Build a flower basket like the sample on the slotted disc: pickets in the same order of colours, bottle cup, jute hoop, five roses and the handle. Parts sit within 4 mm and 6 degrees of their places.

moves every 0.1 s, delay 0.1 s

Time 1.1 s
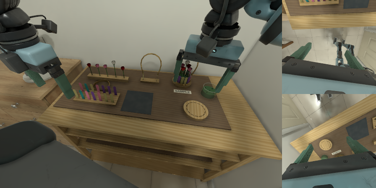C545 R547557320500600499409500542110e596514262 L443557315500600500591500459110e373513283 E524545

hold
B500501500
B501504502
B502508504
B504512505
B505515506
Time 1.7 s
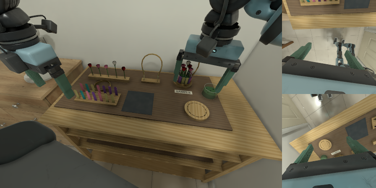C545 R547557320500600500409500542110e595514263 L443557315500600500591500459110e373513284 E524545

B506519508
B506523510
B507526512
B508528513
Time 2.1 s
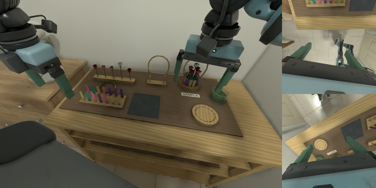C545 R547557320500600499409500542110e595514262 L443557315500600500591500459110e373513283 E524545

B509530514
B509533514
B510535515
B510536516
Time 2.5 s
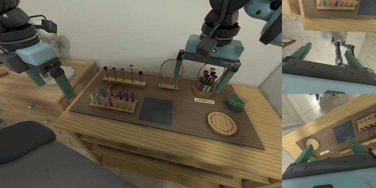C545 R547557320500600499409500542110e595514262 L443557315500600500591500459110e373513283 E524545

B510537517
B511539517
B511539517
B511538517
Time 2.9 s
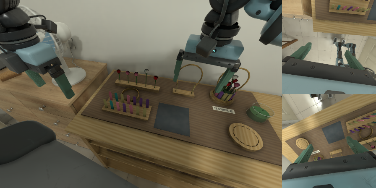C545 R547557320500600499409500542110e596514263 L443557315500600500591500459110e373513283 E524545

B511537517
B511537517
B510537516
B509535515
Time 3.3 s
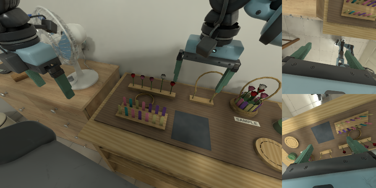C545 R547557320500600499409500542110e596514262 L443557315500600500591500459110e373513283 E524545

B509532514
B509530513
B508528512
B507525511
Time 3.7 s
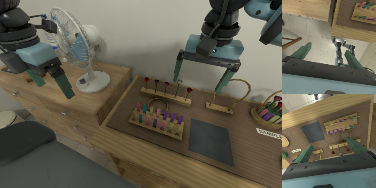C545 R547557320500600499409501542110e596514262 L443557315500600500591500459110e373513283 E524545

B506521510
B505517508
B504514506
B503511505
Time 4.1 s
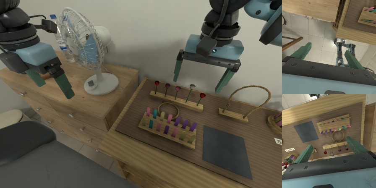C545 R547557320500600499409501542110e596514262 L443557315500600500591500459110e374513283 E524545

B502507503
hold
hold
hold
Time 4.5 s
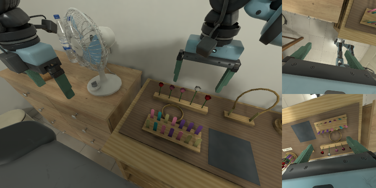C545 R547557320500600499409501542110e596514262 L443557315500600500591500459110e374513283 E524545

hold
hold
hold
hold
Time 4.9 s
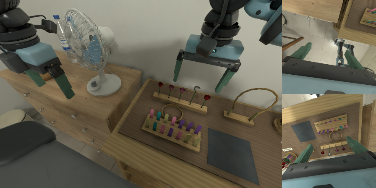C545 R547557320500600499409500542110e596514262 L443557315500600500591500459110e373513283 E524545

hold
E495500
E476499
E445498
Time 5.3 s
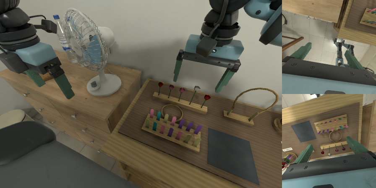C545 R546557320500600499409500542110e596514263 L443557315500600500591500459110e373513283 E524545

E411496
E383495
E366494
E364495
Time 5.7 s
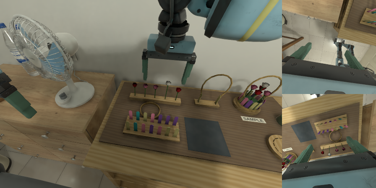C544 R517557328500600500401500512110e582514289 L420557291500600500599500489110e364513240 E506544

E376495
E403496
E438497
hold
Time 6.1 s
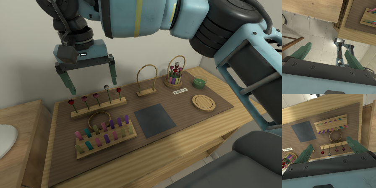C543 R465557321501600500409500458110e541514321 L402558239500600500591500543110e381514165 E475543

hold
hold
hold
hold
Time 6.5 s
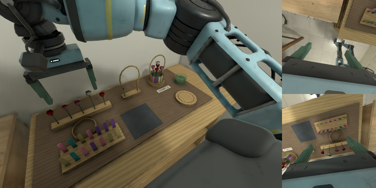C542 R456557316501600500414500449110e531514324 L402558227500600500585500552110e389514152 E468542

hold
R503505500500505500460
R505510501500510500460
R507514501500514500460
R509517501500517500460
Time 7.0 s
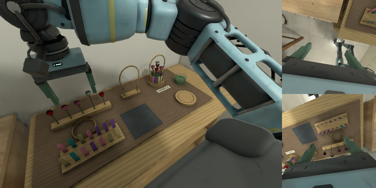C542 R457560316501600500410501457086e532515325 L402558227500600500585500552110e389514152 E468542

R510518501500519500460
R510518501500519500460
R510518501500518500466
R510518502499518500500
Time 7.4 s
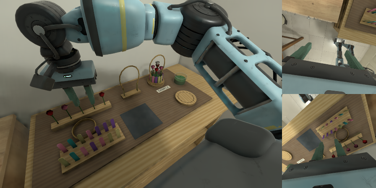C542 R461568317501600500401501484028e536517328 L402558227500600500585500552110e389514152 E468542

R510518502499518501500
R510519501500519501500e511501504
R510518501500519500500e508501503
R509517501500518500500
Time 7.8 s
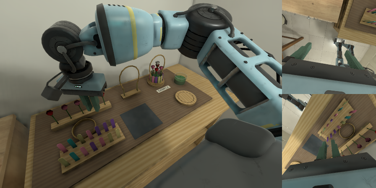C543 R466576317500600500401500512016e541519330 L402558227500600500585500552110e389514152 E468542

R509518501500518500500
R510518501500518500500
R510518501500518500500
R510518501500518500500
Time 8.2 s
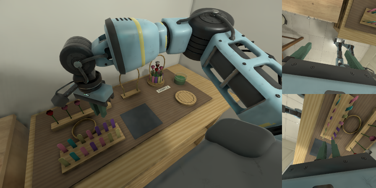C542 R470584318500600500408500538016e545522332 L402558227500600500585500552110e389514152 E468542

R510518502500518500500
R509518501499519500500
R509518501499519500500
R509518501500518500500e507503502
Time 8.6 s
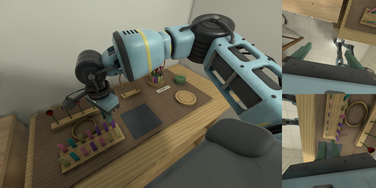C542 R474592318500600500422500563016e548525334 L402558227500600500585500552110e389514152 E468542

R508519501500518500500e504504502
R505519501500518500500e502505502
R503516501500514500500
R502513500500510500500
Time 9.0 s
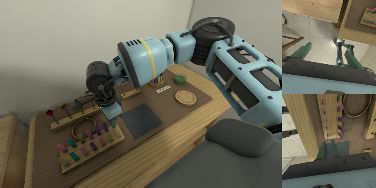C542 R477600319500600500442500581016e550527335 L402558227500600500585500552110e389514152 E468542

R500507500
hold
R500500500500500500500
hold
R501501500
R506506499
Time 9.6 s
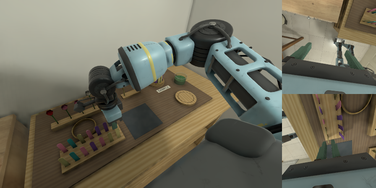C542 R477603319500600500447500585016e550528335 L402558227500600500585500552110e389514152 E468542

R510512498500501500500
R509520499
R504526500
R501526500
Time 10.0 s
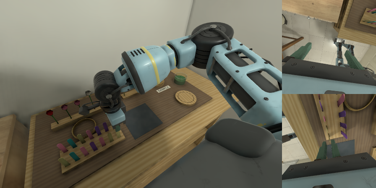C542 R480608318500600500448500585016e552530336 L402558227500600500585500552110e389514152 E468542

R500520500
R500511500
hold
hold
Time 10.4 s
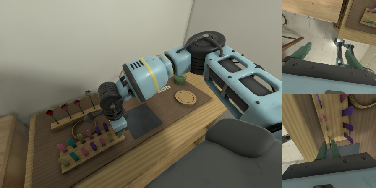C542 R481616318500600500448500585016e551535336 L402558227500600500585500552110e389514152 E468542

hold
R499500501500500500484
hold
R500500500
hold
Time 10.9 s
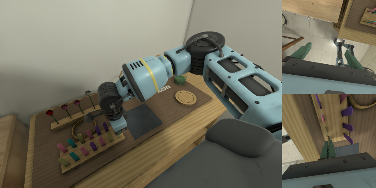C542 R480616318500600500448500585001e551535336 L402558227500600500585500552110e389514152 E468542

R500498500
R500492500
R500483500
R500471500e504482498
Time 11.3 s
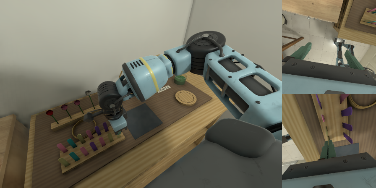C542 R480615318500600500448500585001e551535336 L402558227500600500585500552110e389514152 E468542

R501462500500501500500e506477497
R506459504500506500500e512479498
R513462509500512500500e520482498
R525476518500515500500e530487499
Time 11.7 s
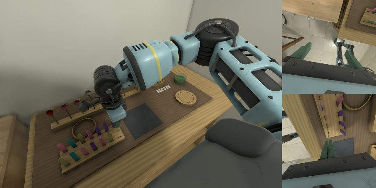C542 R481600319500600500451500587001e554527335 L402558227500600500585500552110e389514152 E468542

R536492526499516499500e539496500
R541500530499516500500
R543503530500515500500
R544504530500515500500
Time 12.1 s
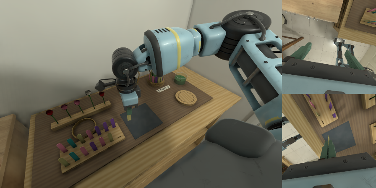C543 R495593329499600500472500596001e571523335 L402557227500600500585500552110e389514152 E468542

R543504531500515500500
R542504531500515499500e538504491
R543504531501515499500
R543503531501516500500
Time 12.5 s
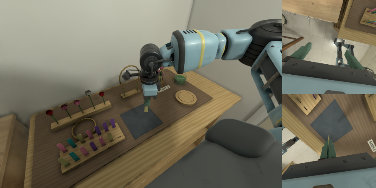C543 R514595342499600499495501600001e589527332 L402557227500600500585500552110e389514152 E468542

R543504531500516500500
R543504531500515499500
R543504531500515499500
R542503530500515500500e522507488
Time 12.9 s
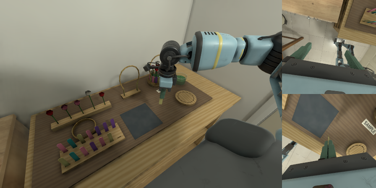C542 R533597355500600500519500598001e604532327 L402558227500600500585500552110e389514152 E468542

R543503531500515500500e518504489
R543503531501515500500
R543504530501515499500
R543503531500515499500
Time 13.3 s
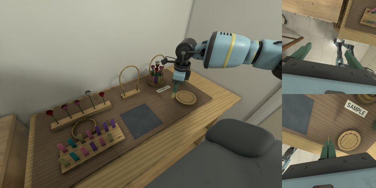C542 R552599368499600500540500591001e613535322 L402558227500600500585500552110e389514152 E468542

R543504531500515500500
R543504531501516500500
R542504530501515500500e500501500
R540506528500515499500e497500503
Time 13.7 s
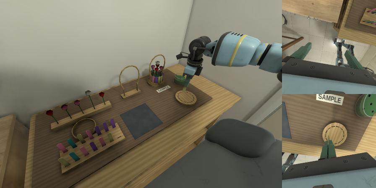C542 R571600382499600500561500580001e616538320 L402557227500600500585500552110e389514152 E468542

R535508525500514499500e494500505
R521513516500510500500
R509514508501506500500
R502510501501503499500
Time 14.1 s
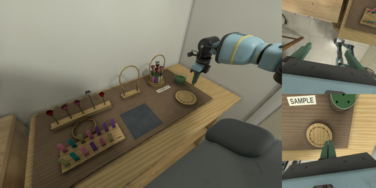C543 R585604392499600500575501566001e614538321 L402558227500600500585500552110e389514152 E468542

hold
R499500500500500500500
hold
hold
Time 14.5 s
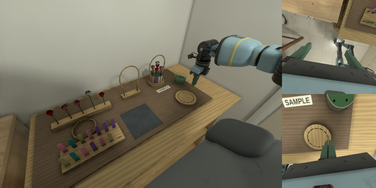C542 R586607392500600500577500564001e614539322 L402558227500600500585500552110e389514152 E468542

R499504497
R499509495
R499511495
R498509496
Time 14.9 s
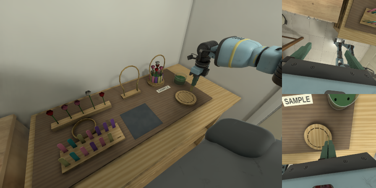C542 R586609391500600500577500564001e614540321 L402558227500600500585500552110e389514152 E468542

R499505497
R500502499
hold
hold
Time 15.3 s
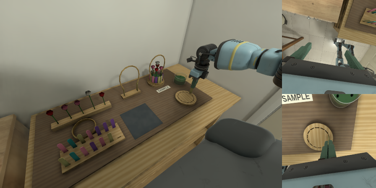C542 R585611390500600500577500564001e615540321 L402558227500600500585500552110e389514152 E468542

R500501500
R500503501
R500505501
R500505500
R500505500
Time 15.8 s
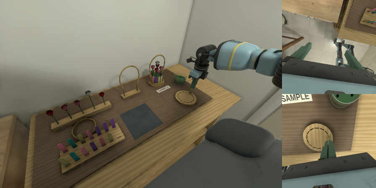C542 R585612390500600500577500564001e614541321 L402558227500600500585500552110e389514152 E468542

R500505500
R500505500
R500505500
R500504500
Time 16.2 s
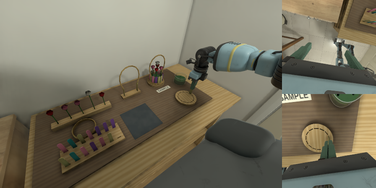C542 R585615390500600500577500564001e614541321 L402558227500600500585500552110e389514152 E468542

R500502500
hold
hold
R500500500500500500515
hold
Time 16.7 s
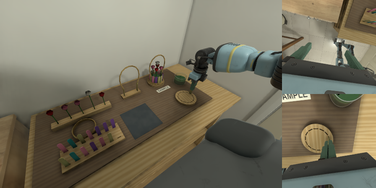C542 R585616390500600500577500564001e614541322 L402558227500600500585500552110e389514152 E468542

hold
hold
R500496500
R500488500
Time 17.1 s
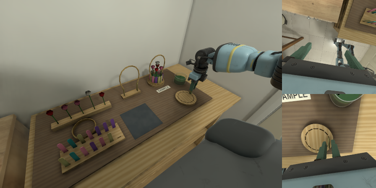C542 R585616390500600500577500564016e614541322 L402558227500600500585500552110e389514152 E468542

R499476500500498500500
R499464499500495500500
R491462495500491500500
R478469488500486500500
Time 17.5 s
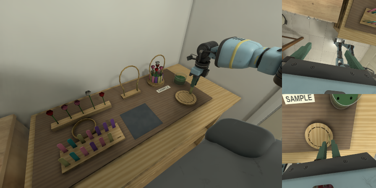C543 R585606390500600500575500567016e615539320 L402558227500600500585500552110e389514152 E468542

R465480482500484500500e498491499
R458491478500485500500e496492501
R454499475499485500500e492493505
R453502474499485500500
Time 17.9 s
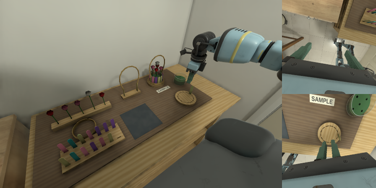C542 R571596383500600501558499581016e615536320 L402558228500600500585500552110e389514152 E468542

R453500475500486500500
R453501475500486500500
R453500475500486500500
R453500475499485500500
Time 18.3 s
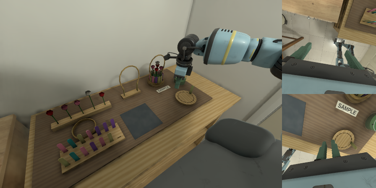C542 R551596372500600501539499592016e610534323 L402558227500600500585500552110e389514152 E468542

R453500475499485501500e475490512
R453500475500486501500
R453500475500486500500
R454501475499486500500
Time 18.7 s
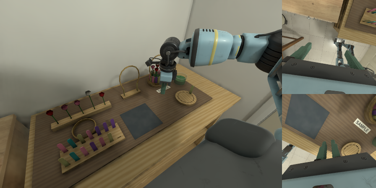C542 R531597362500600501518499598016e599530329 L402558227500600500585500552110e389514152 E468542

R453500475500485500500
R453500475500485501500e463492509
R454500475500486501500
R454500475500486500500
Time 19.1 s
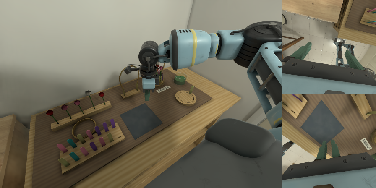C543 R510597351500600500496500600016e584528334 L402558227500600500585500552110e389514152 E468542

R454501476500486500500
R454500476500485500500
R454501475500485500500e455497499
R455504475500485501500
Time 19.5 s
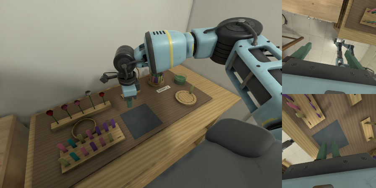C542 R490597340500600500474500597016e565527336 L402558227500600500585500552110e389514152 E468542

R462512480500485501500
R475526487500486500500
R487533494500488500500
R496533498500493500500
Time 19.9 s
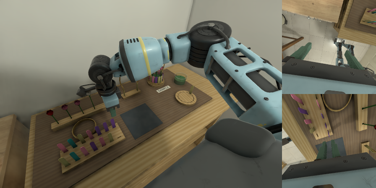C542 R474603332500600500453500588016e548530335 L402558227500600500585500552110e389514152 E468542

R499528500500497501500
R500522500
R500514500
hold
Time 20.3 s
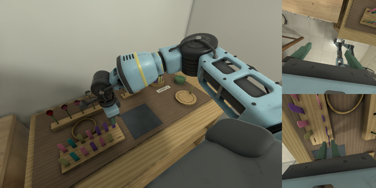C542 R472615331500600500447500585016e546537335 L402558227500600500585500552110e389514152 E468542

R500501500
hold
hold
hold
R501500499500500500484
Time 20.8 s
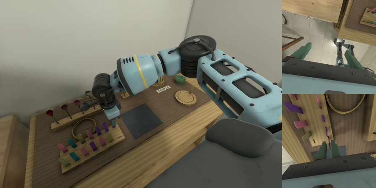C542 R472617331500600500447500585016e546538335 L402558227500600500585500552110e389514152 E468542

hold
hold
hold
R500498500
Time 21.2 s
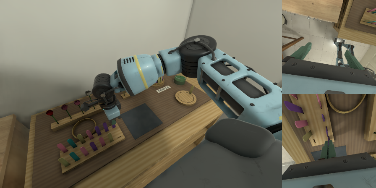C542 R473617331500600500447500585001e546538336 L402558227500600500585500552110e389514152 E468542

R500491500
R500482500e501488499
R500470500e502480498
R501461501500501500500
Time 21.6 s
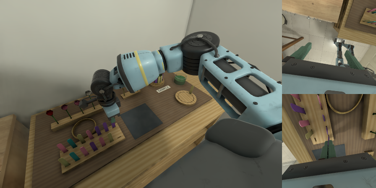C542 R473611331500600500447500585001e546535335 L402558227500600500585500552110e389514152 E468542

R507457504500505500500
R517459510500509499500
R530473518499511499500
R541486524499511500500
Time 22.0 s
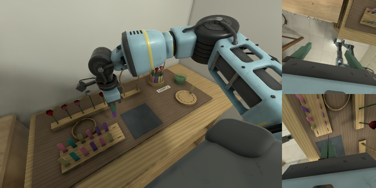C542 R478593334500600500455500589001e552526335 L402557227500600500585500552110e389514152 E468542

R547494527500511500500
R547496528500510500500e545499499
R546496528500510500500e542498496
R546496528500511500500
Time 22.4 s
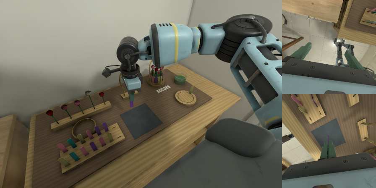C542 R497591346499600500470500595001e571526335 L401558228500600500585500552110e388514152 E468542

R547498527500511499500
R547495528500510499500
R547496527500510499500
R546496527500510500500
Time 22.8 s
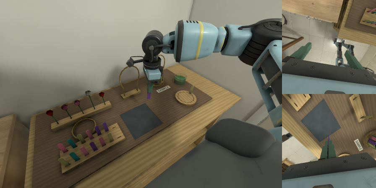C542 R518589357500600500486500599001e588527332 L402558227500600500585500552110e389514152 E468542

R546495528501510500500e528502489
R547495528501511499500
R546496527500511500500
R546497527500510500500
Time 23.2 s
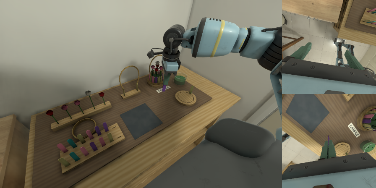C542 R539587369500600500502500600001e602529327 L402558227500600500585500552110e389514152 E468542

R546496528500510499500
R546496528500510499500
R546496527500510500500
R546496527501511500500e508501495
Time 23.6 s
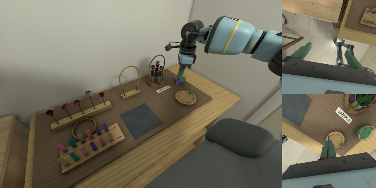C542 R559585381500600500517500599001e609532324 L402558227500600500585500552110e389514152 E468542

R546498527501511499500e504499497
R544503526500511499500e500501500
R532517519500511500500
R518531511501510500500
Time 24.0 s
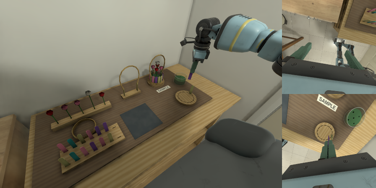C542 R578586392500600500534501594001e611532322 L402558227500600500585500552110e389514152 E468542

R508536505501506500500
R502534502500503500500
R499531500
R499530500
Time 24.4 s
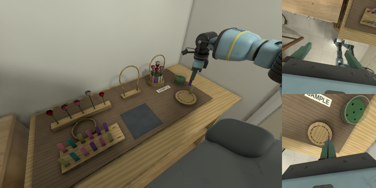C542 R581601394500600500541500591001e611537323 L402558227500600500585500552110e389514152 E468542

R500527500
R500520500
R500510499
hold
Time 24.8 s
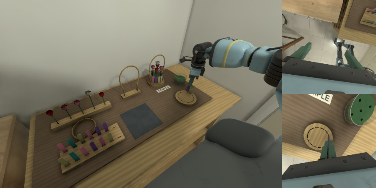C542 R581611394500600500541500591001e610540324 L402558227500600500585500552110e389514152 E468542

R500500500
hold
hold
R500502500
R500504500
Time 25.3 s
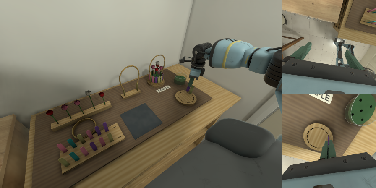C542 R581611394500600500541500591001e610541324 L402558227500600500585500552110e389514152 E468542

R500505500
R500505500
R500505500
R500505500
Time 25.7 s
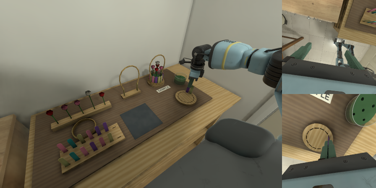C542 R581613394500600500541500591001e610541324 L402558227500600500585500552110e389514152 E468542

R500506500
R500505500
R500503500
hold
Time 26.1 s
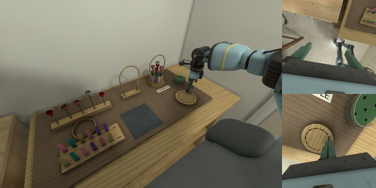C542 R581615394500600500541500591001e610542324 L402558227500600500585500552110e389514152 E468542

hold
R500500500500500500515
hold
hold
hold
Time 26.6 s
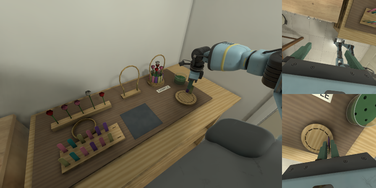C542 R581615394500600500541500591016e610542324 L402558227500600500585500552110e389514152 E468542

R500499500
R500492500e500494500
R500482500
R499468499500498500500
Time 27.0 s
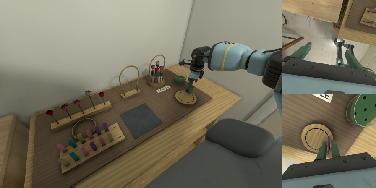C543 R581614394500600500541500591016e610541324 L402558227500600500585500552110e389514152 E468542

R496460496500495500500
R483463488500492500500
R470475478500490499500
R462488472500490499500
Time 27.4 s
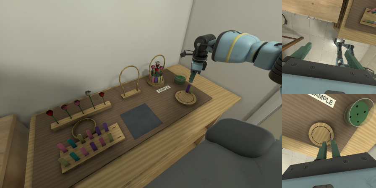C542 R578600391499600500535500594016e612537323 L402558227500600500585500552110e389514152 E468542

R458496468500491500500e500495498
R457500468499491501500e496494502
R456501467499491500500
R456501467499491500500
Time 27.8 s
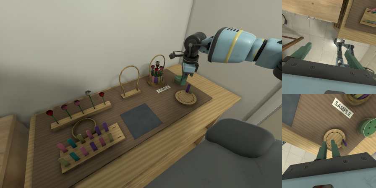C542 R560596378500600501520499598016e612535322 L402558227500600500585500552110e389514152 E468542

R456500467499491501500
R457500469500491501500
R456501468500491500500e480490510
R456501468499491500500
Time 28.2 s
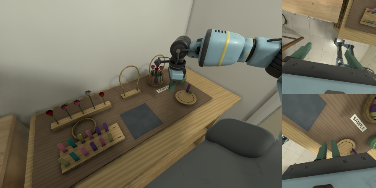C542 R541596364500600501507499600016e607533325 L402558227500600500585500552110e389514152 E468542

R457500468499491500500
R457500467500490500500
R457500468500491501500
R457500468499491501500e466492510
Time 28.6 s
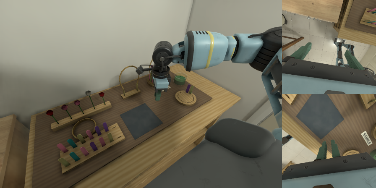C542 R522597351501600500493500600016e595530331 L402558227500600500585500552110e389514152 E468542

R456500467499491500500e461489509
R457500468500491500500
R456500468500491501500
R457500469500491501500
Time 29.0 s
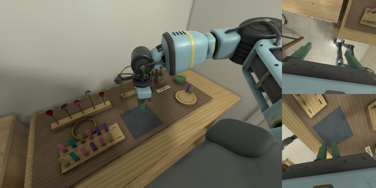C542 R503596337500600500479500598016e578526335 L402558227500600500585500552110e389514152 E468542

R457501468500491500500e454495501
R457500468500491500500e453495498
R457500468500491500500e452497495
R457502468500491500500e452501493
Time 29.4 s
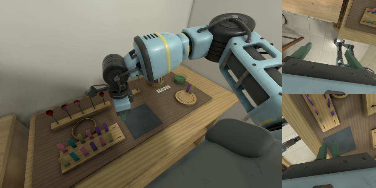C543 R485596323500600500466500594016e558525335 L402558227500600500585500552110e389514152 E468542

R460506470500490500500e455503491
R469517477500490501500
R480530485499491501500
R491535493499494500500
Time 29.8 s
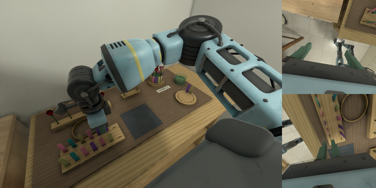C542 R468600311500600501453500588016e539526332 L402558227500600500585500552110e389514152 E468542

R497531499500497500500
R500526500
R501519500
R500510500
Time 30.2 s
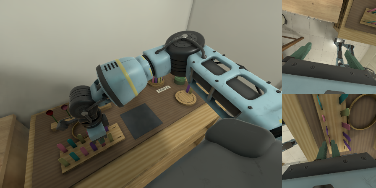C543 R465614309500600500448500585016e534535332 L402558227500600500585500552110e389514152 E468542

R500503500
hold
hold
R500500500500500500484
hold
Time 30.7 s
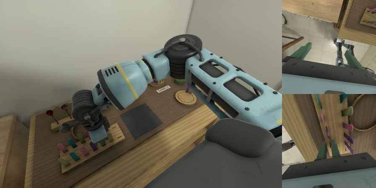C542 R465616309500600500448500585016e534536332 L402558227500600500585500552110e389514152 E468542

hold
hold
R500496500
R500488500
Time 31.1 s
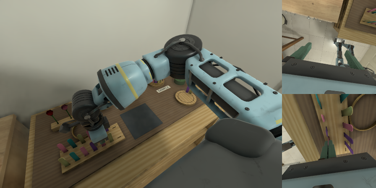C542 R465616309500600500448500585001e534536332 L402558227500600500585500552110e389514152 E468542

R500477500
R500466500e506480499
R503458503500501500500e510474499
R509457507500503500500
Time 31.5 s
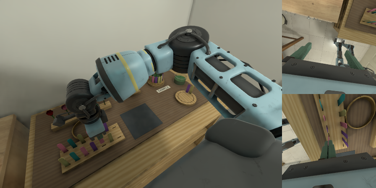C542 R465605309500600500448500585001e536531332 L402558227500600500585500552110e389514152 E468542

R520465515500504500500
R532480525500505500500
R539493531500506500500
R541498533500506500500e547500507
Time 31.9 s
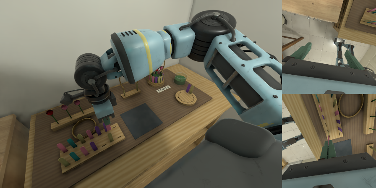C542 R476592317500600500454500589001e547523333 L402557227500600500585500552110e389514152 E468542

R541499533500505500500e547500504
R541499533500505499500e544500501
R542499533500505499500
R542498533500505500500
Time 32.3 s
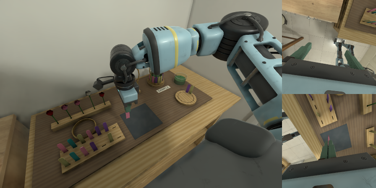C542 R494592331500600500461500592001e567524335 L402558227500600500585500552110e389514152 E468542

R541498532500505500500
R541499533501505499500
R541499533501505499500
R541498533500505500500e533503490
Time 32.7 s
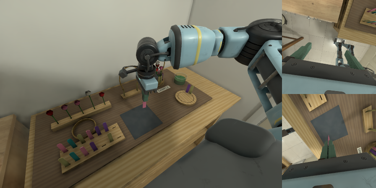C542 R512591345500600500468500595001e586527333 L402558227500600500585500552110e389514152 E468542

R541498533500505500500
R541499532500505499500
R542499533500506499500
R541499533501506500500
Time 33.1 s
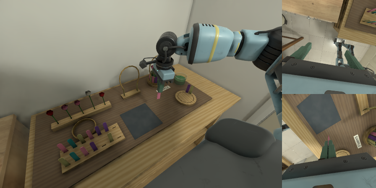C542 R530591359500600500476500597001e599530329 L402558227500600500585500552110e388514152 E468542

R542499533501505500500
R542498533500505500500
R541498533500505499500e510502494
R541499534500505499500e506500496
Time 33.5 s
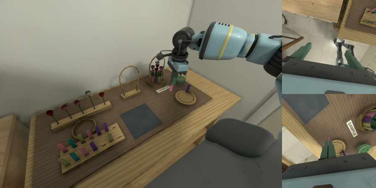C542 R549590374499600500484500599001e607533325 L402558227500600500585500552110e388514152 E468542

R541499533501505500500e505500497
R542498533501505500500
R539502531501505499500
R535510528500506499500
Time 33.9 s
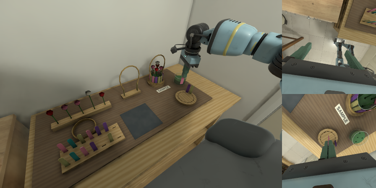C542 R567589388499600500491500600001e610533324 L402558227500600500585500552110e389514152 E468542

R525519521500505500500
R513527511500503500500
R504532503
R500531500
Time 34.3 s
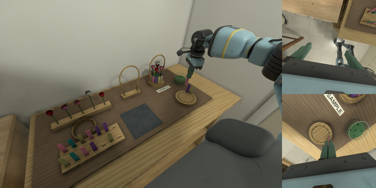C543 R576598395499600499497501600001e608536325 L402558227500600500585500552110e389514152 E468542

R499528500
R499523500
R500515500
R500506500
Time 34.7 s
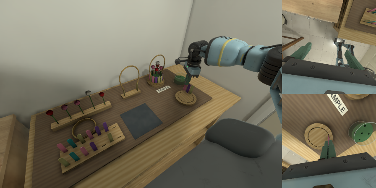C542 R576610395500600499497501600001e607540326 L402558227500600500585500552110e389514152 E468542

hold
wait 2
R500501500
R500504500
R500506500
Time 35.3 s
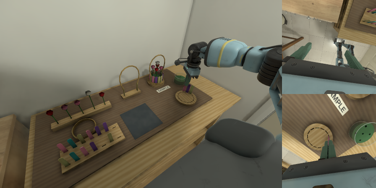C542 R576610395500600500497500600001e607541326 L402558227500600500585500552110e389514152 E468542

R500505500
R500505500
R500505500
R500505500
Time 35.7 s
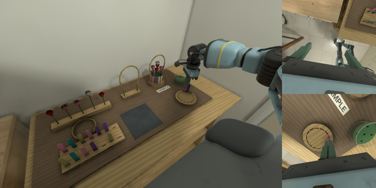C542 R576613395500600500497500600001e607542326 L402558227500600500585500552110e389514152 E468542

R500505500
R500505500
R500503500
hold
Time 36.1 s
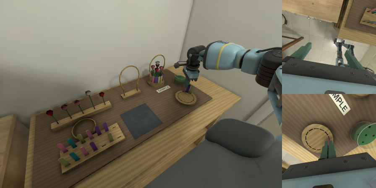C542 R576615395500600500497500600001e606542327 L402558227500600500585500552110e389514152 E468542

hold
R500500500500500500515
hold
hold
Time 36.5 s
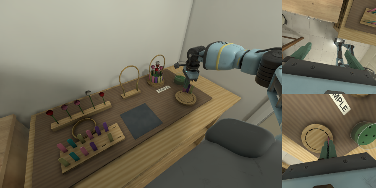C542 R576615395500600500497500600010e606543327 L402558227500600500585500552110e389514152 E468542

hold
R500496500
R500487500e501492499
R499474500
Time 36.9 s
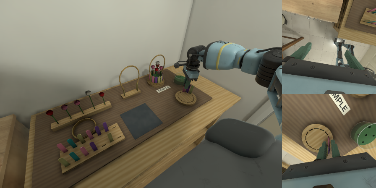C543 R576614395500600500497500600016e606542326 L402558227500600500585500552110e389514152 E468542

R498461499501498500500
R489460492500496500500
R473470483500495500500
R460483476500495500500
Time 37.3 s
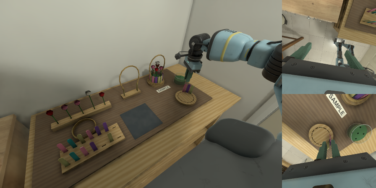C542 R572599393500600500493500600016e608537325 L402558227500600500585500552110e388514152 E468542

R455493472500495500500
R454499471499495500500e491495504
R453501470499495500500e487494506
R452501470499495500500e485493507
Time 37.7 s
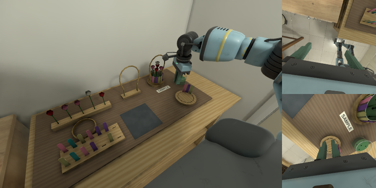C542 R553596381500600500486500599016e607535326 L401558228500600500585500552110e388514152 E468542

R453501470500495500500e483494508
R453500471500495501500e480494509
R454500471499495501500e478494509
R453501470499495500500e474495510
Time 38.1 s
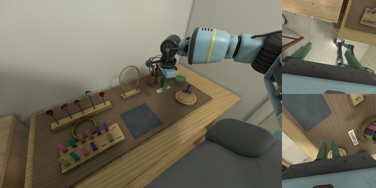C542 R532596368500600500478500598016e600532329 L402558227500600500585500552110e389514152 E468542

R453501471500495500500e470495510
R453500470500495500500e468493509
R453499470500495501500e465493508
R454500471500495501500
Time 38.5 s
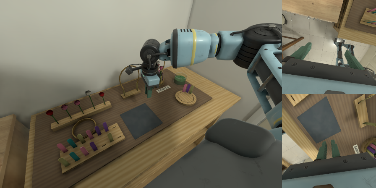C543 R512596355500600500471500596016e586530334 L402558227500600500585500552110e389514152 E468542

R454502471499495500500
R453500471499495500500
R453500471500495500500e456497501
R454500471500495500500e455495498
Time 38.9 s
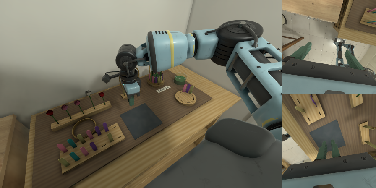C543 R491597343500600500464500593016e569528336 L402558227500600500585500552110e389514152 E468542

R454500471500496501500e455497496
R454500471500496501500e455498494
R454501471500495500500
R453501471500495500500
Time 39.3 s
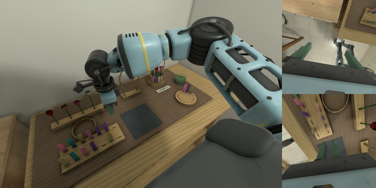C542 R471596330500600500458500591016e549526334 L402558227500600500585500552110e389514152 E468542

R453502471500495500500
R459510474500495501500
R471524481500494501500
R483533490500495501500
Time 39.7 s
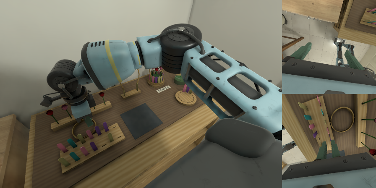C542 R453600319500600500451500587016e529529328 L402558227500600500585500552110e389514152 E468542

R494534497
R499529500
R500523500
R500515500500499500500
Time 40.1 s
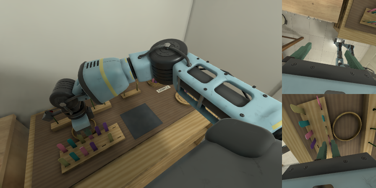C543 R449613317500600500448500585016e523538327 L402558227500600500585500552110e389514152 E468542

R500507500
hold
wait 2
R501500500
R501500500500500500484
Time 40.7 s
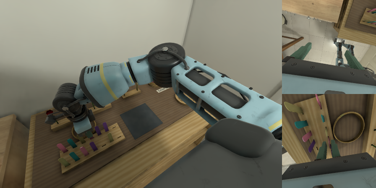C542 R449616317500600500447500585016e523540327 L402558227500600500585500552110e389514152 E468542

hold
hold
hold
R500499499
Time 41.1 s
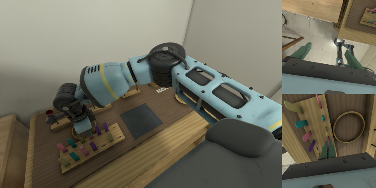C542 R450616317500600500447500585001e523540327 L402558227500600500585500552110e389514152 E468542

R500492499
R500483500e500487499
R500471500
R501463500
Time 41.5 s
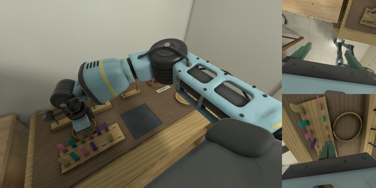C543 R450611317500600500447500585001e523537327 L402558227500600500585500552110e389514152 E468542

R503458502
R507458505500498500500
R520468513500497500500
R534482521500496500500
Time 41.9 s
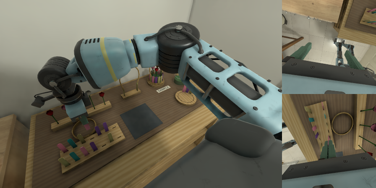C542 R452594319499600500446500584001e527528327 L402558227500600500585500552110e389514152 E468542

R542492527500496500500
R544498528500496499500e544495512
R544500528500496499500
R544501528500496500500
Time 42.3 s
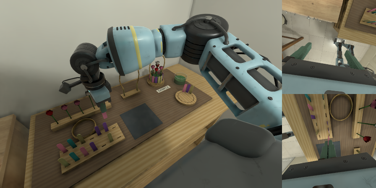C543 R470590329500600500441500581001e544525333 L402557227500600500585500552110e389514152 E468542

R543500528500497500500
R544501528500497499500
R544501528500496499500
R544501528500496500500e542504499
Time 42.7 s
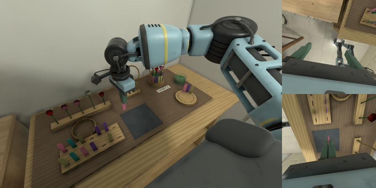C543 R489590341500600500437500577001e563526336 L402557227500600500585500552110e389514152 E468542

R545500528500496500500e541501496
R544500529500497500500
R543501528500497499500
R544501529501496499500
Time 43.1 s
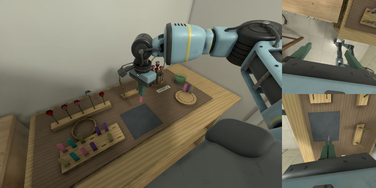C542 R509591354499600500432500574001e581528334 L402558227500600500585500552110e389514152 E468542

R544500528501496500500
R544500528500497500500
R544500528500497499500e526504490
R544501528500496499500e522503491
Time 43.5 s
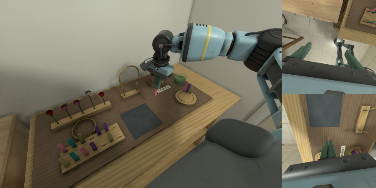C542 R528591366499600500428500570001e595532331 L402558227500600500585500552110e389514152 E468542

R543500528500496500500e520504491
R544501528500497500500e517504492
R544500528501497499500
R544500528501496499500
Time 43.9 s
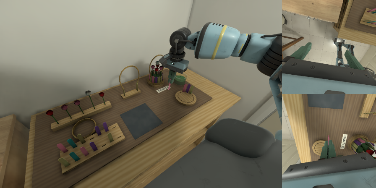C542 R547591378499600499425500566001e604533327 L402558227500600500585500552110e389514152 E468542

R543503528500496500500
R539508525500496500500
R526518517
R511528508501498499500
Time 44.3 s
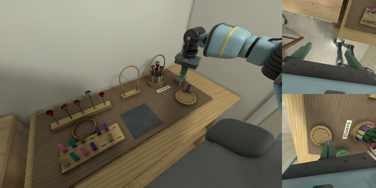C542 R565594389499600499421500561001e608536325 L402558227500600500585500552110e389514152 E468542

R503532502
R500530500
R500525500
R500519500e498501501
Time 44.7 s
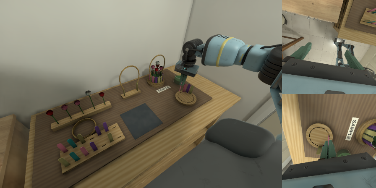C542 R566607390500600500420500560001e608540326 L402558227500600500585500552110e389514152 E468542

R500510500e498498501
Re499500501
hold
hold
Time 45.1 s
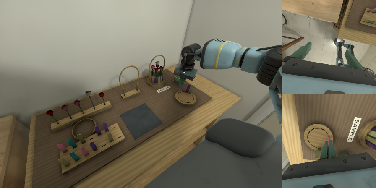C542 R567611390500600500420500560001e607541326 L402558227500600500585500552110e389514152 E468542

hold
hold
R500502500
R500504501
R500505501
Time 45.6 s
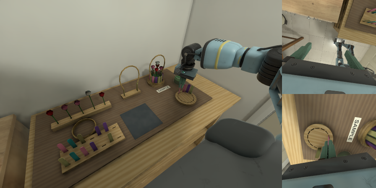C542 R566611390500600500420500560001e607541326 L402558227500600500585500552110e389514152 E468542

R500505501
R500505500
R500505500
R500505500
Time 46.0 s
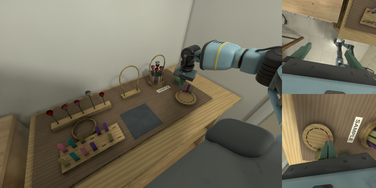C542 R567613390500600500420500560001e606542327 L402558227500600500585500552110e389514152 E468542

R500505500
R500505500
R500503500
R500501500
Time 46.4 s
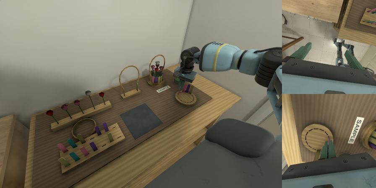C542 R567615390500600500420500560001e606542327 L402558227500600500585500552110e389514152 E468542

hold
hold
R500500500500500500515
hold
hold
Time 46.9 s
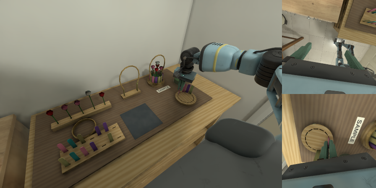C542 R567616390500600500420500560012e606542327 L402558227500600500585500552110e389514152 E468542

hold
R500498500
R500491500
R500481500
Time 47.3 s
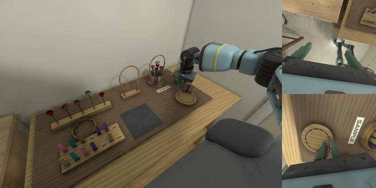C542 R567615390500600500420500560016e606542327 L402558227500600500585500552110e389514152 E468542

R499467499500501500500
R495459496500502500500
R481466488500504500500
R467477479499505500500
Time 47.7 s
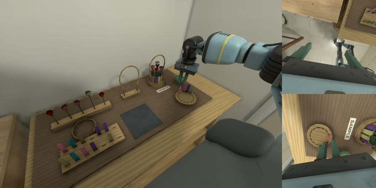C542 R565601389500600501422500562016e608539326 L402558227500600500585500552110e389514152 E468542

R458489474499504500500e493491504
R455497472500504500500e489492505
R455500471500504500500e487494507
R454500470499504501500e484495508
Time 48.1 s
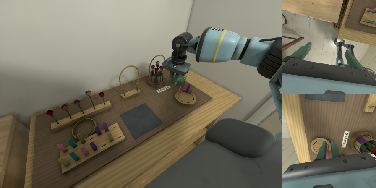C542 R547596378500600501426500567016e605535327 L402558227500600500585500552110e389514152 E468542

R454501470499504501500e480495509
R454501471500504501500
R454500471500504500500
R455500470499504500500
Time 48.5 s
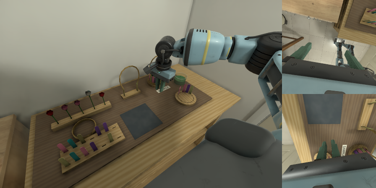C542 R527597365500600501430499572016e597533331 L402558227500600500585500552110e389514152 E468542

R455500471499504500500e469493510
R455501471500504501500e466493508
R455500471500504501500e464494507
R455500471499504500500e462495505
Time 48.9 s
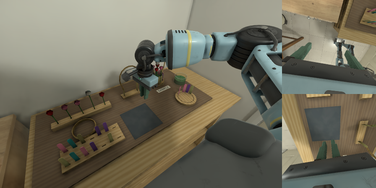C542 R507596353500600500435500576016e583531335 L402558227500600500585500552110e389514152 E468542

R454500471500504500500
R455501472500504500500
R456501471500504501500
R455500471500504501500
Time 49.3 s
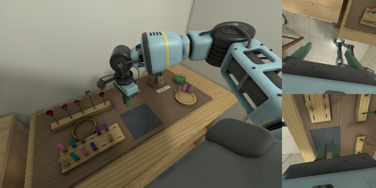C542 R487597340500600500440500580016e565529336 L402558227500600500585500552110e389514152 E468542

R455502471500504500500e454498494
R458507473500504500500e455501492
R469519480500504500500e468509494
R481531488500504501500e479516497
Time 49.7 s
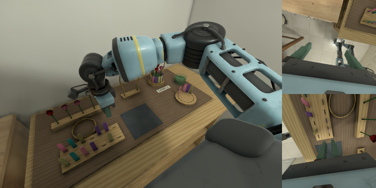C542 R468599328500600500445500583016e545529334 L402558227500600500585500552110e389514152 E468542

R492535495e488516499
R498531499
R500524501
R500518500
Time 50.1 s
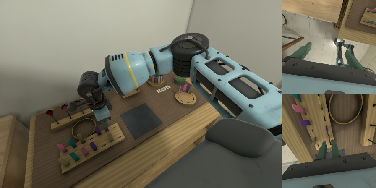C542 R465613326500600500447500585016e539536333 L402558227500600500585500552110e389514152 E468542

R500509500
hold
hold
hold
R500500500499500500484
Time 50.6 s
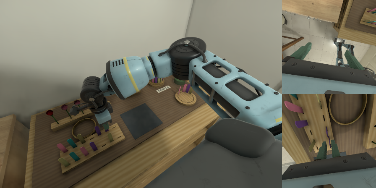C542 R465616326500600500447499585016e538538333 L402558227500600500585500552110e389514152 E468542

hold
hold
hold
R500498500
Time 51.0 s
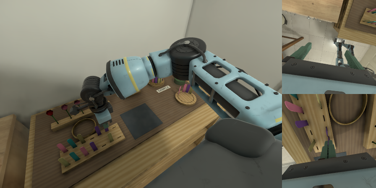C542 R465616326500600500447500585001e538539333 L402558227500600500585500552110e389514152 E468542

R500491500
R500480500
R500468500
R502460501
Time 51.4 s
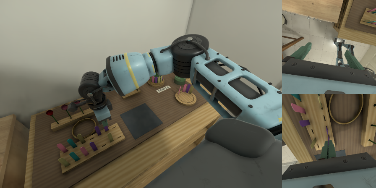C542 R465610326500600500447500585001e539536333 L402558227500600500585500552110e389514152 E468542

R510457506501495500500
R520462512501491500500
R533476520500489499500e534487506
R543491526500489499500e542495506
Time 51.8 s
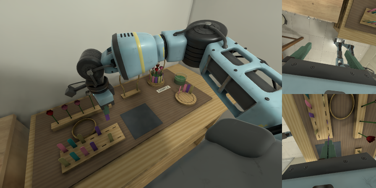C542 R471593330499600501440499580001e546528334 L402558227500600500585500552110e389514152 E468542

R547498529500490500500e547502506
R547500529500490500500e545504503
R547500529500490499500e546504500
R546499528500490500500e542505498
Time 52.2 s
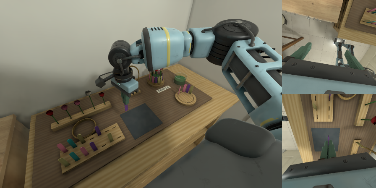C542 R491592342500600500428499569001e565528336 L402558227500600500585500552110e388514152 E468542

R547500528500490500500e543504495
R547500528500490499500
R547499529500491499500
R547499529500491500500
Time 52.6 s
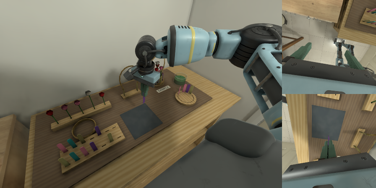C542 R512592354500600500418500558001e584530334 L402558227500600500585500552110e389514152 E468542

R547499529500490500500
R547500528501490499500
R547500529501490499500e526504488
R547499529500490499500e522503489
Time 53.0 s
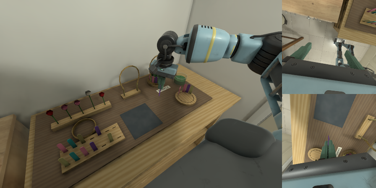C543 R533592366500600500411500545001e598533330 L402558227500600500585500552110e389514152 E468542

R547499529500490500500e519503490
R547500528500490500500
R547500529501489500500
R543504526501490499500
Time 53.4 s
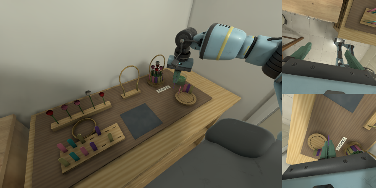C542 R553591379499600500405499531001e607535325 L402558227500600500585500552110e389514152 E468542

R530517518500491499500
R515529510500493499500
R505533504
R501531501501499500500
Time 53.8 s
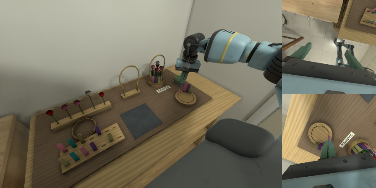C542 R565600385500600499402500520001e610538324 L402558227500600500585500552110e389514152 E468542

R500526500
R500520499500500500500e498503502
R500510499e498498501
R499502500e499500501
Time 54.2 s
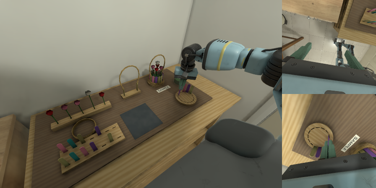C543 R565610385500600500402500519001e610541324 L402557227500600500585500552110e389513152 E468542

hold
hold
hold
hold
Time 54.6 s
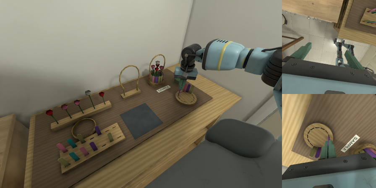C542 R565610385500600500402500520001e609541325 L402557227500600500585500552110e389514152 E468542

R500502500
R499503500
R498504500
R499505500
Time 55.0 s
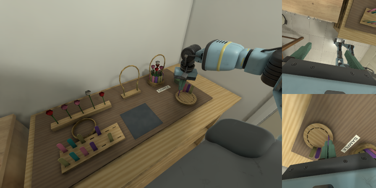C542 R564611385500600500402500520001e609541325 L402557227500600500585500552110e389514152 E468542

R500505500
R500505500
R500506500
R500506500
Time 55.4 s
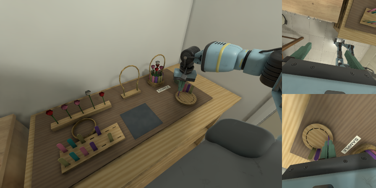C542 R564613385500600500402500520001e609542325 L402557227500600500585500552110e389514152 E468542

R500504500
hold
hold
R500500500500500500515
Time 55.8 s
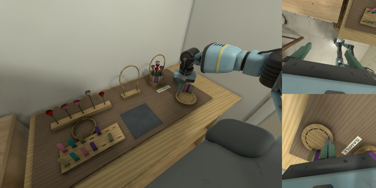C542 R564614385500600500402500520001e609542325 L402557227500600500585500552110e389514152 E468542

hold
hold
hold
hold
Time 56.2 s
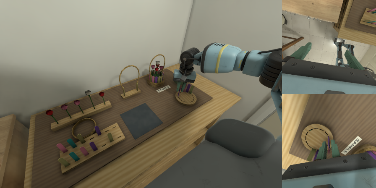C542 R564614385500600500402500520016e609542325 L402557227500600500585500552110e389514152 E468542

R500495500
R500487500
R499474500500501500500
R499463499500503500500
R490462492500507500500
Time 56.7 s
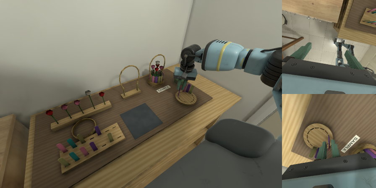C543 R564609385500600500402500520016e609541325 L402557227500600500585500552110e389514152 E468542

R478470481500510500500e501487499
R467481473500510500500
R461492469499509500500
R459500467499509500500
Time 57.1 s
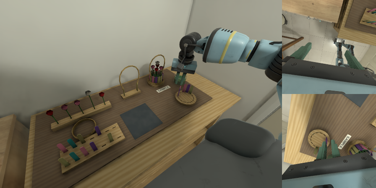C542 R555596379500600501405500532016e610537324 L402558227500600500585500552110e389514152 E468542

R458501467500509501500
R458501467500509501500
R459501467499509500500e480493511
R458501466499509500500e477492511
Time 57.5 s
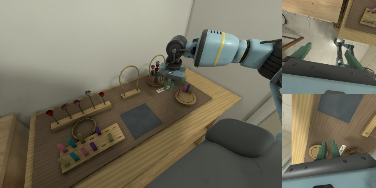C542 R538596365500600501410500545016e605536327 L402558227500600500585500552110e389514152 E468542

R459500467499509501500e475493511
R459500467499509501500e472494510
R460500467500509500500e469493510
R459501467500509500500e466494510
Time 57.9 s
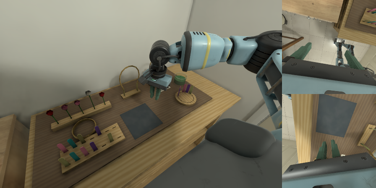C542 R519596350500600500417500556016e593532332 L402558227500600500585500552110e389514152 E468542

R458501467500509501500e463493508
R459501467499509501500
R460500467499510500500
R459500467500510500500
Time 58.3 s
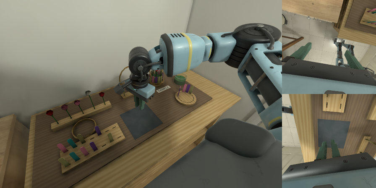C542 R502596336500600500426500567016e578530335 L402558227500600500585500552110e389514152 E468542

R459501467500509500500
R459502467500509501500e454495498
R460504468500509501500e453496494
R468513474499509500500e462503495
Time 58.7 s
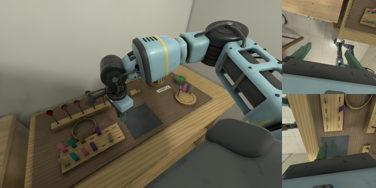C542 R483597322500600500436500577016e558528336 L402558227500600500585500552110e389514152 E468542

R479527483499509500500
R489534492500507501500
R496533497500504501500
R500527500
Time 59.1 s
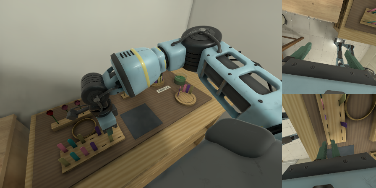C542 R473607314500600500446500584016e544532335 L402558227500600500585500552110e389514152 E468542

R501522500
R500513500500500500500
R500505500
R500501500
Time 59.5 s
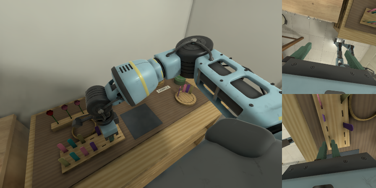C542 R473616313500600500448500585016e543538335 L402558227500600500585500552110e389514152 E468542

hold
hold
hold
R500500501500500500484
hold
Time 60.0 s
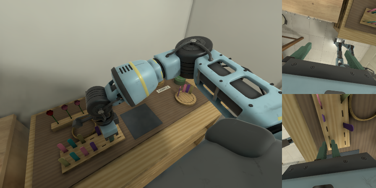C542 R473617313500600500448500585015e543538335 L402558227500600500585500552110e389514152 E468542

hold
hold
hold
R500495500
R500487500
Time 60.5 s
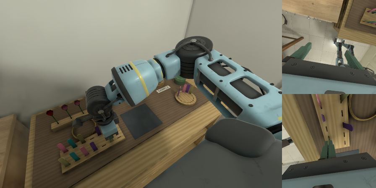C542 R473616314500600500448500585001e543538335 L402558227500600500585500552110e389514152 E468542

R500476500
R500466500e503479498
R503459502500497500500
R507458506500491500500
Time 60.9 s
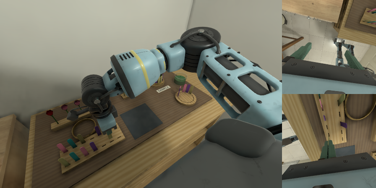C542 R473604314500600500447500585001e544532334 L402558227500600500585500552110e389513152 E468542

R517466514500487500500
R530481522500485500500
R539492528500484500500
R542496531500485500500e545501502
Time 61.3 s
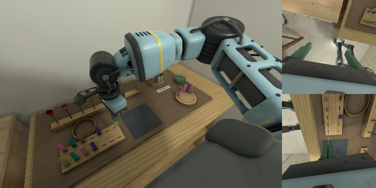C542 R483592321499600500431500573001e555526335 L402557227500600500585500552110e389514152 E468542

R542498531500485499500
R542498531501485499500
R542499531501485500500
R541498531500485500500
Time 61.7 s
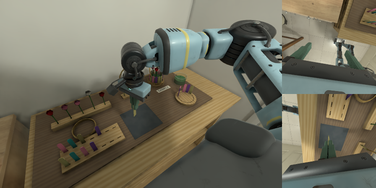C542 R501591334500600500417500556001e575528335 L402558227500600500585500552110e389514152 E468542

R542499532500485499500e539505491
R542498532500485499500e537503489
R542498531501485500500
R542498531501485500500
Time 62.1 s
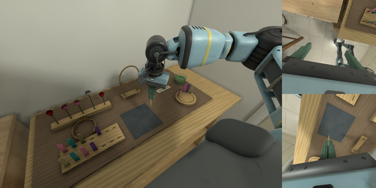C542 R520590348500600499406500535001e593530332 L402558227500600500585500552110e389514152 E468542

R541498531501485499500
R542498532500485499500
R541498531500485499500e520504489
R542498531500485500500e518501489
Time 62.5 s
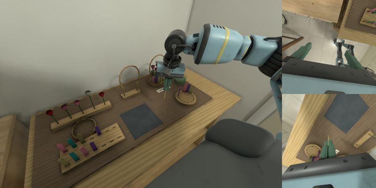C542 R538589361500600499401500514001e605534326 L402557227500600500585500552110e389514152 E468542

R542498531501485500500
R542499531501485499500
R539504529501484499500
R534512525500484499500
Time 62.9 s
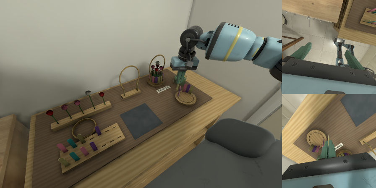C542 R556589374500600500400500491001e612536322 L402558227500600500585500552110e389514152 E468542

R524520518500487500500
R511527509501491500500
R502530502
R500531500
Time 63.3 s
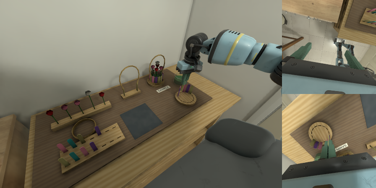C542 R565599380500600500403500475001e614539321 L402558227500600500585500552110e389514152 E468542

R500528500500500500500
R499522500
R499513500
R500505500
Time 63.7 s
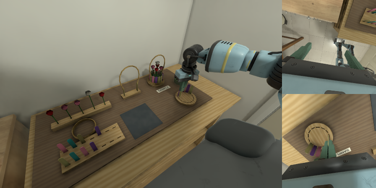C543 R565610380500600500403500474001e613542322 L402558227500600500585500552110e389514152 E468542

hold
hold
hold
R499501499
R499503499
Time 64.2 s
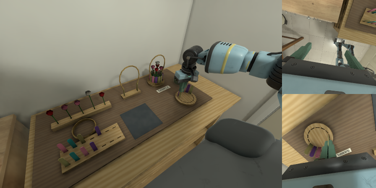C542 R564610380500600500403500474001e613543322 L402558227500600500585500552110e389514152 E468542

R500505499
R500505499
R500505499
R500505500e499498501
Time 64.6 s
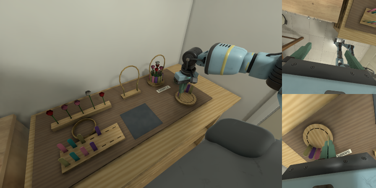C542 R564612380500600500403500474001e613543322 L402558227500600500585500552110e389514152 E468542

R500506500e498496501
R500508500e499501501
R501510500e499503501
R500501500 L500499501
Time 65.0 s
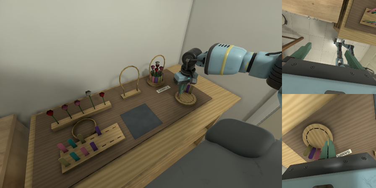C542 R564612380500600501403500474001e613542323 L402558227500600500585500552110e389513152 E468542

R501500499
hold
hold
hold
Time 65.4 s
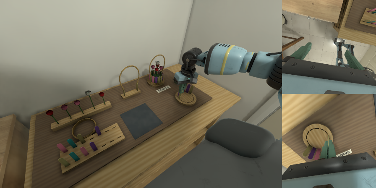C542 R564613380500600500403500474001e613542322 L402557227500600500585500552110e389514152 E468542

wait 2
R500502500
R500503500
R500505500
R500507500
R500509500
R500501501
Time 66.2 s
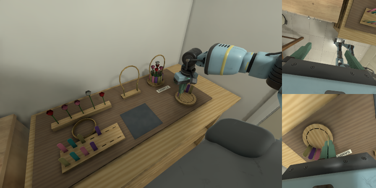C542 R564613380500600500403500474001e613543323 L402557227500600500585500552110e389514152 E468542

R501501500
hold
hold
hold
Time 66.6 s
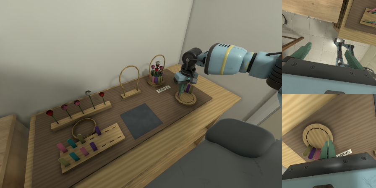C542 R564613380500600500403500474001e613543322 L402557227500600500585500552110e389514152 E468542

hold
R500499499
R500497499
R500496500
R500497500
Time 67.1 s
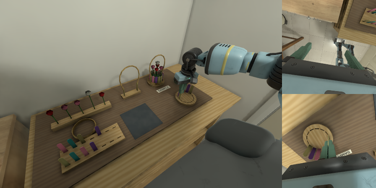C542 R564612380500600500403500474001e613543322 L402557227500600500585500552110e389514152 E468542

R500498500
hold
hold
hold
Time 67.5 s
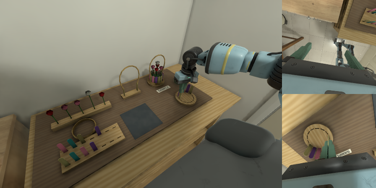C542 R565611380500600500403500474001e613542322 L402557227500600500585500552110e389514152 E468542

R500501501501500500500
R499502501503500500500
R499503501503500501500
R500504500502500501500
R500505500
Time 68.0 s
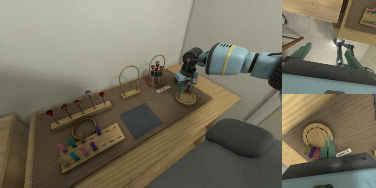C542 R564612380499600503403500474001e614543321 L402557227500600500585500552110e389514152 E468542

R500506500
R500508500
R500510500
R500501501
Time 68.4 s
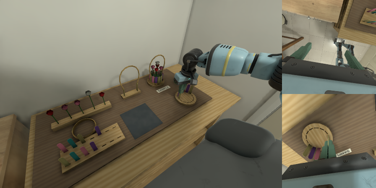C542 R564613380499600504403500474001e614543322 L402557227500600500585500552110e389514152 E468542

hold
hold
hold
hold
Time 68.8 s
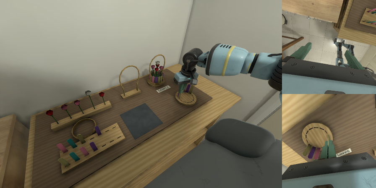C543 R564613380499600504403500474001e614543321 L402557227500600500585500552110e389514152 E468542

hold
R500499499
R501497499
R500496500
R500497500
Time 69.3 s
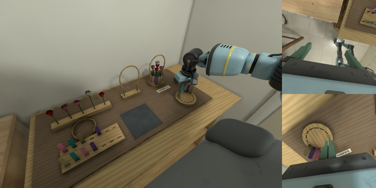C543 R564612380499600504403500474001e615543321 L402557227500600500585500552110e389514152 E468542

R500498500
hold
hold
hold
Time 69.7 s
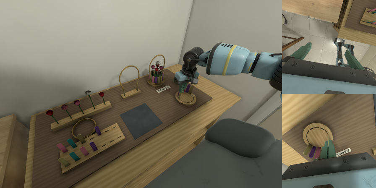C542 R564611380499600504403500474001e615543321 L402557227500600500585500552110e389514152 E468542

R500501500501500500500
R500503501502500500500
R500505500502500500500
R499505500
R500505500
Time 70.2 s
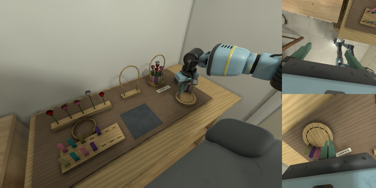C542 R564612380499600506403501474001e615543321 L402557227500600500585500552110e389514152 E468542

R500506500
R500509500
R500501501
hold
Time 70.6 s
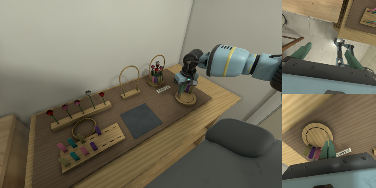C542 R564613381499600507403501474001e615543321 L402557227500600500585500552110e389514152 E468542

hold
hold
hold
hold
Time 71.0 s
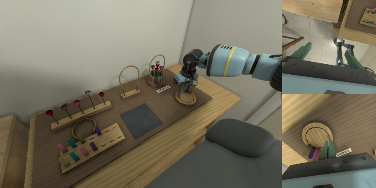C542 R564613380499600506403501474001e615543321 L402557227500600500585500552110e389514152 E468542

hold
R500501500
R500503499
R500504500
R500504500
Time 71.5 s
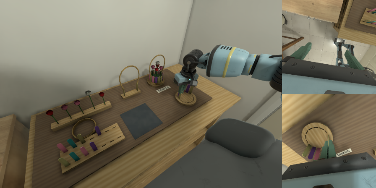C542 R564614380499600506403501474001e615543321 L402557227500600500585500552110e389514152 E468542

R500504500
R500505500
hold
hold
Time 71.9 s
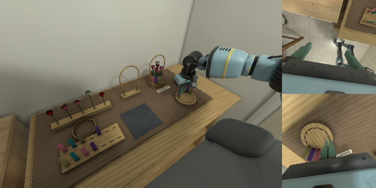C542 R564616380499600506403501474001e615544321 L402557227500600500585500552110e389514152 E468542

R500500500
hold
R500500500500500500515
hold
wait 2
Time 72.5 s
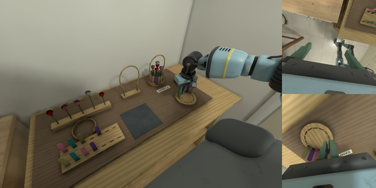C542 R564616380499600506403501474016e615544321 L402557227500600500585500552110e389514152 E468542

hold
R500495500
R500486500
R499473499500502500500
R498462499500505500500
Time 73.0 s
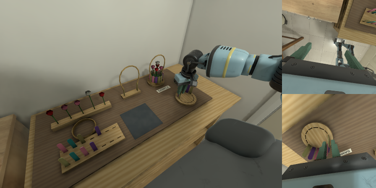C543 R564613380499600506403500474016e615543321 L402557227500600500585500552110e389514152 E468542

R488462493500509501500
R473471484499513501500
R462483478498514500500e486490510
R456494476499512500500
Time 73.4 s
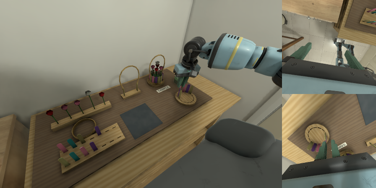C542 R556597376499600506401499490016e613539322 L402557227500600500585500552110e389513152 E468542

R454499474499512500500
R454501473499512501500
R454500474499512501500
R454501474499512501500e472493514
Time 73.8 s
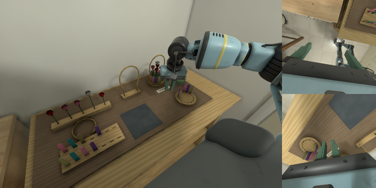C542 R539597366500600505400500506016e606538326 L401558227500600500585500552110e389514152 E468542

R454501473499512501500e467491514
R454500474499512500500
R454500474499512500500
R454501473499512501500
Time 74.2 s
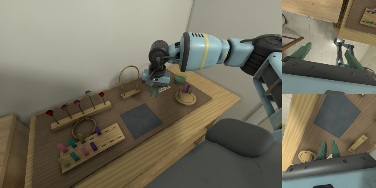C542 R519597355501600504403500523016e592535333 L401557227500600500585500552110e389514152 E468542

R455500474499512501500
R454500474499512501500e456495507
R454500474499512501500e456494504
R454500474499512501500e456497502
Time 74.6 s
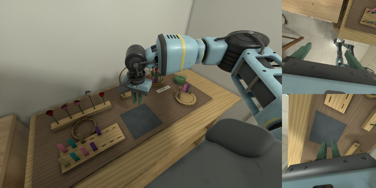C542 R499596343501600503409499540016e575533336 L402557227500600500585500552110e389513152 E468542

R454499474499512501500e455497499
R456503474499512500500e454501497
R453498474500512501500e453497493
R454502473499512500500e452499490
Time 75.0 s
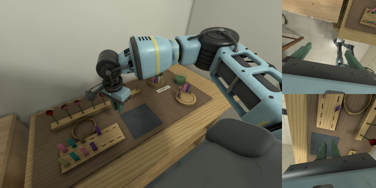C542 R479596332501600502418499557016e554532336 L402557227500600500585500552110e389513152 E468542

R454500474499512501500
R455501474499512501500
R454501474499512501500
R455504475499512501500
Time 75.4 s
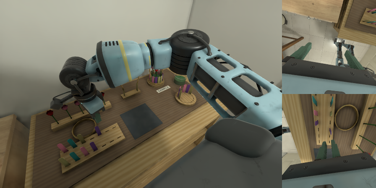C542 R458597321501600501429500571016e534533331 L401558227500600500585500552110e389514152 E468542

R465515480500512501500
R478528487500512501500
R489534494500509500500
R497532499500505500500
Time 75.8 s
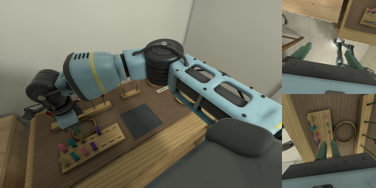C542 R443604312500600500444500583016e518538324 L401558227500600500585500552110e389514152 E468542

R499526500
R500521500
R500513500
hold
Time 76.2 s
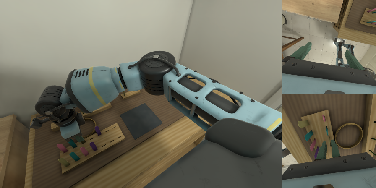C542 R442616312500600500448500585016e516544323 L401558227500600500585500552110e389514152 E468542

hold
R500500501
R500500502500500500484
hold
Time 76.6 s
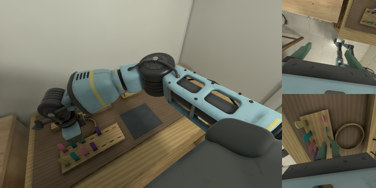C542 R442617312500600500447500585006e516545323 L401558227500600500585500552110e389514152 E468542

R500500500
hold
R500499500
R500492500
R500482500
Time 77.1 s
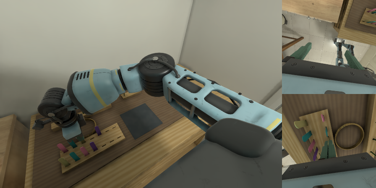C542 R442617312500600500447500585001e516545323 L401558227500600500585500552110e389514152 E468542

R500471500
R501462500500499500500e504476501
R508458502500495500500
R517459505500491500500
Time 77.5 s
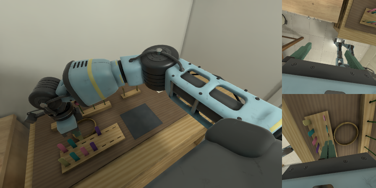C542 R442605312500600500447500585001e517538323 L401558227500600500585500552110e389514152 E468542

R532472511500489500500
R545488514499489500500
R551497516499489499500
R551499517500489499500
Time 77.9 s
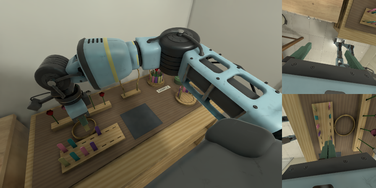C542 R455593316499600500435500576001e531531330 L402557227500600500585500552110e389514152 E468542

R550499518500489500500e551497514
R550499518500489500500e551496510
R550499519500489499500
R549499520500489499500
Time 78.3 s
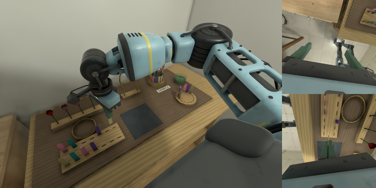C542 R477592324499600500423500564001e553530336 L402557227500600500585500552110e389514152 E468542

R548500520500489499500
R548499520500490500500
R548498522500490500500
R548498523500489499500e549502491
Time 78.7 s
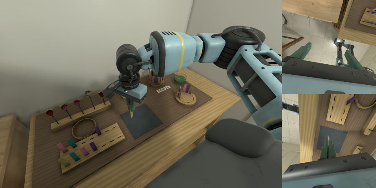C542 R498592332500600500414500551001e575532336 L402557227500600500585500552110e389514152 E468542

R548499524500489499500
R547499524500489500500
R547500525500489500500
R546499525501489499500
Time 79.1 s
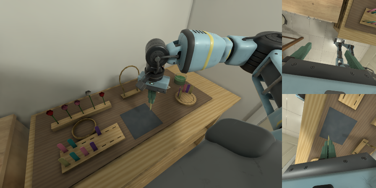C542 R519591342500600499407500536001e596534331 L401557227500600500585500552110e389514152 E468542

R546499526501489499500
R546499527500489499500e531504483
R545499527500489499500e526503483
R545498528500489500500
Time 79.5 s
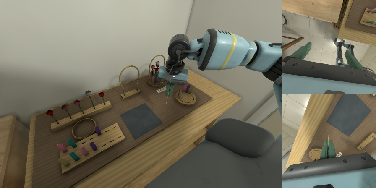C542 R540591353500600500402500520001e610537324 L401557227500600500585500552110e389514152 E468542

R544499529500489500500
R545499530501489499500
R544499530501489499500
R544499531501489499500
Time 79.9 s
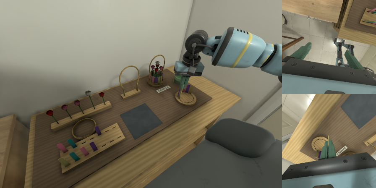C542 R559591365500600499400500504001e619540318 L401557227500600500585500552110e389514152 E468542

R543499532500489499500
R542500532500489500500
R538506529501489500500
R533514526501489499500e498499503
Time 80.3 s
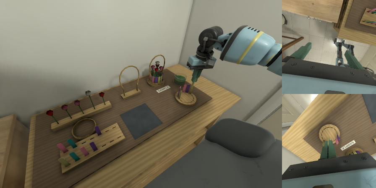C542 R578590379500600499401500487001e621541316 L401557227500600500585500552110e389514152 E468542

R520523516501491499500
R506529507501494500500
R501532501
R500530500
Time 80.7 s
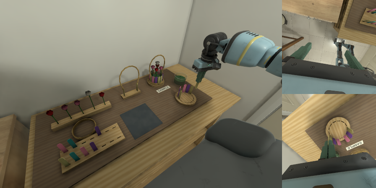C542 R587600386500600500403500475001e620542317 L401558227500600500585500552110e389514152 E468542

R500525500
R500520500
R499511500
hold
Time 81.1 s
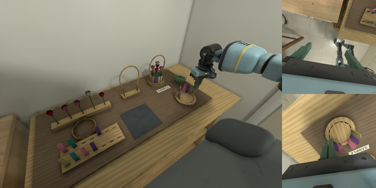C542 R588611386500600500403500474001e620544317 L401558227500600500585500552110e389514152 E468542

hold
hold
R500501499
R499503499
R499504499
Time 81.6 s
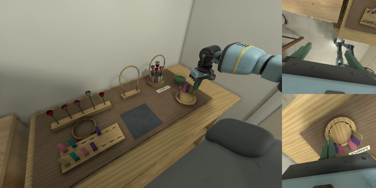C542 R587612386500600500403500474001e620545317 L401558227500600500585500552110e389514152 E468542

R499505500
R500505500
R500505500
R500508500
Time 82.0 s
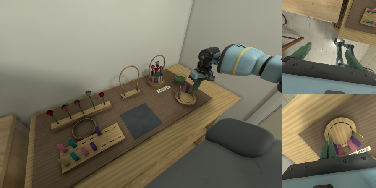C542 R587613386500600500403500474001e619545317 L401558227500600500585500552110e389514152 E468542

R500510500
R500501500
hold
hold
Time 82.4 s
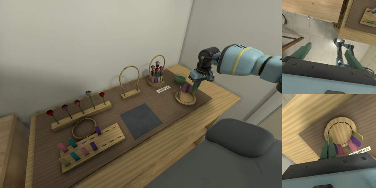C542 R587613386500600500403500474001e619545318 L401558227500600500585500552110e389514152 E468542

hold
hold
hold
R501499500
R501497500
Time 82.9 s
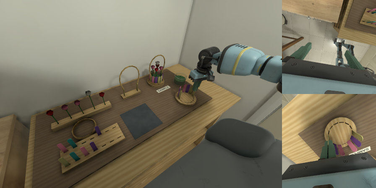C542 R587613386500600500403500474001e619545317 L401558227500600500585500552110e389514152 E468542

R500496500
R499496500
hold
hold
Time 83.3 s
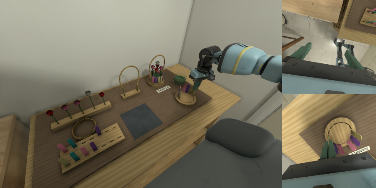C542 R587612386500600500403500474001e620545317 L401558227500600500585500552110e389514152 E468542

hold
R500501501
R500503502
R500504501
R500504501
R500505500
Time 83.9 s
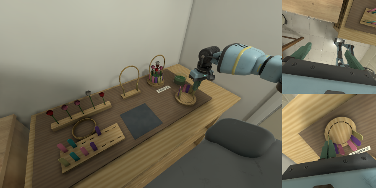C542 R587613386500600500403500474001e619545317 L401558227500600500585500552110e389514152 E468542

R500506500
R500506500
R500505500
R500504500
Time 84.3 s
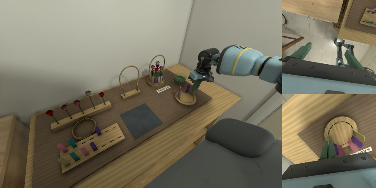C542 R587615386500600500403500474001e619546318 L401558227500600500585500552110e389514152 E468542

R500502500
hold
hold
R500500500500500500515
hold
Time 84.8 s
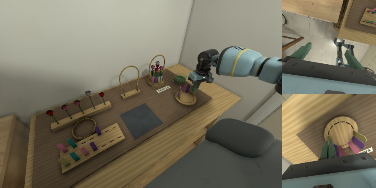C542 R587616386500600500403500474001e619546318 L401558227500600500585500552110e389514152 E468542

hold
hold
R500495500
R500487500
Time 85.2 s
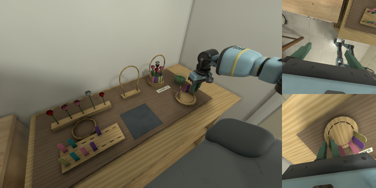C542 R587616386500600500403500474016e619546318 L401558227500600500585500552110e389514152 E468542

R500475500500502500500
R498463499500505500500
R488461494500508500500
R473469486499512500500
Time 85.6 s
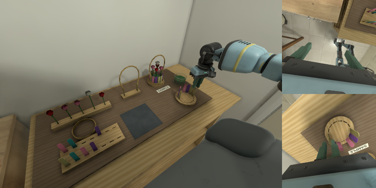C542 R587606386500600500403500478016e620544317 L401558227500600500585500552110e389514152 E468542

R460482479499514500500
R453493476500513500500
R451499475500512500500e491495508
R451501475499512500500e487494510
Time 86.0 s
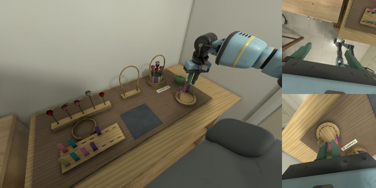C542 R571597379500600500400500496016e619542318 L401558227500600500585500552110e389514152 E468542

R451500475499512501500e483495513
R452501475499512501500
R451501475500512501500
R452500475500512500500
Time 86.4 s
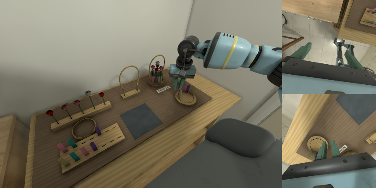C542 R550597368501600500401501514016e612540323 L401558227500600500585500552110e389514152 E468542

R451500475499512500500
R451500475499512501500e468494516
R451501475500512501500e466494515
R452500475500512501500e464496514
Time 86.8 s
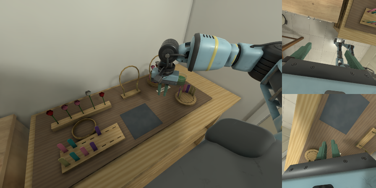C542 R529597357501600500405501531016e600539330 L401558227500600500585500552110e389514152 E468542

R452500475499512500500e461496513
R452500476500512500500e460495511
R451500476500512501500e457496509
R451501475500513501500e454498507
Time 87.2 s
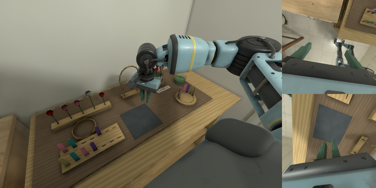C542 R508597347501600500412501548016e583537335 L401558227500600500585500552110e389514152 E468542

R452500475500512500500e454496504
R453501475499512500500
R452500476500512501500
R451500475500512501500
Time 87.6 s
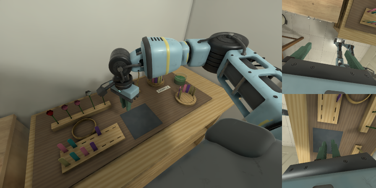C542 R487597336501600500422501563016e563535337 L401558227500600500585500552110e389514152 E468542

R452501475500512500500
R452503475500512500500
R459512480500512501500
R472526486500513501500e470511491
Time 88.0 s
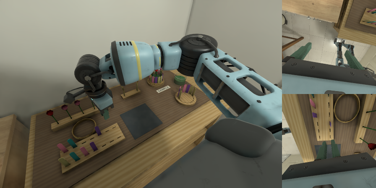C542 R466598325501600500435501576016e541536334 L401558227500600500585500552110e389514152 E468542

R486534493500510500500
R495533498500505500500
R499528500500502501500
R501523500500501501500
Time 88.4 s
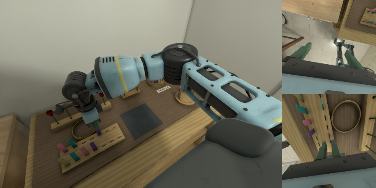C542 R457610321501600500447501585016e532542331 L401558227500600500585500552110e389514152 E468542

R501515500
R500507500
hold
hold
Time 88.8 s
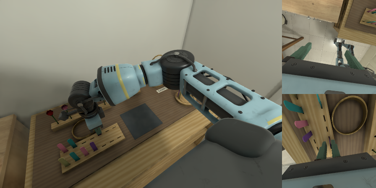C542 R457618321500600500447500585016e532546331 L401558227500600500585500552110e389514152 E468542

R500500501
R500500502500500500484
hold
hold
hold
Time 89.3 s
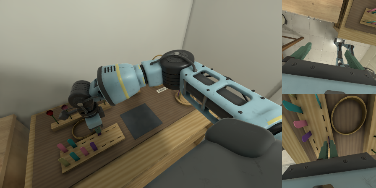C542 R457618322500600500447500585001e532546331 L401558227500600500585500552110e389514152 E468542

R500499500
R500492500
R500483500
R500471500
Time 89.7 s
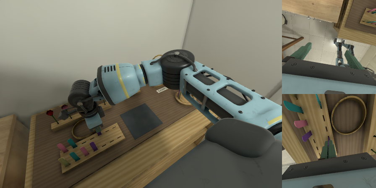C542 R457616322500600500447500585001e532545331 L401558227500600500585500552110e389514152 E468542

R501462500500499500500
R507458503500496500500
R516461507500493500500
R530472514500492500500e530482508
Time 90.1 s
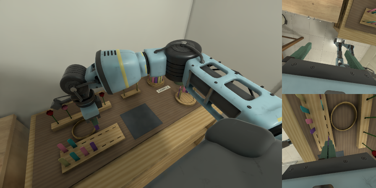C542 R459601322500600500445500584001e535538332 L401558227500600500585500552110e389514152 E468542

R541486519500492499500
R547495522500493499500
R548497523500492500500
R548496522500492500500
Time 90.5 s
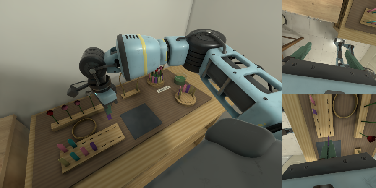C542 R475593330500600500436500577001e551533336 L401558227500600500585500552110e389514152 E468542

R548496522500492500500
R547496522500493499500
R547497522500493499500e546498495
R547497522500492500500
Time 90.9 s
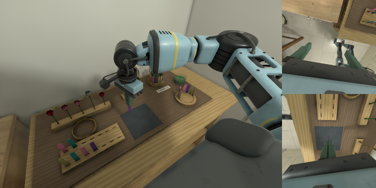C542 R496591339500600500427500569001e572534337 L401558227500600500585500552110e389514152 E468542

R547497522500492500500
R547497522500492499500
R548496522500492499500
R548496522500493500500
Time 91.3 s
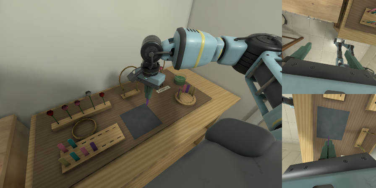C542 R516591349500600500420500559001e591536333 L401558228500600500585500552110e388514152 E468542

R547496522500493500500
R547496523500492499500
R547497523501492499500
R547497522501492499500
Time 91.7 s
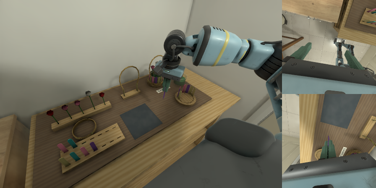C542 R537589358500600499413500550001e607538326 L401558228500600500585500552110e388514152 E468542

R548496522500492499500
R548496522500493500500
R547497522500493500500
R547497522500492499500
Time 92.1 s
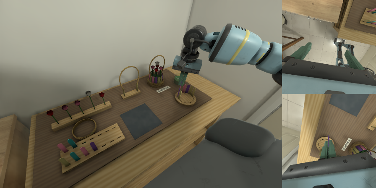C542 R558587368500600499408500539001e617540319 L401558228500600500585500552110e388514152 E468542

R547497522501492499500
R547500522501492499500
R543506520500491500500
R529520514500492500500
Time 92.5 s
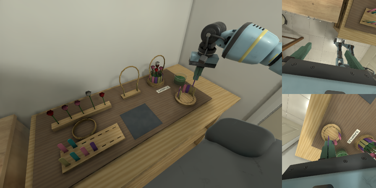C542 R579586377500600500404500528001e622542315 L401558228500600500585500552110e388514152 E468542

R516532508501493499500
R505535503501495499500
R501533501e501502500
R500531500
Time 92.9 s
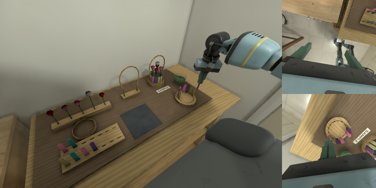C542 R587598381500600500402501518001e623544314 L401558228500600500585500552110e388514152 E468542

R500529500
R500526499
R499519500
R499510500
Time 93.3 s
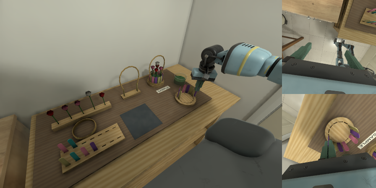C542 R587611381501600500402501518001e623546314 L401558228500600500585500552110e388514152 E468542

R500503500
hold
hold
R500500500
R501502500
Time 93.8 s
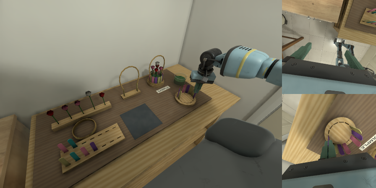C542 R587613381501600500402501518001e623546314 L401558228500600500585500552110e388514152 E468542

R501504500
R500505500
R500505500
R500505500
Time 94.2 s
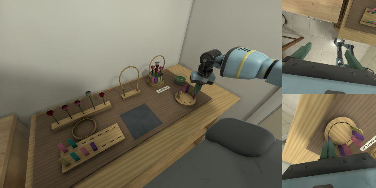C542 R587615381500600500402500518001e623546314 L401558228500600500585500552110e388514152 E468542

R500505500
R500506500
R500504500
R500502500
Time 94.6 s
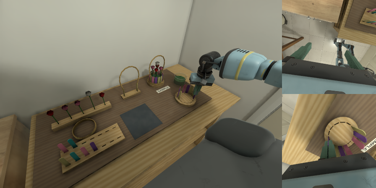C542 R587617381501600500402501518001e622547315 L401558228500600500585500552110e388514152 E468542

hold
hold
R500501500500500500515
hold
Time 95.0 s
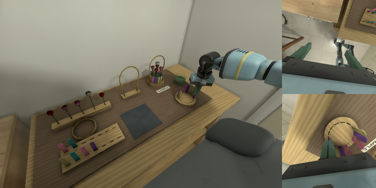C542 R587617381501600500402501518001e622547315 L401558228500600500585500552110e388514152 E468542

hold
hold
R500495500
R500486500
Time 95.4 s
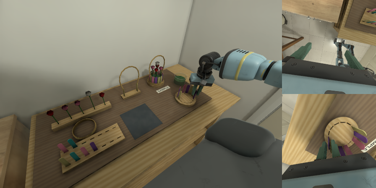C542 R587617381501600500402501518016e622547314 L401558228500600500585500552110e388514152 E468542

R499474500500501500500
R498462499500503500500
R489460493500505500500
R473469483499507500500
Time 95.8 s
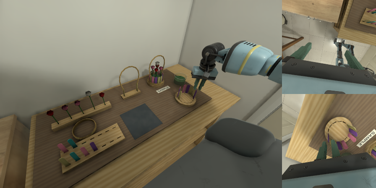C543 R586604381500600500402500521016e623545314 L401558228500600500585500552110e388514152 E468542

R461483476499508500500
R454493473500508500500e495496506
R453499472500508501500e493495508
R452500472499507501500e489495510
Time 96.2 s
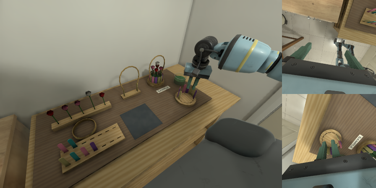C542 R567597369500600500406500534016e622542315 L401558228500600500585500552110e389514152 E468542

R453501471499507500500
R452500471499507500500
R452501471499508501500
R452500471500508501500
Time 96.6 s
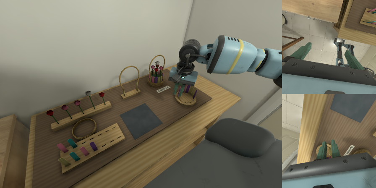C542 R549598358501600500409501542016e616541320 L401558228500600500585500552110e389514152 E468542

R454500472500507501500e474493517
R454500472499507500500
R452500471499507500500
R452501471500507501500
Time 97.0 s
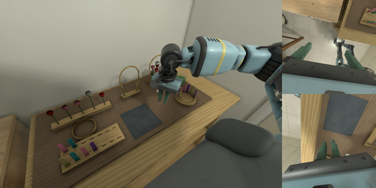C542 R528597346501600500415501552016e604539327 L401558227500600500585500552110e389514152 E468542

R453500471500507501500e458495516
R453500471499508500500e456491514
R453499472499508500500
R452499473500507501500
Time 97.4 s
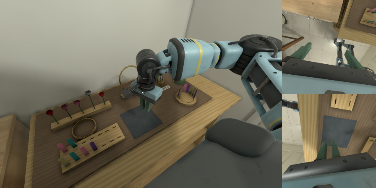C543 R507597333500600500421501561016e586537335 L401558228500600500585500552110e389514152 E468542

R454502472500507500500
R453500471500507500500
R453500471500507501500e448497499
R453500472500508501500e448495495
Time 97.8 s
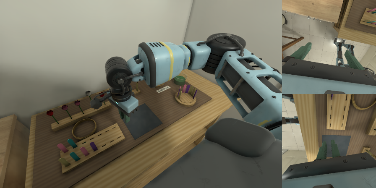C542 R487598321501600500428501569016e564536338 L401558228500600500585500552110e388514152 E468542

R454499472500508500500
R453499472500507500500
R453501472500507501500
R453502472500507501500
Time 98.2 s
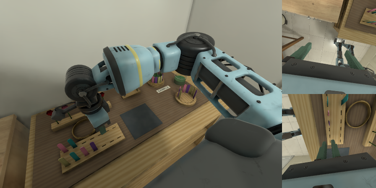C542 R466598309501600500436501577016e541535334 L401558228500600500585500552110e389514152 E468542

R459510475500507501500
R471524482500507501500
R484533491500506500500
R494535497500504500500e491516496
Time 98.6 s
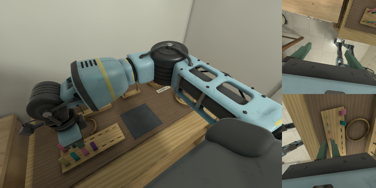C542 R451605300500600500445500584016e523538327 L401558228500600500585500552110e389514152 E468542

R498530500500502501500e497512499
R500524500
R500514500
R501506500
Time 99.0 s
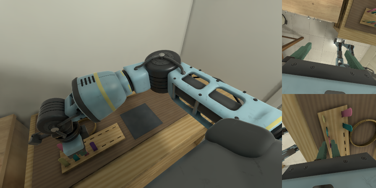C542 R450616299500600500447500585016e520544325 L402557227500600500585500552110e389514152 E468542

hold
hold
hold
R500500501
R499500501500500500484
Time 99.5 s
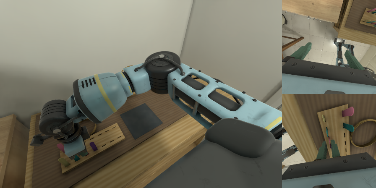C542 R450617299500600500447500585016e520545325 L402557227500600500585500552110e389514152 E468542

hold
R500500500
hold
hold
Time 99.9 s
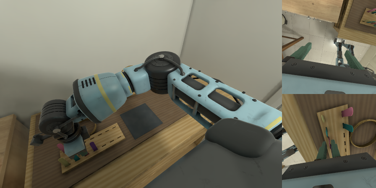C542 R450617299500600500447500585011e520545325 L402557227500600500585500552110e389514152 E468542

hold
R500499500
R500492500
R500482500
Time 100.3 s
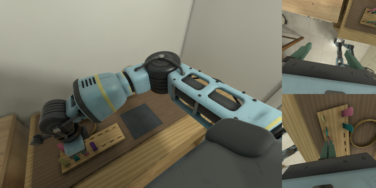C542 R450616299500600500447500585001e520545325 L402557227500600500585500552110e389514152 E468542

R500471500
R500461500
R504456502500499500500
R510456506500498500500
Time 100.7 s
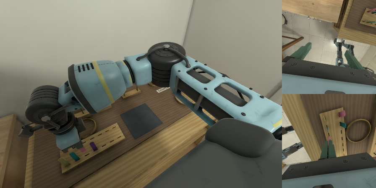C542 R450602300500600500447500585001e521539326 L402557227500600500585500552110e389514152 E468542

R524469514500497500500
R538485521500496499500
R546495526500496499500
R547499527500496500500e549497516
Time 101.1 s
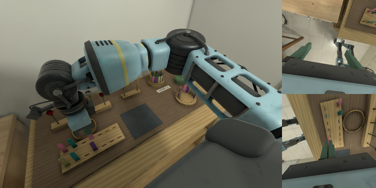C542 R462591306500600500443500582001e532532330 L402557227500600500585500552110e389514152 E468542

R547501527500496500500
R546501526499497500500
R546501526500497499500
R546501527500497499500
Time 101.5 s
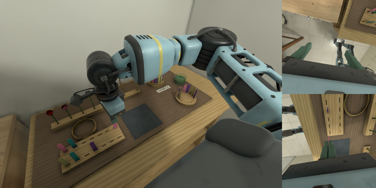C542 R483591318499600499439500579001e555532336 L402557227500600500585500552110e389514152 E468542

R546500527500496499500e550501499
R547500527500496500500
R547500527500497500500
R546502526500497499500
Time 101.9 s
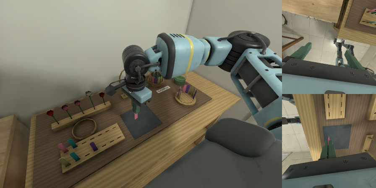C542 R503592330499600500435500576001e577534336 L401558228500600500585500552110e388514152 E468542

R545501526501497499500
R546501526500496500500
R547500527500496500500
R547500527500497500500e536502482
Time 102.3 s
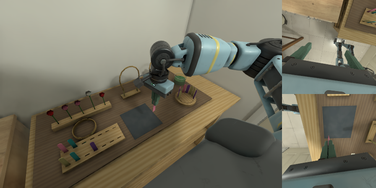C542 R523593341499600499431500572001e597538331 L401558228500600500585500552110e389514152 E468542

R545500526500497499500
R545500527501497499500
R546501527501496499500
R548501527500496500500
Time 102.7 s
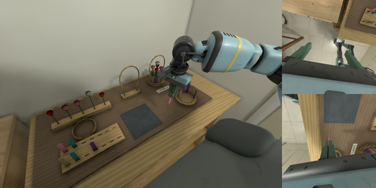C542 R544592352500600500427500569001e612539323 L401558227500600500585500552110e389514152 E468542

R546500526500497500500
R546500527501497499500
R546501527501496499500
R546501527500496500500
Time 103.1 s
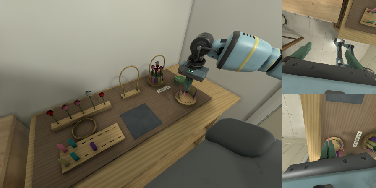C542 R567593365500600500423500564001e623542314 L401558228500600500585500552110e389514152 E468542

R546503526500497500500
R543506524500497499500
R529517517501497499500
R515528509501498500500
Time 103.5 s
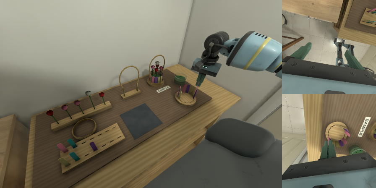C542 R583595374500600499420500561001e626543311 L401558228500600500585500552110e388514152 E468542

R505532503
R501531501
R499526500
R499520500
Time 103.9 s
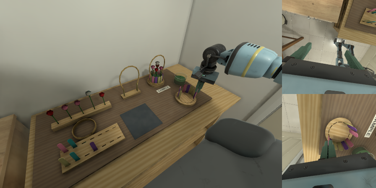C542 R585608375500600500420500560001e626545311 L401558227500600500585500552110e389514152 E468542

R499511500500499500500
hold
R500500499500500500500
hold
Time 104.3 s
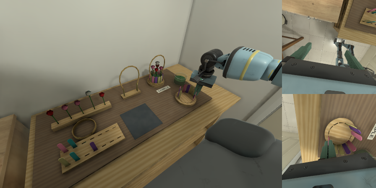C542 R585612375500600500419500559001e625546311 L401558227500600500585500552110e389514152 E468542

hold
R501501501
R501503501
R500504501
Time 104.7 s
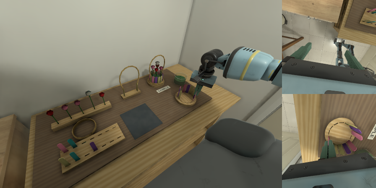C542 R585612376500600500419500559001e626546311 L401558227500600500585500552110e389514152 E468542

R500504500
R500505500
R500505500
R500505500
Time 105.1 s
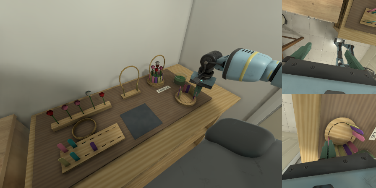C542 R585615376500600500419500559001e625547311 L401558227500600500585500552110e389514152 E468542

R500505500
hold
R500501500
hold
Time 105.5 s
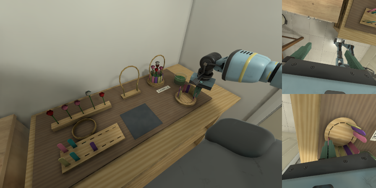C542 R585616376500600500419500559001e625547312 L401558227500600500585500552110e389514152 E468542

hold
R500500500500500500515
hold
hold
hold
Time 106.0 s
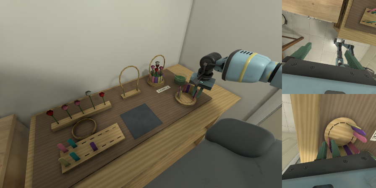C542 R585616376500600500419500559016e625547312 L401558227500600500585500552110e389514152 E468542

R500496500
R500488500
R500476500
R499464499500501500500
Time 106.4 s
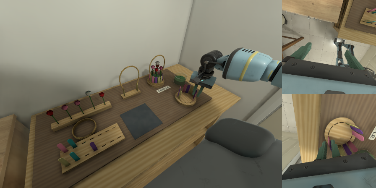C542 R585612376500600500419500559016e625546311 L401558227500600500585500552110e389514152 E468542

R489461495500502500500
R474468488500503500500
R462481482500503500500
R455492479499503500500
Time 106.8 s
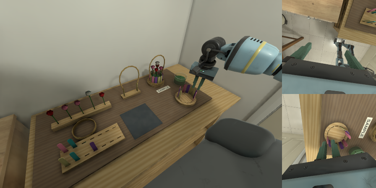C542 R578598372500600500421500562016e626545311 L401558228500600500585500552110e389514152 E468542

R453499478499503500500
R452501478500503500500e483496516
R451501477500503500500
R452500477500503501500
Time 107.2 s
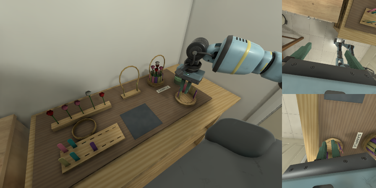C543 R557597363501600500424500565016e620544317 L401558228500600500585500552110e389514152 E468542

R452501477499503501500
R452500477499503500500
R453500478500503500500e470497519
R451500477500503501500e465494519
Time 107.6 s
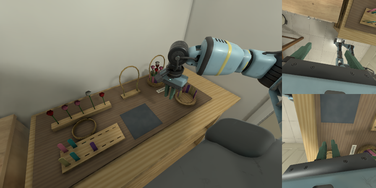C542 R536597353501600500427501569016e610543325 L401558228500600500585500552110e389514152 E468542

R452500477499503501500
R452500478500503500500
R452501478500503500500
R452500477500503501500
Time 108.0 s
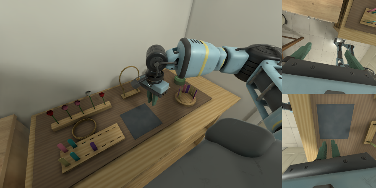C542 R515598344501600500431500572016e594542333 L401558228500600500585500552110e389514152 E468542

R452500477499503501500e456496510
R453500478500503500500
R453500478500503500500
R452501477500503500500
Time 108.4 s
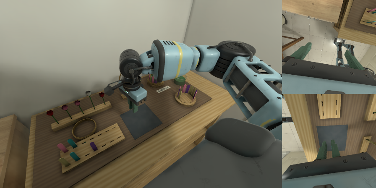C542 R494598334500600500434500575016e574541337 L401558228500600500585500552110e389514152 E468542

R452500477500503501500
R452500478500503501500
R452500478500502500500
R453501478500502500500
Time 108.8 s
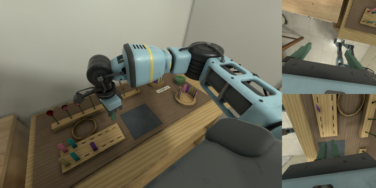C542 R473598324500600500438501578016e552542337 L401558228500600500585500552110e389514152 E468542

R452500477500503501500e451496485
R452500477500503501500e453497482
R453500478500503500500
R453501478500503500500
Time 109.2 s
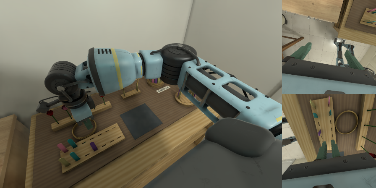C542 R452598315500600499441501581016e530541331 L401558228500600500585500552110e389514152 E468542

R452501478500503501500
R453503478500503501500
R461512482501503501500
R473526488501503501500
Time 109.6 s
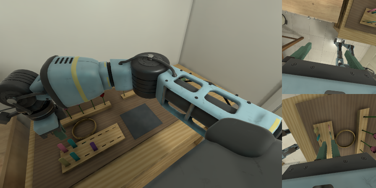C542 R432599305500600499445501583016e510542318 L401558228500600500585500552110e389514152 E468542

R486534495
R495533499500501500500
R499528500
R500522500
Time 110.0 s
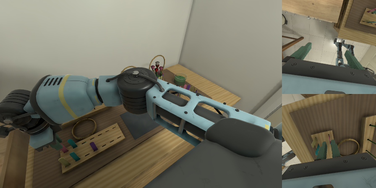C543 R427612303501600500447501585016e502549310 L401558228500600500585500552110e389514152 E468542

R500515501
hold
R500501500
hold
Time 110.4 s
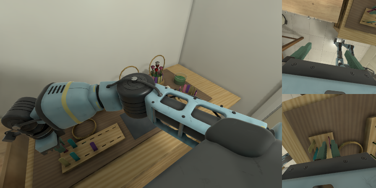C542 R426618303500600500447501585016e502553310 L401558228500600500585500552110e389514152 E468542

hold
R501500500500500500484
hold
hold
hold
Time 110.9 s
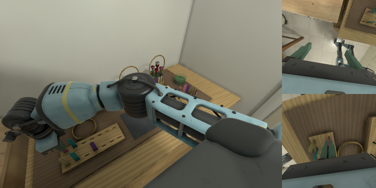C542 R427618303500600500447500585001e502553310 L401558228500600500585500552110e389514152 E468542

R500495500
R500487500
R500477500
R500467500
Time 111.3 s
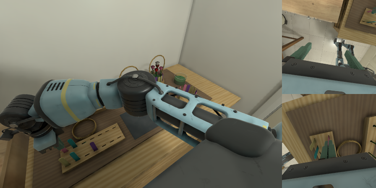C542 R427614303500600500447500585001e503551310 L401558228500600500585500552110e389514152 E468542

R502459501500501500500
R506455502500502500500
R517462507500504500500
R532479515500505500500
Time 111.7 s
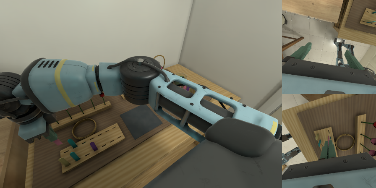C542 R430595304500600500450500587001e507540315 L401558228500600500585500552110e389514152 E468542

R543491521499505500500
R548497523499504500500
R549500522500504499500
R548501522500504499500
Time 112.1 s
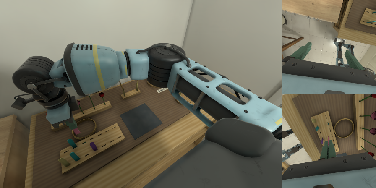C543 R450592313500600500456500590001e525539328 L401558228500600500585500552110e388514152 E468542

R548501523499505500500e548498521
R548502523499505500500
R549501522500504499500
R548501522500504499500
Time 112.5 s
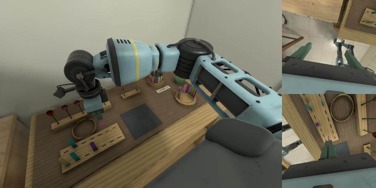C543 R468592322499600500462500592001e542538334 L401558228500600500585500552110e388514152 E468542

R547501522500504499500
R548501522500504499500
R548501522500505500500
R547501522500505500500e549498497
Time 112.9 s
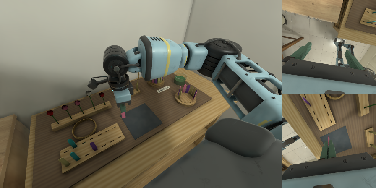C542 R489593331500600500467500595001e563539338 L401558228500600500585500552110e389514152 E468542

R547500522500504500500
R548500523500504500500
R548501523500504499500
R548501522500505499500
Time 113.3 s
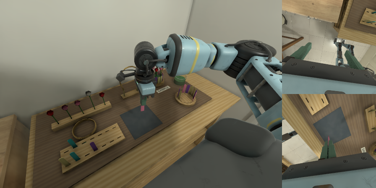C542 R510593341499600500474500597001e585540335 L401558228500600500585500552110e388514152 E468542

R547500522500505500500
R548500523500504500500
R548501523500504499500
R548501522500505499500
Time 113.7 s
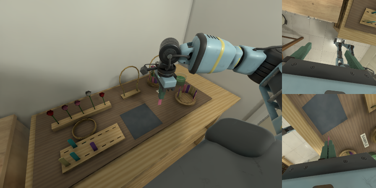C542 R531593350499600500480500598001e603542329 L401558228500600500585500552110e388514152 E468542

R547500522500505500500
R547500522500504500500
R548501523500504499500
R548501523500504499500
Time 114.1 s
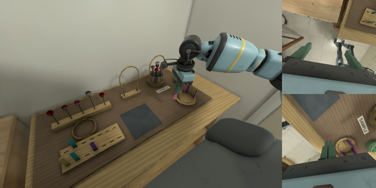C542 R552594360499600499487501599001e616544320 L401558228500600500585500552110e388514152 E468542

R547502522500504500500
R546504522501505500500
R537512517501505500500
R521523510
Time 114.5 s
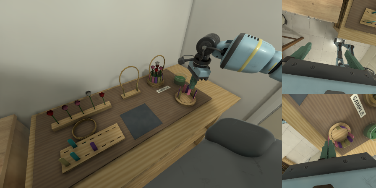C542 R572595369499600500494500600001e624544313 L401558228500600500585500552110e388514152 E468542

R508531504500502499500
R501532501
R500528500
R500522500
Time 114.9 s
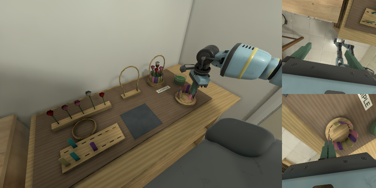C543 R576608371500600499496501600001e625546312 L401558228500600500585500552110e389514152 E468542

R500515500
hold
hold
R499500500
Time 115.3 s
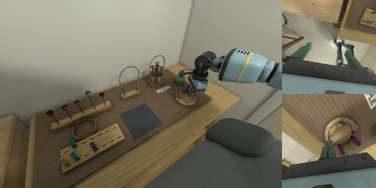C542 R576613371500600500496500600001e625548312 L401558228500600500585500552110e388514152 E468542

hold
R500500500
hold
R500501500
R500502501
R501504501
R500505500
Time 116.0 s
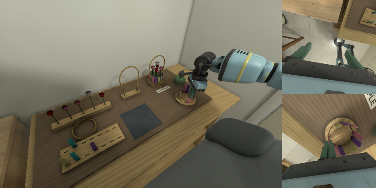C542 R576614371500600500496500600001e624548312 L401558228500600500585500552110e388514152 E468542

R500505500
R500508500
R500510500
R500501500
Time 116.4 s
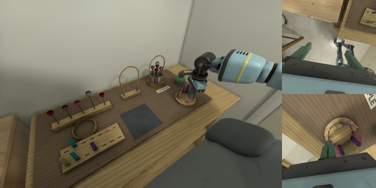C542 R576614372500600500497500600001e624548313 L401558228500600500585500552110e389514153 E468542

hold
hold
hold
hold
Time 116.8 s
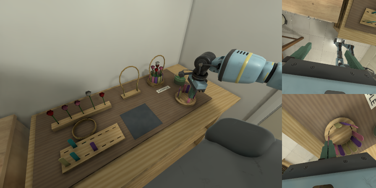C542 R576614371500600500496500600001e624548313 L401558228500600500585500552110e388514152 E468542

hold
R500499500
R500497500
R500496500
R500497500
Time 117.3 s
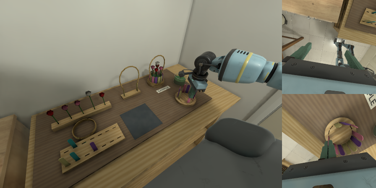C543 R576613371500600500496500600001e624548312 L401558228500600500585500552110e388514152 E468542

R500498500
hold
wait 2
R500501500
R501504500
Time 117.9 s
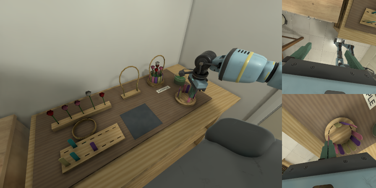C542 R576612371500600500496500600001e625548312 L401558228500600500585500552110e388514152 E468542

R501505500
R500505500
R500505500
R500506500
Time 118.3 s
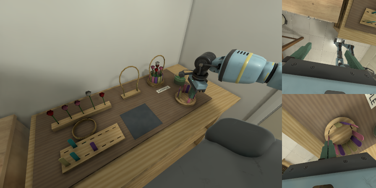C542 R576614371500600500496500600001e624548312 L401558228500600500585500552110e388514152 E468542

R500506500
R500505500
R500504500
hold
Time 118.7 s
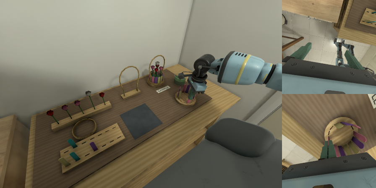C542 R576617371500600500496500600001e624548313 L401558228500600500585500552110e388514152 E468542

hold
R500501500500500500515
hold
hold
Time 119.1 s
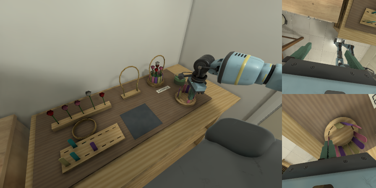C542 R576617371500600500496500600009e624548313 L401558228500600500585500552110e388514152 E468542

hold
R500498500
R500492500
R500483500
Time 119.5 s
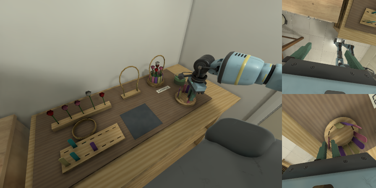C542 R576616371500600500496500600016e624548312 L401558228500600500585500552110e388514152 E468542

R499470500500499500500
R496462498500497500500
R484464491500495500500
R471474483500495500500
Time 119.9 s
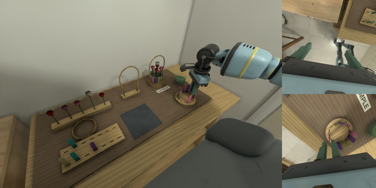C542 R575603370500600500494500600016e625547312 L401558228500600500585500552110e388514152 E468542

R461486478500495500500
R456495475499495500500
R455500474499495500500e484499515
R455501474500495500500e483498515
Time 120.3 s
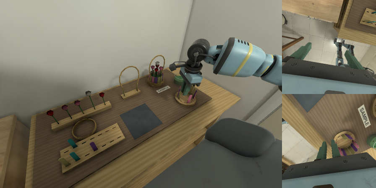C542 R558598360500600500486500599016e621546316 L401558228500600500585500552110e388514152 E468542

R456500474500495500500
R455500473499495500500
R455501474499495501500
R455501474499495501500
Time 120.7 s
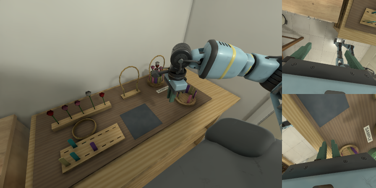C542 R538598349500600500478500598016e612546323 L401558228500600500585500552110e388514152 E468542

R455500474500495500500e466499519
R455500474500496500500e463498518
R455500474500496500500e459500517
R456500474500495500500e458501514
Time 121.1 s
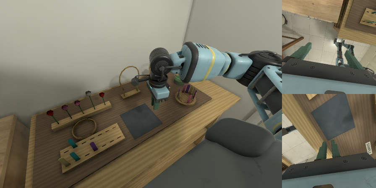C542 R518598338500600500472500596016e597546331 L401558228500600500585500552110e389514152 E468542

R455501474499495501500e456501512
R454500474499495501500
R456501474500495500500
R455499474500495500500
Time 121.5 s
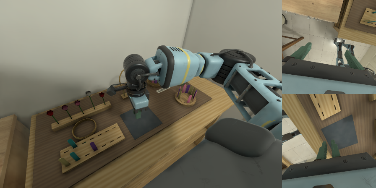C543 R499598327500600499464501593016e577547337 L401558228500600500585500552110e388514152 E468542

R455500474500495500500
R455501474500495501500
R455500474500495501500e451498494
R455501474500495500500e451497491
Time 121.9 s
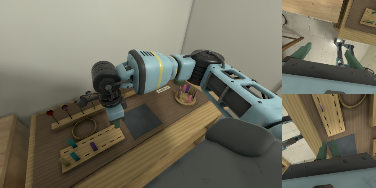C542 R479599316500600499457501590016e555548338 L401558228500600500585500552110e389514152 E468542

R456503475500495500500
R459507477500495501500
R470519483500495501500
R482531490500495501500
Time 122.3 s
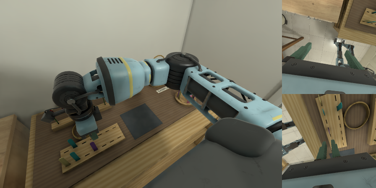C542 R460601306500600500451500587016e535547333 L401558228500600500585500552110e389514152 E468542

R493534496
R498530499500499500500
R500524500
R500518500
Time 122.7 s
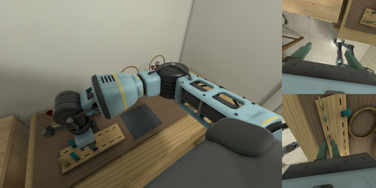C543 R457614304501600499448501585016e529555330 L401558228500600500585500552110e388514152 E468542

R500510500
hold
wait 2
R500500501
R499500502500500500484
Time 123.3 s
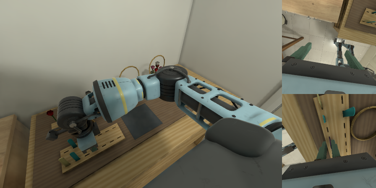C542 R457618304500600499448501585016e529557329 L401558228500600500585500552110e388514152 E468542

R499500502
hold
hold
R500498500
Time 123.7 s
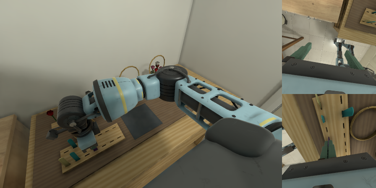C542 R457618304500600499448501585001e529557329 L401558228500600500585500552110e388514152 E468542

R500492500
R500483500
R500472500
R502462501
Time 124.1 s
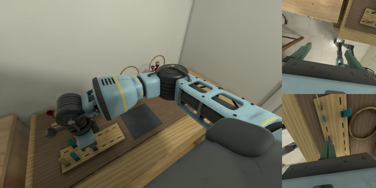C542 R457614304500600500448500585001e529555330 L401558228500600500585500552110e388514152 E468542

R508458505500504500500
R517462510500509500500
R530476518500511500500
R540490524500511500500
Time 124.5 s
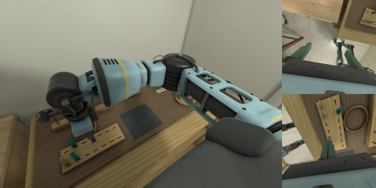C542 R461598307500600500453500588001e533547332 L401558228500600500585500552110e389514152 E468542

R545498527500510500500e549497513
R545499527500510499500e550497510
R545500527500510499500e549499506
R545500528500510500500e551500503
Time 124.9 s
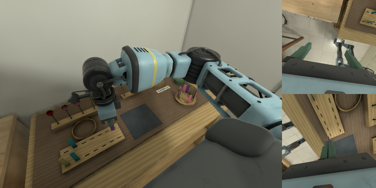C543 R479595317500600500468500595001e553545337 L401558228500600500585500552110e388514152 E468542

R545500528500510500500
R546500528499510499500
R545499527500510499500
R545500527500510500500
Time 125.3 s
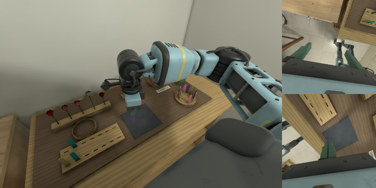C543 R499595329500600500482500598001e575546337 L401558228500600500585500552110e388514152 E468542

R544500527500510500500
R544500527500510500500
R545500528500510499500e540497484
R545500528500510499500e537496483
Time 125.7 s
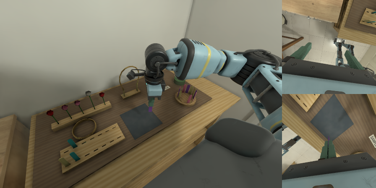C542 R519595341499600500498500600001e595546332 L401558228500600500585500552110e388514152 E468542

R544499527500510500500
R545500527500510500500
R545499528501510499500
R545500528501510499500
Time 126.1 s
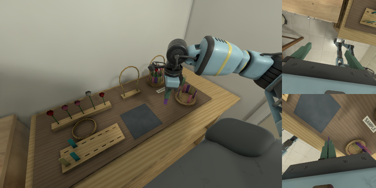C542 R538595353499600499513501599001e610546325 L401558228500600500585500552110e388514152 E468542

R544500527500509500500
R545500528500510500500
R545502527500510500500
R541506525500510499500
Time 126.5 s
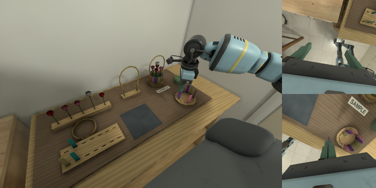C542 R558595365499600499528501596001e619546318 L401558228500600500585500552110e388514152 E468542

R528517517500508499500
R512528508501506500500
R504533502
R501530500
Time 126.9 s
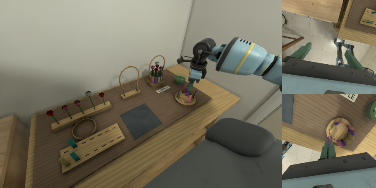C542 R571602372500600499539501592001e622547315 L401558228500600500585500552110e388514152 E468542

R499525500500500500500
R499519500
R500511500
hold
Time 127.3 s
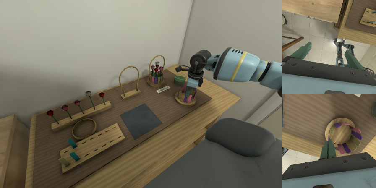C542 R571613372500600500540500592001e622549315 L401558228500600500585500552110e388514152 E468542

hold
hold
R500498500
R500496501
hold
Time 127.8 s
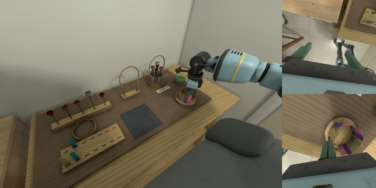C542 R571613372500600500540500592001e622549315 L401558228500600500585500552110e388514152 E468542

hold
hold
R500501500
R500503500
R500505500e499498501
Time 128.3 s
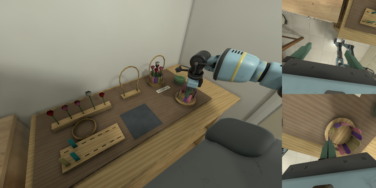C542 R571613372500600500540500592001e622549315 L401558228500600500585500552110e388514152 E468542

R500505500e499498501
R500505500e499500501
R500506500e499502501
R500506500e499501501
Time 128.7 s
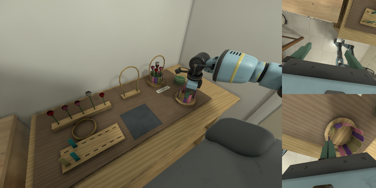C542 R571615372500600500540500592001e621549315 L401559228500600500585500552110e388514152 E468542

R500505500
R500503500
R500502500
hold
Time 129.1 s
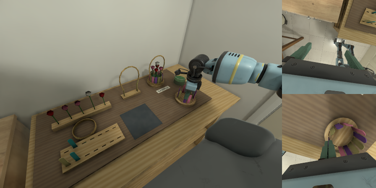C542 R571617372500600500540500592001e621549316 L401558228500600500585500552110e388514152 E468542

hold
R500500500500500500515
hold
hold
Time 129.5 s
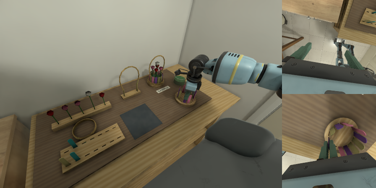C542 R571617372500600500540500592013e621549316 L401559228500600500585500552110e388514152 E468542

hold
R500499500
R500492500
R500481500
R499467499500498500500
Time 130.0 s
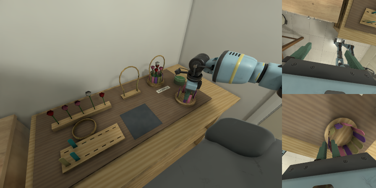C543 R571615372500600500540500592016e621549315 L401559228500600500585500552110e388514152 E468542

R495459497500495500500
R481465488500492500500
R466477479500491500500
R457489474500491499500
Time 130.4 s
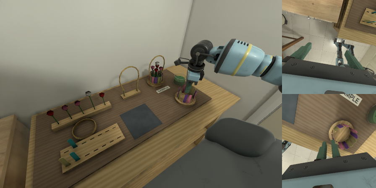C542 R565600369499600500532500595016e621547315 L401559228500600500585500552110e388514152 E468542

R454496472499491500500e484497514
R453500471499492500500
R453500471500492500500
R454501471500492500500
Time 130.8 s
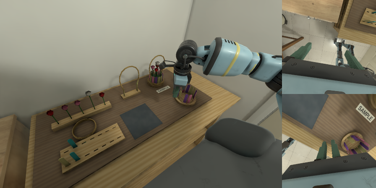C542 R545598357500600500519500598016e615546321 L401558228500600500585500552110e388514152 E468542

R454501471499492500500
R453500471499491501500
R453500471500491501500e465500517
R453500471500492500500e460499517
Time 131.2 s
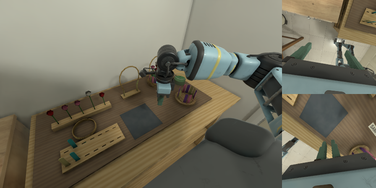C543 R525598344500600500506500600016e602547329 L401558228500600500585500552110e389514152 E468542

R453500472500492500500e456499516
R454501472499492500500e455501513
R453500471499492501500e453501510
R454500471500492501500e451501507
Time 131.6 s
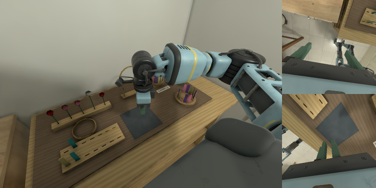C543 R504598332500600500494500600016e583547336 L401558228500600500585500552110e388514152 E468542

R454501471500491500500e450501505
R453500472500491500500e448500501
R453500471500492500500e447500497
R453500471500492501500e449500494
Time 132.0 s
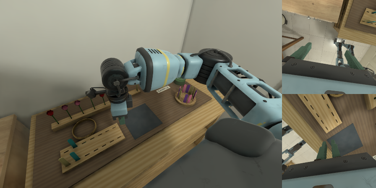C543 R484598320500600500481500598016e561547338 L401558228500600500585500552110e388514152 E468542

R454501471500492501500
R454500472500492500500
R453500471500491500500
R453501471500491501500
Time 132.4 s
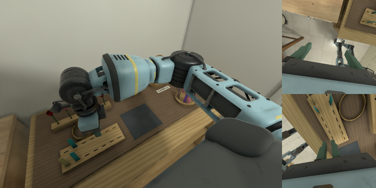C542 R463598307501600500469501595016e538547334 L401558228500600500585500552110e389514152 E468542

R454500472500492501500
R454501472500492501500
R456505473500491501500
R465518479500491500500
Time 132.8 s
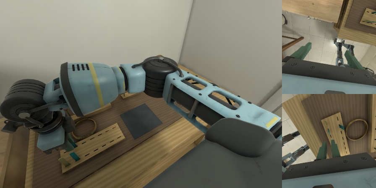C542 R443599295500600499457501590016e517547323 L401558228500600500585500552110e389514152 E468542

R477530486501492500500
R490534494500494501500
R497532499500497501500
R500526501500499501500
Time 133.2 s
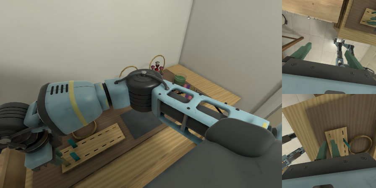C542 R434611290500600499448501585016e507552315 L401558228500600500585500552110e389514152 E468542

R500520500
R500511501
hold
hold
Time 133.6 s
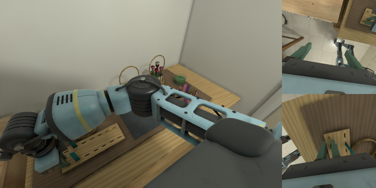C542 R434618290500600500447500585016e507557314 L401558228500600500585500552110e389514152 E468542

hold
R500500500500500500484
hold
hold
hold
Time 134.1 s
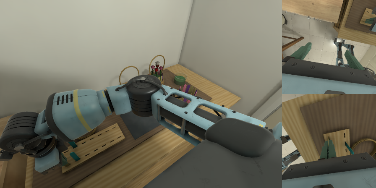C542 R434618290500600500447500585001e507557314 L401558228500600500585500552110e389514152 E468542

R500498500
R500491500
R500482500
R500470500
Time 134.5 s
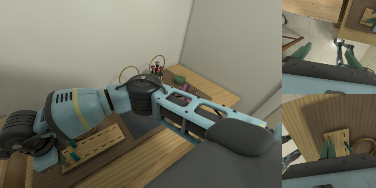C542 R434615290500600499447500585001e507556314 L401558228500600500585500552110e389514152 E468542

R501461500
R506456502500504500500
R513457507500509499500
R527469514500512499500
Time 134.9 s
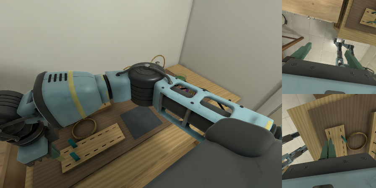C542 R437596291500600500453500588001e509545317 L401558228500600500585500552110e389514152 E468542

R541484520500513500500
R548494524500513500500
R549497524499512500500
R549498524499512499500
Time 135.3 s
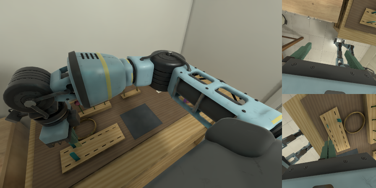C543 R454592299499600500468500595001e522544326 L401558228500600500585500552110e388514152 E468542

R548498524500512499500e548497519
R549498524500513499500
R549498524500513500500
R549498524499512500500
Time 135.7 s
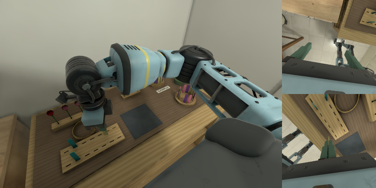C542 R475591310500600500487500599001e544543335 L401558228500600500585500552110e388514152 E468542

R549498525499512499500
R548498524500512499500
R549498524500512499500
R548497524500512500500e553497493
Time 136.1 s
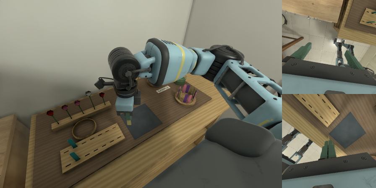C542 R496590320499600500505500600001e568544338 L401558228500600500585500552110e388514152 E468542

R549498524500512500500e554496489
R549498524500512499500
R548498524500512499500
R548497526500512500500
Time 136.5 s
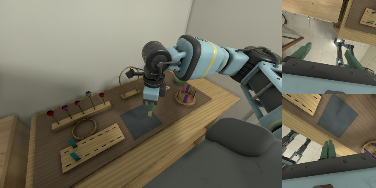C542 R517589330500600500523500597001e591544334 L401559228500600500585500552110e388514152 E468542

R548497527500512500500
R546497528500513499500
R544498531500513499500
R542498535500513500500
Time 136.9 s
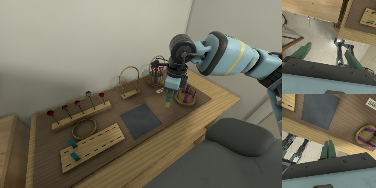C542 R538588342500600499541501591001e610545325 L401559228500600500585500552110e388514152 E468542

R539497537501512500500
R537497539501512499500
R535498542500513499500
R533500544500513500500
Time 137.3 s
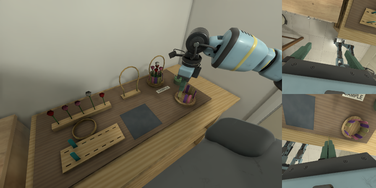C542 R555587358500600500558501582001e619545318 L401559228500600500585500552110e388514152 E468542

R529505543501513500500
R520518532501513500500
R511532520500512499500e498503502
R504536509500507500500
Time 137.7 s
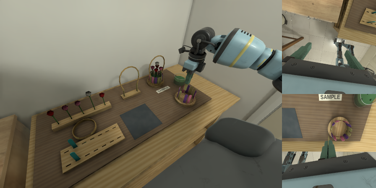C542 R566592374499600499573501569001e619546318 L401559228500600500585500552110e388514152 E468542

R500533502501503500500
R500532500
R499531500
R499527500
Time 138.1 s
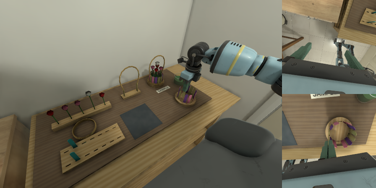C542 R567606375500600500576500565001e618548318 L401558228500600500585500552110e388514152 E468542

R500520500
R500511500
hold
hold
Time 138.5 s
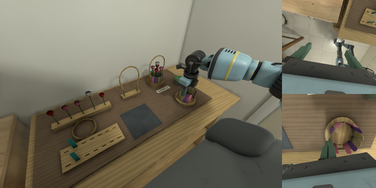C542 R567614375500600500576500565001e618550318 L401558228500600500585500552110e388514152 E468542

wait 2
R500501501
R500502501
R500504500
R500505500
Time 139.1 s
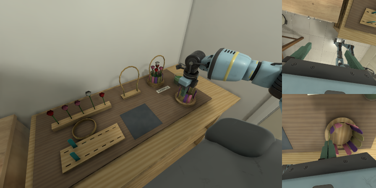C542 R567614375500600500576500565001e618550319 L401558228500600500585500552110e388514152 E468542

R500505500
R500505500
R500505500
R500504500
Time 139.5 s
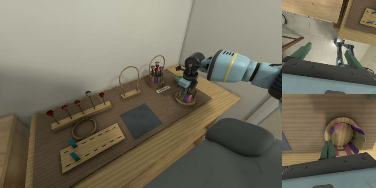C542 R567616375500600500576500565001e618550319 L401558228500600500585500552110e388514152 E468542

hold
R500501500
hold
hold
R500500500500500500515
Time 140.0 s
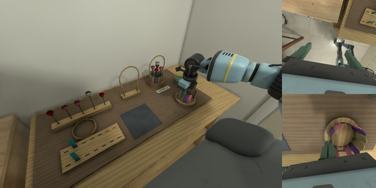C542 R567617375500600500576500565001e618551319 L401558228500600500585500552110e388514152 E468542

hold
hold
hold
R500497500
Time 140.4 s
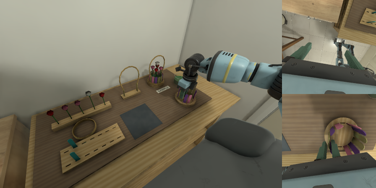C542 R567617375500600500576500565016e618551319 L401558228500600500585500552110e388514152 E468542

R500491500
R500482500
R500474500
R500474500
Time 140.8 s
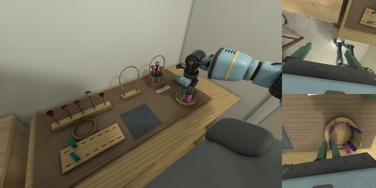C542 R567612375500600500576500565016e618550318 L401558228500600500585500552110e388514152 E468542

R500480500
R500488500
hold
hold
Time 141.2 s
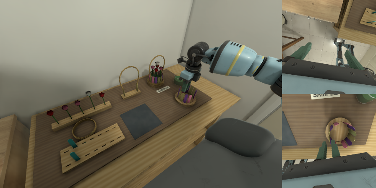C542 R567604375500600500576500565016e618548318 L401558228500600500585500552110e388514152 E468542

R500500500
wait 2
B501500502
B501500504
B502499506
B502499508
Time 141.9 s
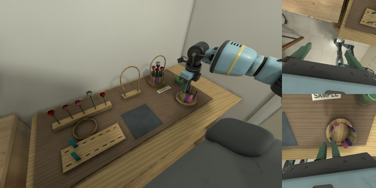C543 R567604375500600500576500565016e619548318 L401558228500600500585500552110e388514152 E468542

B503499510
B503500512
B504500513
B504499514
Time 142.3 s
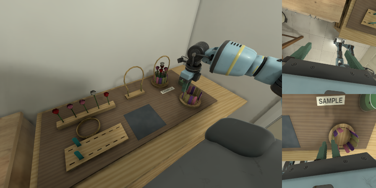C543 R567604375500600500576500565016e619548317 L401558228500600500585500552110e388514153 E468542

B504498515
B505499516
B505499517
B505499517
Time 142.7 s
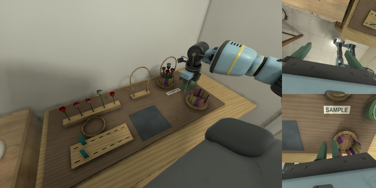C542 R567604375500600500576500565016e619548317 L401558228500600500585500552110e388514153 E468542

B505499518
B505499517
B505499517
B504499516
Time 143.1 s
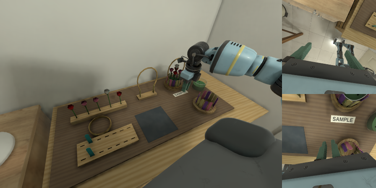C542 R567604375500600500576500565016e619548317 L401558228500600500585500552110e388514153 E468542

B504499515
B504499513
B504499512
B503499510
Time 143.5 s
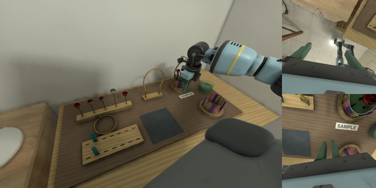C542 R567604375500600500576500565016e619548318 L401558228500600500585500552110e388514153 E468542

B502499509
B502500507
B501500505
B501500503
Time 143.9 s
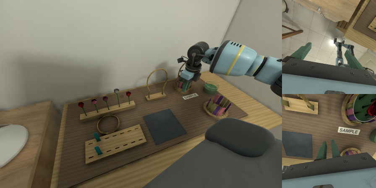C542 R567604375500600500576500565016e618548318 L401558228500600500585500552110e388514152 E468542

hold
hold
hold
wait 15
R500498500500505500500
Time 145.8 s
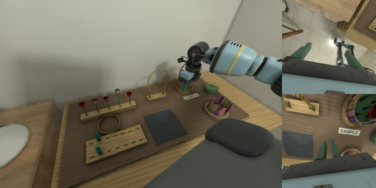C542 R567604375500600500576500565016e618548318 L401558228500600500585500552110e388514152 E468542

R500496500500510500500
R501494500500514500500
R502493499500517500500
R502494499500519500500
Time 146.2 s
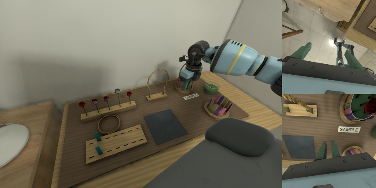C542 R567602375500600500586500552016e619548318 L401558228500600500585500552110e388514152 E468542

R503495498500519500540
R504496498500519500540
R504497498500518500540
R505498498499518500540
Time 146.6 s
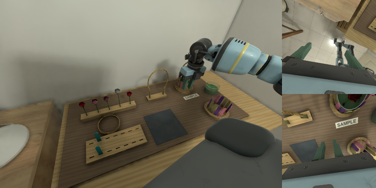C542 R568600374500600501596500529033e620547317 L401558228500600500585500552110e388514152 E468542

R506499497499519501540
R507499497500519501540
R508500496500519500500
R508501496500518500500
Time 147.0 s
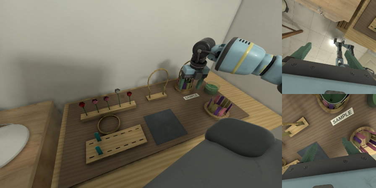C542 R571600373499600500600501501090e622547315 L401558228500600500585500552110e388514152 E468542

R508501496500518500500
R507501497500518500500
R507501498500519500500
R508501498500519500500
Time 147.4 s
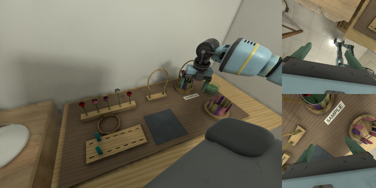C542 R574600372500600500596500473102e624547313 L401558228500600500585500552110e388514152 E468542

R508501498499518500500
R507501498499518500500
R507501498500518500500
R508501499500518500500
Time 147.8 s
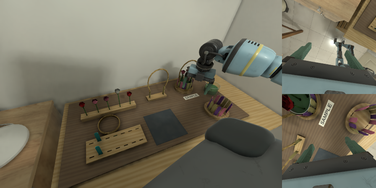C542 R577600371500600500585500447102e626547311 L401558228500600500585500552110e388514152 E468542

R508501499500519500500
R507501500500519500500
R507501500500518500500
R508501500500518500500
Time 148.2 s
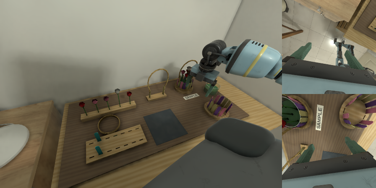C542 R580601370500600500567500425102e627546309 L401558228500600500585500552110e388514152 E468542

R509501501500518500500
R512502503500519500500
R515503505500519500500
R517503507500518500500
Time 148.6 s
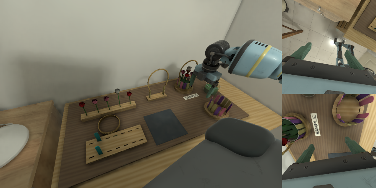C542 R585601371500600500543500410102e629546308 L401558228500600500585500552110e388514152 E468542

R518502509500518500500
R517502512500519500500
R516503513500519500500
R516504514500518500500
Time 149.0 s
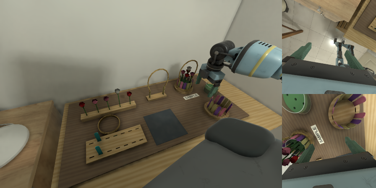C542 R592602375500600500516500401102e629546307 L401558228500600500585500552110e388514152 E468542

R517503515500518500500
R516503515500518500500
R516503515500519500500
R516503514500519500500
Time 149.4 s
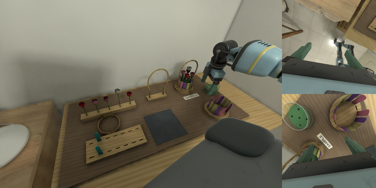C542 R599604381500600500488500401102e627547309 L401558228500600500585500552110e388514152 E468542

R517503515500519500500e494498507
R516503515500518500500
R516502515501518500500
R516504514500518500500
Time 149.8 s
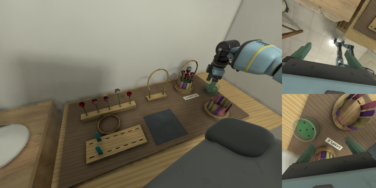C542 R606605387500600500461500408102e624547313 L401559228500600500585500552110e388514152 E468542

R517503515500518500500
R516503515500518500500
R516503515501519499500
R516503514501519499500
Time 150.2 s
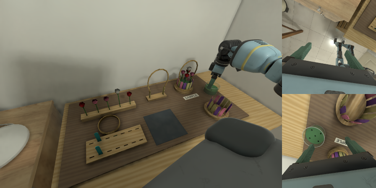C542 R613607394499600500437499422102e619549317 L401559228500600500585500552110e388514152 E468542

R517503515500518500500
R517503515500518500500
R515503515500518500500
R512505512500517500500
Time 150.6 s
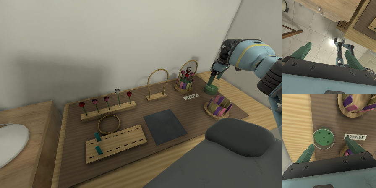C542 R621608400500600500418500443102e611550324 L401559228500600500585500552110e388514152 E468542

R508507507500514499500
R505508503501511499500
R503509501501510499500
R502510500500508500500
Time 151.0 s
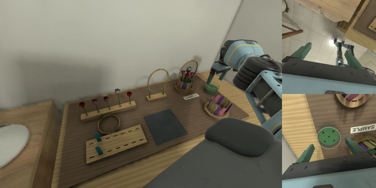C543 R624611403500600500407500462102e598551331 L401559228500600500585500552110e389514152 E468542

hold
hold
R501500500
Re502499499
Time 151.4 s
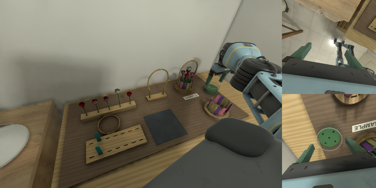C543 R624614403500600500405500469102e596552332 L401559228500600500585500552110e388514152 E468542

R500500500500500500500
hold
hold
R501500500
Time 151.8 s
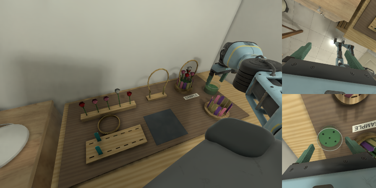C542 R625613403500600500405500469102e597552331 L401558228500600500585500552110e388514152 E468542

R503500499 B500500502
R505500498500501500500 B499499504
R508500496 B498499507
R511501494500502500500e517499494 B498498509
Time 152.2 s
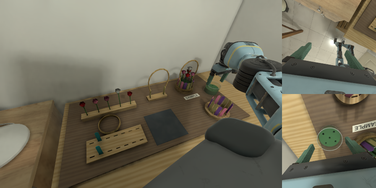C543 R626613403500600501405500469102e597552331 L401558228500600500585500552110e389514152 E468542

R512500492500503500500 B498498511
R515500491500503500500 B497498513
R516500490500503500500 B496497515
R518500488500503500500 B496497517
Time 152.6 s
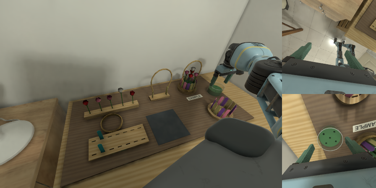C543 R631613399500600500404500473102e605551327 L401558228500600500585500552110e388514152 E468542

R521500486500504500500 B496496518
R521500485500504500500 B496496520
R522500484500504500500 B496496521
R523500483500505500500 B495496522
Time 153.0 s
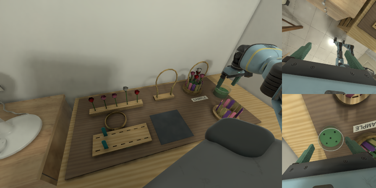C542 R640613394500600500402500478102e615550321 L401558228500600500585500552110e388514152 E468542

R523500481500505500500 B495496523
R523500481500504501500 B495496523
R524500480500505501500 B495496523
R523500480500505500500 B494495523
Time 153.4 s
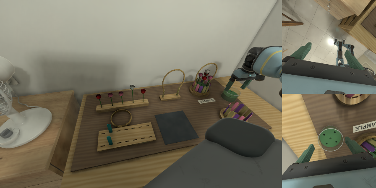C542 R650613386500600500401500485102e623549314 L401558228500600500585500552110e388514152 E468542

R522500480500505500500 B495495523
R522500480500505500500 B495496523
R521500480500504500500 B495496523
R518500481500504500500 B495496522
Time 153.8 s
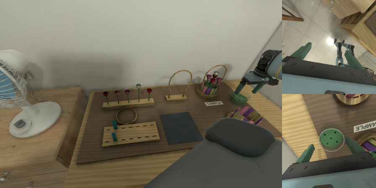C542 R659613377500600500400500493102e630548306 L401558228500600500585500552110e388514152 E468542

R518500481500504500500 B496496520
R517501482500504500500 B496497518
R515500484500503500500 B496497517
R512500486499503500500 B496497515
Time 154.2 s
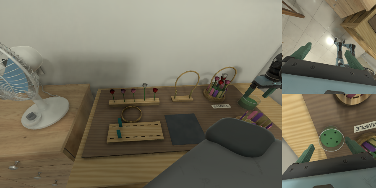C542 R667613369500600501400500499102e634546300 L401558228500600500585500552110e388514152 E468542

R511500487499503500500 B497497513
R510500489500502500500 B498498511
R507500492500502500500 B498499510
R505500494 B498499507
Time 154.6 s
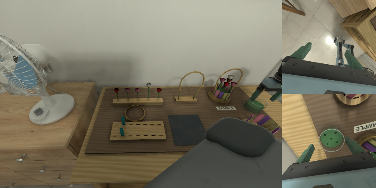C542 R672613363500600500400500502102e637544296 L401558228500600500585500552110e388514152 E468542

R503500495500501500500 B499499505
hold
hold
hold
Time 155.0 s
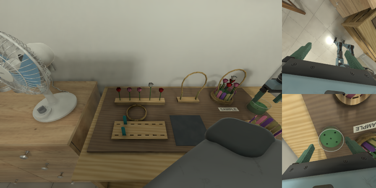C542 R674613361500600500400500504102e638544294 L401558228500600500585500552110e388514152 E468542

R500499500
hold
hold
hold
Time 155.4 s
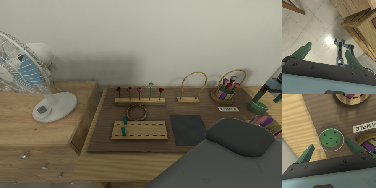C542 R674613361500600500400500504102e638544294 L401558228500600500585500552110e388514152 E468542

E496500
E476501
E446502
E416503
E400504
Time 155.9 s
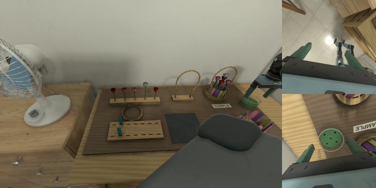C543 R662613375500600500400500496102e632544306 L402558219500600500581500559110e396514143 E464542

E406504
E431503
hold
hold
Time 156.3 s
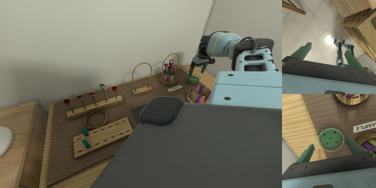C544 R595613425500600500409500458102e594544349 L415558181500600500552500586110e438513108 E441543

hold
hold
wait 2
R500501500
R497505499
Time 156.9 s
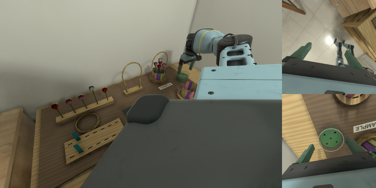C544 R584613430500600500412500453102e587544354 L418558176500600500547500588110e445513105 E438543

R494511498500501500500
R495517499
R498521500
R500520500
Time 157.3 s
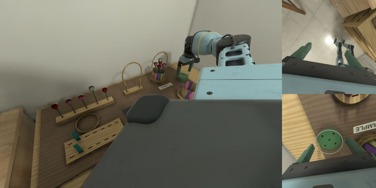C544 R582617429500600500412500453102e586544355 L418558176500600500547500588110e445513105 E438543

R500516500
R500509500
hold
hold
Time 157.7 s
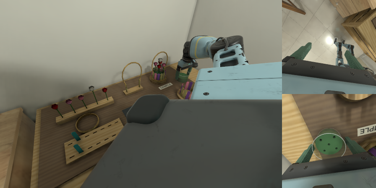C544 R582624429500600500412500453102e584546356 L418558176500600500547500588110e445513104 E438543

R500500500500500500477
hold
hold
hold
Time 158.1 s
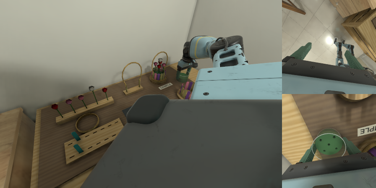C544 R582624429500600500412500453085e584546356 L418558176500600500547500588110e445513105 E438543

R500500500
R500499500
R500497500
R500491500500499500500
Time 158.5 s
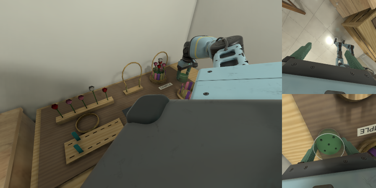C544 R582624429500600500412500453079e584546356 L418558176500600500547500588110e445513104 E438543

R500484500500497500500
R500479500500491500500
R500476499500486500500
R497477497500483500500
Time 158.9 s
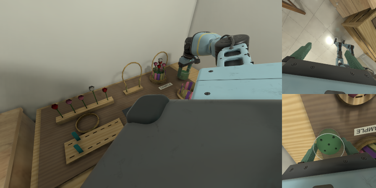C544 R582615429500600500418500443079e587543354 L418558176500600500547500588110e445513105 E438543

R494479494500482500500
R491483491500483500500
R489486488500483500500
R487489484500482500500e515496490
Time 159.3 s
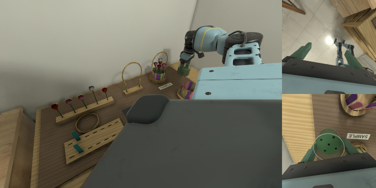C544 R579608426500600500433500425079e591541352 L418558176500600500547500588110e445513105 E438543

R487490482500482500500e516497488
R490492480500483500500e515496489
R493493479499483500500
R497495477499483500500
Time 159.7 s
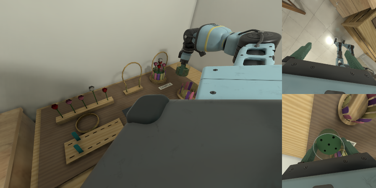C544 R575604418500600501455501410079e598539346 L418558176500600500547500588110e445513105 E438543

R500496476500482500500
R503496475500482500500
R504496475499483501500
R504496475499483501500e517498480
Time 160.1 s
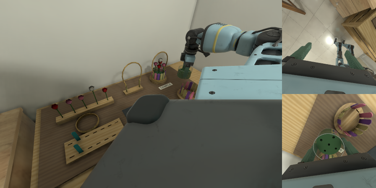C544 R575602408500600501481501402079e605535339 L418558176500600500547500588110e445513105 E438543

R504496475500483500500
R504496475500483500500
R504496475500482500500
R504496475500482500500
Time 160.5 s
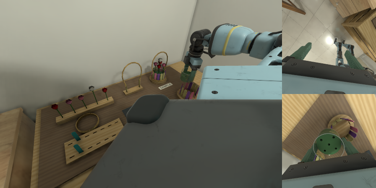C544 R576600397500600500507500400079e612534331 L418558176500600500547500588110e445513105 E438543

R504497475499483500500
R504498476499483500500e511500481
R504500479500484500500e510502482
R503504486500487500500
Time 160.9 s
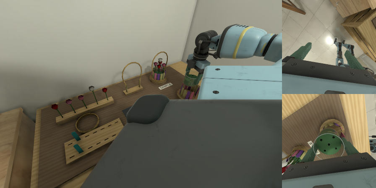C544 R578599386500600500533500406079e617532322 L418558176500600500547500588110e445513105 E438543

R501508494500491500500
R500507499500495500500
hold
R500500500
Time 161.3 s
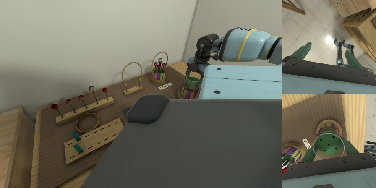C544 R579601383500600500544500410079e619532319 L418558176500600500547500588110e446513104 E438543

hold
R500501500
R500507500
R501514499500501500500
R501519499
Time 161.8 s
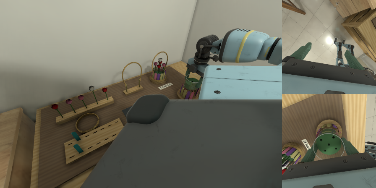C544 R579603383500600500544500410079e618533319 L418558176500600500547500588110e446513104 E438543

R500522500e499507504
R500523500e498508506
R500522500e498506505
R500519500e498506505
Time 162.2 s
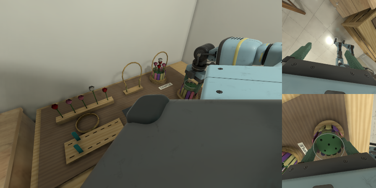C544 R579613383500600500544500410079e618535321 L418558176500600500547500588110e445513104 E438543

R500515500500500500500
R500512500
R500510500
R500506500
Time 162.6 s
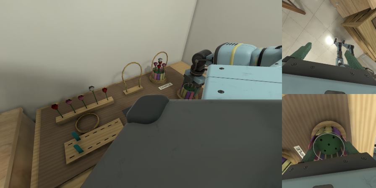C544 R579620383500600500544500410079e617537322 L418558176500600500547500588110e445513105 E438543

hold
hold
hold
R500500500500500500512
hold
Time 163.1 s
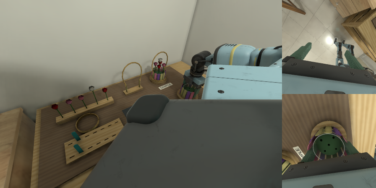C544 R579621383500600500544500410079e617537323 L418558176500600500547500588110e445513105 E438543

R500500500
hold
R500496500
R500488500
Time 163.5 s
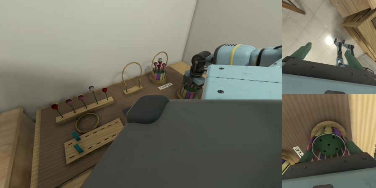C544 R579621383500600500544500410091e617537323 L418558176500600500547500588110e445513105 E438543

R500477500
R500466500e503495493
R500458500500498500500e503493492
R499453499500495500500e503490491
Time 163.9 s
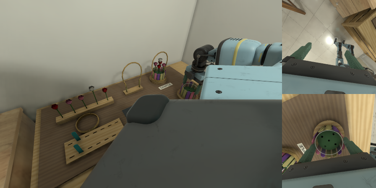C544 R579611383500600500544500410091e618535320 L418558176500600500547500588110e445513104 E438543

R491457496500493500500e500490496
R475468491500492500500e498493502
R462484486499492500519e495497509
R455499483499492500500e492500515
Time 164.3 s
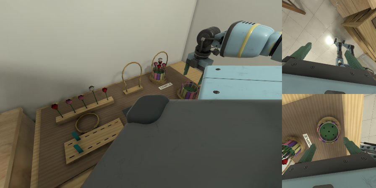C544 R574593381500600501552501414091e618531319 L418558176500600500547500588110e445513105 E438543

R452508482500493500500e490503519
R451509481500494500500e488504522
R452509481500494500500e485505525
R452509481500493501500
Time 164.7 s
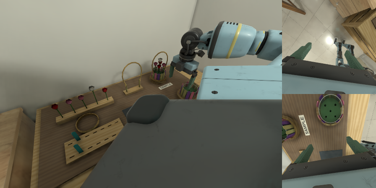C544 R554594374500600500560500420110e614532327 L418558176500600500547500588110e445513105 E438543

R451509481499493501500
R452510481499493500500
R452510481500494500500
R452509481500494500500
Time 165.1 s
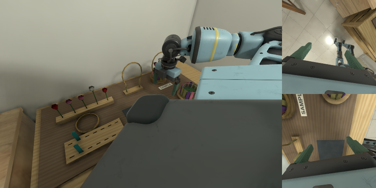C544 R533599366500600500569500427110e604534340 L418558176500600500547500588110e445513105 E438543

R452509482500493501500
R452509481500493501500
R452509481500493500500
R453509482499494500500
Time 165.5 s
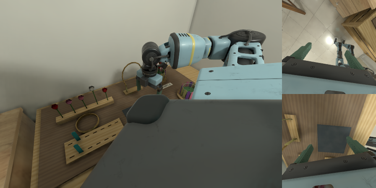C544 R512603358500600500575500434110e588540353 L418558176500600500547500588110e445513105 E438543

R451509482500494500500
R452509481500493500500
R452509481500493501500e447516512
R452509482500493501500e447514508
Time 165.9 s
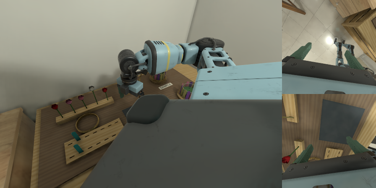C544 R491607350501600500581499442110e566550363 L418558176500600500547500588110e445513105 E438543

R452509482500494500500e447513505
R452510481500494500500
R452509481500493501500
R452509481500493501500
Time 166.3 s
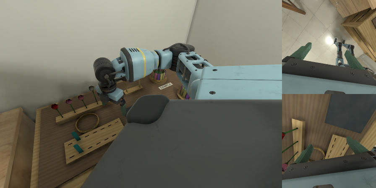C544 R470611342501600500587499450110e543555365 L418558176500600500547500588110e446513104 E438543

R453509482500493500500
R452509481500493500500
R454510482501494501500
R458512484501494501500
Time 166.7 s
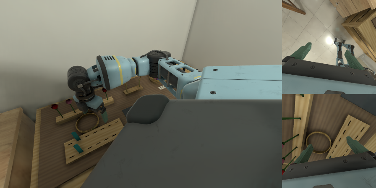C544 R449615334501600499592499460110e520561361 L418558176500600500547500588110e446513105 E438543

R469514488500495501500
R484516494500497501500
R495513499500498500500
R500506500
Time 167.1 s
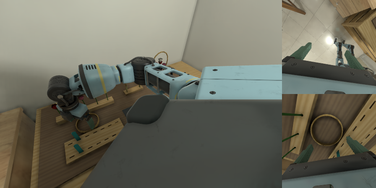C544 R435621329500600500594500466110e508564355 L418558176500600500547500588110e446513105 E438543

hold
hold
hold
R500506501
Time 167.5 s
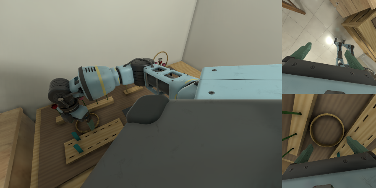C544 R435622329500600500594500467110e507565354 L418558176500600500547500588110e446513105 E438543

R500513500
R500516500
R500514500
R500510500
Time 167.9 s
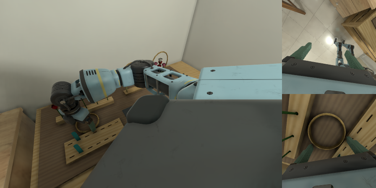C544 R435626329501600500594499467110e507567354 L418558176500600500547500588110e445513105 E438543

R500510500500500501487
hold
hold
hold
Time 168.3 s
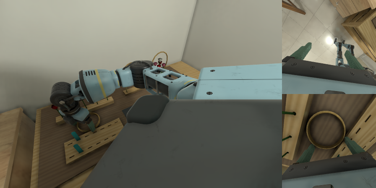C544 R435627329503600499594497467098e506567354 L418558176500600500547500588110e445514105 E438543

R497505502
R497497502e504495503
R500484502
R505467503
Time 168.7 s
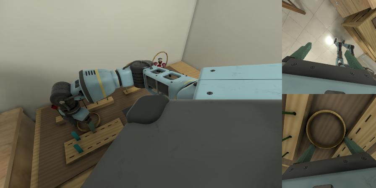C544 R435626329502600499594497467097e507566354 L418558176500600500547500588110e445513105 E438543

R518466506
R533476512
R545488516
R549493517
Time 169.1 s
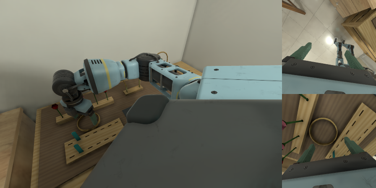C544 R443614332500600500594500467097e515561359 L418558176500600500547500588110e445514105 E438543

R550496517
R550497517
R549496517
R549496517
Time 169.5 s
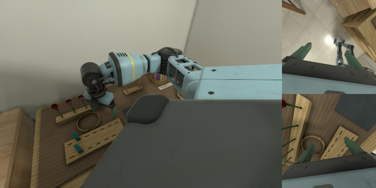C544 R464612339500600500594500467097e537558364 L418558176500600500547500588110e445514104 E438543

R549496517
R549497517
R549497517
R549496517
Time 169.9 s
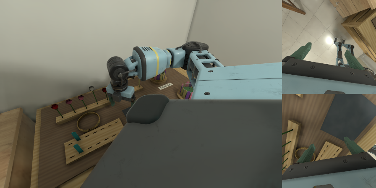C544 R486610346500600500594500467097e561552364 L418558176500600500547500588110e445514104 E438543

R550496518
R549496517
R549497517e548481474
R549497517e544483471
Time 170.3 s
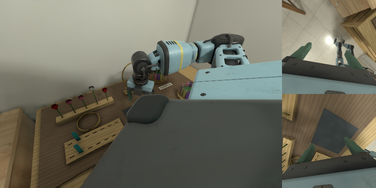C544 R507608353500600500594500467097e583542356 L418558176500600500547500588110e445514104 E438543

R548496517e540483469
R549496518e537483467
R549496518501500500500e532485466
R550496518e528488466
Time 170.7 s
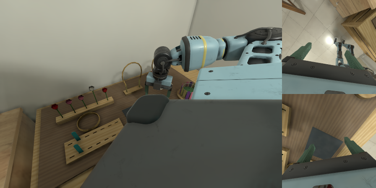C544 R529607360500600499594500467097e601535342 L418558176500600500547500588110e445514104 E438543

R550496517
R549496517
R549497517
R549497518500500499500e514496475
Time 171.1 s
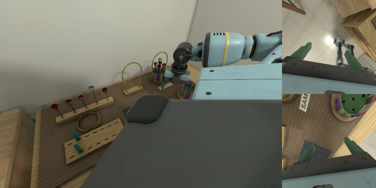C544 R550605368499600500594501467097e613530328 L418558176500600500547500588110e445514105 E438543

R548496517e512499478
R545497516e509499482
R535501512e506500488
R519508507
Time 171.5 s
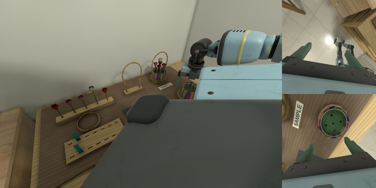C544 R573603376499600500594500467097e619528317 L418558176500600500547500588110e445514105 E438543

R508509503
R502505501
hold
hold
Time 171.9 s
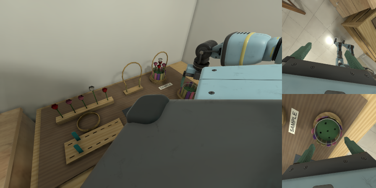C544 R577606377500600500594500467097e619529317 L418558176500600500547500588110e445513104 E438543

R492500498501498500513
R482501494501496500500
R470503490501494500500
R459504486501492500500e493502515
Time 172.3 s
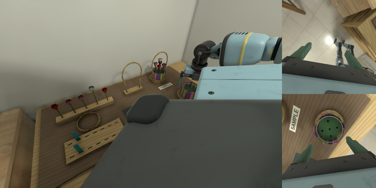C544 R573606376500600501595500470110e618529318 L418558176500600500547500588110e445513105 E438543

R453504484501491500500e490506520
R450504483501490500500e487507525
R449504482501489501500e483507528
R449504482501489501500e480508530
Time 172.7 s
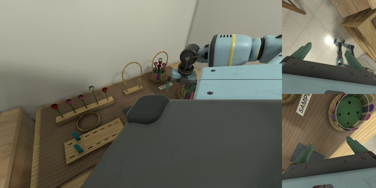C544 R554608369500600502598500483110e614530326 L418558176500600500547500588110e446513105 E438543

R450504482501490500500e476511533
R451504482501490500500e474513533
R449505482501489501500
R449505482500489501500
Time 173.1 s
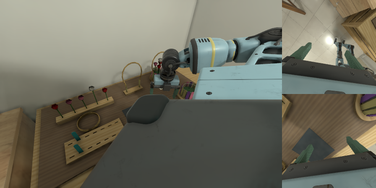C544 R532610362499600504600501499110e604535340 L418558176500600500547500588110e445513105 E438543

R449504483501489501500
R450504482501490500500
R450504482501490500500
R449504482501489501500
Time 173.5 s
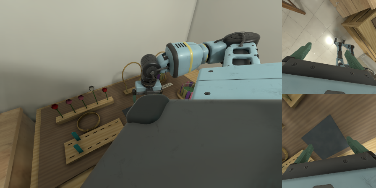C544 R510612354498600505599501515110e586542355 L418558176500600500547500588110e445513105 E438543

R450504483501489501500
R450505482501490500500
R450504483502490500500e444516511
R449504483502489501500e445511507
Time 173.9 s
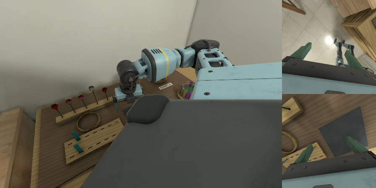C544 R488614347497600506595501530110e563551363 L418558176500600500547500588110e445513105 E438543

R449504483501489501500e445511502
R450505482501490500500
R450504482501490501500
R450504483502489501500
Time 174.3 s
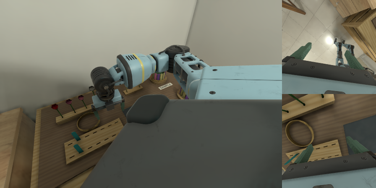C544 R466616339496600508589500545110e539557365 L418558176500600500547500588110e445513105 E438543

R453506484502489501500
R459509485501490501500
R474513491501493501500
R489515496501496500500
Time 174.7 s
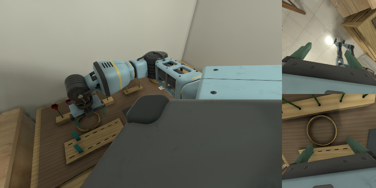C544 R445619332494599509581500559110e519561360 L418558176500600500547500588110e446513105 E438543

R498510500500498500500
hold
hold
hold
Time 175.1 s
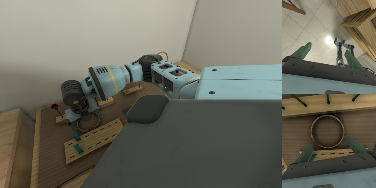C544 R442623332493599509578500562110e516563358 L418558176500600500547500588110e445513104 E438543

R500507500
R501513501
R501516501
R500514501
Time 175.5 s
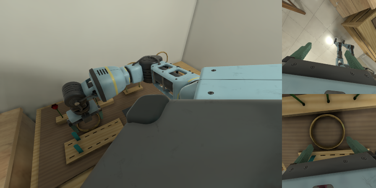C544 R443626332493599509578500562110e516564358 L418558176500600500547500588110e445514105 E438543

R500508500
hold
hold
R500500499500500500487
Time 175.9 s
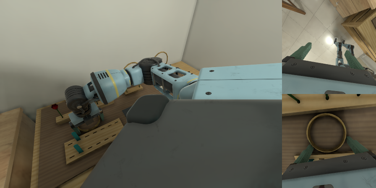C544 R443629332493599509579500562110e516566358 L418558176500600500547500588110e445513105 E438543

hold
hold
hold
R500497500
R500493501500500501493e500493502
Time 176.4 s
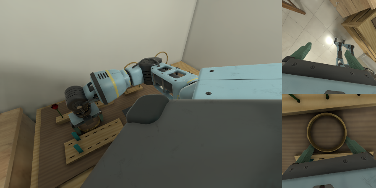C544 R443629332493599509579500562102e516566358 L418558176500600500547500588110e445513105 E438543

R500486501
R500481500500500500504
R500481500
R500485500
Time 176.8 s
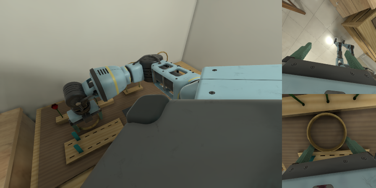C544 R443624332493599509578500562102e516563359 L418558176500600500547500588110e445513105 E438543

R500490500
hold
hold
hold
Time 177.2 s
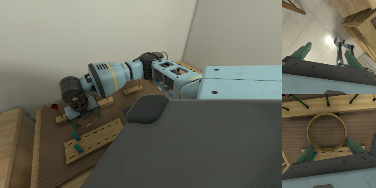C544 R443619332493599509578500562102e516561359 L418558176500600500547500588110e445513105 E438543

R508499503
R517497506
R530495510
R541493514
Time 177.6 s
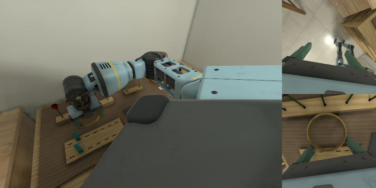C544 R446619333493599509578500562102e520560361 L418558176500600500547500588110e446513105 E438543

R547492516
R549491516
R550491516
R551491517
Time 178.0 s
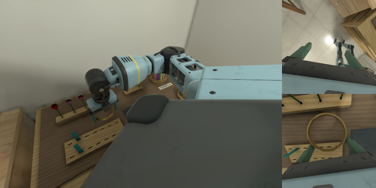C544 R465615339492599509578500562102e540557365 L418558176500600500547500588110e445514104 E438543

R551491517
R550491517
R550492517
R550492517
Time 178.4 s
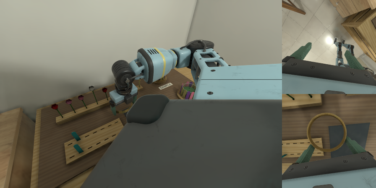C544 R488611346493599509578500562102e565550363 L418558176500600500547500588110e445514104 E438543

R551491518
R550491518e553482471
R550491517
R550491517
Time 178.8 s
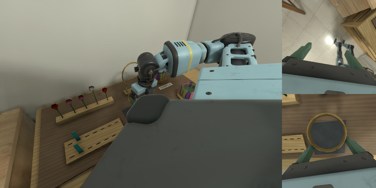C544 R510607354493599509578500562102e590541352 L418558176500600500547500588110e445514105 E438543

R551492517
R550491517
R550491518e532490459
R550491518501500499500e528494460
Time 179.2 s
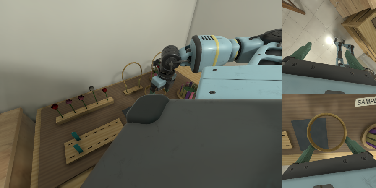C544 R532604361493599508578501562102e608534335 L418558176500600500547500588110e445514105 E438543

R551491518e524494461
R551491517e519494464
R551492517e515496468
R550492517e512497472
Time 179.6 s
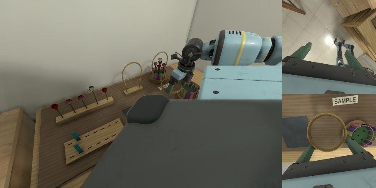C544 R554599368493599509578500562102e619531318 L418558176500600500547500588110e445513104 E438543

R551492518e509499477
R549494517e507502481
R539508514
R529522510
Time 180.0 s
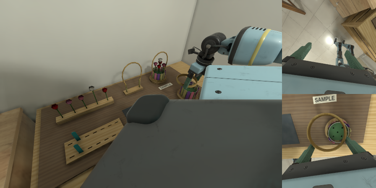C544 R575596375493599508578501562102e623531308 L418558176500600500547500588110e445513105 E438543

R514525505
R504520502
R499511500
hold
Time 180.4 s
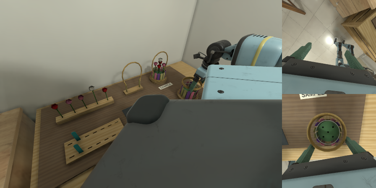C544 R583605378493599508578500562102e623533307 L418557176500600500547500588110e446513104 E438543

hold
R500500500
R500501500
R501504500
R502508500e501506500
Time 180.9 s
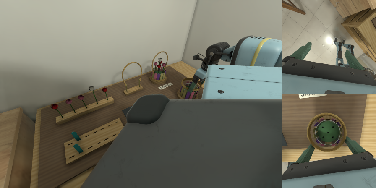C544 R583606378493599509578500562102e623533308 L418558176500600500547500588110e446513104 E438543

R501510500
R500509500
R500505500
hold
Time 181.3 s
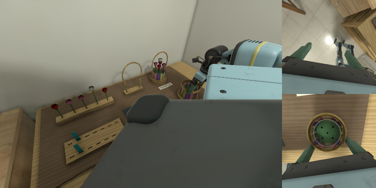C544 R584610378493599508578500562102e623535308 L418558176500600500547500588110e445513104 E438543

hold
R500507500
R501514500
R500520500
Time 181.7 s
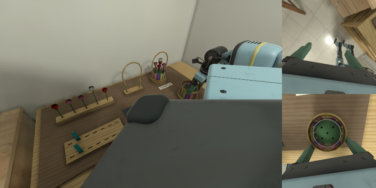C544 R584612378493599508578500562102e623536308 L418558176500600500547500588110e445513105 E438543

R500523499e500509503
R500521500
R500517500
R500514500
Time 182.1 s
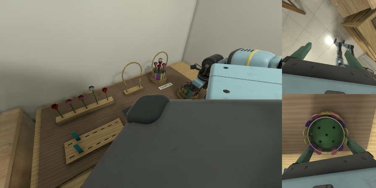C544 R584621378493599508578500562102e623539310 L418558176500600500547500588110e445513104 E438543

R500511500
hold
hold
R500501500
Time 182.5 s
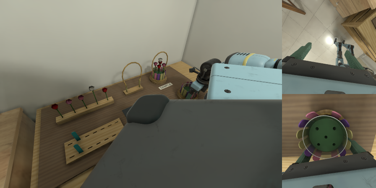C544 R584625378493599508578500562102e622540312 L418558176500600500547500588110e445513105 E438543

hold
R500501500501500500510
hold
hold
hold
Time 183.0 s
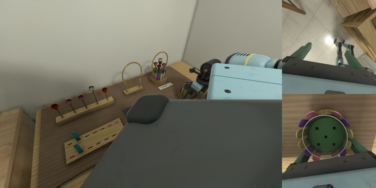C544 R584625377493599509578500562110e623540311 L418558176500600500547500588110e445513105 E438543

R500496500
R500488500
R500476500e502494493
R500466499e502491491
R500458499499499500500e502488491
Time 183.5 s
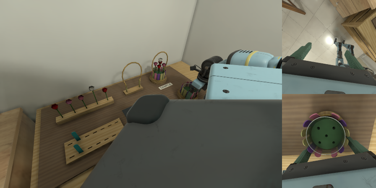C544 R584620377493599509578500562110e623538310 L418558176500600500547500588110e445513104 E438543

R498454500499496499500e501486494
R488459500499493499500e498487501
R470469498499490499500e495490511
R456482497499489499460e491495522
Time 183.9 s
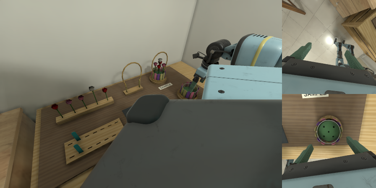C544 R582601377493599508575500566110e623533308 L418558176500600500547500588110e445513105 E438543

R449493497499489499460e488498529
R447500497499490499460e485500533
R447501496500490499460e482502535
R446500496500490499460e479504537
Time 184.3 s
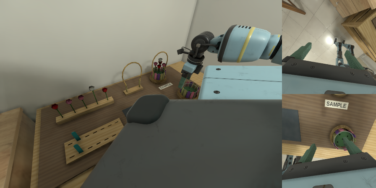C544 R561597376494600506563499578082e618531319 L418558176500600500547500588110e446513104 E438543

R447500496499490499500e475506539
R447500497499491499500e472509539
R447500497500491499500e469509538
R448500496500490499500e465513537
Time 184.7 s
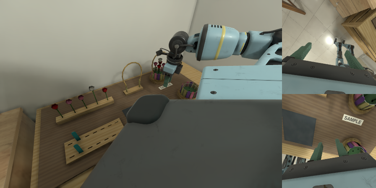C544 R538596375495600504551499586042e607534336 L418558176500600500547500588110e446513105 E438543

R446500496499490499500
R446500497499490499500
R447501497499490499500
R447500497500490500500
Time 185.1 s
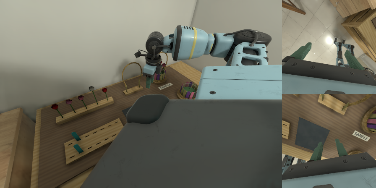C544 R514597374497600503538499593042e590540352 L418558176500600500547500588110e445513105 E438543

R447500497500490500500
R448500496500490499500
R447500496500490499500
R447499497500491499500
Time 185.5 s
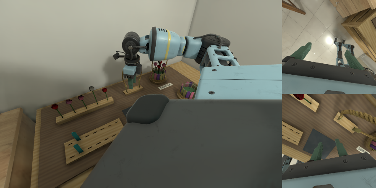C544 R491597372498600502523499597042e569547362 L418558176500600500547500588110e445513105 E438543

R447500497500491499500
R448500497500490499500e447506503
R452500497500491499500
R462502498500492500500
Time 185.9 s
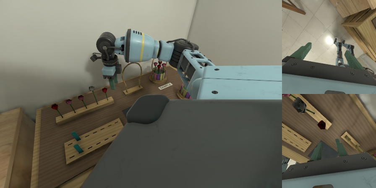C544 R468597371499600501509500600042e545552365 L418558176500600500547500588110e445513105 E438543

R476508498500494500500
R489508500500497500500
R497504500
hold
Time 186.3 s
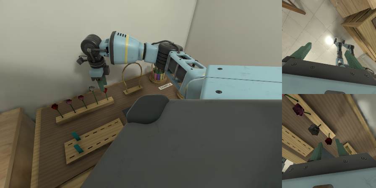C544 R456599370500600500500500600042e532553364 L418558176500600500547500588110e445513105 E438543

hold
R500505499
R500510499
R500514499
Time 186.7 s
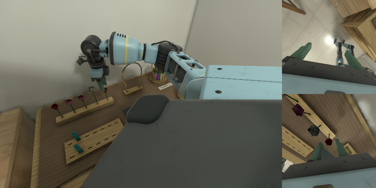C544 R456600370500600500500500600042e532554364 L418558176500600500547500588110e445514105 E438543

R500516499
R500515500
R500511500
R500505500
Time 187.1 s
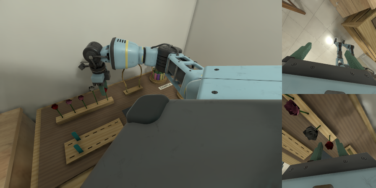C544 R456607370500600500500500600042e533556364 L418558176500600500547500588110e445514105 E438543

hold
hold
R500500500500500500480
hold
hold
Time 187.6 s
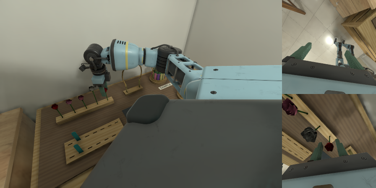C544 R456608370500600500500500600041e533557364 L418558176500600500547500588110e445514105 E438543

hold
R501500501
R501498501
R501493501
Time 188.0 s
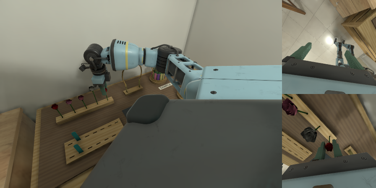C544 R456608370500600500500500600023e533556364 L418558176500600500547500588110e445514105 E438543

R500486501
R500478501
R500471500
R509468500500501500500
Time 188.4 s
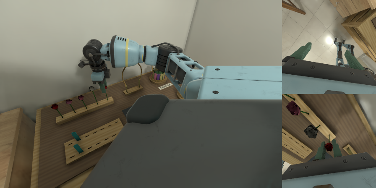C544 R457602370500600500500500600022e533555364 L418558176500600500547500588110e445514105 E438543

R524468502500503500500
R538476504500504500500
R549487504500504500500
R554496504500504500500
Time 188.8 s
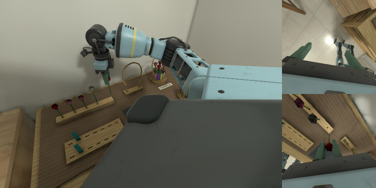C544 R466589371500600500503500600022e541550366 L418558176500600500547500588110e445514105 E438543

R555498505499504500500
R555498505499504499500
R554498505500504499500
R554498505500504500500
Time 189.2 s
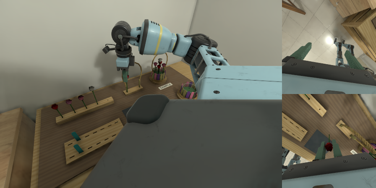C544 R490588373500600500510500600022e565547363 L418558176500600500547500588110e445514104 E438543

R555498504499504500500
R554497504499503499500e547488476
R554498505500503499500e544492473
R554498505500504500500e543491469
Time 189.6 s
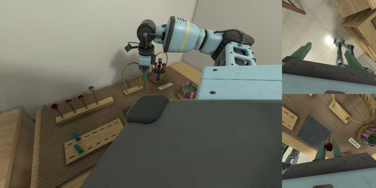C544 R513587375500600500515500599022e587540354 L418558176500600500547500588110e445514104 E438543

R556497505500504500500e541491466
R556498505500504500500e535492466
R555498505500504500500e532494465
R555498505500504499500e529496465
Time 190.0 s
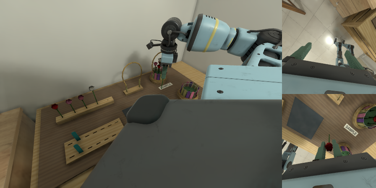C544 R537586376500600500521500598022e605537339 L418558176500600500547500588110e445513105 E438543

R555498506500504499500
R555497506500504499500
R555497505500503500500
R554498505500503500500e515501472
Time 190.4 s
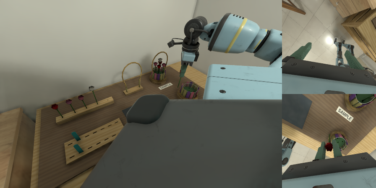C544 R561585379500600500527500596022e616535325 L418558176500600500547500588110e445514104 E438543

R551498505500504499500e512503476
R540501504500503499500
R526506502500502499500
R512507501
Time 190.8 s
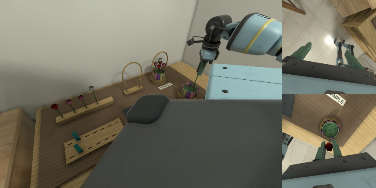C544 R583584380500600500531500595022e621535314 L418558176500600500547500588110e445513104 E438543

R504504501500501500500
hold
hold
hold
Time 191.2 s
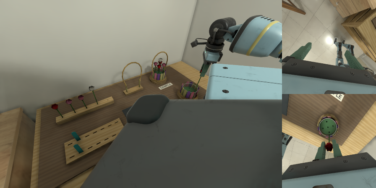C544 R586586380500600500533500595022e622535313 L418558176500600500547500588110e445513104 E438543

R500506500
R500512500
R500514500
R500514500501500501500
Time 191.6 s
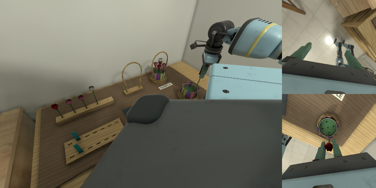C544 R586589380500600500533500595022e622536313 L418558176500600500547500588110e445513105 E438543

R500512500e501507499
R500511500
R500510500
R500510500
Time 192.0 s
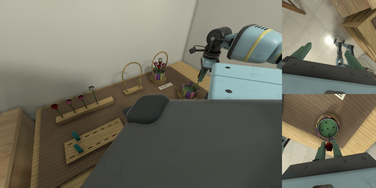C544 R586595380499600500533500595022e622538312 L418558176500600500547500588110e445513105 E438543

R500512500
R499514501
R499513502
R499511501
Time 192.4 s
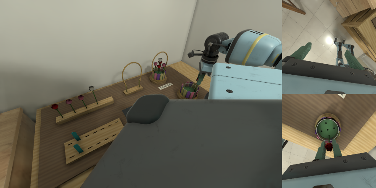C544 R586600381499600500532500595022e622539313 L418558176500600500547500588110e445513105 E438543

R500507500
R500502500
Re500504501
hold
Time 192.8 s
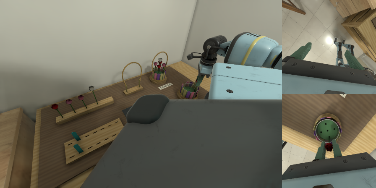C544 R586602381499600500533500595022e622539313 L418558176500600500547500588110e445513105 E438543

hold
hold
R500500500500500500511
hold
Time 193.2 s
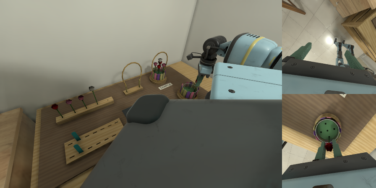C544 R585603381499600500533500595023e622541313 L418558176500600500547500588110e445514105 E438543

hold
hold
R500499500
R500492500
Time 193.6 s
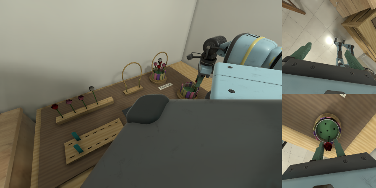C544 R586603381499600500533500595033e622541313 L418558176500600500547500588110e445514105 E438543

R500482500
R499469500
R496460499500499500500e499491500
R482463496500497500500e496494507
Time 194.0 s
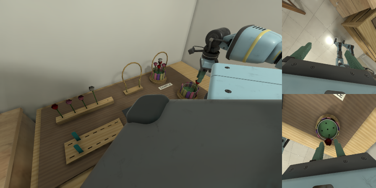C544 R585593381499600501532500595033e622538313 L418558176500600500547500588110e445514105 E438543

R466473494499496500509
R453487492499497500500
R448498491500497500500
R447502491500497500500e486501526
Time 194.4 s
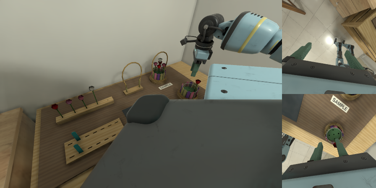C544 R569583378499600500528500596042e619535318 L418558176500600500547500588110e446513105 E438543

R447502491500497500500e483504530
R447502490500497500500e479503532
R446502490500497501500e476503533
R446503490499497501500e471505535
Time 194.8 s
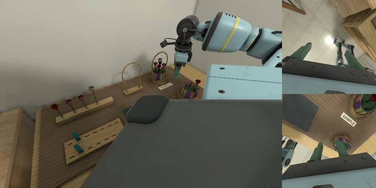C544 R546584374500600501523499597042e612535331 L418558176500600500547500588110e445513104 E438543

R447502491499497500500e469507535
R447502491500497500500
R447502491
R447502490500497500500
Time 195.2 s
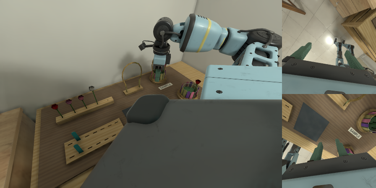C544 R523585371500600500519500598042e598538346 L418558176500600500547500588110e445513104 E438543

R447502490500497500500
R447502491500497501500
R447502491500497501500
R447502491500497500500
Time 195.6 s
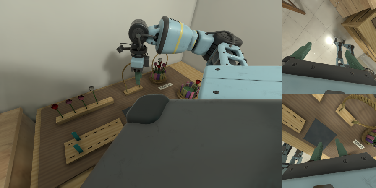C544 R500586367500600500515500599042e578543359 L418558176500600500547500588110e445513105 E438543

R447502491500497500500
R447502491500497500500e446507510
R447502490500497500500e447506506
R447501491501497501500
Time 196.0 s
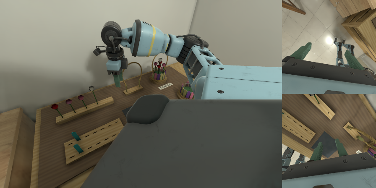C544 R477586363500600500510500599042e555548365 L418558176500600500547500588110e446513104 E438543

R447502491500497501500
R447502491500497500500
R447503491500497500500
R447503491501497501500
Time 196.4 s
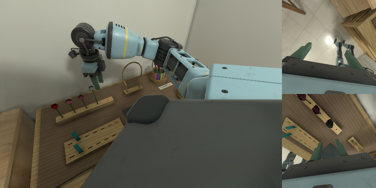C544 R454587359500600500506500600042e531550364 L418557176500600500547500588110e446513104 E438543

R449505491501497501500
R459515493501497500500
R470526495500497500500
R485528498
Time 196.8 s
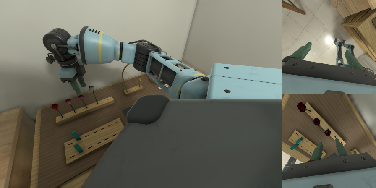C544 R434592356501600500502500600042e510551358 L418557176500600500547500588110e446513105 E438543

R495521500500499501500
R500511501
hold
hold
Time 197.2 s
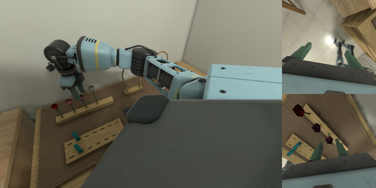C544 R431599355500600500500500600042e507555356 L418557176500600500547500588110e446513104 E438543

hold
R498503501
R495508501
R496513501
R498516500
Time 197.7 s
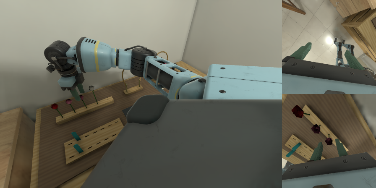C544 R430601356500600500500500600042e506555356 L418557176500600500547500588110e446513104 E438543

R500515500
R500511500
R500506500
hold
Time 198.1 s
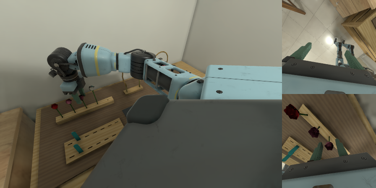C544 R430607356500600500500500600042e506558355 L418557176500600500547500588110e446513104 E438543

hold
R500500501500499500480
hold
hold
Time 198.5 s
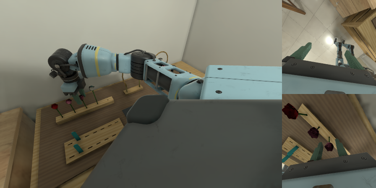C544 R430607356500600500500500600034e506558355 L418557176500600500547500588110e446513104 E438543

hold
R500499499
R502498499
R504496499
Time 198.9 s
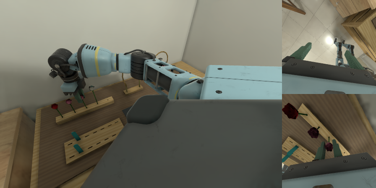C544 R430607356500600500499500600023e506558355 L418557176500600500547500588110e446513104 E438543

R503490500
R501483500
R500475500500501500500
R503470500
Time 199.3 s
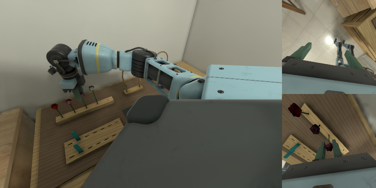C544 R431602355500600500499500600022e507556356 L418557176500600500547500588110e446513104 E438543

R514468499500502500500
R528470499500503500500
R542481499500503500500
R550492499500503500500
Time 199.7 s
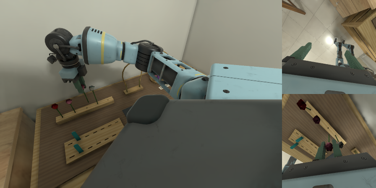C544 R439588355500600500503500600022e512551359 L418557176500600500547500588110e446513105 E438543

R554499499499504499500e552496514
R554500500499504499500e551497510
R555499500499503500500e555497507
R554499500500503500500e553495503
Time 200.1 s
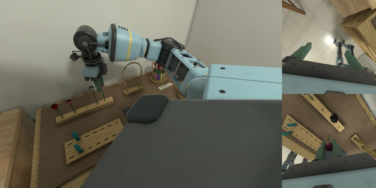C544 R462588355500600500508500600022e533551365 L418558176500600500547500588110e445514104 E438543

R554499502500503499500
R555499503499503499500
R555499504499503499500
R553498505500503500500
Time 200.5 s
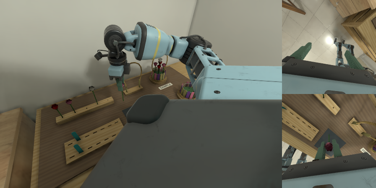C544 R489587356500600500513500599022e564547363 L418558176500600500547500588110e445514104 E438543

R553499506500503500500
R553498507499503500500
R553498508499503499500e554485472
R553498510500504499500e550487468
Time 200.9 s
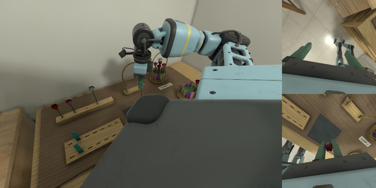C544 R509586358499600500517500598022e582542357 L418558176500600500547500588110e445514104 E438543

R553498511500504500500e547489464
R552498511500503500500e543490462
R552499512500503499500e537491462
R552499513500503499500e533493461
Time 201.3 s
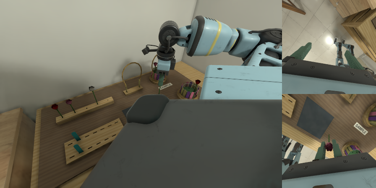C544 R532586362500600500522500597022e603536341 L418558176500600500547500588110e445514105 E438543

R552498514500503500500e526494463
R551497515500503500500e523497465
R551498516500503499500e519500469
R551498517501503499500
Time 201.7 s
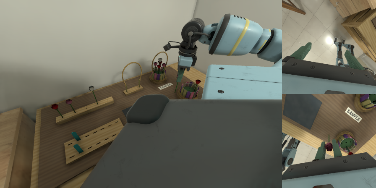C544 R555584368499600500527500596022e616534325 L418558176500600500547500588110e445513105 E438543

R548498517501503499500
R543499516500503500500
R530504511500503500500
R516508506
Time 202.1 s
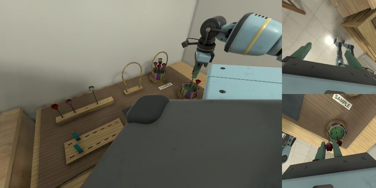C544 R575584375499600500531500595022e621533314 L418558176500600500547500588110e445513105 E438543

R507506503
hold
hold
hold
R499506500e500505501
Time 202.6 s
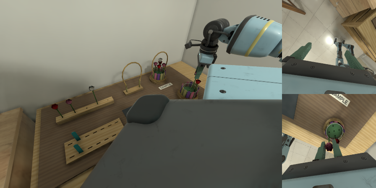C544 R577586376500600500532500595022e621534313 L418558176500600500547500588110e445513105 E438543

R499512500e501506500
R499515501e501506500
R500514501501500501500
R500513501
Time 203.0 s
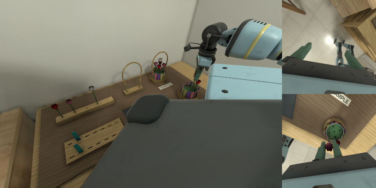C544 R577590376500600500532500595022e621535313 L418558176500600500547500588110e446513104 E438543

R500510500
R500509500
R500510500
R499512500
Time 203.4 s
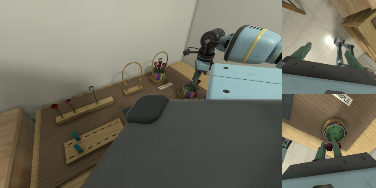C544 R577595376499600501532499595022e622536313 L418558176500600500547500588110e446513104 E438543

R499513501
R499513501
R499512501
hold
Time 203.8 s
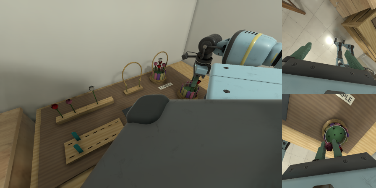C544 R577600377499600501532499595022e621537314 L418558176500600500547500588110e446513104 E438543

R500502500
R500500500
hold
R500500500500500500511
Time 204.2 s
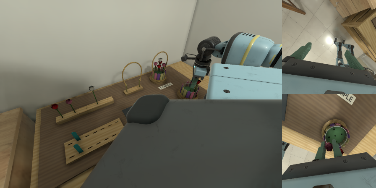C544 R577602377499600501532499595022e621537314 L418558176500600500547500588110e446513105 E438543

hold
hold
hold
R500499500
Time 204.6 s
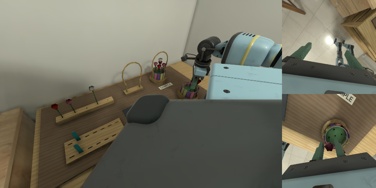C544 R577602377499600501532499595033e621537314 L418558176500600500547500588110e446513104 E438543

R500492500e500502500
R500482500e500499500
R499469500e500494499
R497461499500499500500e499491500
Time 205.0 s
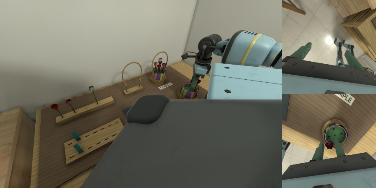C544 R577599377499600501532499595033e621538314 L418558176500600500547500588110e445513104 E438543

R483464493499498500500e497492505
R467475487499497500509e494494512
R456489483500496499500e491497518
R452500482500497500500e488498522
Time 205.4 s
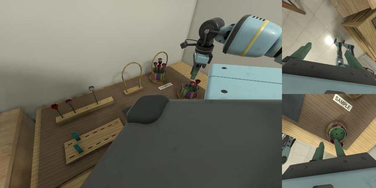C544 R569584374499600501529500596037e620534316 L418558176500600500547500588110e445513105 E438543

R450505482499497500500e486501527
R449506482499497500500e483503531
R449505483500497500500
R448505484500497501500
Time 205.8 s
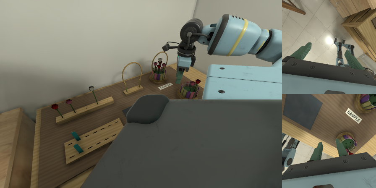C544 R548585366500600501525499597042e614534327 L418558176500600500547500588110e445513105 E438543

R449505485499497501500
R448505485499497500500
R448505486500497500500
R448505487500497501500
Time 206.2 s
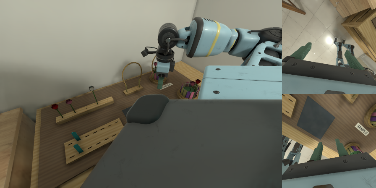C544 R525587360500600500520500598042e600536344 L418558176500600500547500588110e445513105 E438543

R448505488500497501500
R448505489500497500500
R448505490500497500500
R447505490500497500500
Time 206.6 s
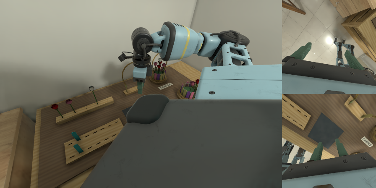C544 R503590355500600501516499599042e579543358 L418558176500600500547500588110e445513105 E438543

R447504491500497500500e444513515
R447504492500497500500
R448504493500497501500
R448505494500497501500
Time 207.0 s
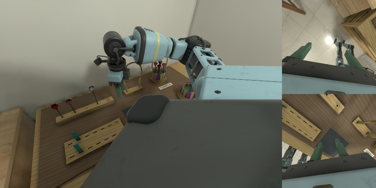C544 R479591351500600500512500599042e554549365 L418558176500600500547500588110e446513105 E438543

R447505495500497500500
R447505495500497500500
R446505496501497500500
R446504497501497501500
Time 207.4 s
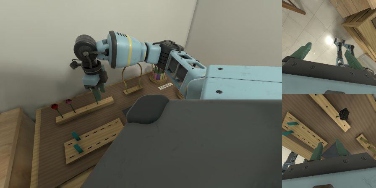C544 R454594349500600500507500600042e524554363 L418558176500600500547500588110e446513104 E438543

R447504498500497501500
R447505499500497501500
R449504500
R453504500501498501500
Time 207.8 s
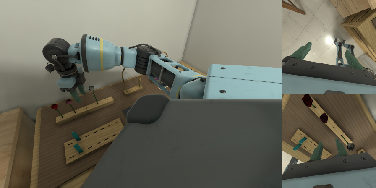C544 R433596348500600500503500600042e508554357 L418558176500600500547500588110e446513105 E438543

R468507500501498501500
R483510500501498501500
R494507502
hold
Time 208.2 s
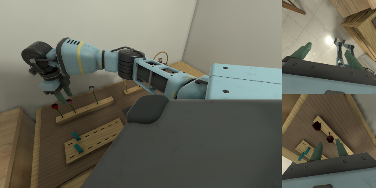C544 R419599347500600500500500600042e495554349 L418558176500600500547500588110e446513105 E438543

hold
hold
R498503502
R496508504
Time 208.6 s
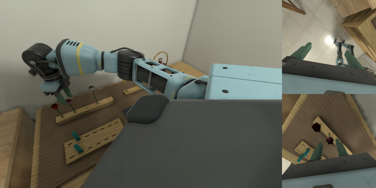C544 R418599348500600501500499600042e495554349 L418558176500600500547500588110e446513105 E438543

R497513503
R499516501
R500515500
R500511500
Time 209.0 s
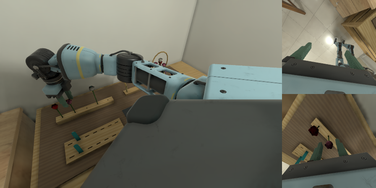C544 R417605349500600500500500600042e494556348 L418558176500600500547500588110e446513104 E438543

hold
R500502500
R500500500500500500480
hold
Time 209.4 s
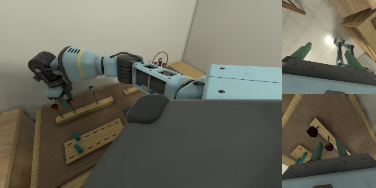C544 R417607349500600501500499600042e494557348 L418558176500600500547500588110e446513104 E438543

hold
hold
hold
R501499499
R502497498
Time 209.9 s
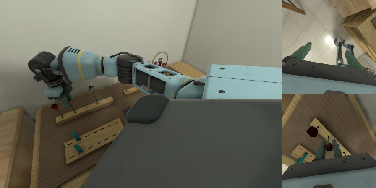C544 R417607349500600501500499600023e494557348 L418558176500600500547500588110e446513104 E438543

R501490499
R500483500
R500476500
R502471500
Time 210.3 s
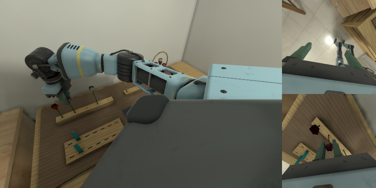C544 R418602348500600501500499600023e494555348 L418558176500600500547500588110e446513104 E438543

R513468503499502500500
R526469507499503500500
R539480511500503499500
R548491513500503499500
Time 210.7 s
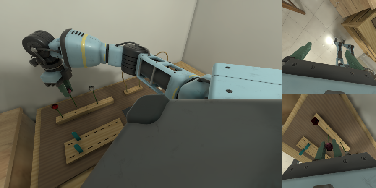C544 R425589350499600500503500600023e499550352 L418558176500600500547500588110e446513105 E438543

R551499513500503500500e549500523
R551500513500503500500
R551500512499503499500
R552500513499502499500
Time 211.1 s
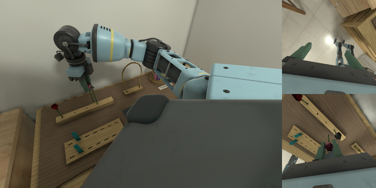C544 R447588356499600501507499600023e519550362 L418558176500600500547500588110e445514104 E438543

R551498513499502500500
R552499513500503500500
R551499513500503499500
R551499514500503499500
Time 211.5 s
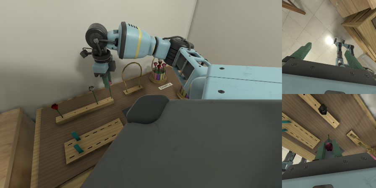C544 R470587361499600501511499599023e542550366 L418558176500600500547500588110e445514104 E438543

R551499514500503500500
R551498513499503500500
R552498513
R551499513500502499500
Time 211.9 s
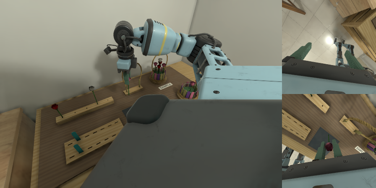C544 R492586367499600500515500599023e565546363 L418558176500600500547500588110e445514104 E438543

R551499514500503499500
R551498514500503500500
R552498514500503500500e544490474
R551499513500503500500
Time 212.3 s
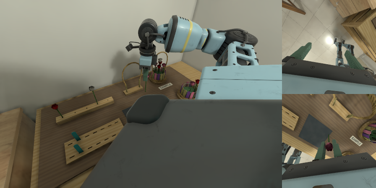C544 R514586373500600500519500598023e586540354 L418558176500600500547500588110e445514104 E438543

R551499513500503500500
R551498513500503499500
R552498514500503499500e529494471
R551499514500502500500e525496472
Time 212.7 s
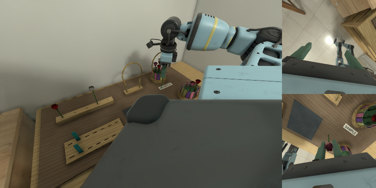C544 R537585378500600500523500597023e602536342 L418558176500600500547500588110e445513104 E438543

R550499514500502500500e522496473
R550498513500503499500e518497476
R551498513500503499500e516498477
R551499514501503500500e514499479
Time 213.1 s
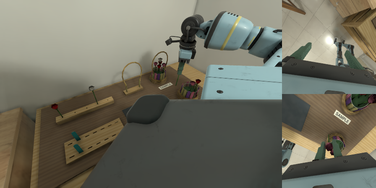C544 R559584384500600500527500596023e612534330 L418558176500600500547500588110e446513104 E438543

R549499513501503500500e511499482
R544499511500502499500e508499486
R531504508500502499500
R516508505
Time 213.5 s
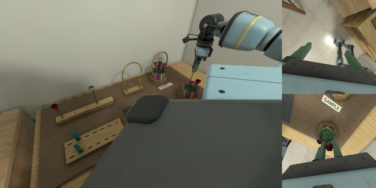C544 R579584388500600500531500595023e617534322 L418558176500600500547500588110e445514105 E438543

R506506502
hold
hold
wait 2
R500506500501500500500
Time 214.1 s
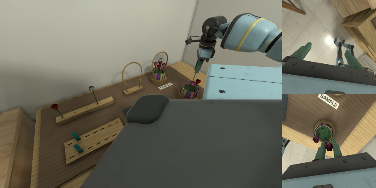C544 R582586389500600500531500595023e618534321 L418558176500600500547500588110e445513105 E438543

R499512500502500500500
R499515500502500500500
R500514501502500500500
R500512500
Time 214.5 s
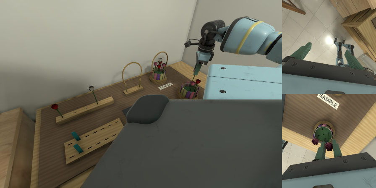C544 R582590389500600503531498595023e618535320 L418558176500600500547500588110e445513105 E438543

R500510500
R500510500e501506500
R500510500
R499512501
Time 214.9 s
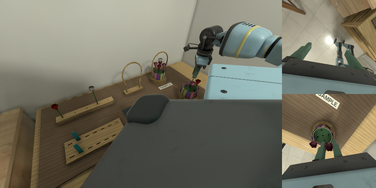C544 R582595389500600504532497595023e618537320 L418558176500600500547500588110e445513105 E438543

R499513501
R499513501
R499512501
R499507501
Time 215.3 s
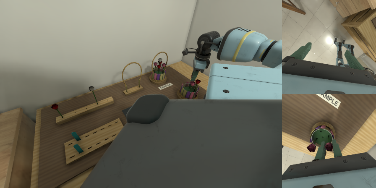C544 R581601390500600503531497595023e618538321 L418558176500600500547500588110e445514105 E438543

hold
hold
R500500500500500500510
hold
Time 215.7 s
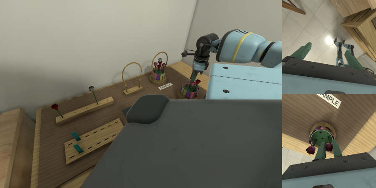C544 R581603390500600503531497595023e618538321 L418558176500600500547500588110e445514105 E438543

hold
hold
R500496500
R500488500
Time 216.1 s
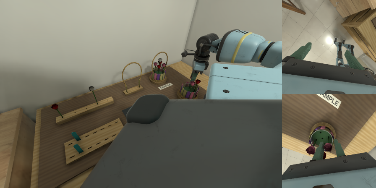C544 R581602390500600503531497595033e618538321 L418558176500600500547500588110e445514105 E438543

R500476500e501496497
R500464500e500495498
R491461497500499500500e498494502
R475468493499497500500
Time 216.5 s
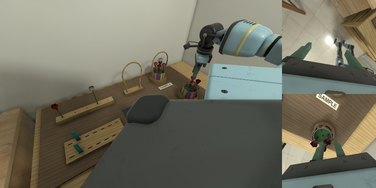C544 R581590390500600504531497595033e618536321 L418558176500600500547500588110e446513104 E438543

R460480489499497500509
R452493486500497500500
R449502485500497500500e489501518
R449504485499498500500e485503523
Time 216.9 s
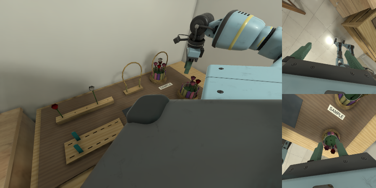C544 R560583384500600504526497596042e614534327 L418558176500600500547500588110e446513105 E438543

R449504485499498500500e483504525
R449503485499497501500e479505527
R448503485e475506529
R449504484500498500500
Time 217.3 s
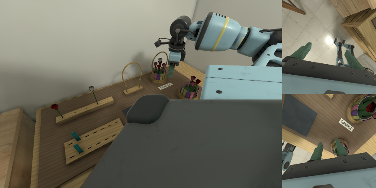C544 R541585379500600502523498597042e608535336 L418558176500600500547500588110e446513105 E438543

R449504484500497500500
R449504485499497500500
R448503486499497501500
R448503485
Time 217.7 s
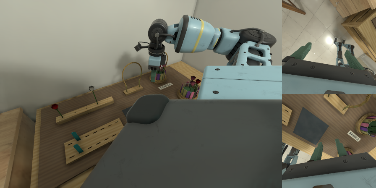C544 R518586372500600502519498598042e594538349 L418558176500600500547500588110e445513105 E438543

R449503485500498500500
R449504485500497500500
R450504485500497500500
R450503485500498500500
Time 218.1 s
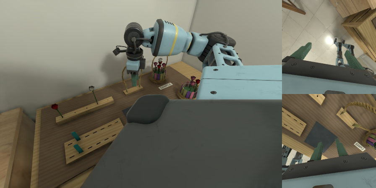C544 R496588366500600502516498599042e574544360 L418558176500600500547500588110e446513105 E438543

R448503485500498500500e448509511
R449503485500497501500
R448503485500497501500
R450505485499498500500
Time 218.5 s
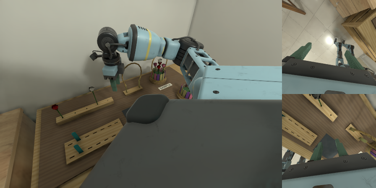C544 R473590360500600502512498599042e551550365 L418559176500600500547500588110e445514105 E438543

R450503485500498500500
R449503485500497500500
R448503485500497501500
R448503485500497501500e450499487
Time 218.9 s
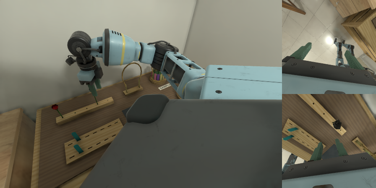C544 R451592353500600501508499600042e528553364 L418559176500600500547500588110e445514105 E438543

R450503486500497500500
R449503485500498500500
R449502485500498501500
R449504486500497501500
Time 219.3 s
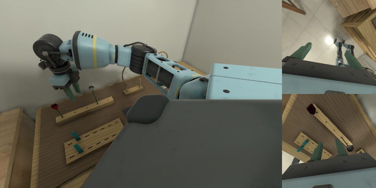C544 R429592347501600500505500600042e506552356 L418558176500600500547500588110e446513105 E438543

R451505486500497501500
R454507487501498501500
R465510490501498501500
R480515495
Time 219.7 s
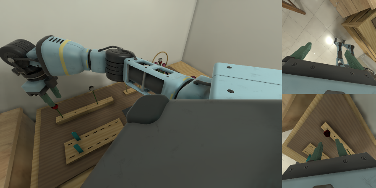C544 R409595341500600500501500600042e487550342 L418558176500600500547500588110e446513105 E438543

R492513500500499501500
R499507501
hold
R500500500500500500500
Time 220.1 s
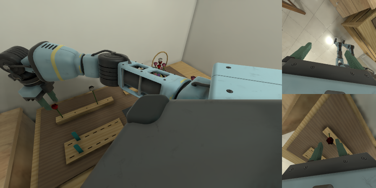C544 R405599340500600500500500600042e482551337 L418558176500600500547500588110e445513104 E438543

hold
hold
R498504502
R496508503
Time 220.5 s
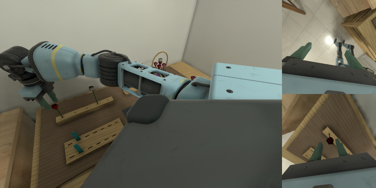C544 R405599340500600500500500600042e482551337 L418558176500600500547500588110e445513105 E438543

R497513502
R499515501
R500515500
R500511500
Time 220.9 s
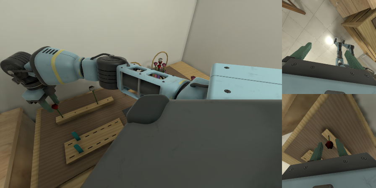C544 R404605341500600500500500600042e481553336 L418558176500600500547500588110e446513105 E438543

R500506500
hold
hold
R500500500500500500480
hold
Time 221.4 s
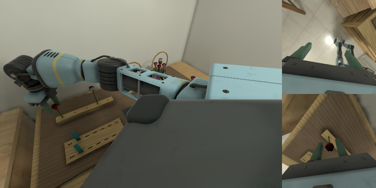C544 R404607341500600500500500600042e481555336 L418558176500600500547500588110e445513105 E438543

hold
hold
hold
R501499499
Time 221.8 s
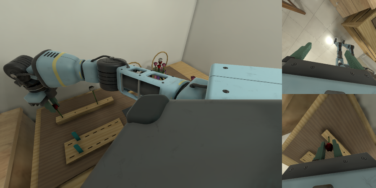C544 R404607341500600500500500600023e481555336 L418558176500600500547500588110e445513105 E438543

R502496499
R501490500
R500482500
R500475499
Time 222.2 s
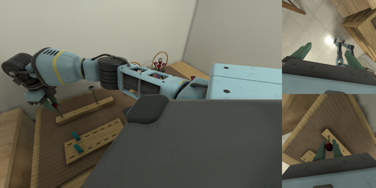C544 R404604341500600500500500600022e481554336 L418558176500600500547500588110e445513104 E438543

R503470500500501500500
R515468504500502500500
R528470508500503500500
R541481512499503500500
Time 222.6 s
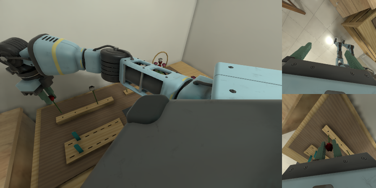C544 R409591342500600501502499600022e484548339 L418558176500600500547500588110e446513105 E438543

R549493513499503500500
R553499514500503499500
R553499514500503499500
R553500514499503499500
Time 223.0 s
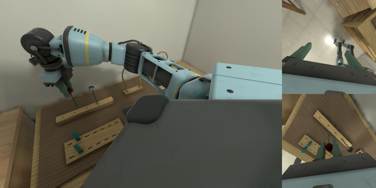C544 R429587347499600501506499600022e501549354 L418558176500600500547500588110e445514104 E438543

R553500514
R554500514499502499500
R553499514499503500500
R553499515500503500500
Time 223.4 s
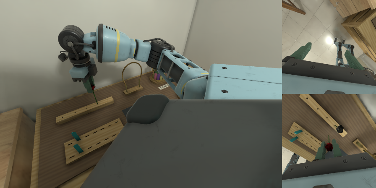C544 R452587353500600500510500600022e523551363 L418558176500600500547500588110e445514104 E438543

R553499514500503499500
R552499514500503499500
R552499514499503499500
R552499514499503500500
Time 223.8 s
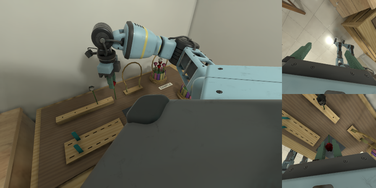C544 R475586359499600501514499599022e547550366 L418558176500600500547500588110e446514104 E438543

R553499514500503500500
R552498514
R553498515500502499500
R552498514500503499500
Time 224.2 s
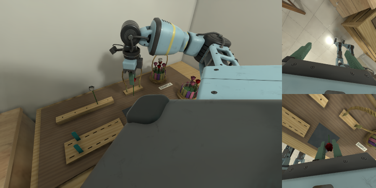C544 R498586365499600501518500598022e571545361 L418558176500600500547500588110e445514104 E438543

R552499515500503500500
R552499514500503500500e545489472
R552499514500503499500
R552498514500503500500
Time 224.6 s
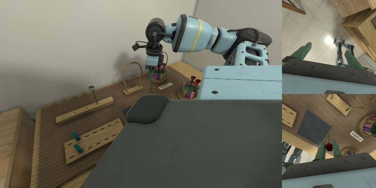C544 R521585371500600501522500597022e592539350 L418558176500600500547500588110e445513105 E438543

R553498515500503500500
R552499515500503499500e527494471
R551499515500503499500e524497472
R552498514500503500500e521496472
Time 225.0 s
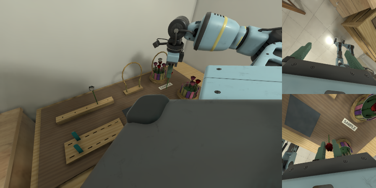C544 R544584377500600500527500596022e607535337 L418558176500600500547500588110e445513105 E438543

R552498514500502500500e518497474
R549499513500502500500e514499478
R545500513500503499500e511499482
R531504509e507500489
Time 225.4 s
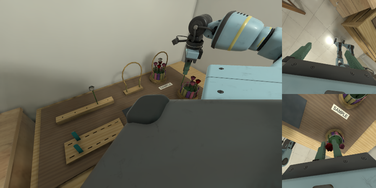C544 R566584383499600500530500595022e615534325 L418558176500600500547500588110e445513105 E438543

R517507505
R507506502
R502503501500501500500
hold
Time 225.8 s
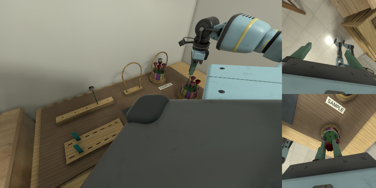C544 R573586385500600500531500595022e617534322 L418558176500600500547500588110e445514105 E438543

R500500500
R500500500501500500500
R500505500
R499511501502500500500
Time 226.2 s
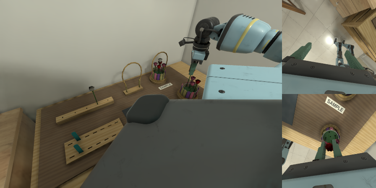C544 R573587385500600501532500595022e617534322 L418558176500600500547500588110e445514105 E438543

R499514501502500501500
R499514501502500501500
R500513501
R500511500
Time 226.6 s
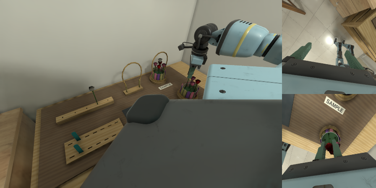C544 R572593385499600503532497595022e618535321 L418558176500600500547500588110e445514105 E438543

R500510500
R500510500e501505499
R499511501e500506501
R499513501
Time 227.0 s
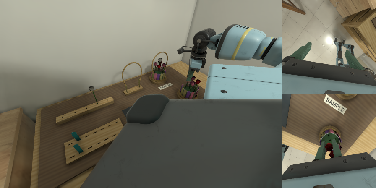C544 R573597385499600503532497595022e618536321 L418558176500600500547500588110e445513105 E438543

R499513501
R499512501
R500507501
hold
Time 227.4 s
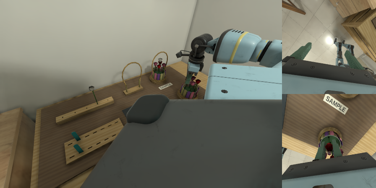C544 R572602386499600503532497595023e617537322 L418558176500600500547500588110e445513104 E438543

hold
R500500500500500500511
hold
hold
hold
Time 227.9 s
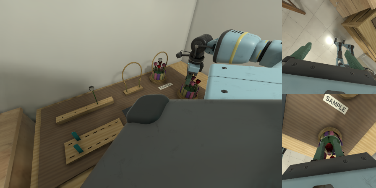C544 R572602386499600503532497595033e617537322 L418558176500600500547500588110e445513105 E438543

R500499500
R500491500
R500482500
R499469500500499500500e501497498
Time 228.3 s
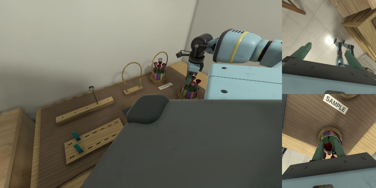C544 R572601386499600503532497595033e617537322 L418558176500600500547500588110e445513104 E438543

R496460499500498500500e499496501
R481464496500496500500e494495509
R464474493499495500509e489496517
R453488491499495500500e485498523
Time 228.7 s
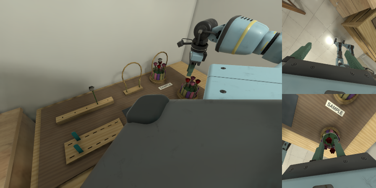C544 R569586385499600503529497596033e617535323 L418558176500600500547500588110e445513105 E438543

R447498490499495500500e481501528
R445502490500496500500e478505531
R446503490500496500500
R446503489499495500500
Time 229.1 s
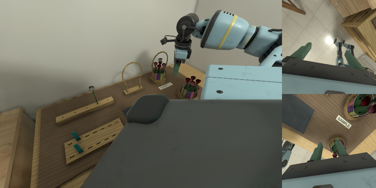C544 R547583381499600503522498597042e609535334 L418558176500600500547500588110e445513105 E438543

R447503489499495500500
R447503490500496500500
R446503490500496500500
R446502490499496500500
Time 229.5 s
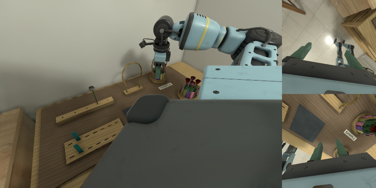C544 R524585377499600502516498599042e595538348 L418558176500600500547500588110e445513105 E438543

R446502490499496500500
R446503489500496500500
R447503490500495501500
R447502490500495500500
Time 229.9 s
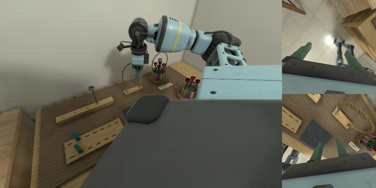C544 R500586373500600501510499600042e575544360 L418558176500600500547500588110e445513105 E438543

R446502490500496500500e446510512
R446503489500496500500
R448502490500496500500
R447502490500495500500
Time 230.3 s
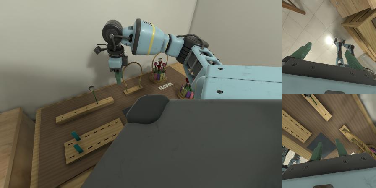C544 R477586368500600501503499600042e552548365 L418558176500600500547500588110e446513104 E438543

R446502490500495501500
R448503490500496501500
R454503491500496500500
R468506494500497500500
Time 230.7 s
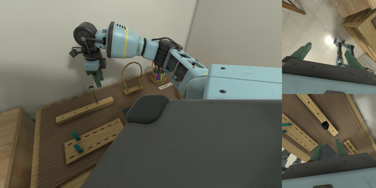C544 R454587364500600500496500600042e528551364 L418558176500600500547500588110e446513104 E438543

R483509497
R494507499500499501500
hold
hold
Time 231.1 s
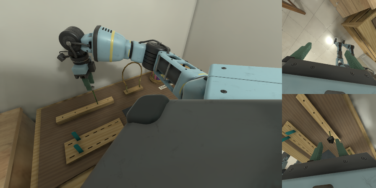C544 R444590362500600500493500600042e519552361 L418558176500600500547500588110e446513104 E438543

hold
R498504503
R496508506
R497514505
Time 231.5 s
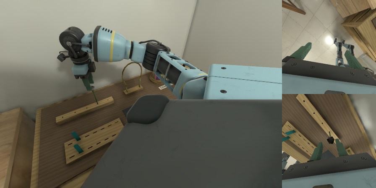C544 R444591363499600500493500600042e519552362 L418558176500600500547500588110e446513105 E438543

R498517502
R500516500
R500512500
R500507500
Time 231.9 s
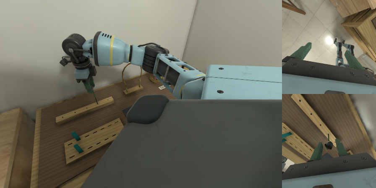C544 R443597364500600500493500600042e519555361 L418558176500600500547500588110e446513104 E438543

hold
hold
R500499500500500500480
hold
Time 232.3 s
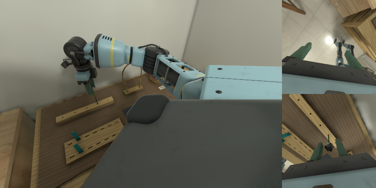C544 R443599364500600500493500600042e519556361 L418558176500600500547500588110e446513104 E438543

R500500500
hold
hold
R502499499
R503497497
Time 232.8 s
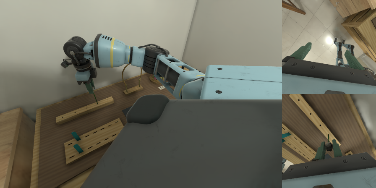C544 R443599364500600500493500600023e519556361 L418558176500600500547500588110e446513105 E438543

R502490498
R501483499
R500476500
R502470500500499500500
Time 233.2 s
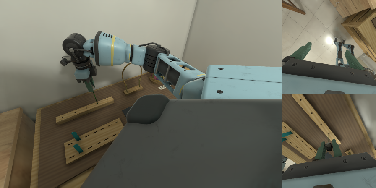C544 R444595363499600500493500600023e520554361 L418558176500600500547500588110e446513104 E438543

R512466502500496500500
R524466504500494500500e520478507
R537474506500494500500e534479509
R547484507500494499500e543489509
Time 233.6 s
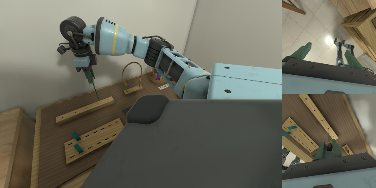C544 R451580364499600500486500599023e528545364 L418558176500600500547500588110e446513105 E438543

R552490508500494499500e548496506
R552491508500494500500
R551489507500494500500
R552492507500495499500
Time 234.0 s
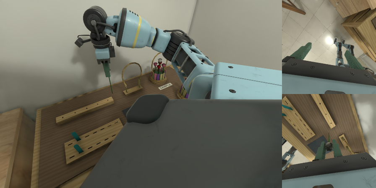C544 R470576367499600501479499598023e543545366 L418558176500600500547500588110e445514105 E438543

R551489508500495500500
R552490508499494499500
R551490508499494499500
R551490508500494500500
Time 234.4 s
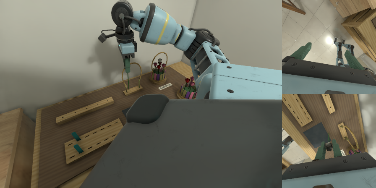C544 R492572370500600500470500596023e564543363 L418559176500600500547500588110e445514105 E438543

R551490508500494500500
R552490508500494499500e541499481
R552490508500494499500e538500479
R551491508500494500500e538499476
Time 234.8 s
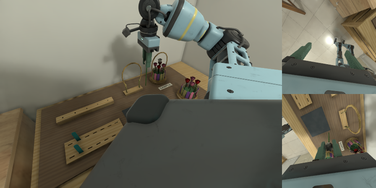C544 R515567373500600500462500592023e584541356 L418558176500600500547500588110e445514105 E438543

R551490508500495500500e538490472
R551491508500495499500e537481468
R552490508500494499500e534475465
R551490508500494500500e530471462
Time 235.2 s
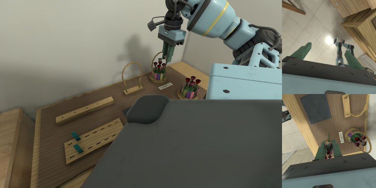C544 R538563376500600500454500589023e601537343 L418558176500600500547500588110e445513104 E438543

R551490508500494500500e525469461
R552490508500494500500e519468462
R552490508501494500500e515470463
R550493508501494499500e511483472
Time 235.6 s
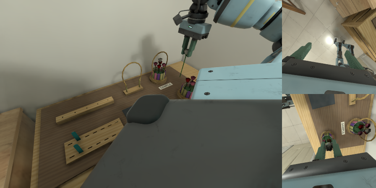C544 R560558380499600499446500584023e612524327 L418558176500600500547500588110e445513105 E438543

R541507506500493499500
R531522505500493500500
R517529503500495500500
R506530501
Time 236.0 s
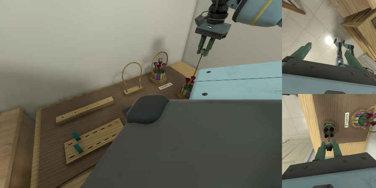C544 R578561382499600500438500579023e616521317 L418558176500600500547500588110e445513105 E438543

R500528500
R499526500
R499522500
R500518500
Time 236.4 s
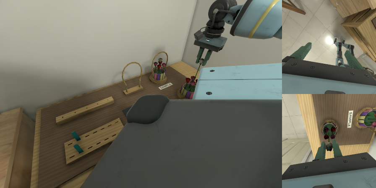C544 R580573382499600500437500577023e618524316 L418558176500600500547500588110e446513105 E438543

R500510500
hold
hold
hold
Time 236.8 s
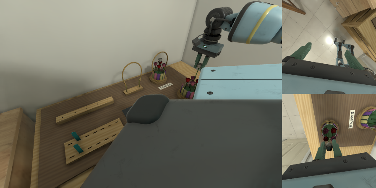C544 R580578382500600500437500577023e618525316 L418558176500600500547500588110e446513105 E438543

R500506500
R499512501e501507502
R499514502
R499514502
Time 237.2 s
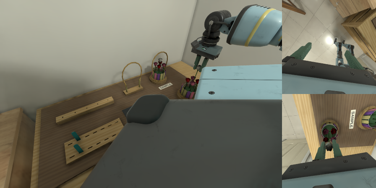C544 R579581383500600500437500578023e618527316 L418558176500600500547500588110e445513105 E438543

R500513501
R500511500
R500509500
R500510500
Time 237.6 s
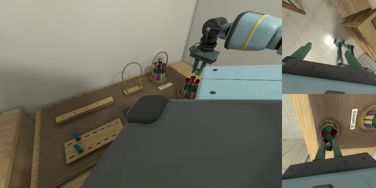C544 R579587383500600500437500578023e618528317 L418558176500600500547500588110e445513105 E438543

R499512500
R498513501
R499513501
R499511501
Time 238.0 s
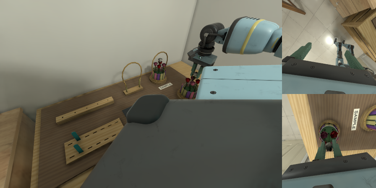C544 R579592383500600500437500577023e618529318 L418558176500600500547500588110e445513105 E438543

R500507501
hold
hold
hold
R500500500500499500511
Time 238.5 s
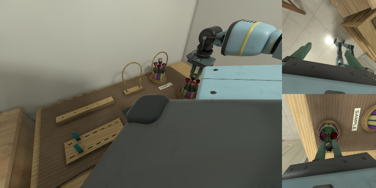C544 R579594384500600500437500577023e618529318 L418558176500600500547500588110e445513105 E438543

hold
hold
hold
R500495500
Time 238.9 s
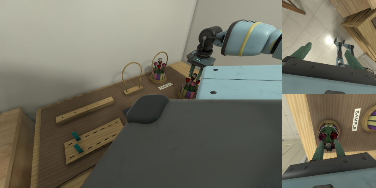C544 R579594384500600500436500577034e618529318 L418558176500600500547500588110e445513105 E438543

R500487500e501501498
R500475500500501500500
R499462500
R489460501500502500500
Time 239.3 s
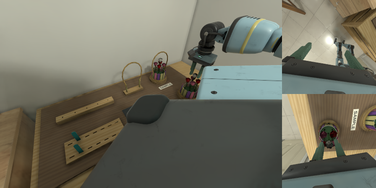C544 R579588384499600500437500577034e618529318 L418558176500600500547500588110e445513104 E438543

R472467504500502500500
R457480507500503500531e484498528
R449492508e480504534
R445498509500502500500
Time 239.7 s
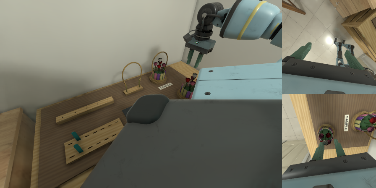C544 R568574385500600500439500579040e614525324 L418558176500600500547500588110e445513105 E438543

R446500508500503500500
R446500508500503501500
R445500508500502501500
R446500508500502500500
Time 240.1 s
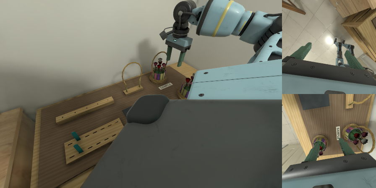C544 R545573389500600500442500582065e603528340 L418558176500600500547500588110e445513105 E438543

R446500508500502500500
R445500508500502500500
R446500509500503500500
R445500509
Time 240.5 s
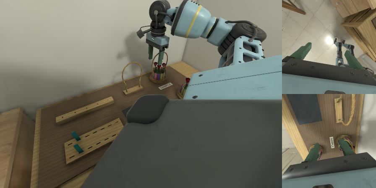C544 R521573393500600500445500583065e585537355 L418558176500600500547500588110e445513105 E438543

R445499508500502500500e442527520
R451505507501502500500e450518513
R463514505501502500500
R478521503500502500500
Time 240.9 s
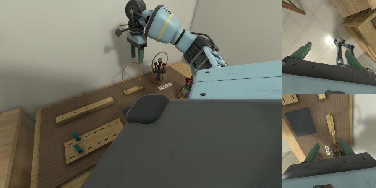C544 R498574397500600500448500585065e561549364 L418558176500600500547500588110e446513104 E438543

R491520502
R499515500
hold
hold
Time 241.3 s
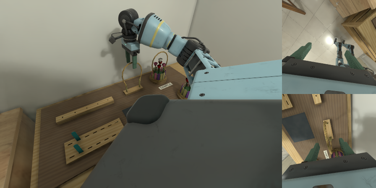C544 R492582397500600500450500586065e557552364 L418558176500600500547500588110e446513104 E438543

hold
R500500501
R501500501
R503500500
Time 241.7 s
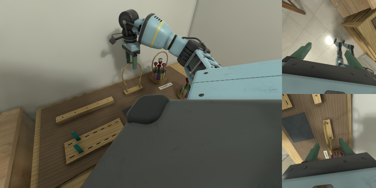C544 R493582398500600500449500586065e557552364 L418558176500600500547500588110e446513104 E438543

R504500500500500500460
R503500500500500500460
R501500500500500500460
R499500500500500500460
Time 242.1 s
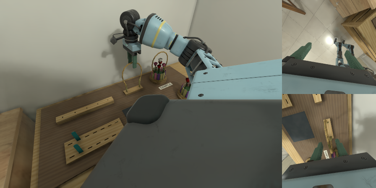C544 R494582397500600500449500586035e558552364 L418558176500600500547500588110e446513105 E438543

R499500500500500500473
hold
hold
hold
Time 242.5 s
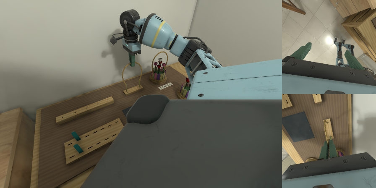C544 R494582397500600500449500586004e558552364 L418558176500600500547500588110e446513104 E438543

R500498500
R500492500
R501484500500501500500
R502477500500506500500
R504475499500512500500e497492501
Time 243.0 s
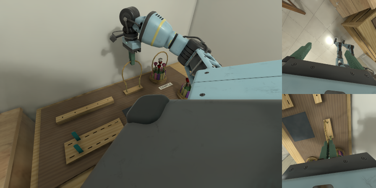C544 R494578397500600500450500587004e557551364 L418558176500600500547500588110e446513104 E438543

R508477497500516500500e504488500
R513481495500518500500e514486498
R519487493500518500500e520486497
R523491492500518500500
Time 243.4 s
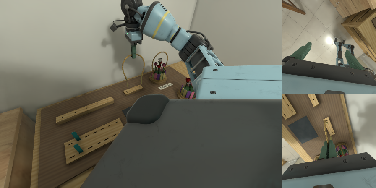C544 R497569396500600500470500595004e559546364 L418558176500600500547500588110e446513105 E438543

R526494491499518500500
R528495490499518500500
R529495489500518500500
R529495489500518500500
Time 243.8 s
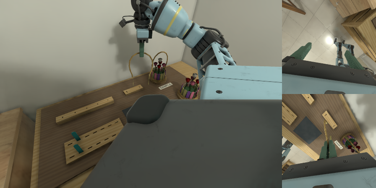C544 R508566392500600500497500600004e571543362 L418558176500600500547500588110e446513104 E438543

R528496490499518500500
R528496490499518500500
R528496490500518500500
R529495490500518500500
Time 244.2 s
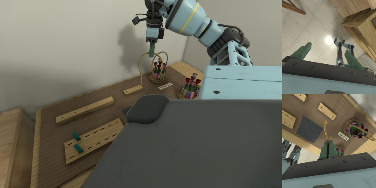C544 R520564388500600500524500597004e583540356 L418558176500600500547500588110e446513104 E438543

R529495490499518500500
R528496490499518500500e527485479
R529496489500519500500e527477475
R528496489500518500500e526474472
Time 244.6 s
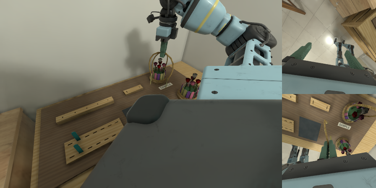C544 R533562383500600500550500586004e595535348 L418558176500600500547500588110e445513104 E438543

R528496490500518500500e524472469
R528495490500518500500e521469467
R529495491499518500500e518472467
R529496492499518500500
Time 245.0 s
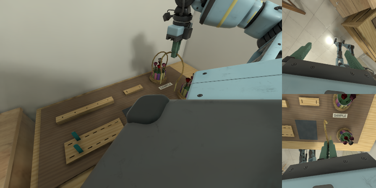C544 R545560378500600501572500569004e606523334 L418558176500600500547500588110e446513104 E438543

R529497495500518500500
R529497499500517500500
R534497504500511500500
R540498508
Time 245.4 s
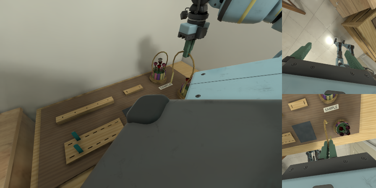C544 R558558376500600500588500548004e612517323 L418558176500600500547500588110e446513105 E438543

R542499513500501499500
R540500517
R528504514e504506498
R516508508
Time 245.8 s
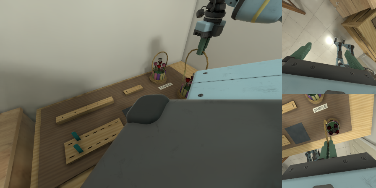C544 R575558381500600500590500544004e615517317 L418558176500600500547500588110e445513105 E438543

R506507503
hold
hold
hold
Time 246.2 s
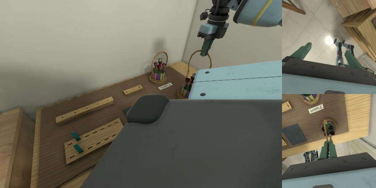C544 R579560383500600500590500544004e616519317 L418558176500600500547500588110e445514105 E438543

R499508500
R498516499
R498522499
R499524500
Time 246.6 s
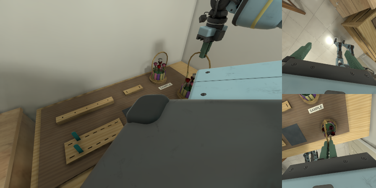C544 R579564383501600500590500544004e616520317 L418558176500600500547500588110e445514105 E438543

R500523500
R500521500
R500517500e502508500
R500512500
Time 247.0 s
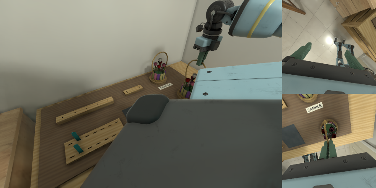C544 R579574383501600500590500544004e617522317 L418558176500600500547500588110e445514105 E438543

R500506500
R500502500
hold
hold
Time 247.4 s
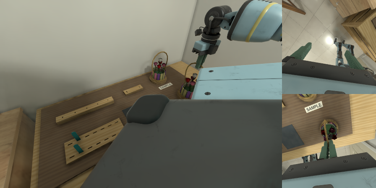C544 R579577383500600500590500544004e618524317 L418558176500600500547500588110e446513105 E438543

R500501500
R501503500
R501505500
R500505500
R500505500
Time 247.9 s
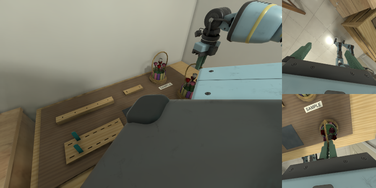C544 R579578383500600500590500544004e618524317 L418558176500600500547500588110e446513105 E438543

R500505500
R500505500
R500505500
R500504500
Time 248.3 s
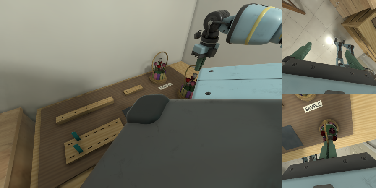C544 R579581383500600500590500544004e618524317 L418558176500600500547500588110e446513105 E438543

hold
R500500500
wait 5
R500500500500500500520
hold
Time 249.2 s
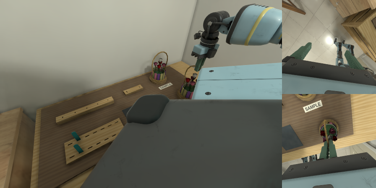C544 R579581383500600500590500544004e618524317 L418558176500600500547500588110e445513105 E438543

hold
hold
R500498500
R500492500
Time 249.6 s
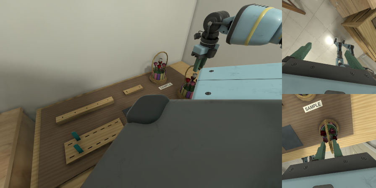C544 R579581383500600500590500544024e618524317 L418558176500600500547500588110e445513104 E438543

R500483500
R500474500
R499468497
R497466491
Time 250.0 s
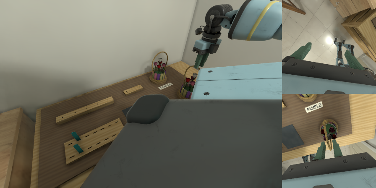C544 R579574383500600500590500544024e617522316 L418558176500600500547500588110e445513104 E438543

R496465485500500500540e501492492
R495466481500500500540
R495471483500500500540
R496480487500500500540
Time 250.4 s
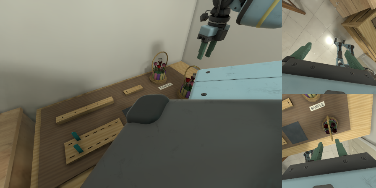C544 R577559377500600500590499544048e617518313 L418558176500600500547500588110e445513105 E438543

R497488492500500501538
hold
R500499499499500500500
hold
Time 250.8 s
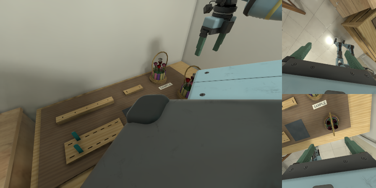C544 R576553373500600501590500544101e618516311 L418558176500600500547500588110e445513105 E438543

hold
hold
hold
hold
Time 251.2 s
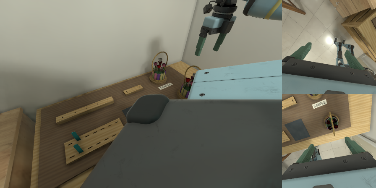C544 R576553373500600500590500544101e617516311 L418558176500600500547500588110e445513105 E438543

hold
hold
hold
hold
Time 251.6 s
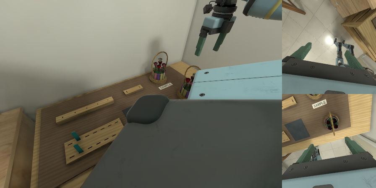C544 R576553373500600500590500544101e617516311 L418558176500600500547500588110e445513105 E438543

done
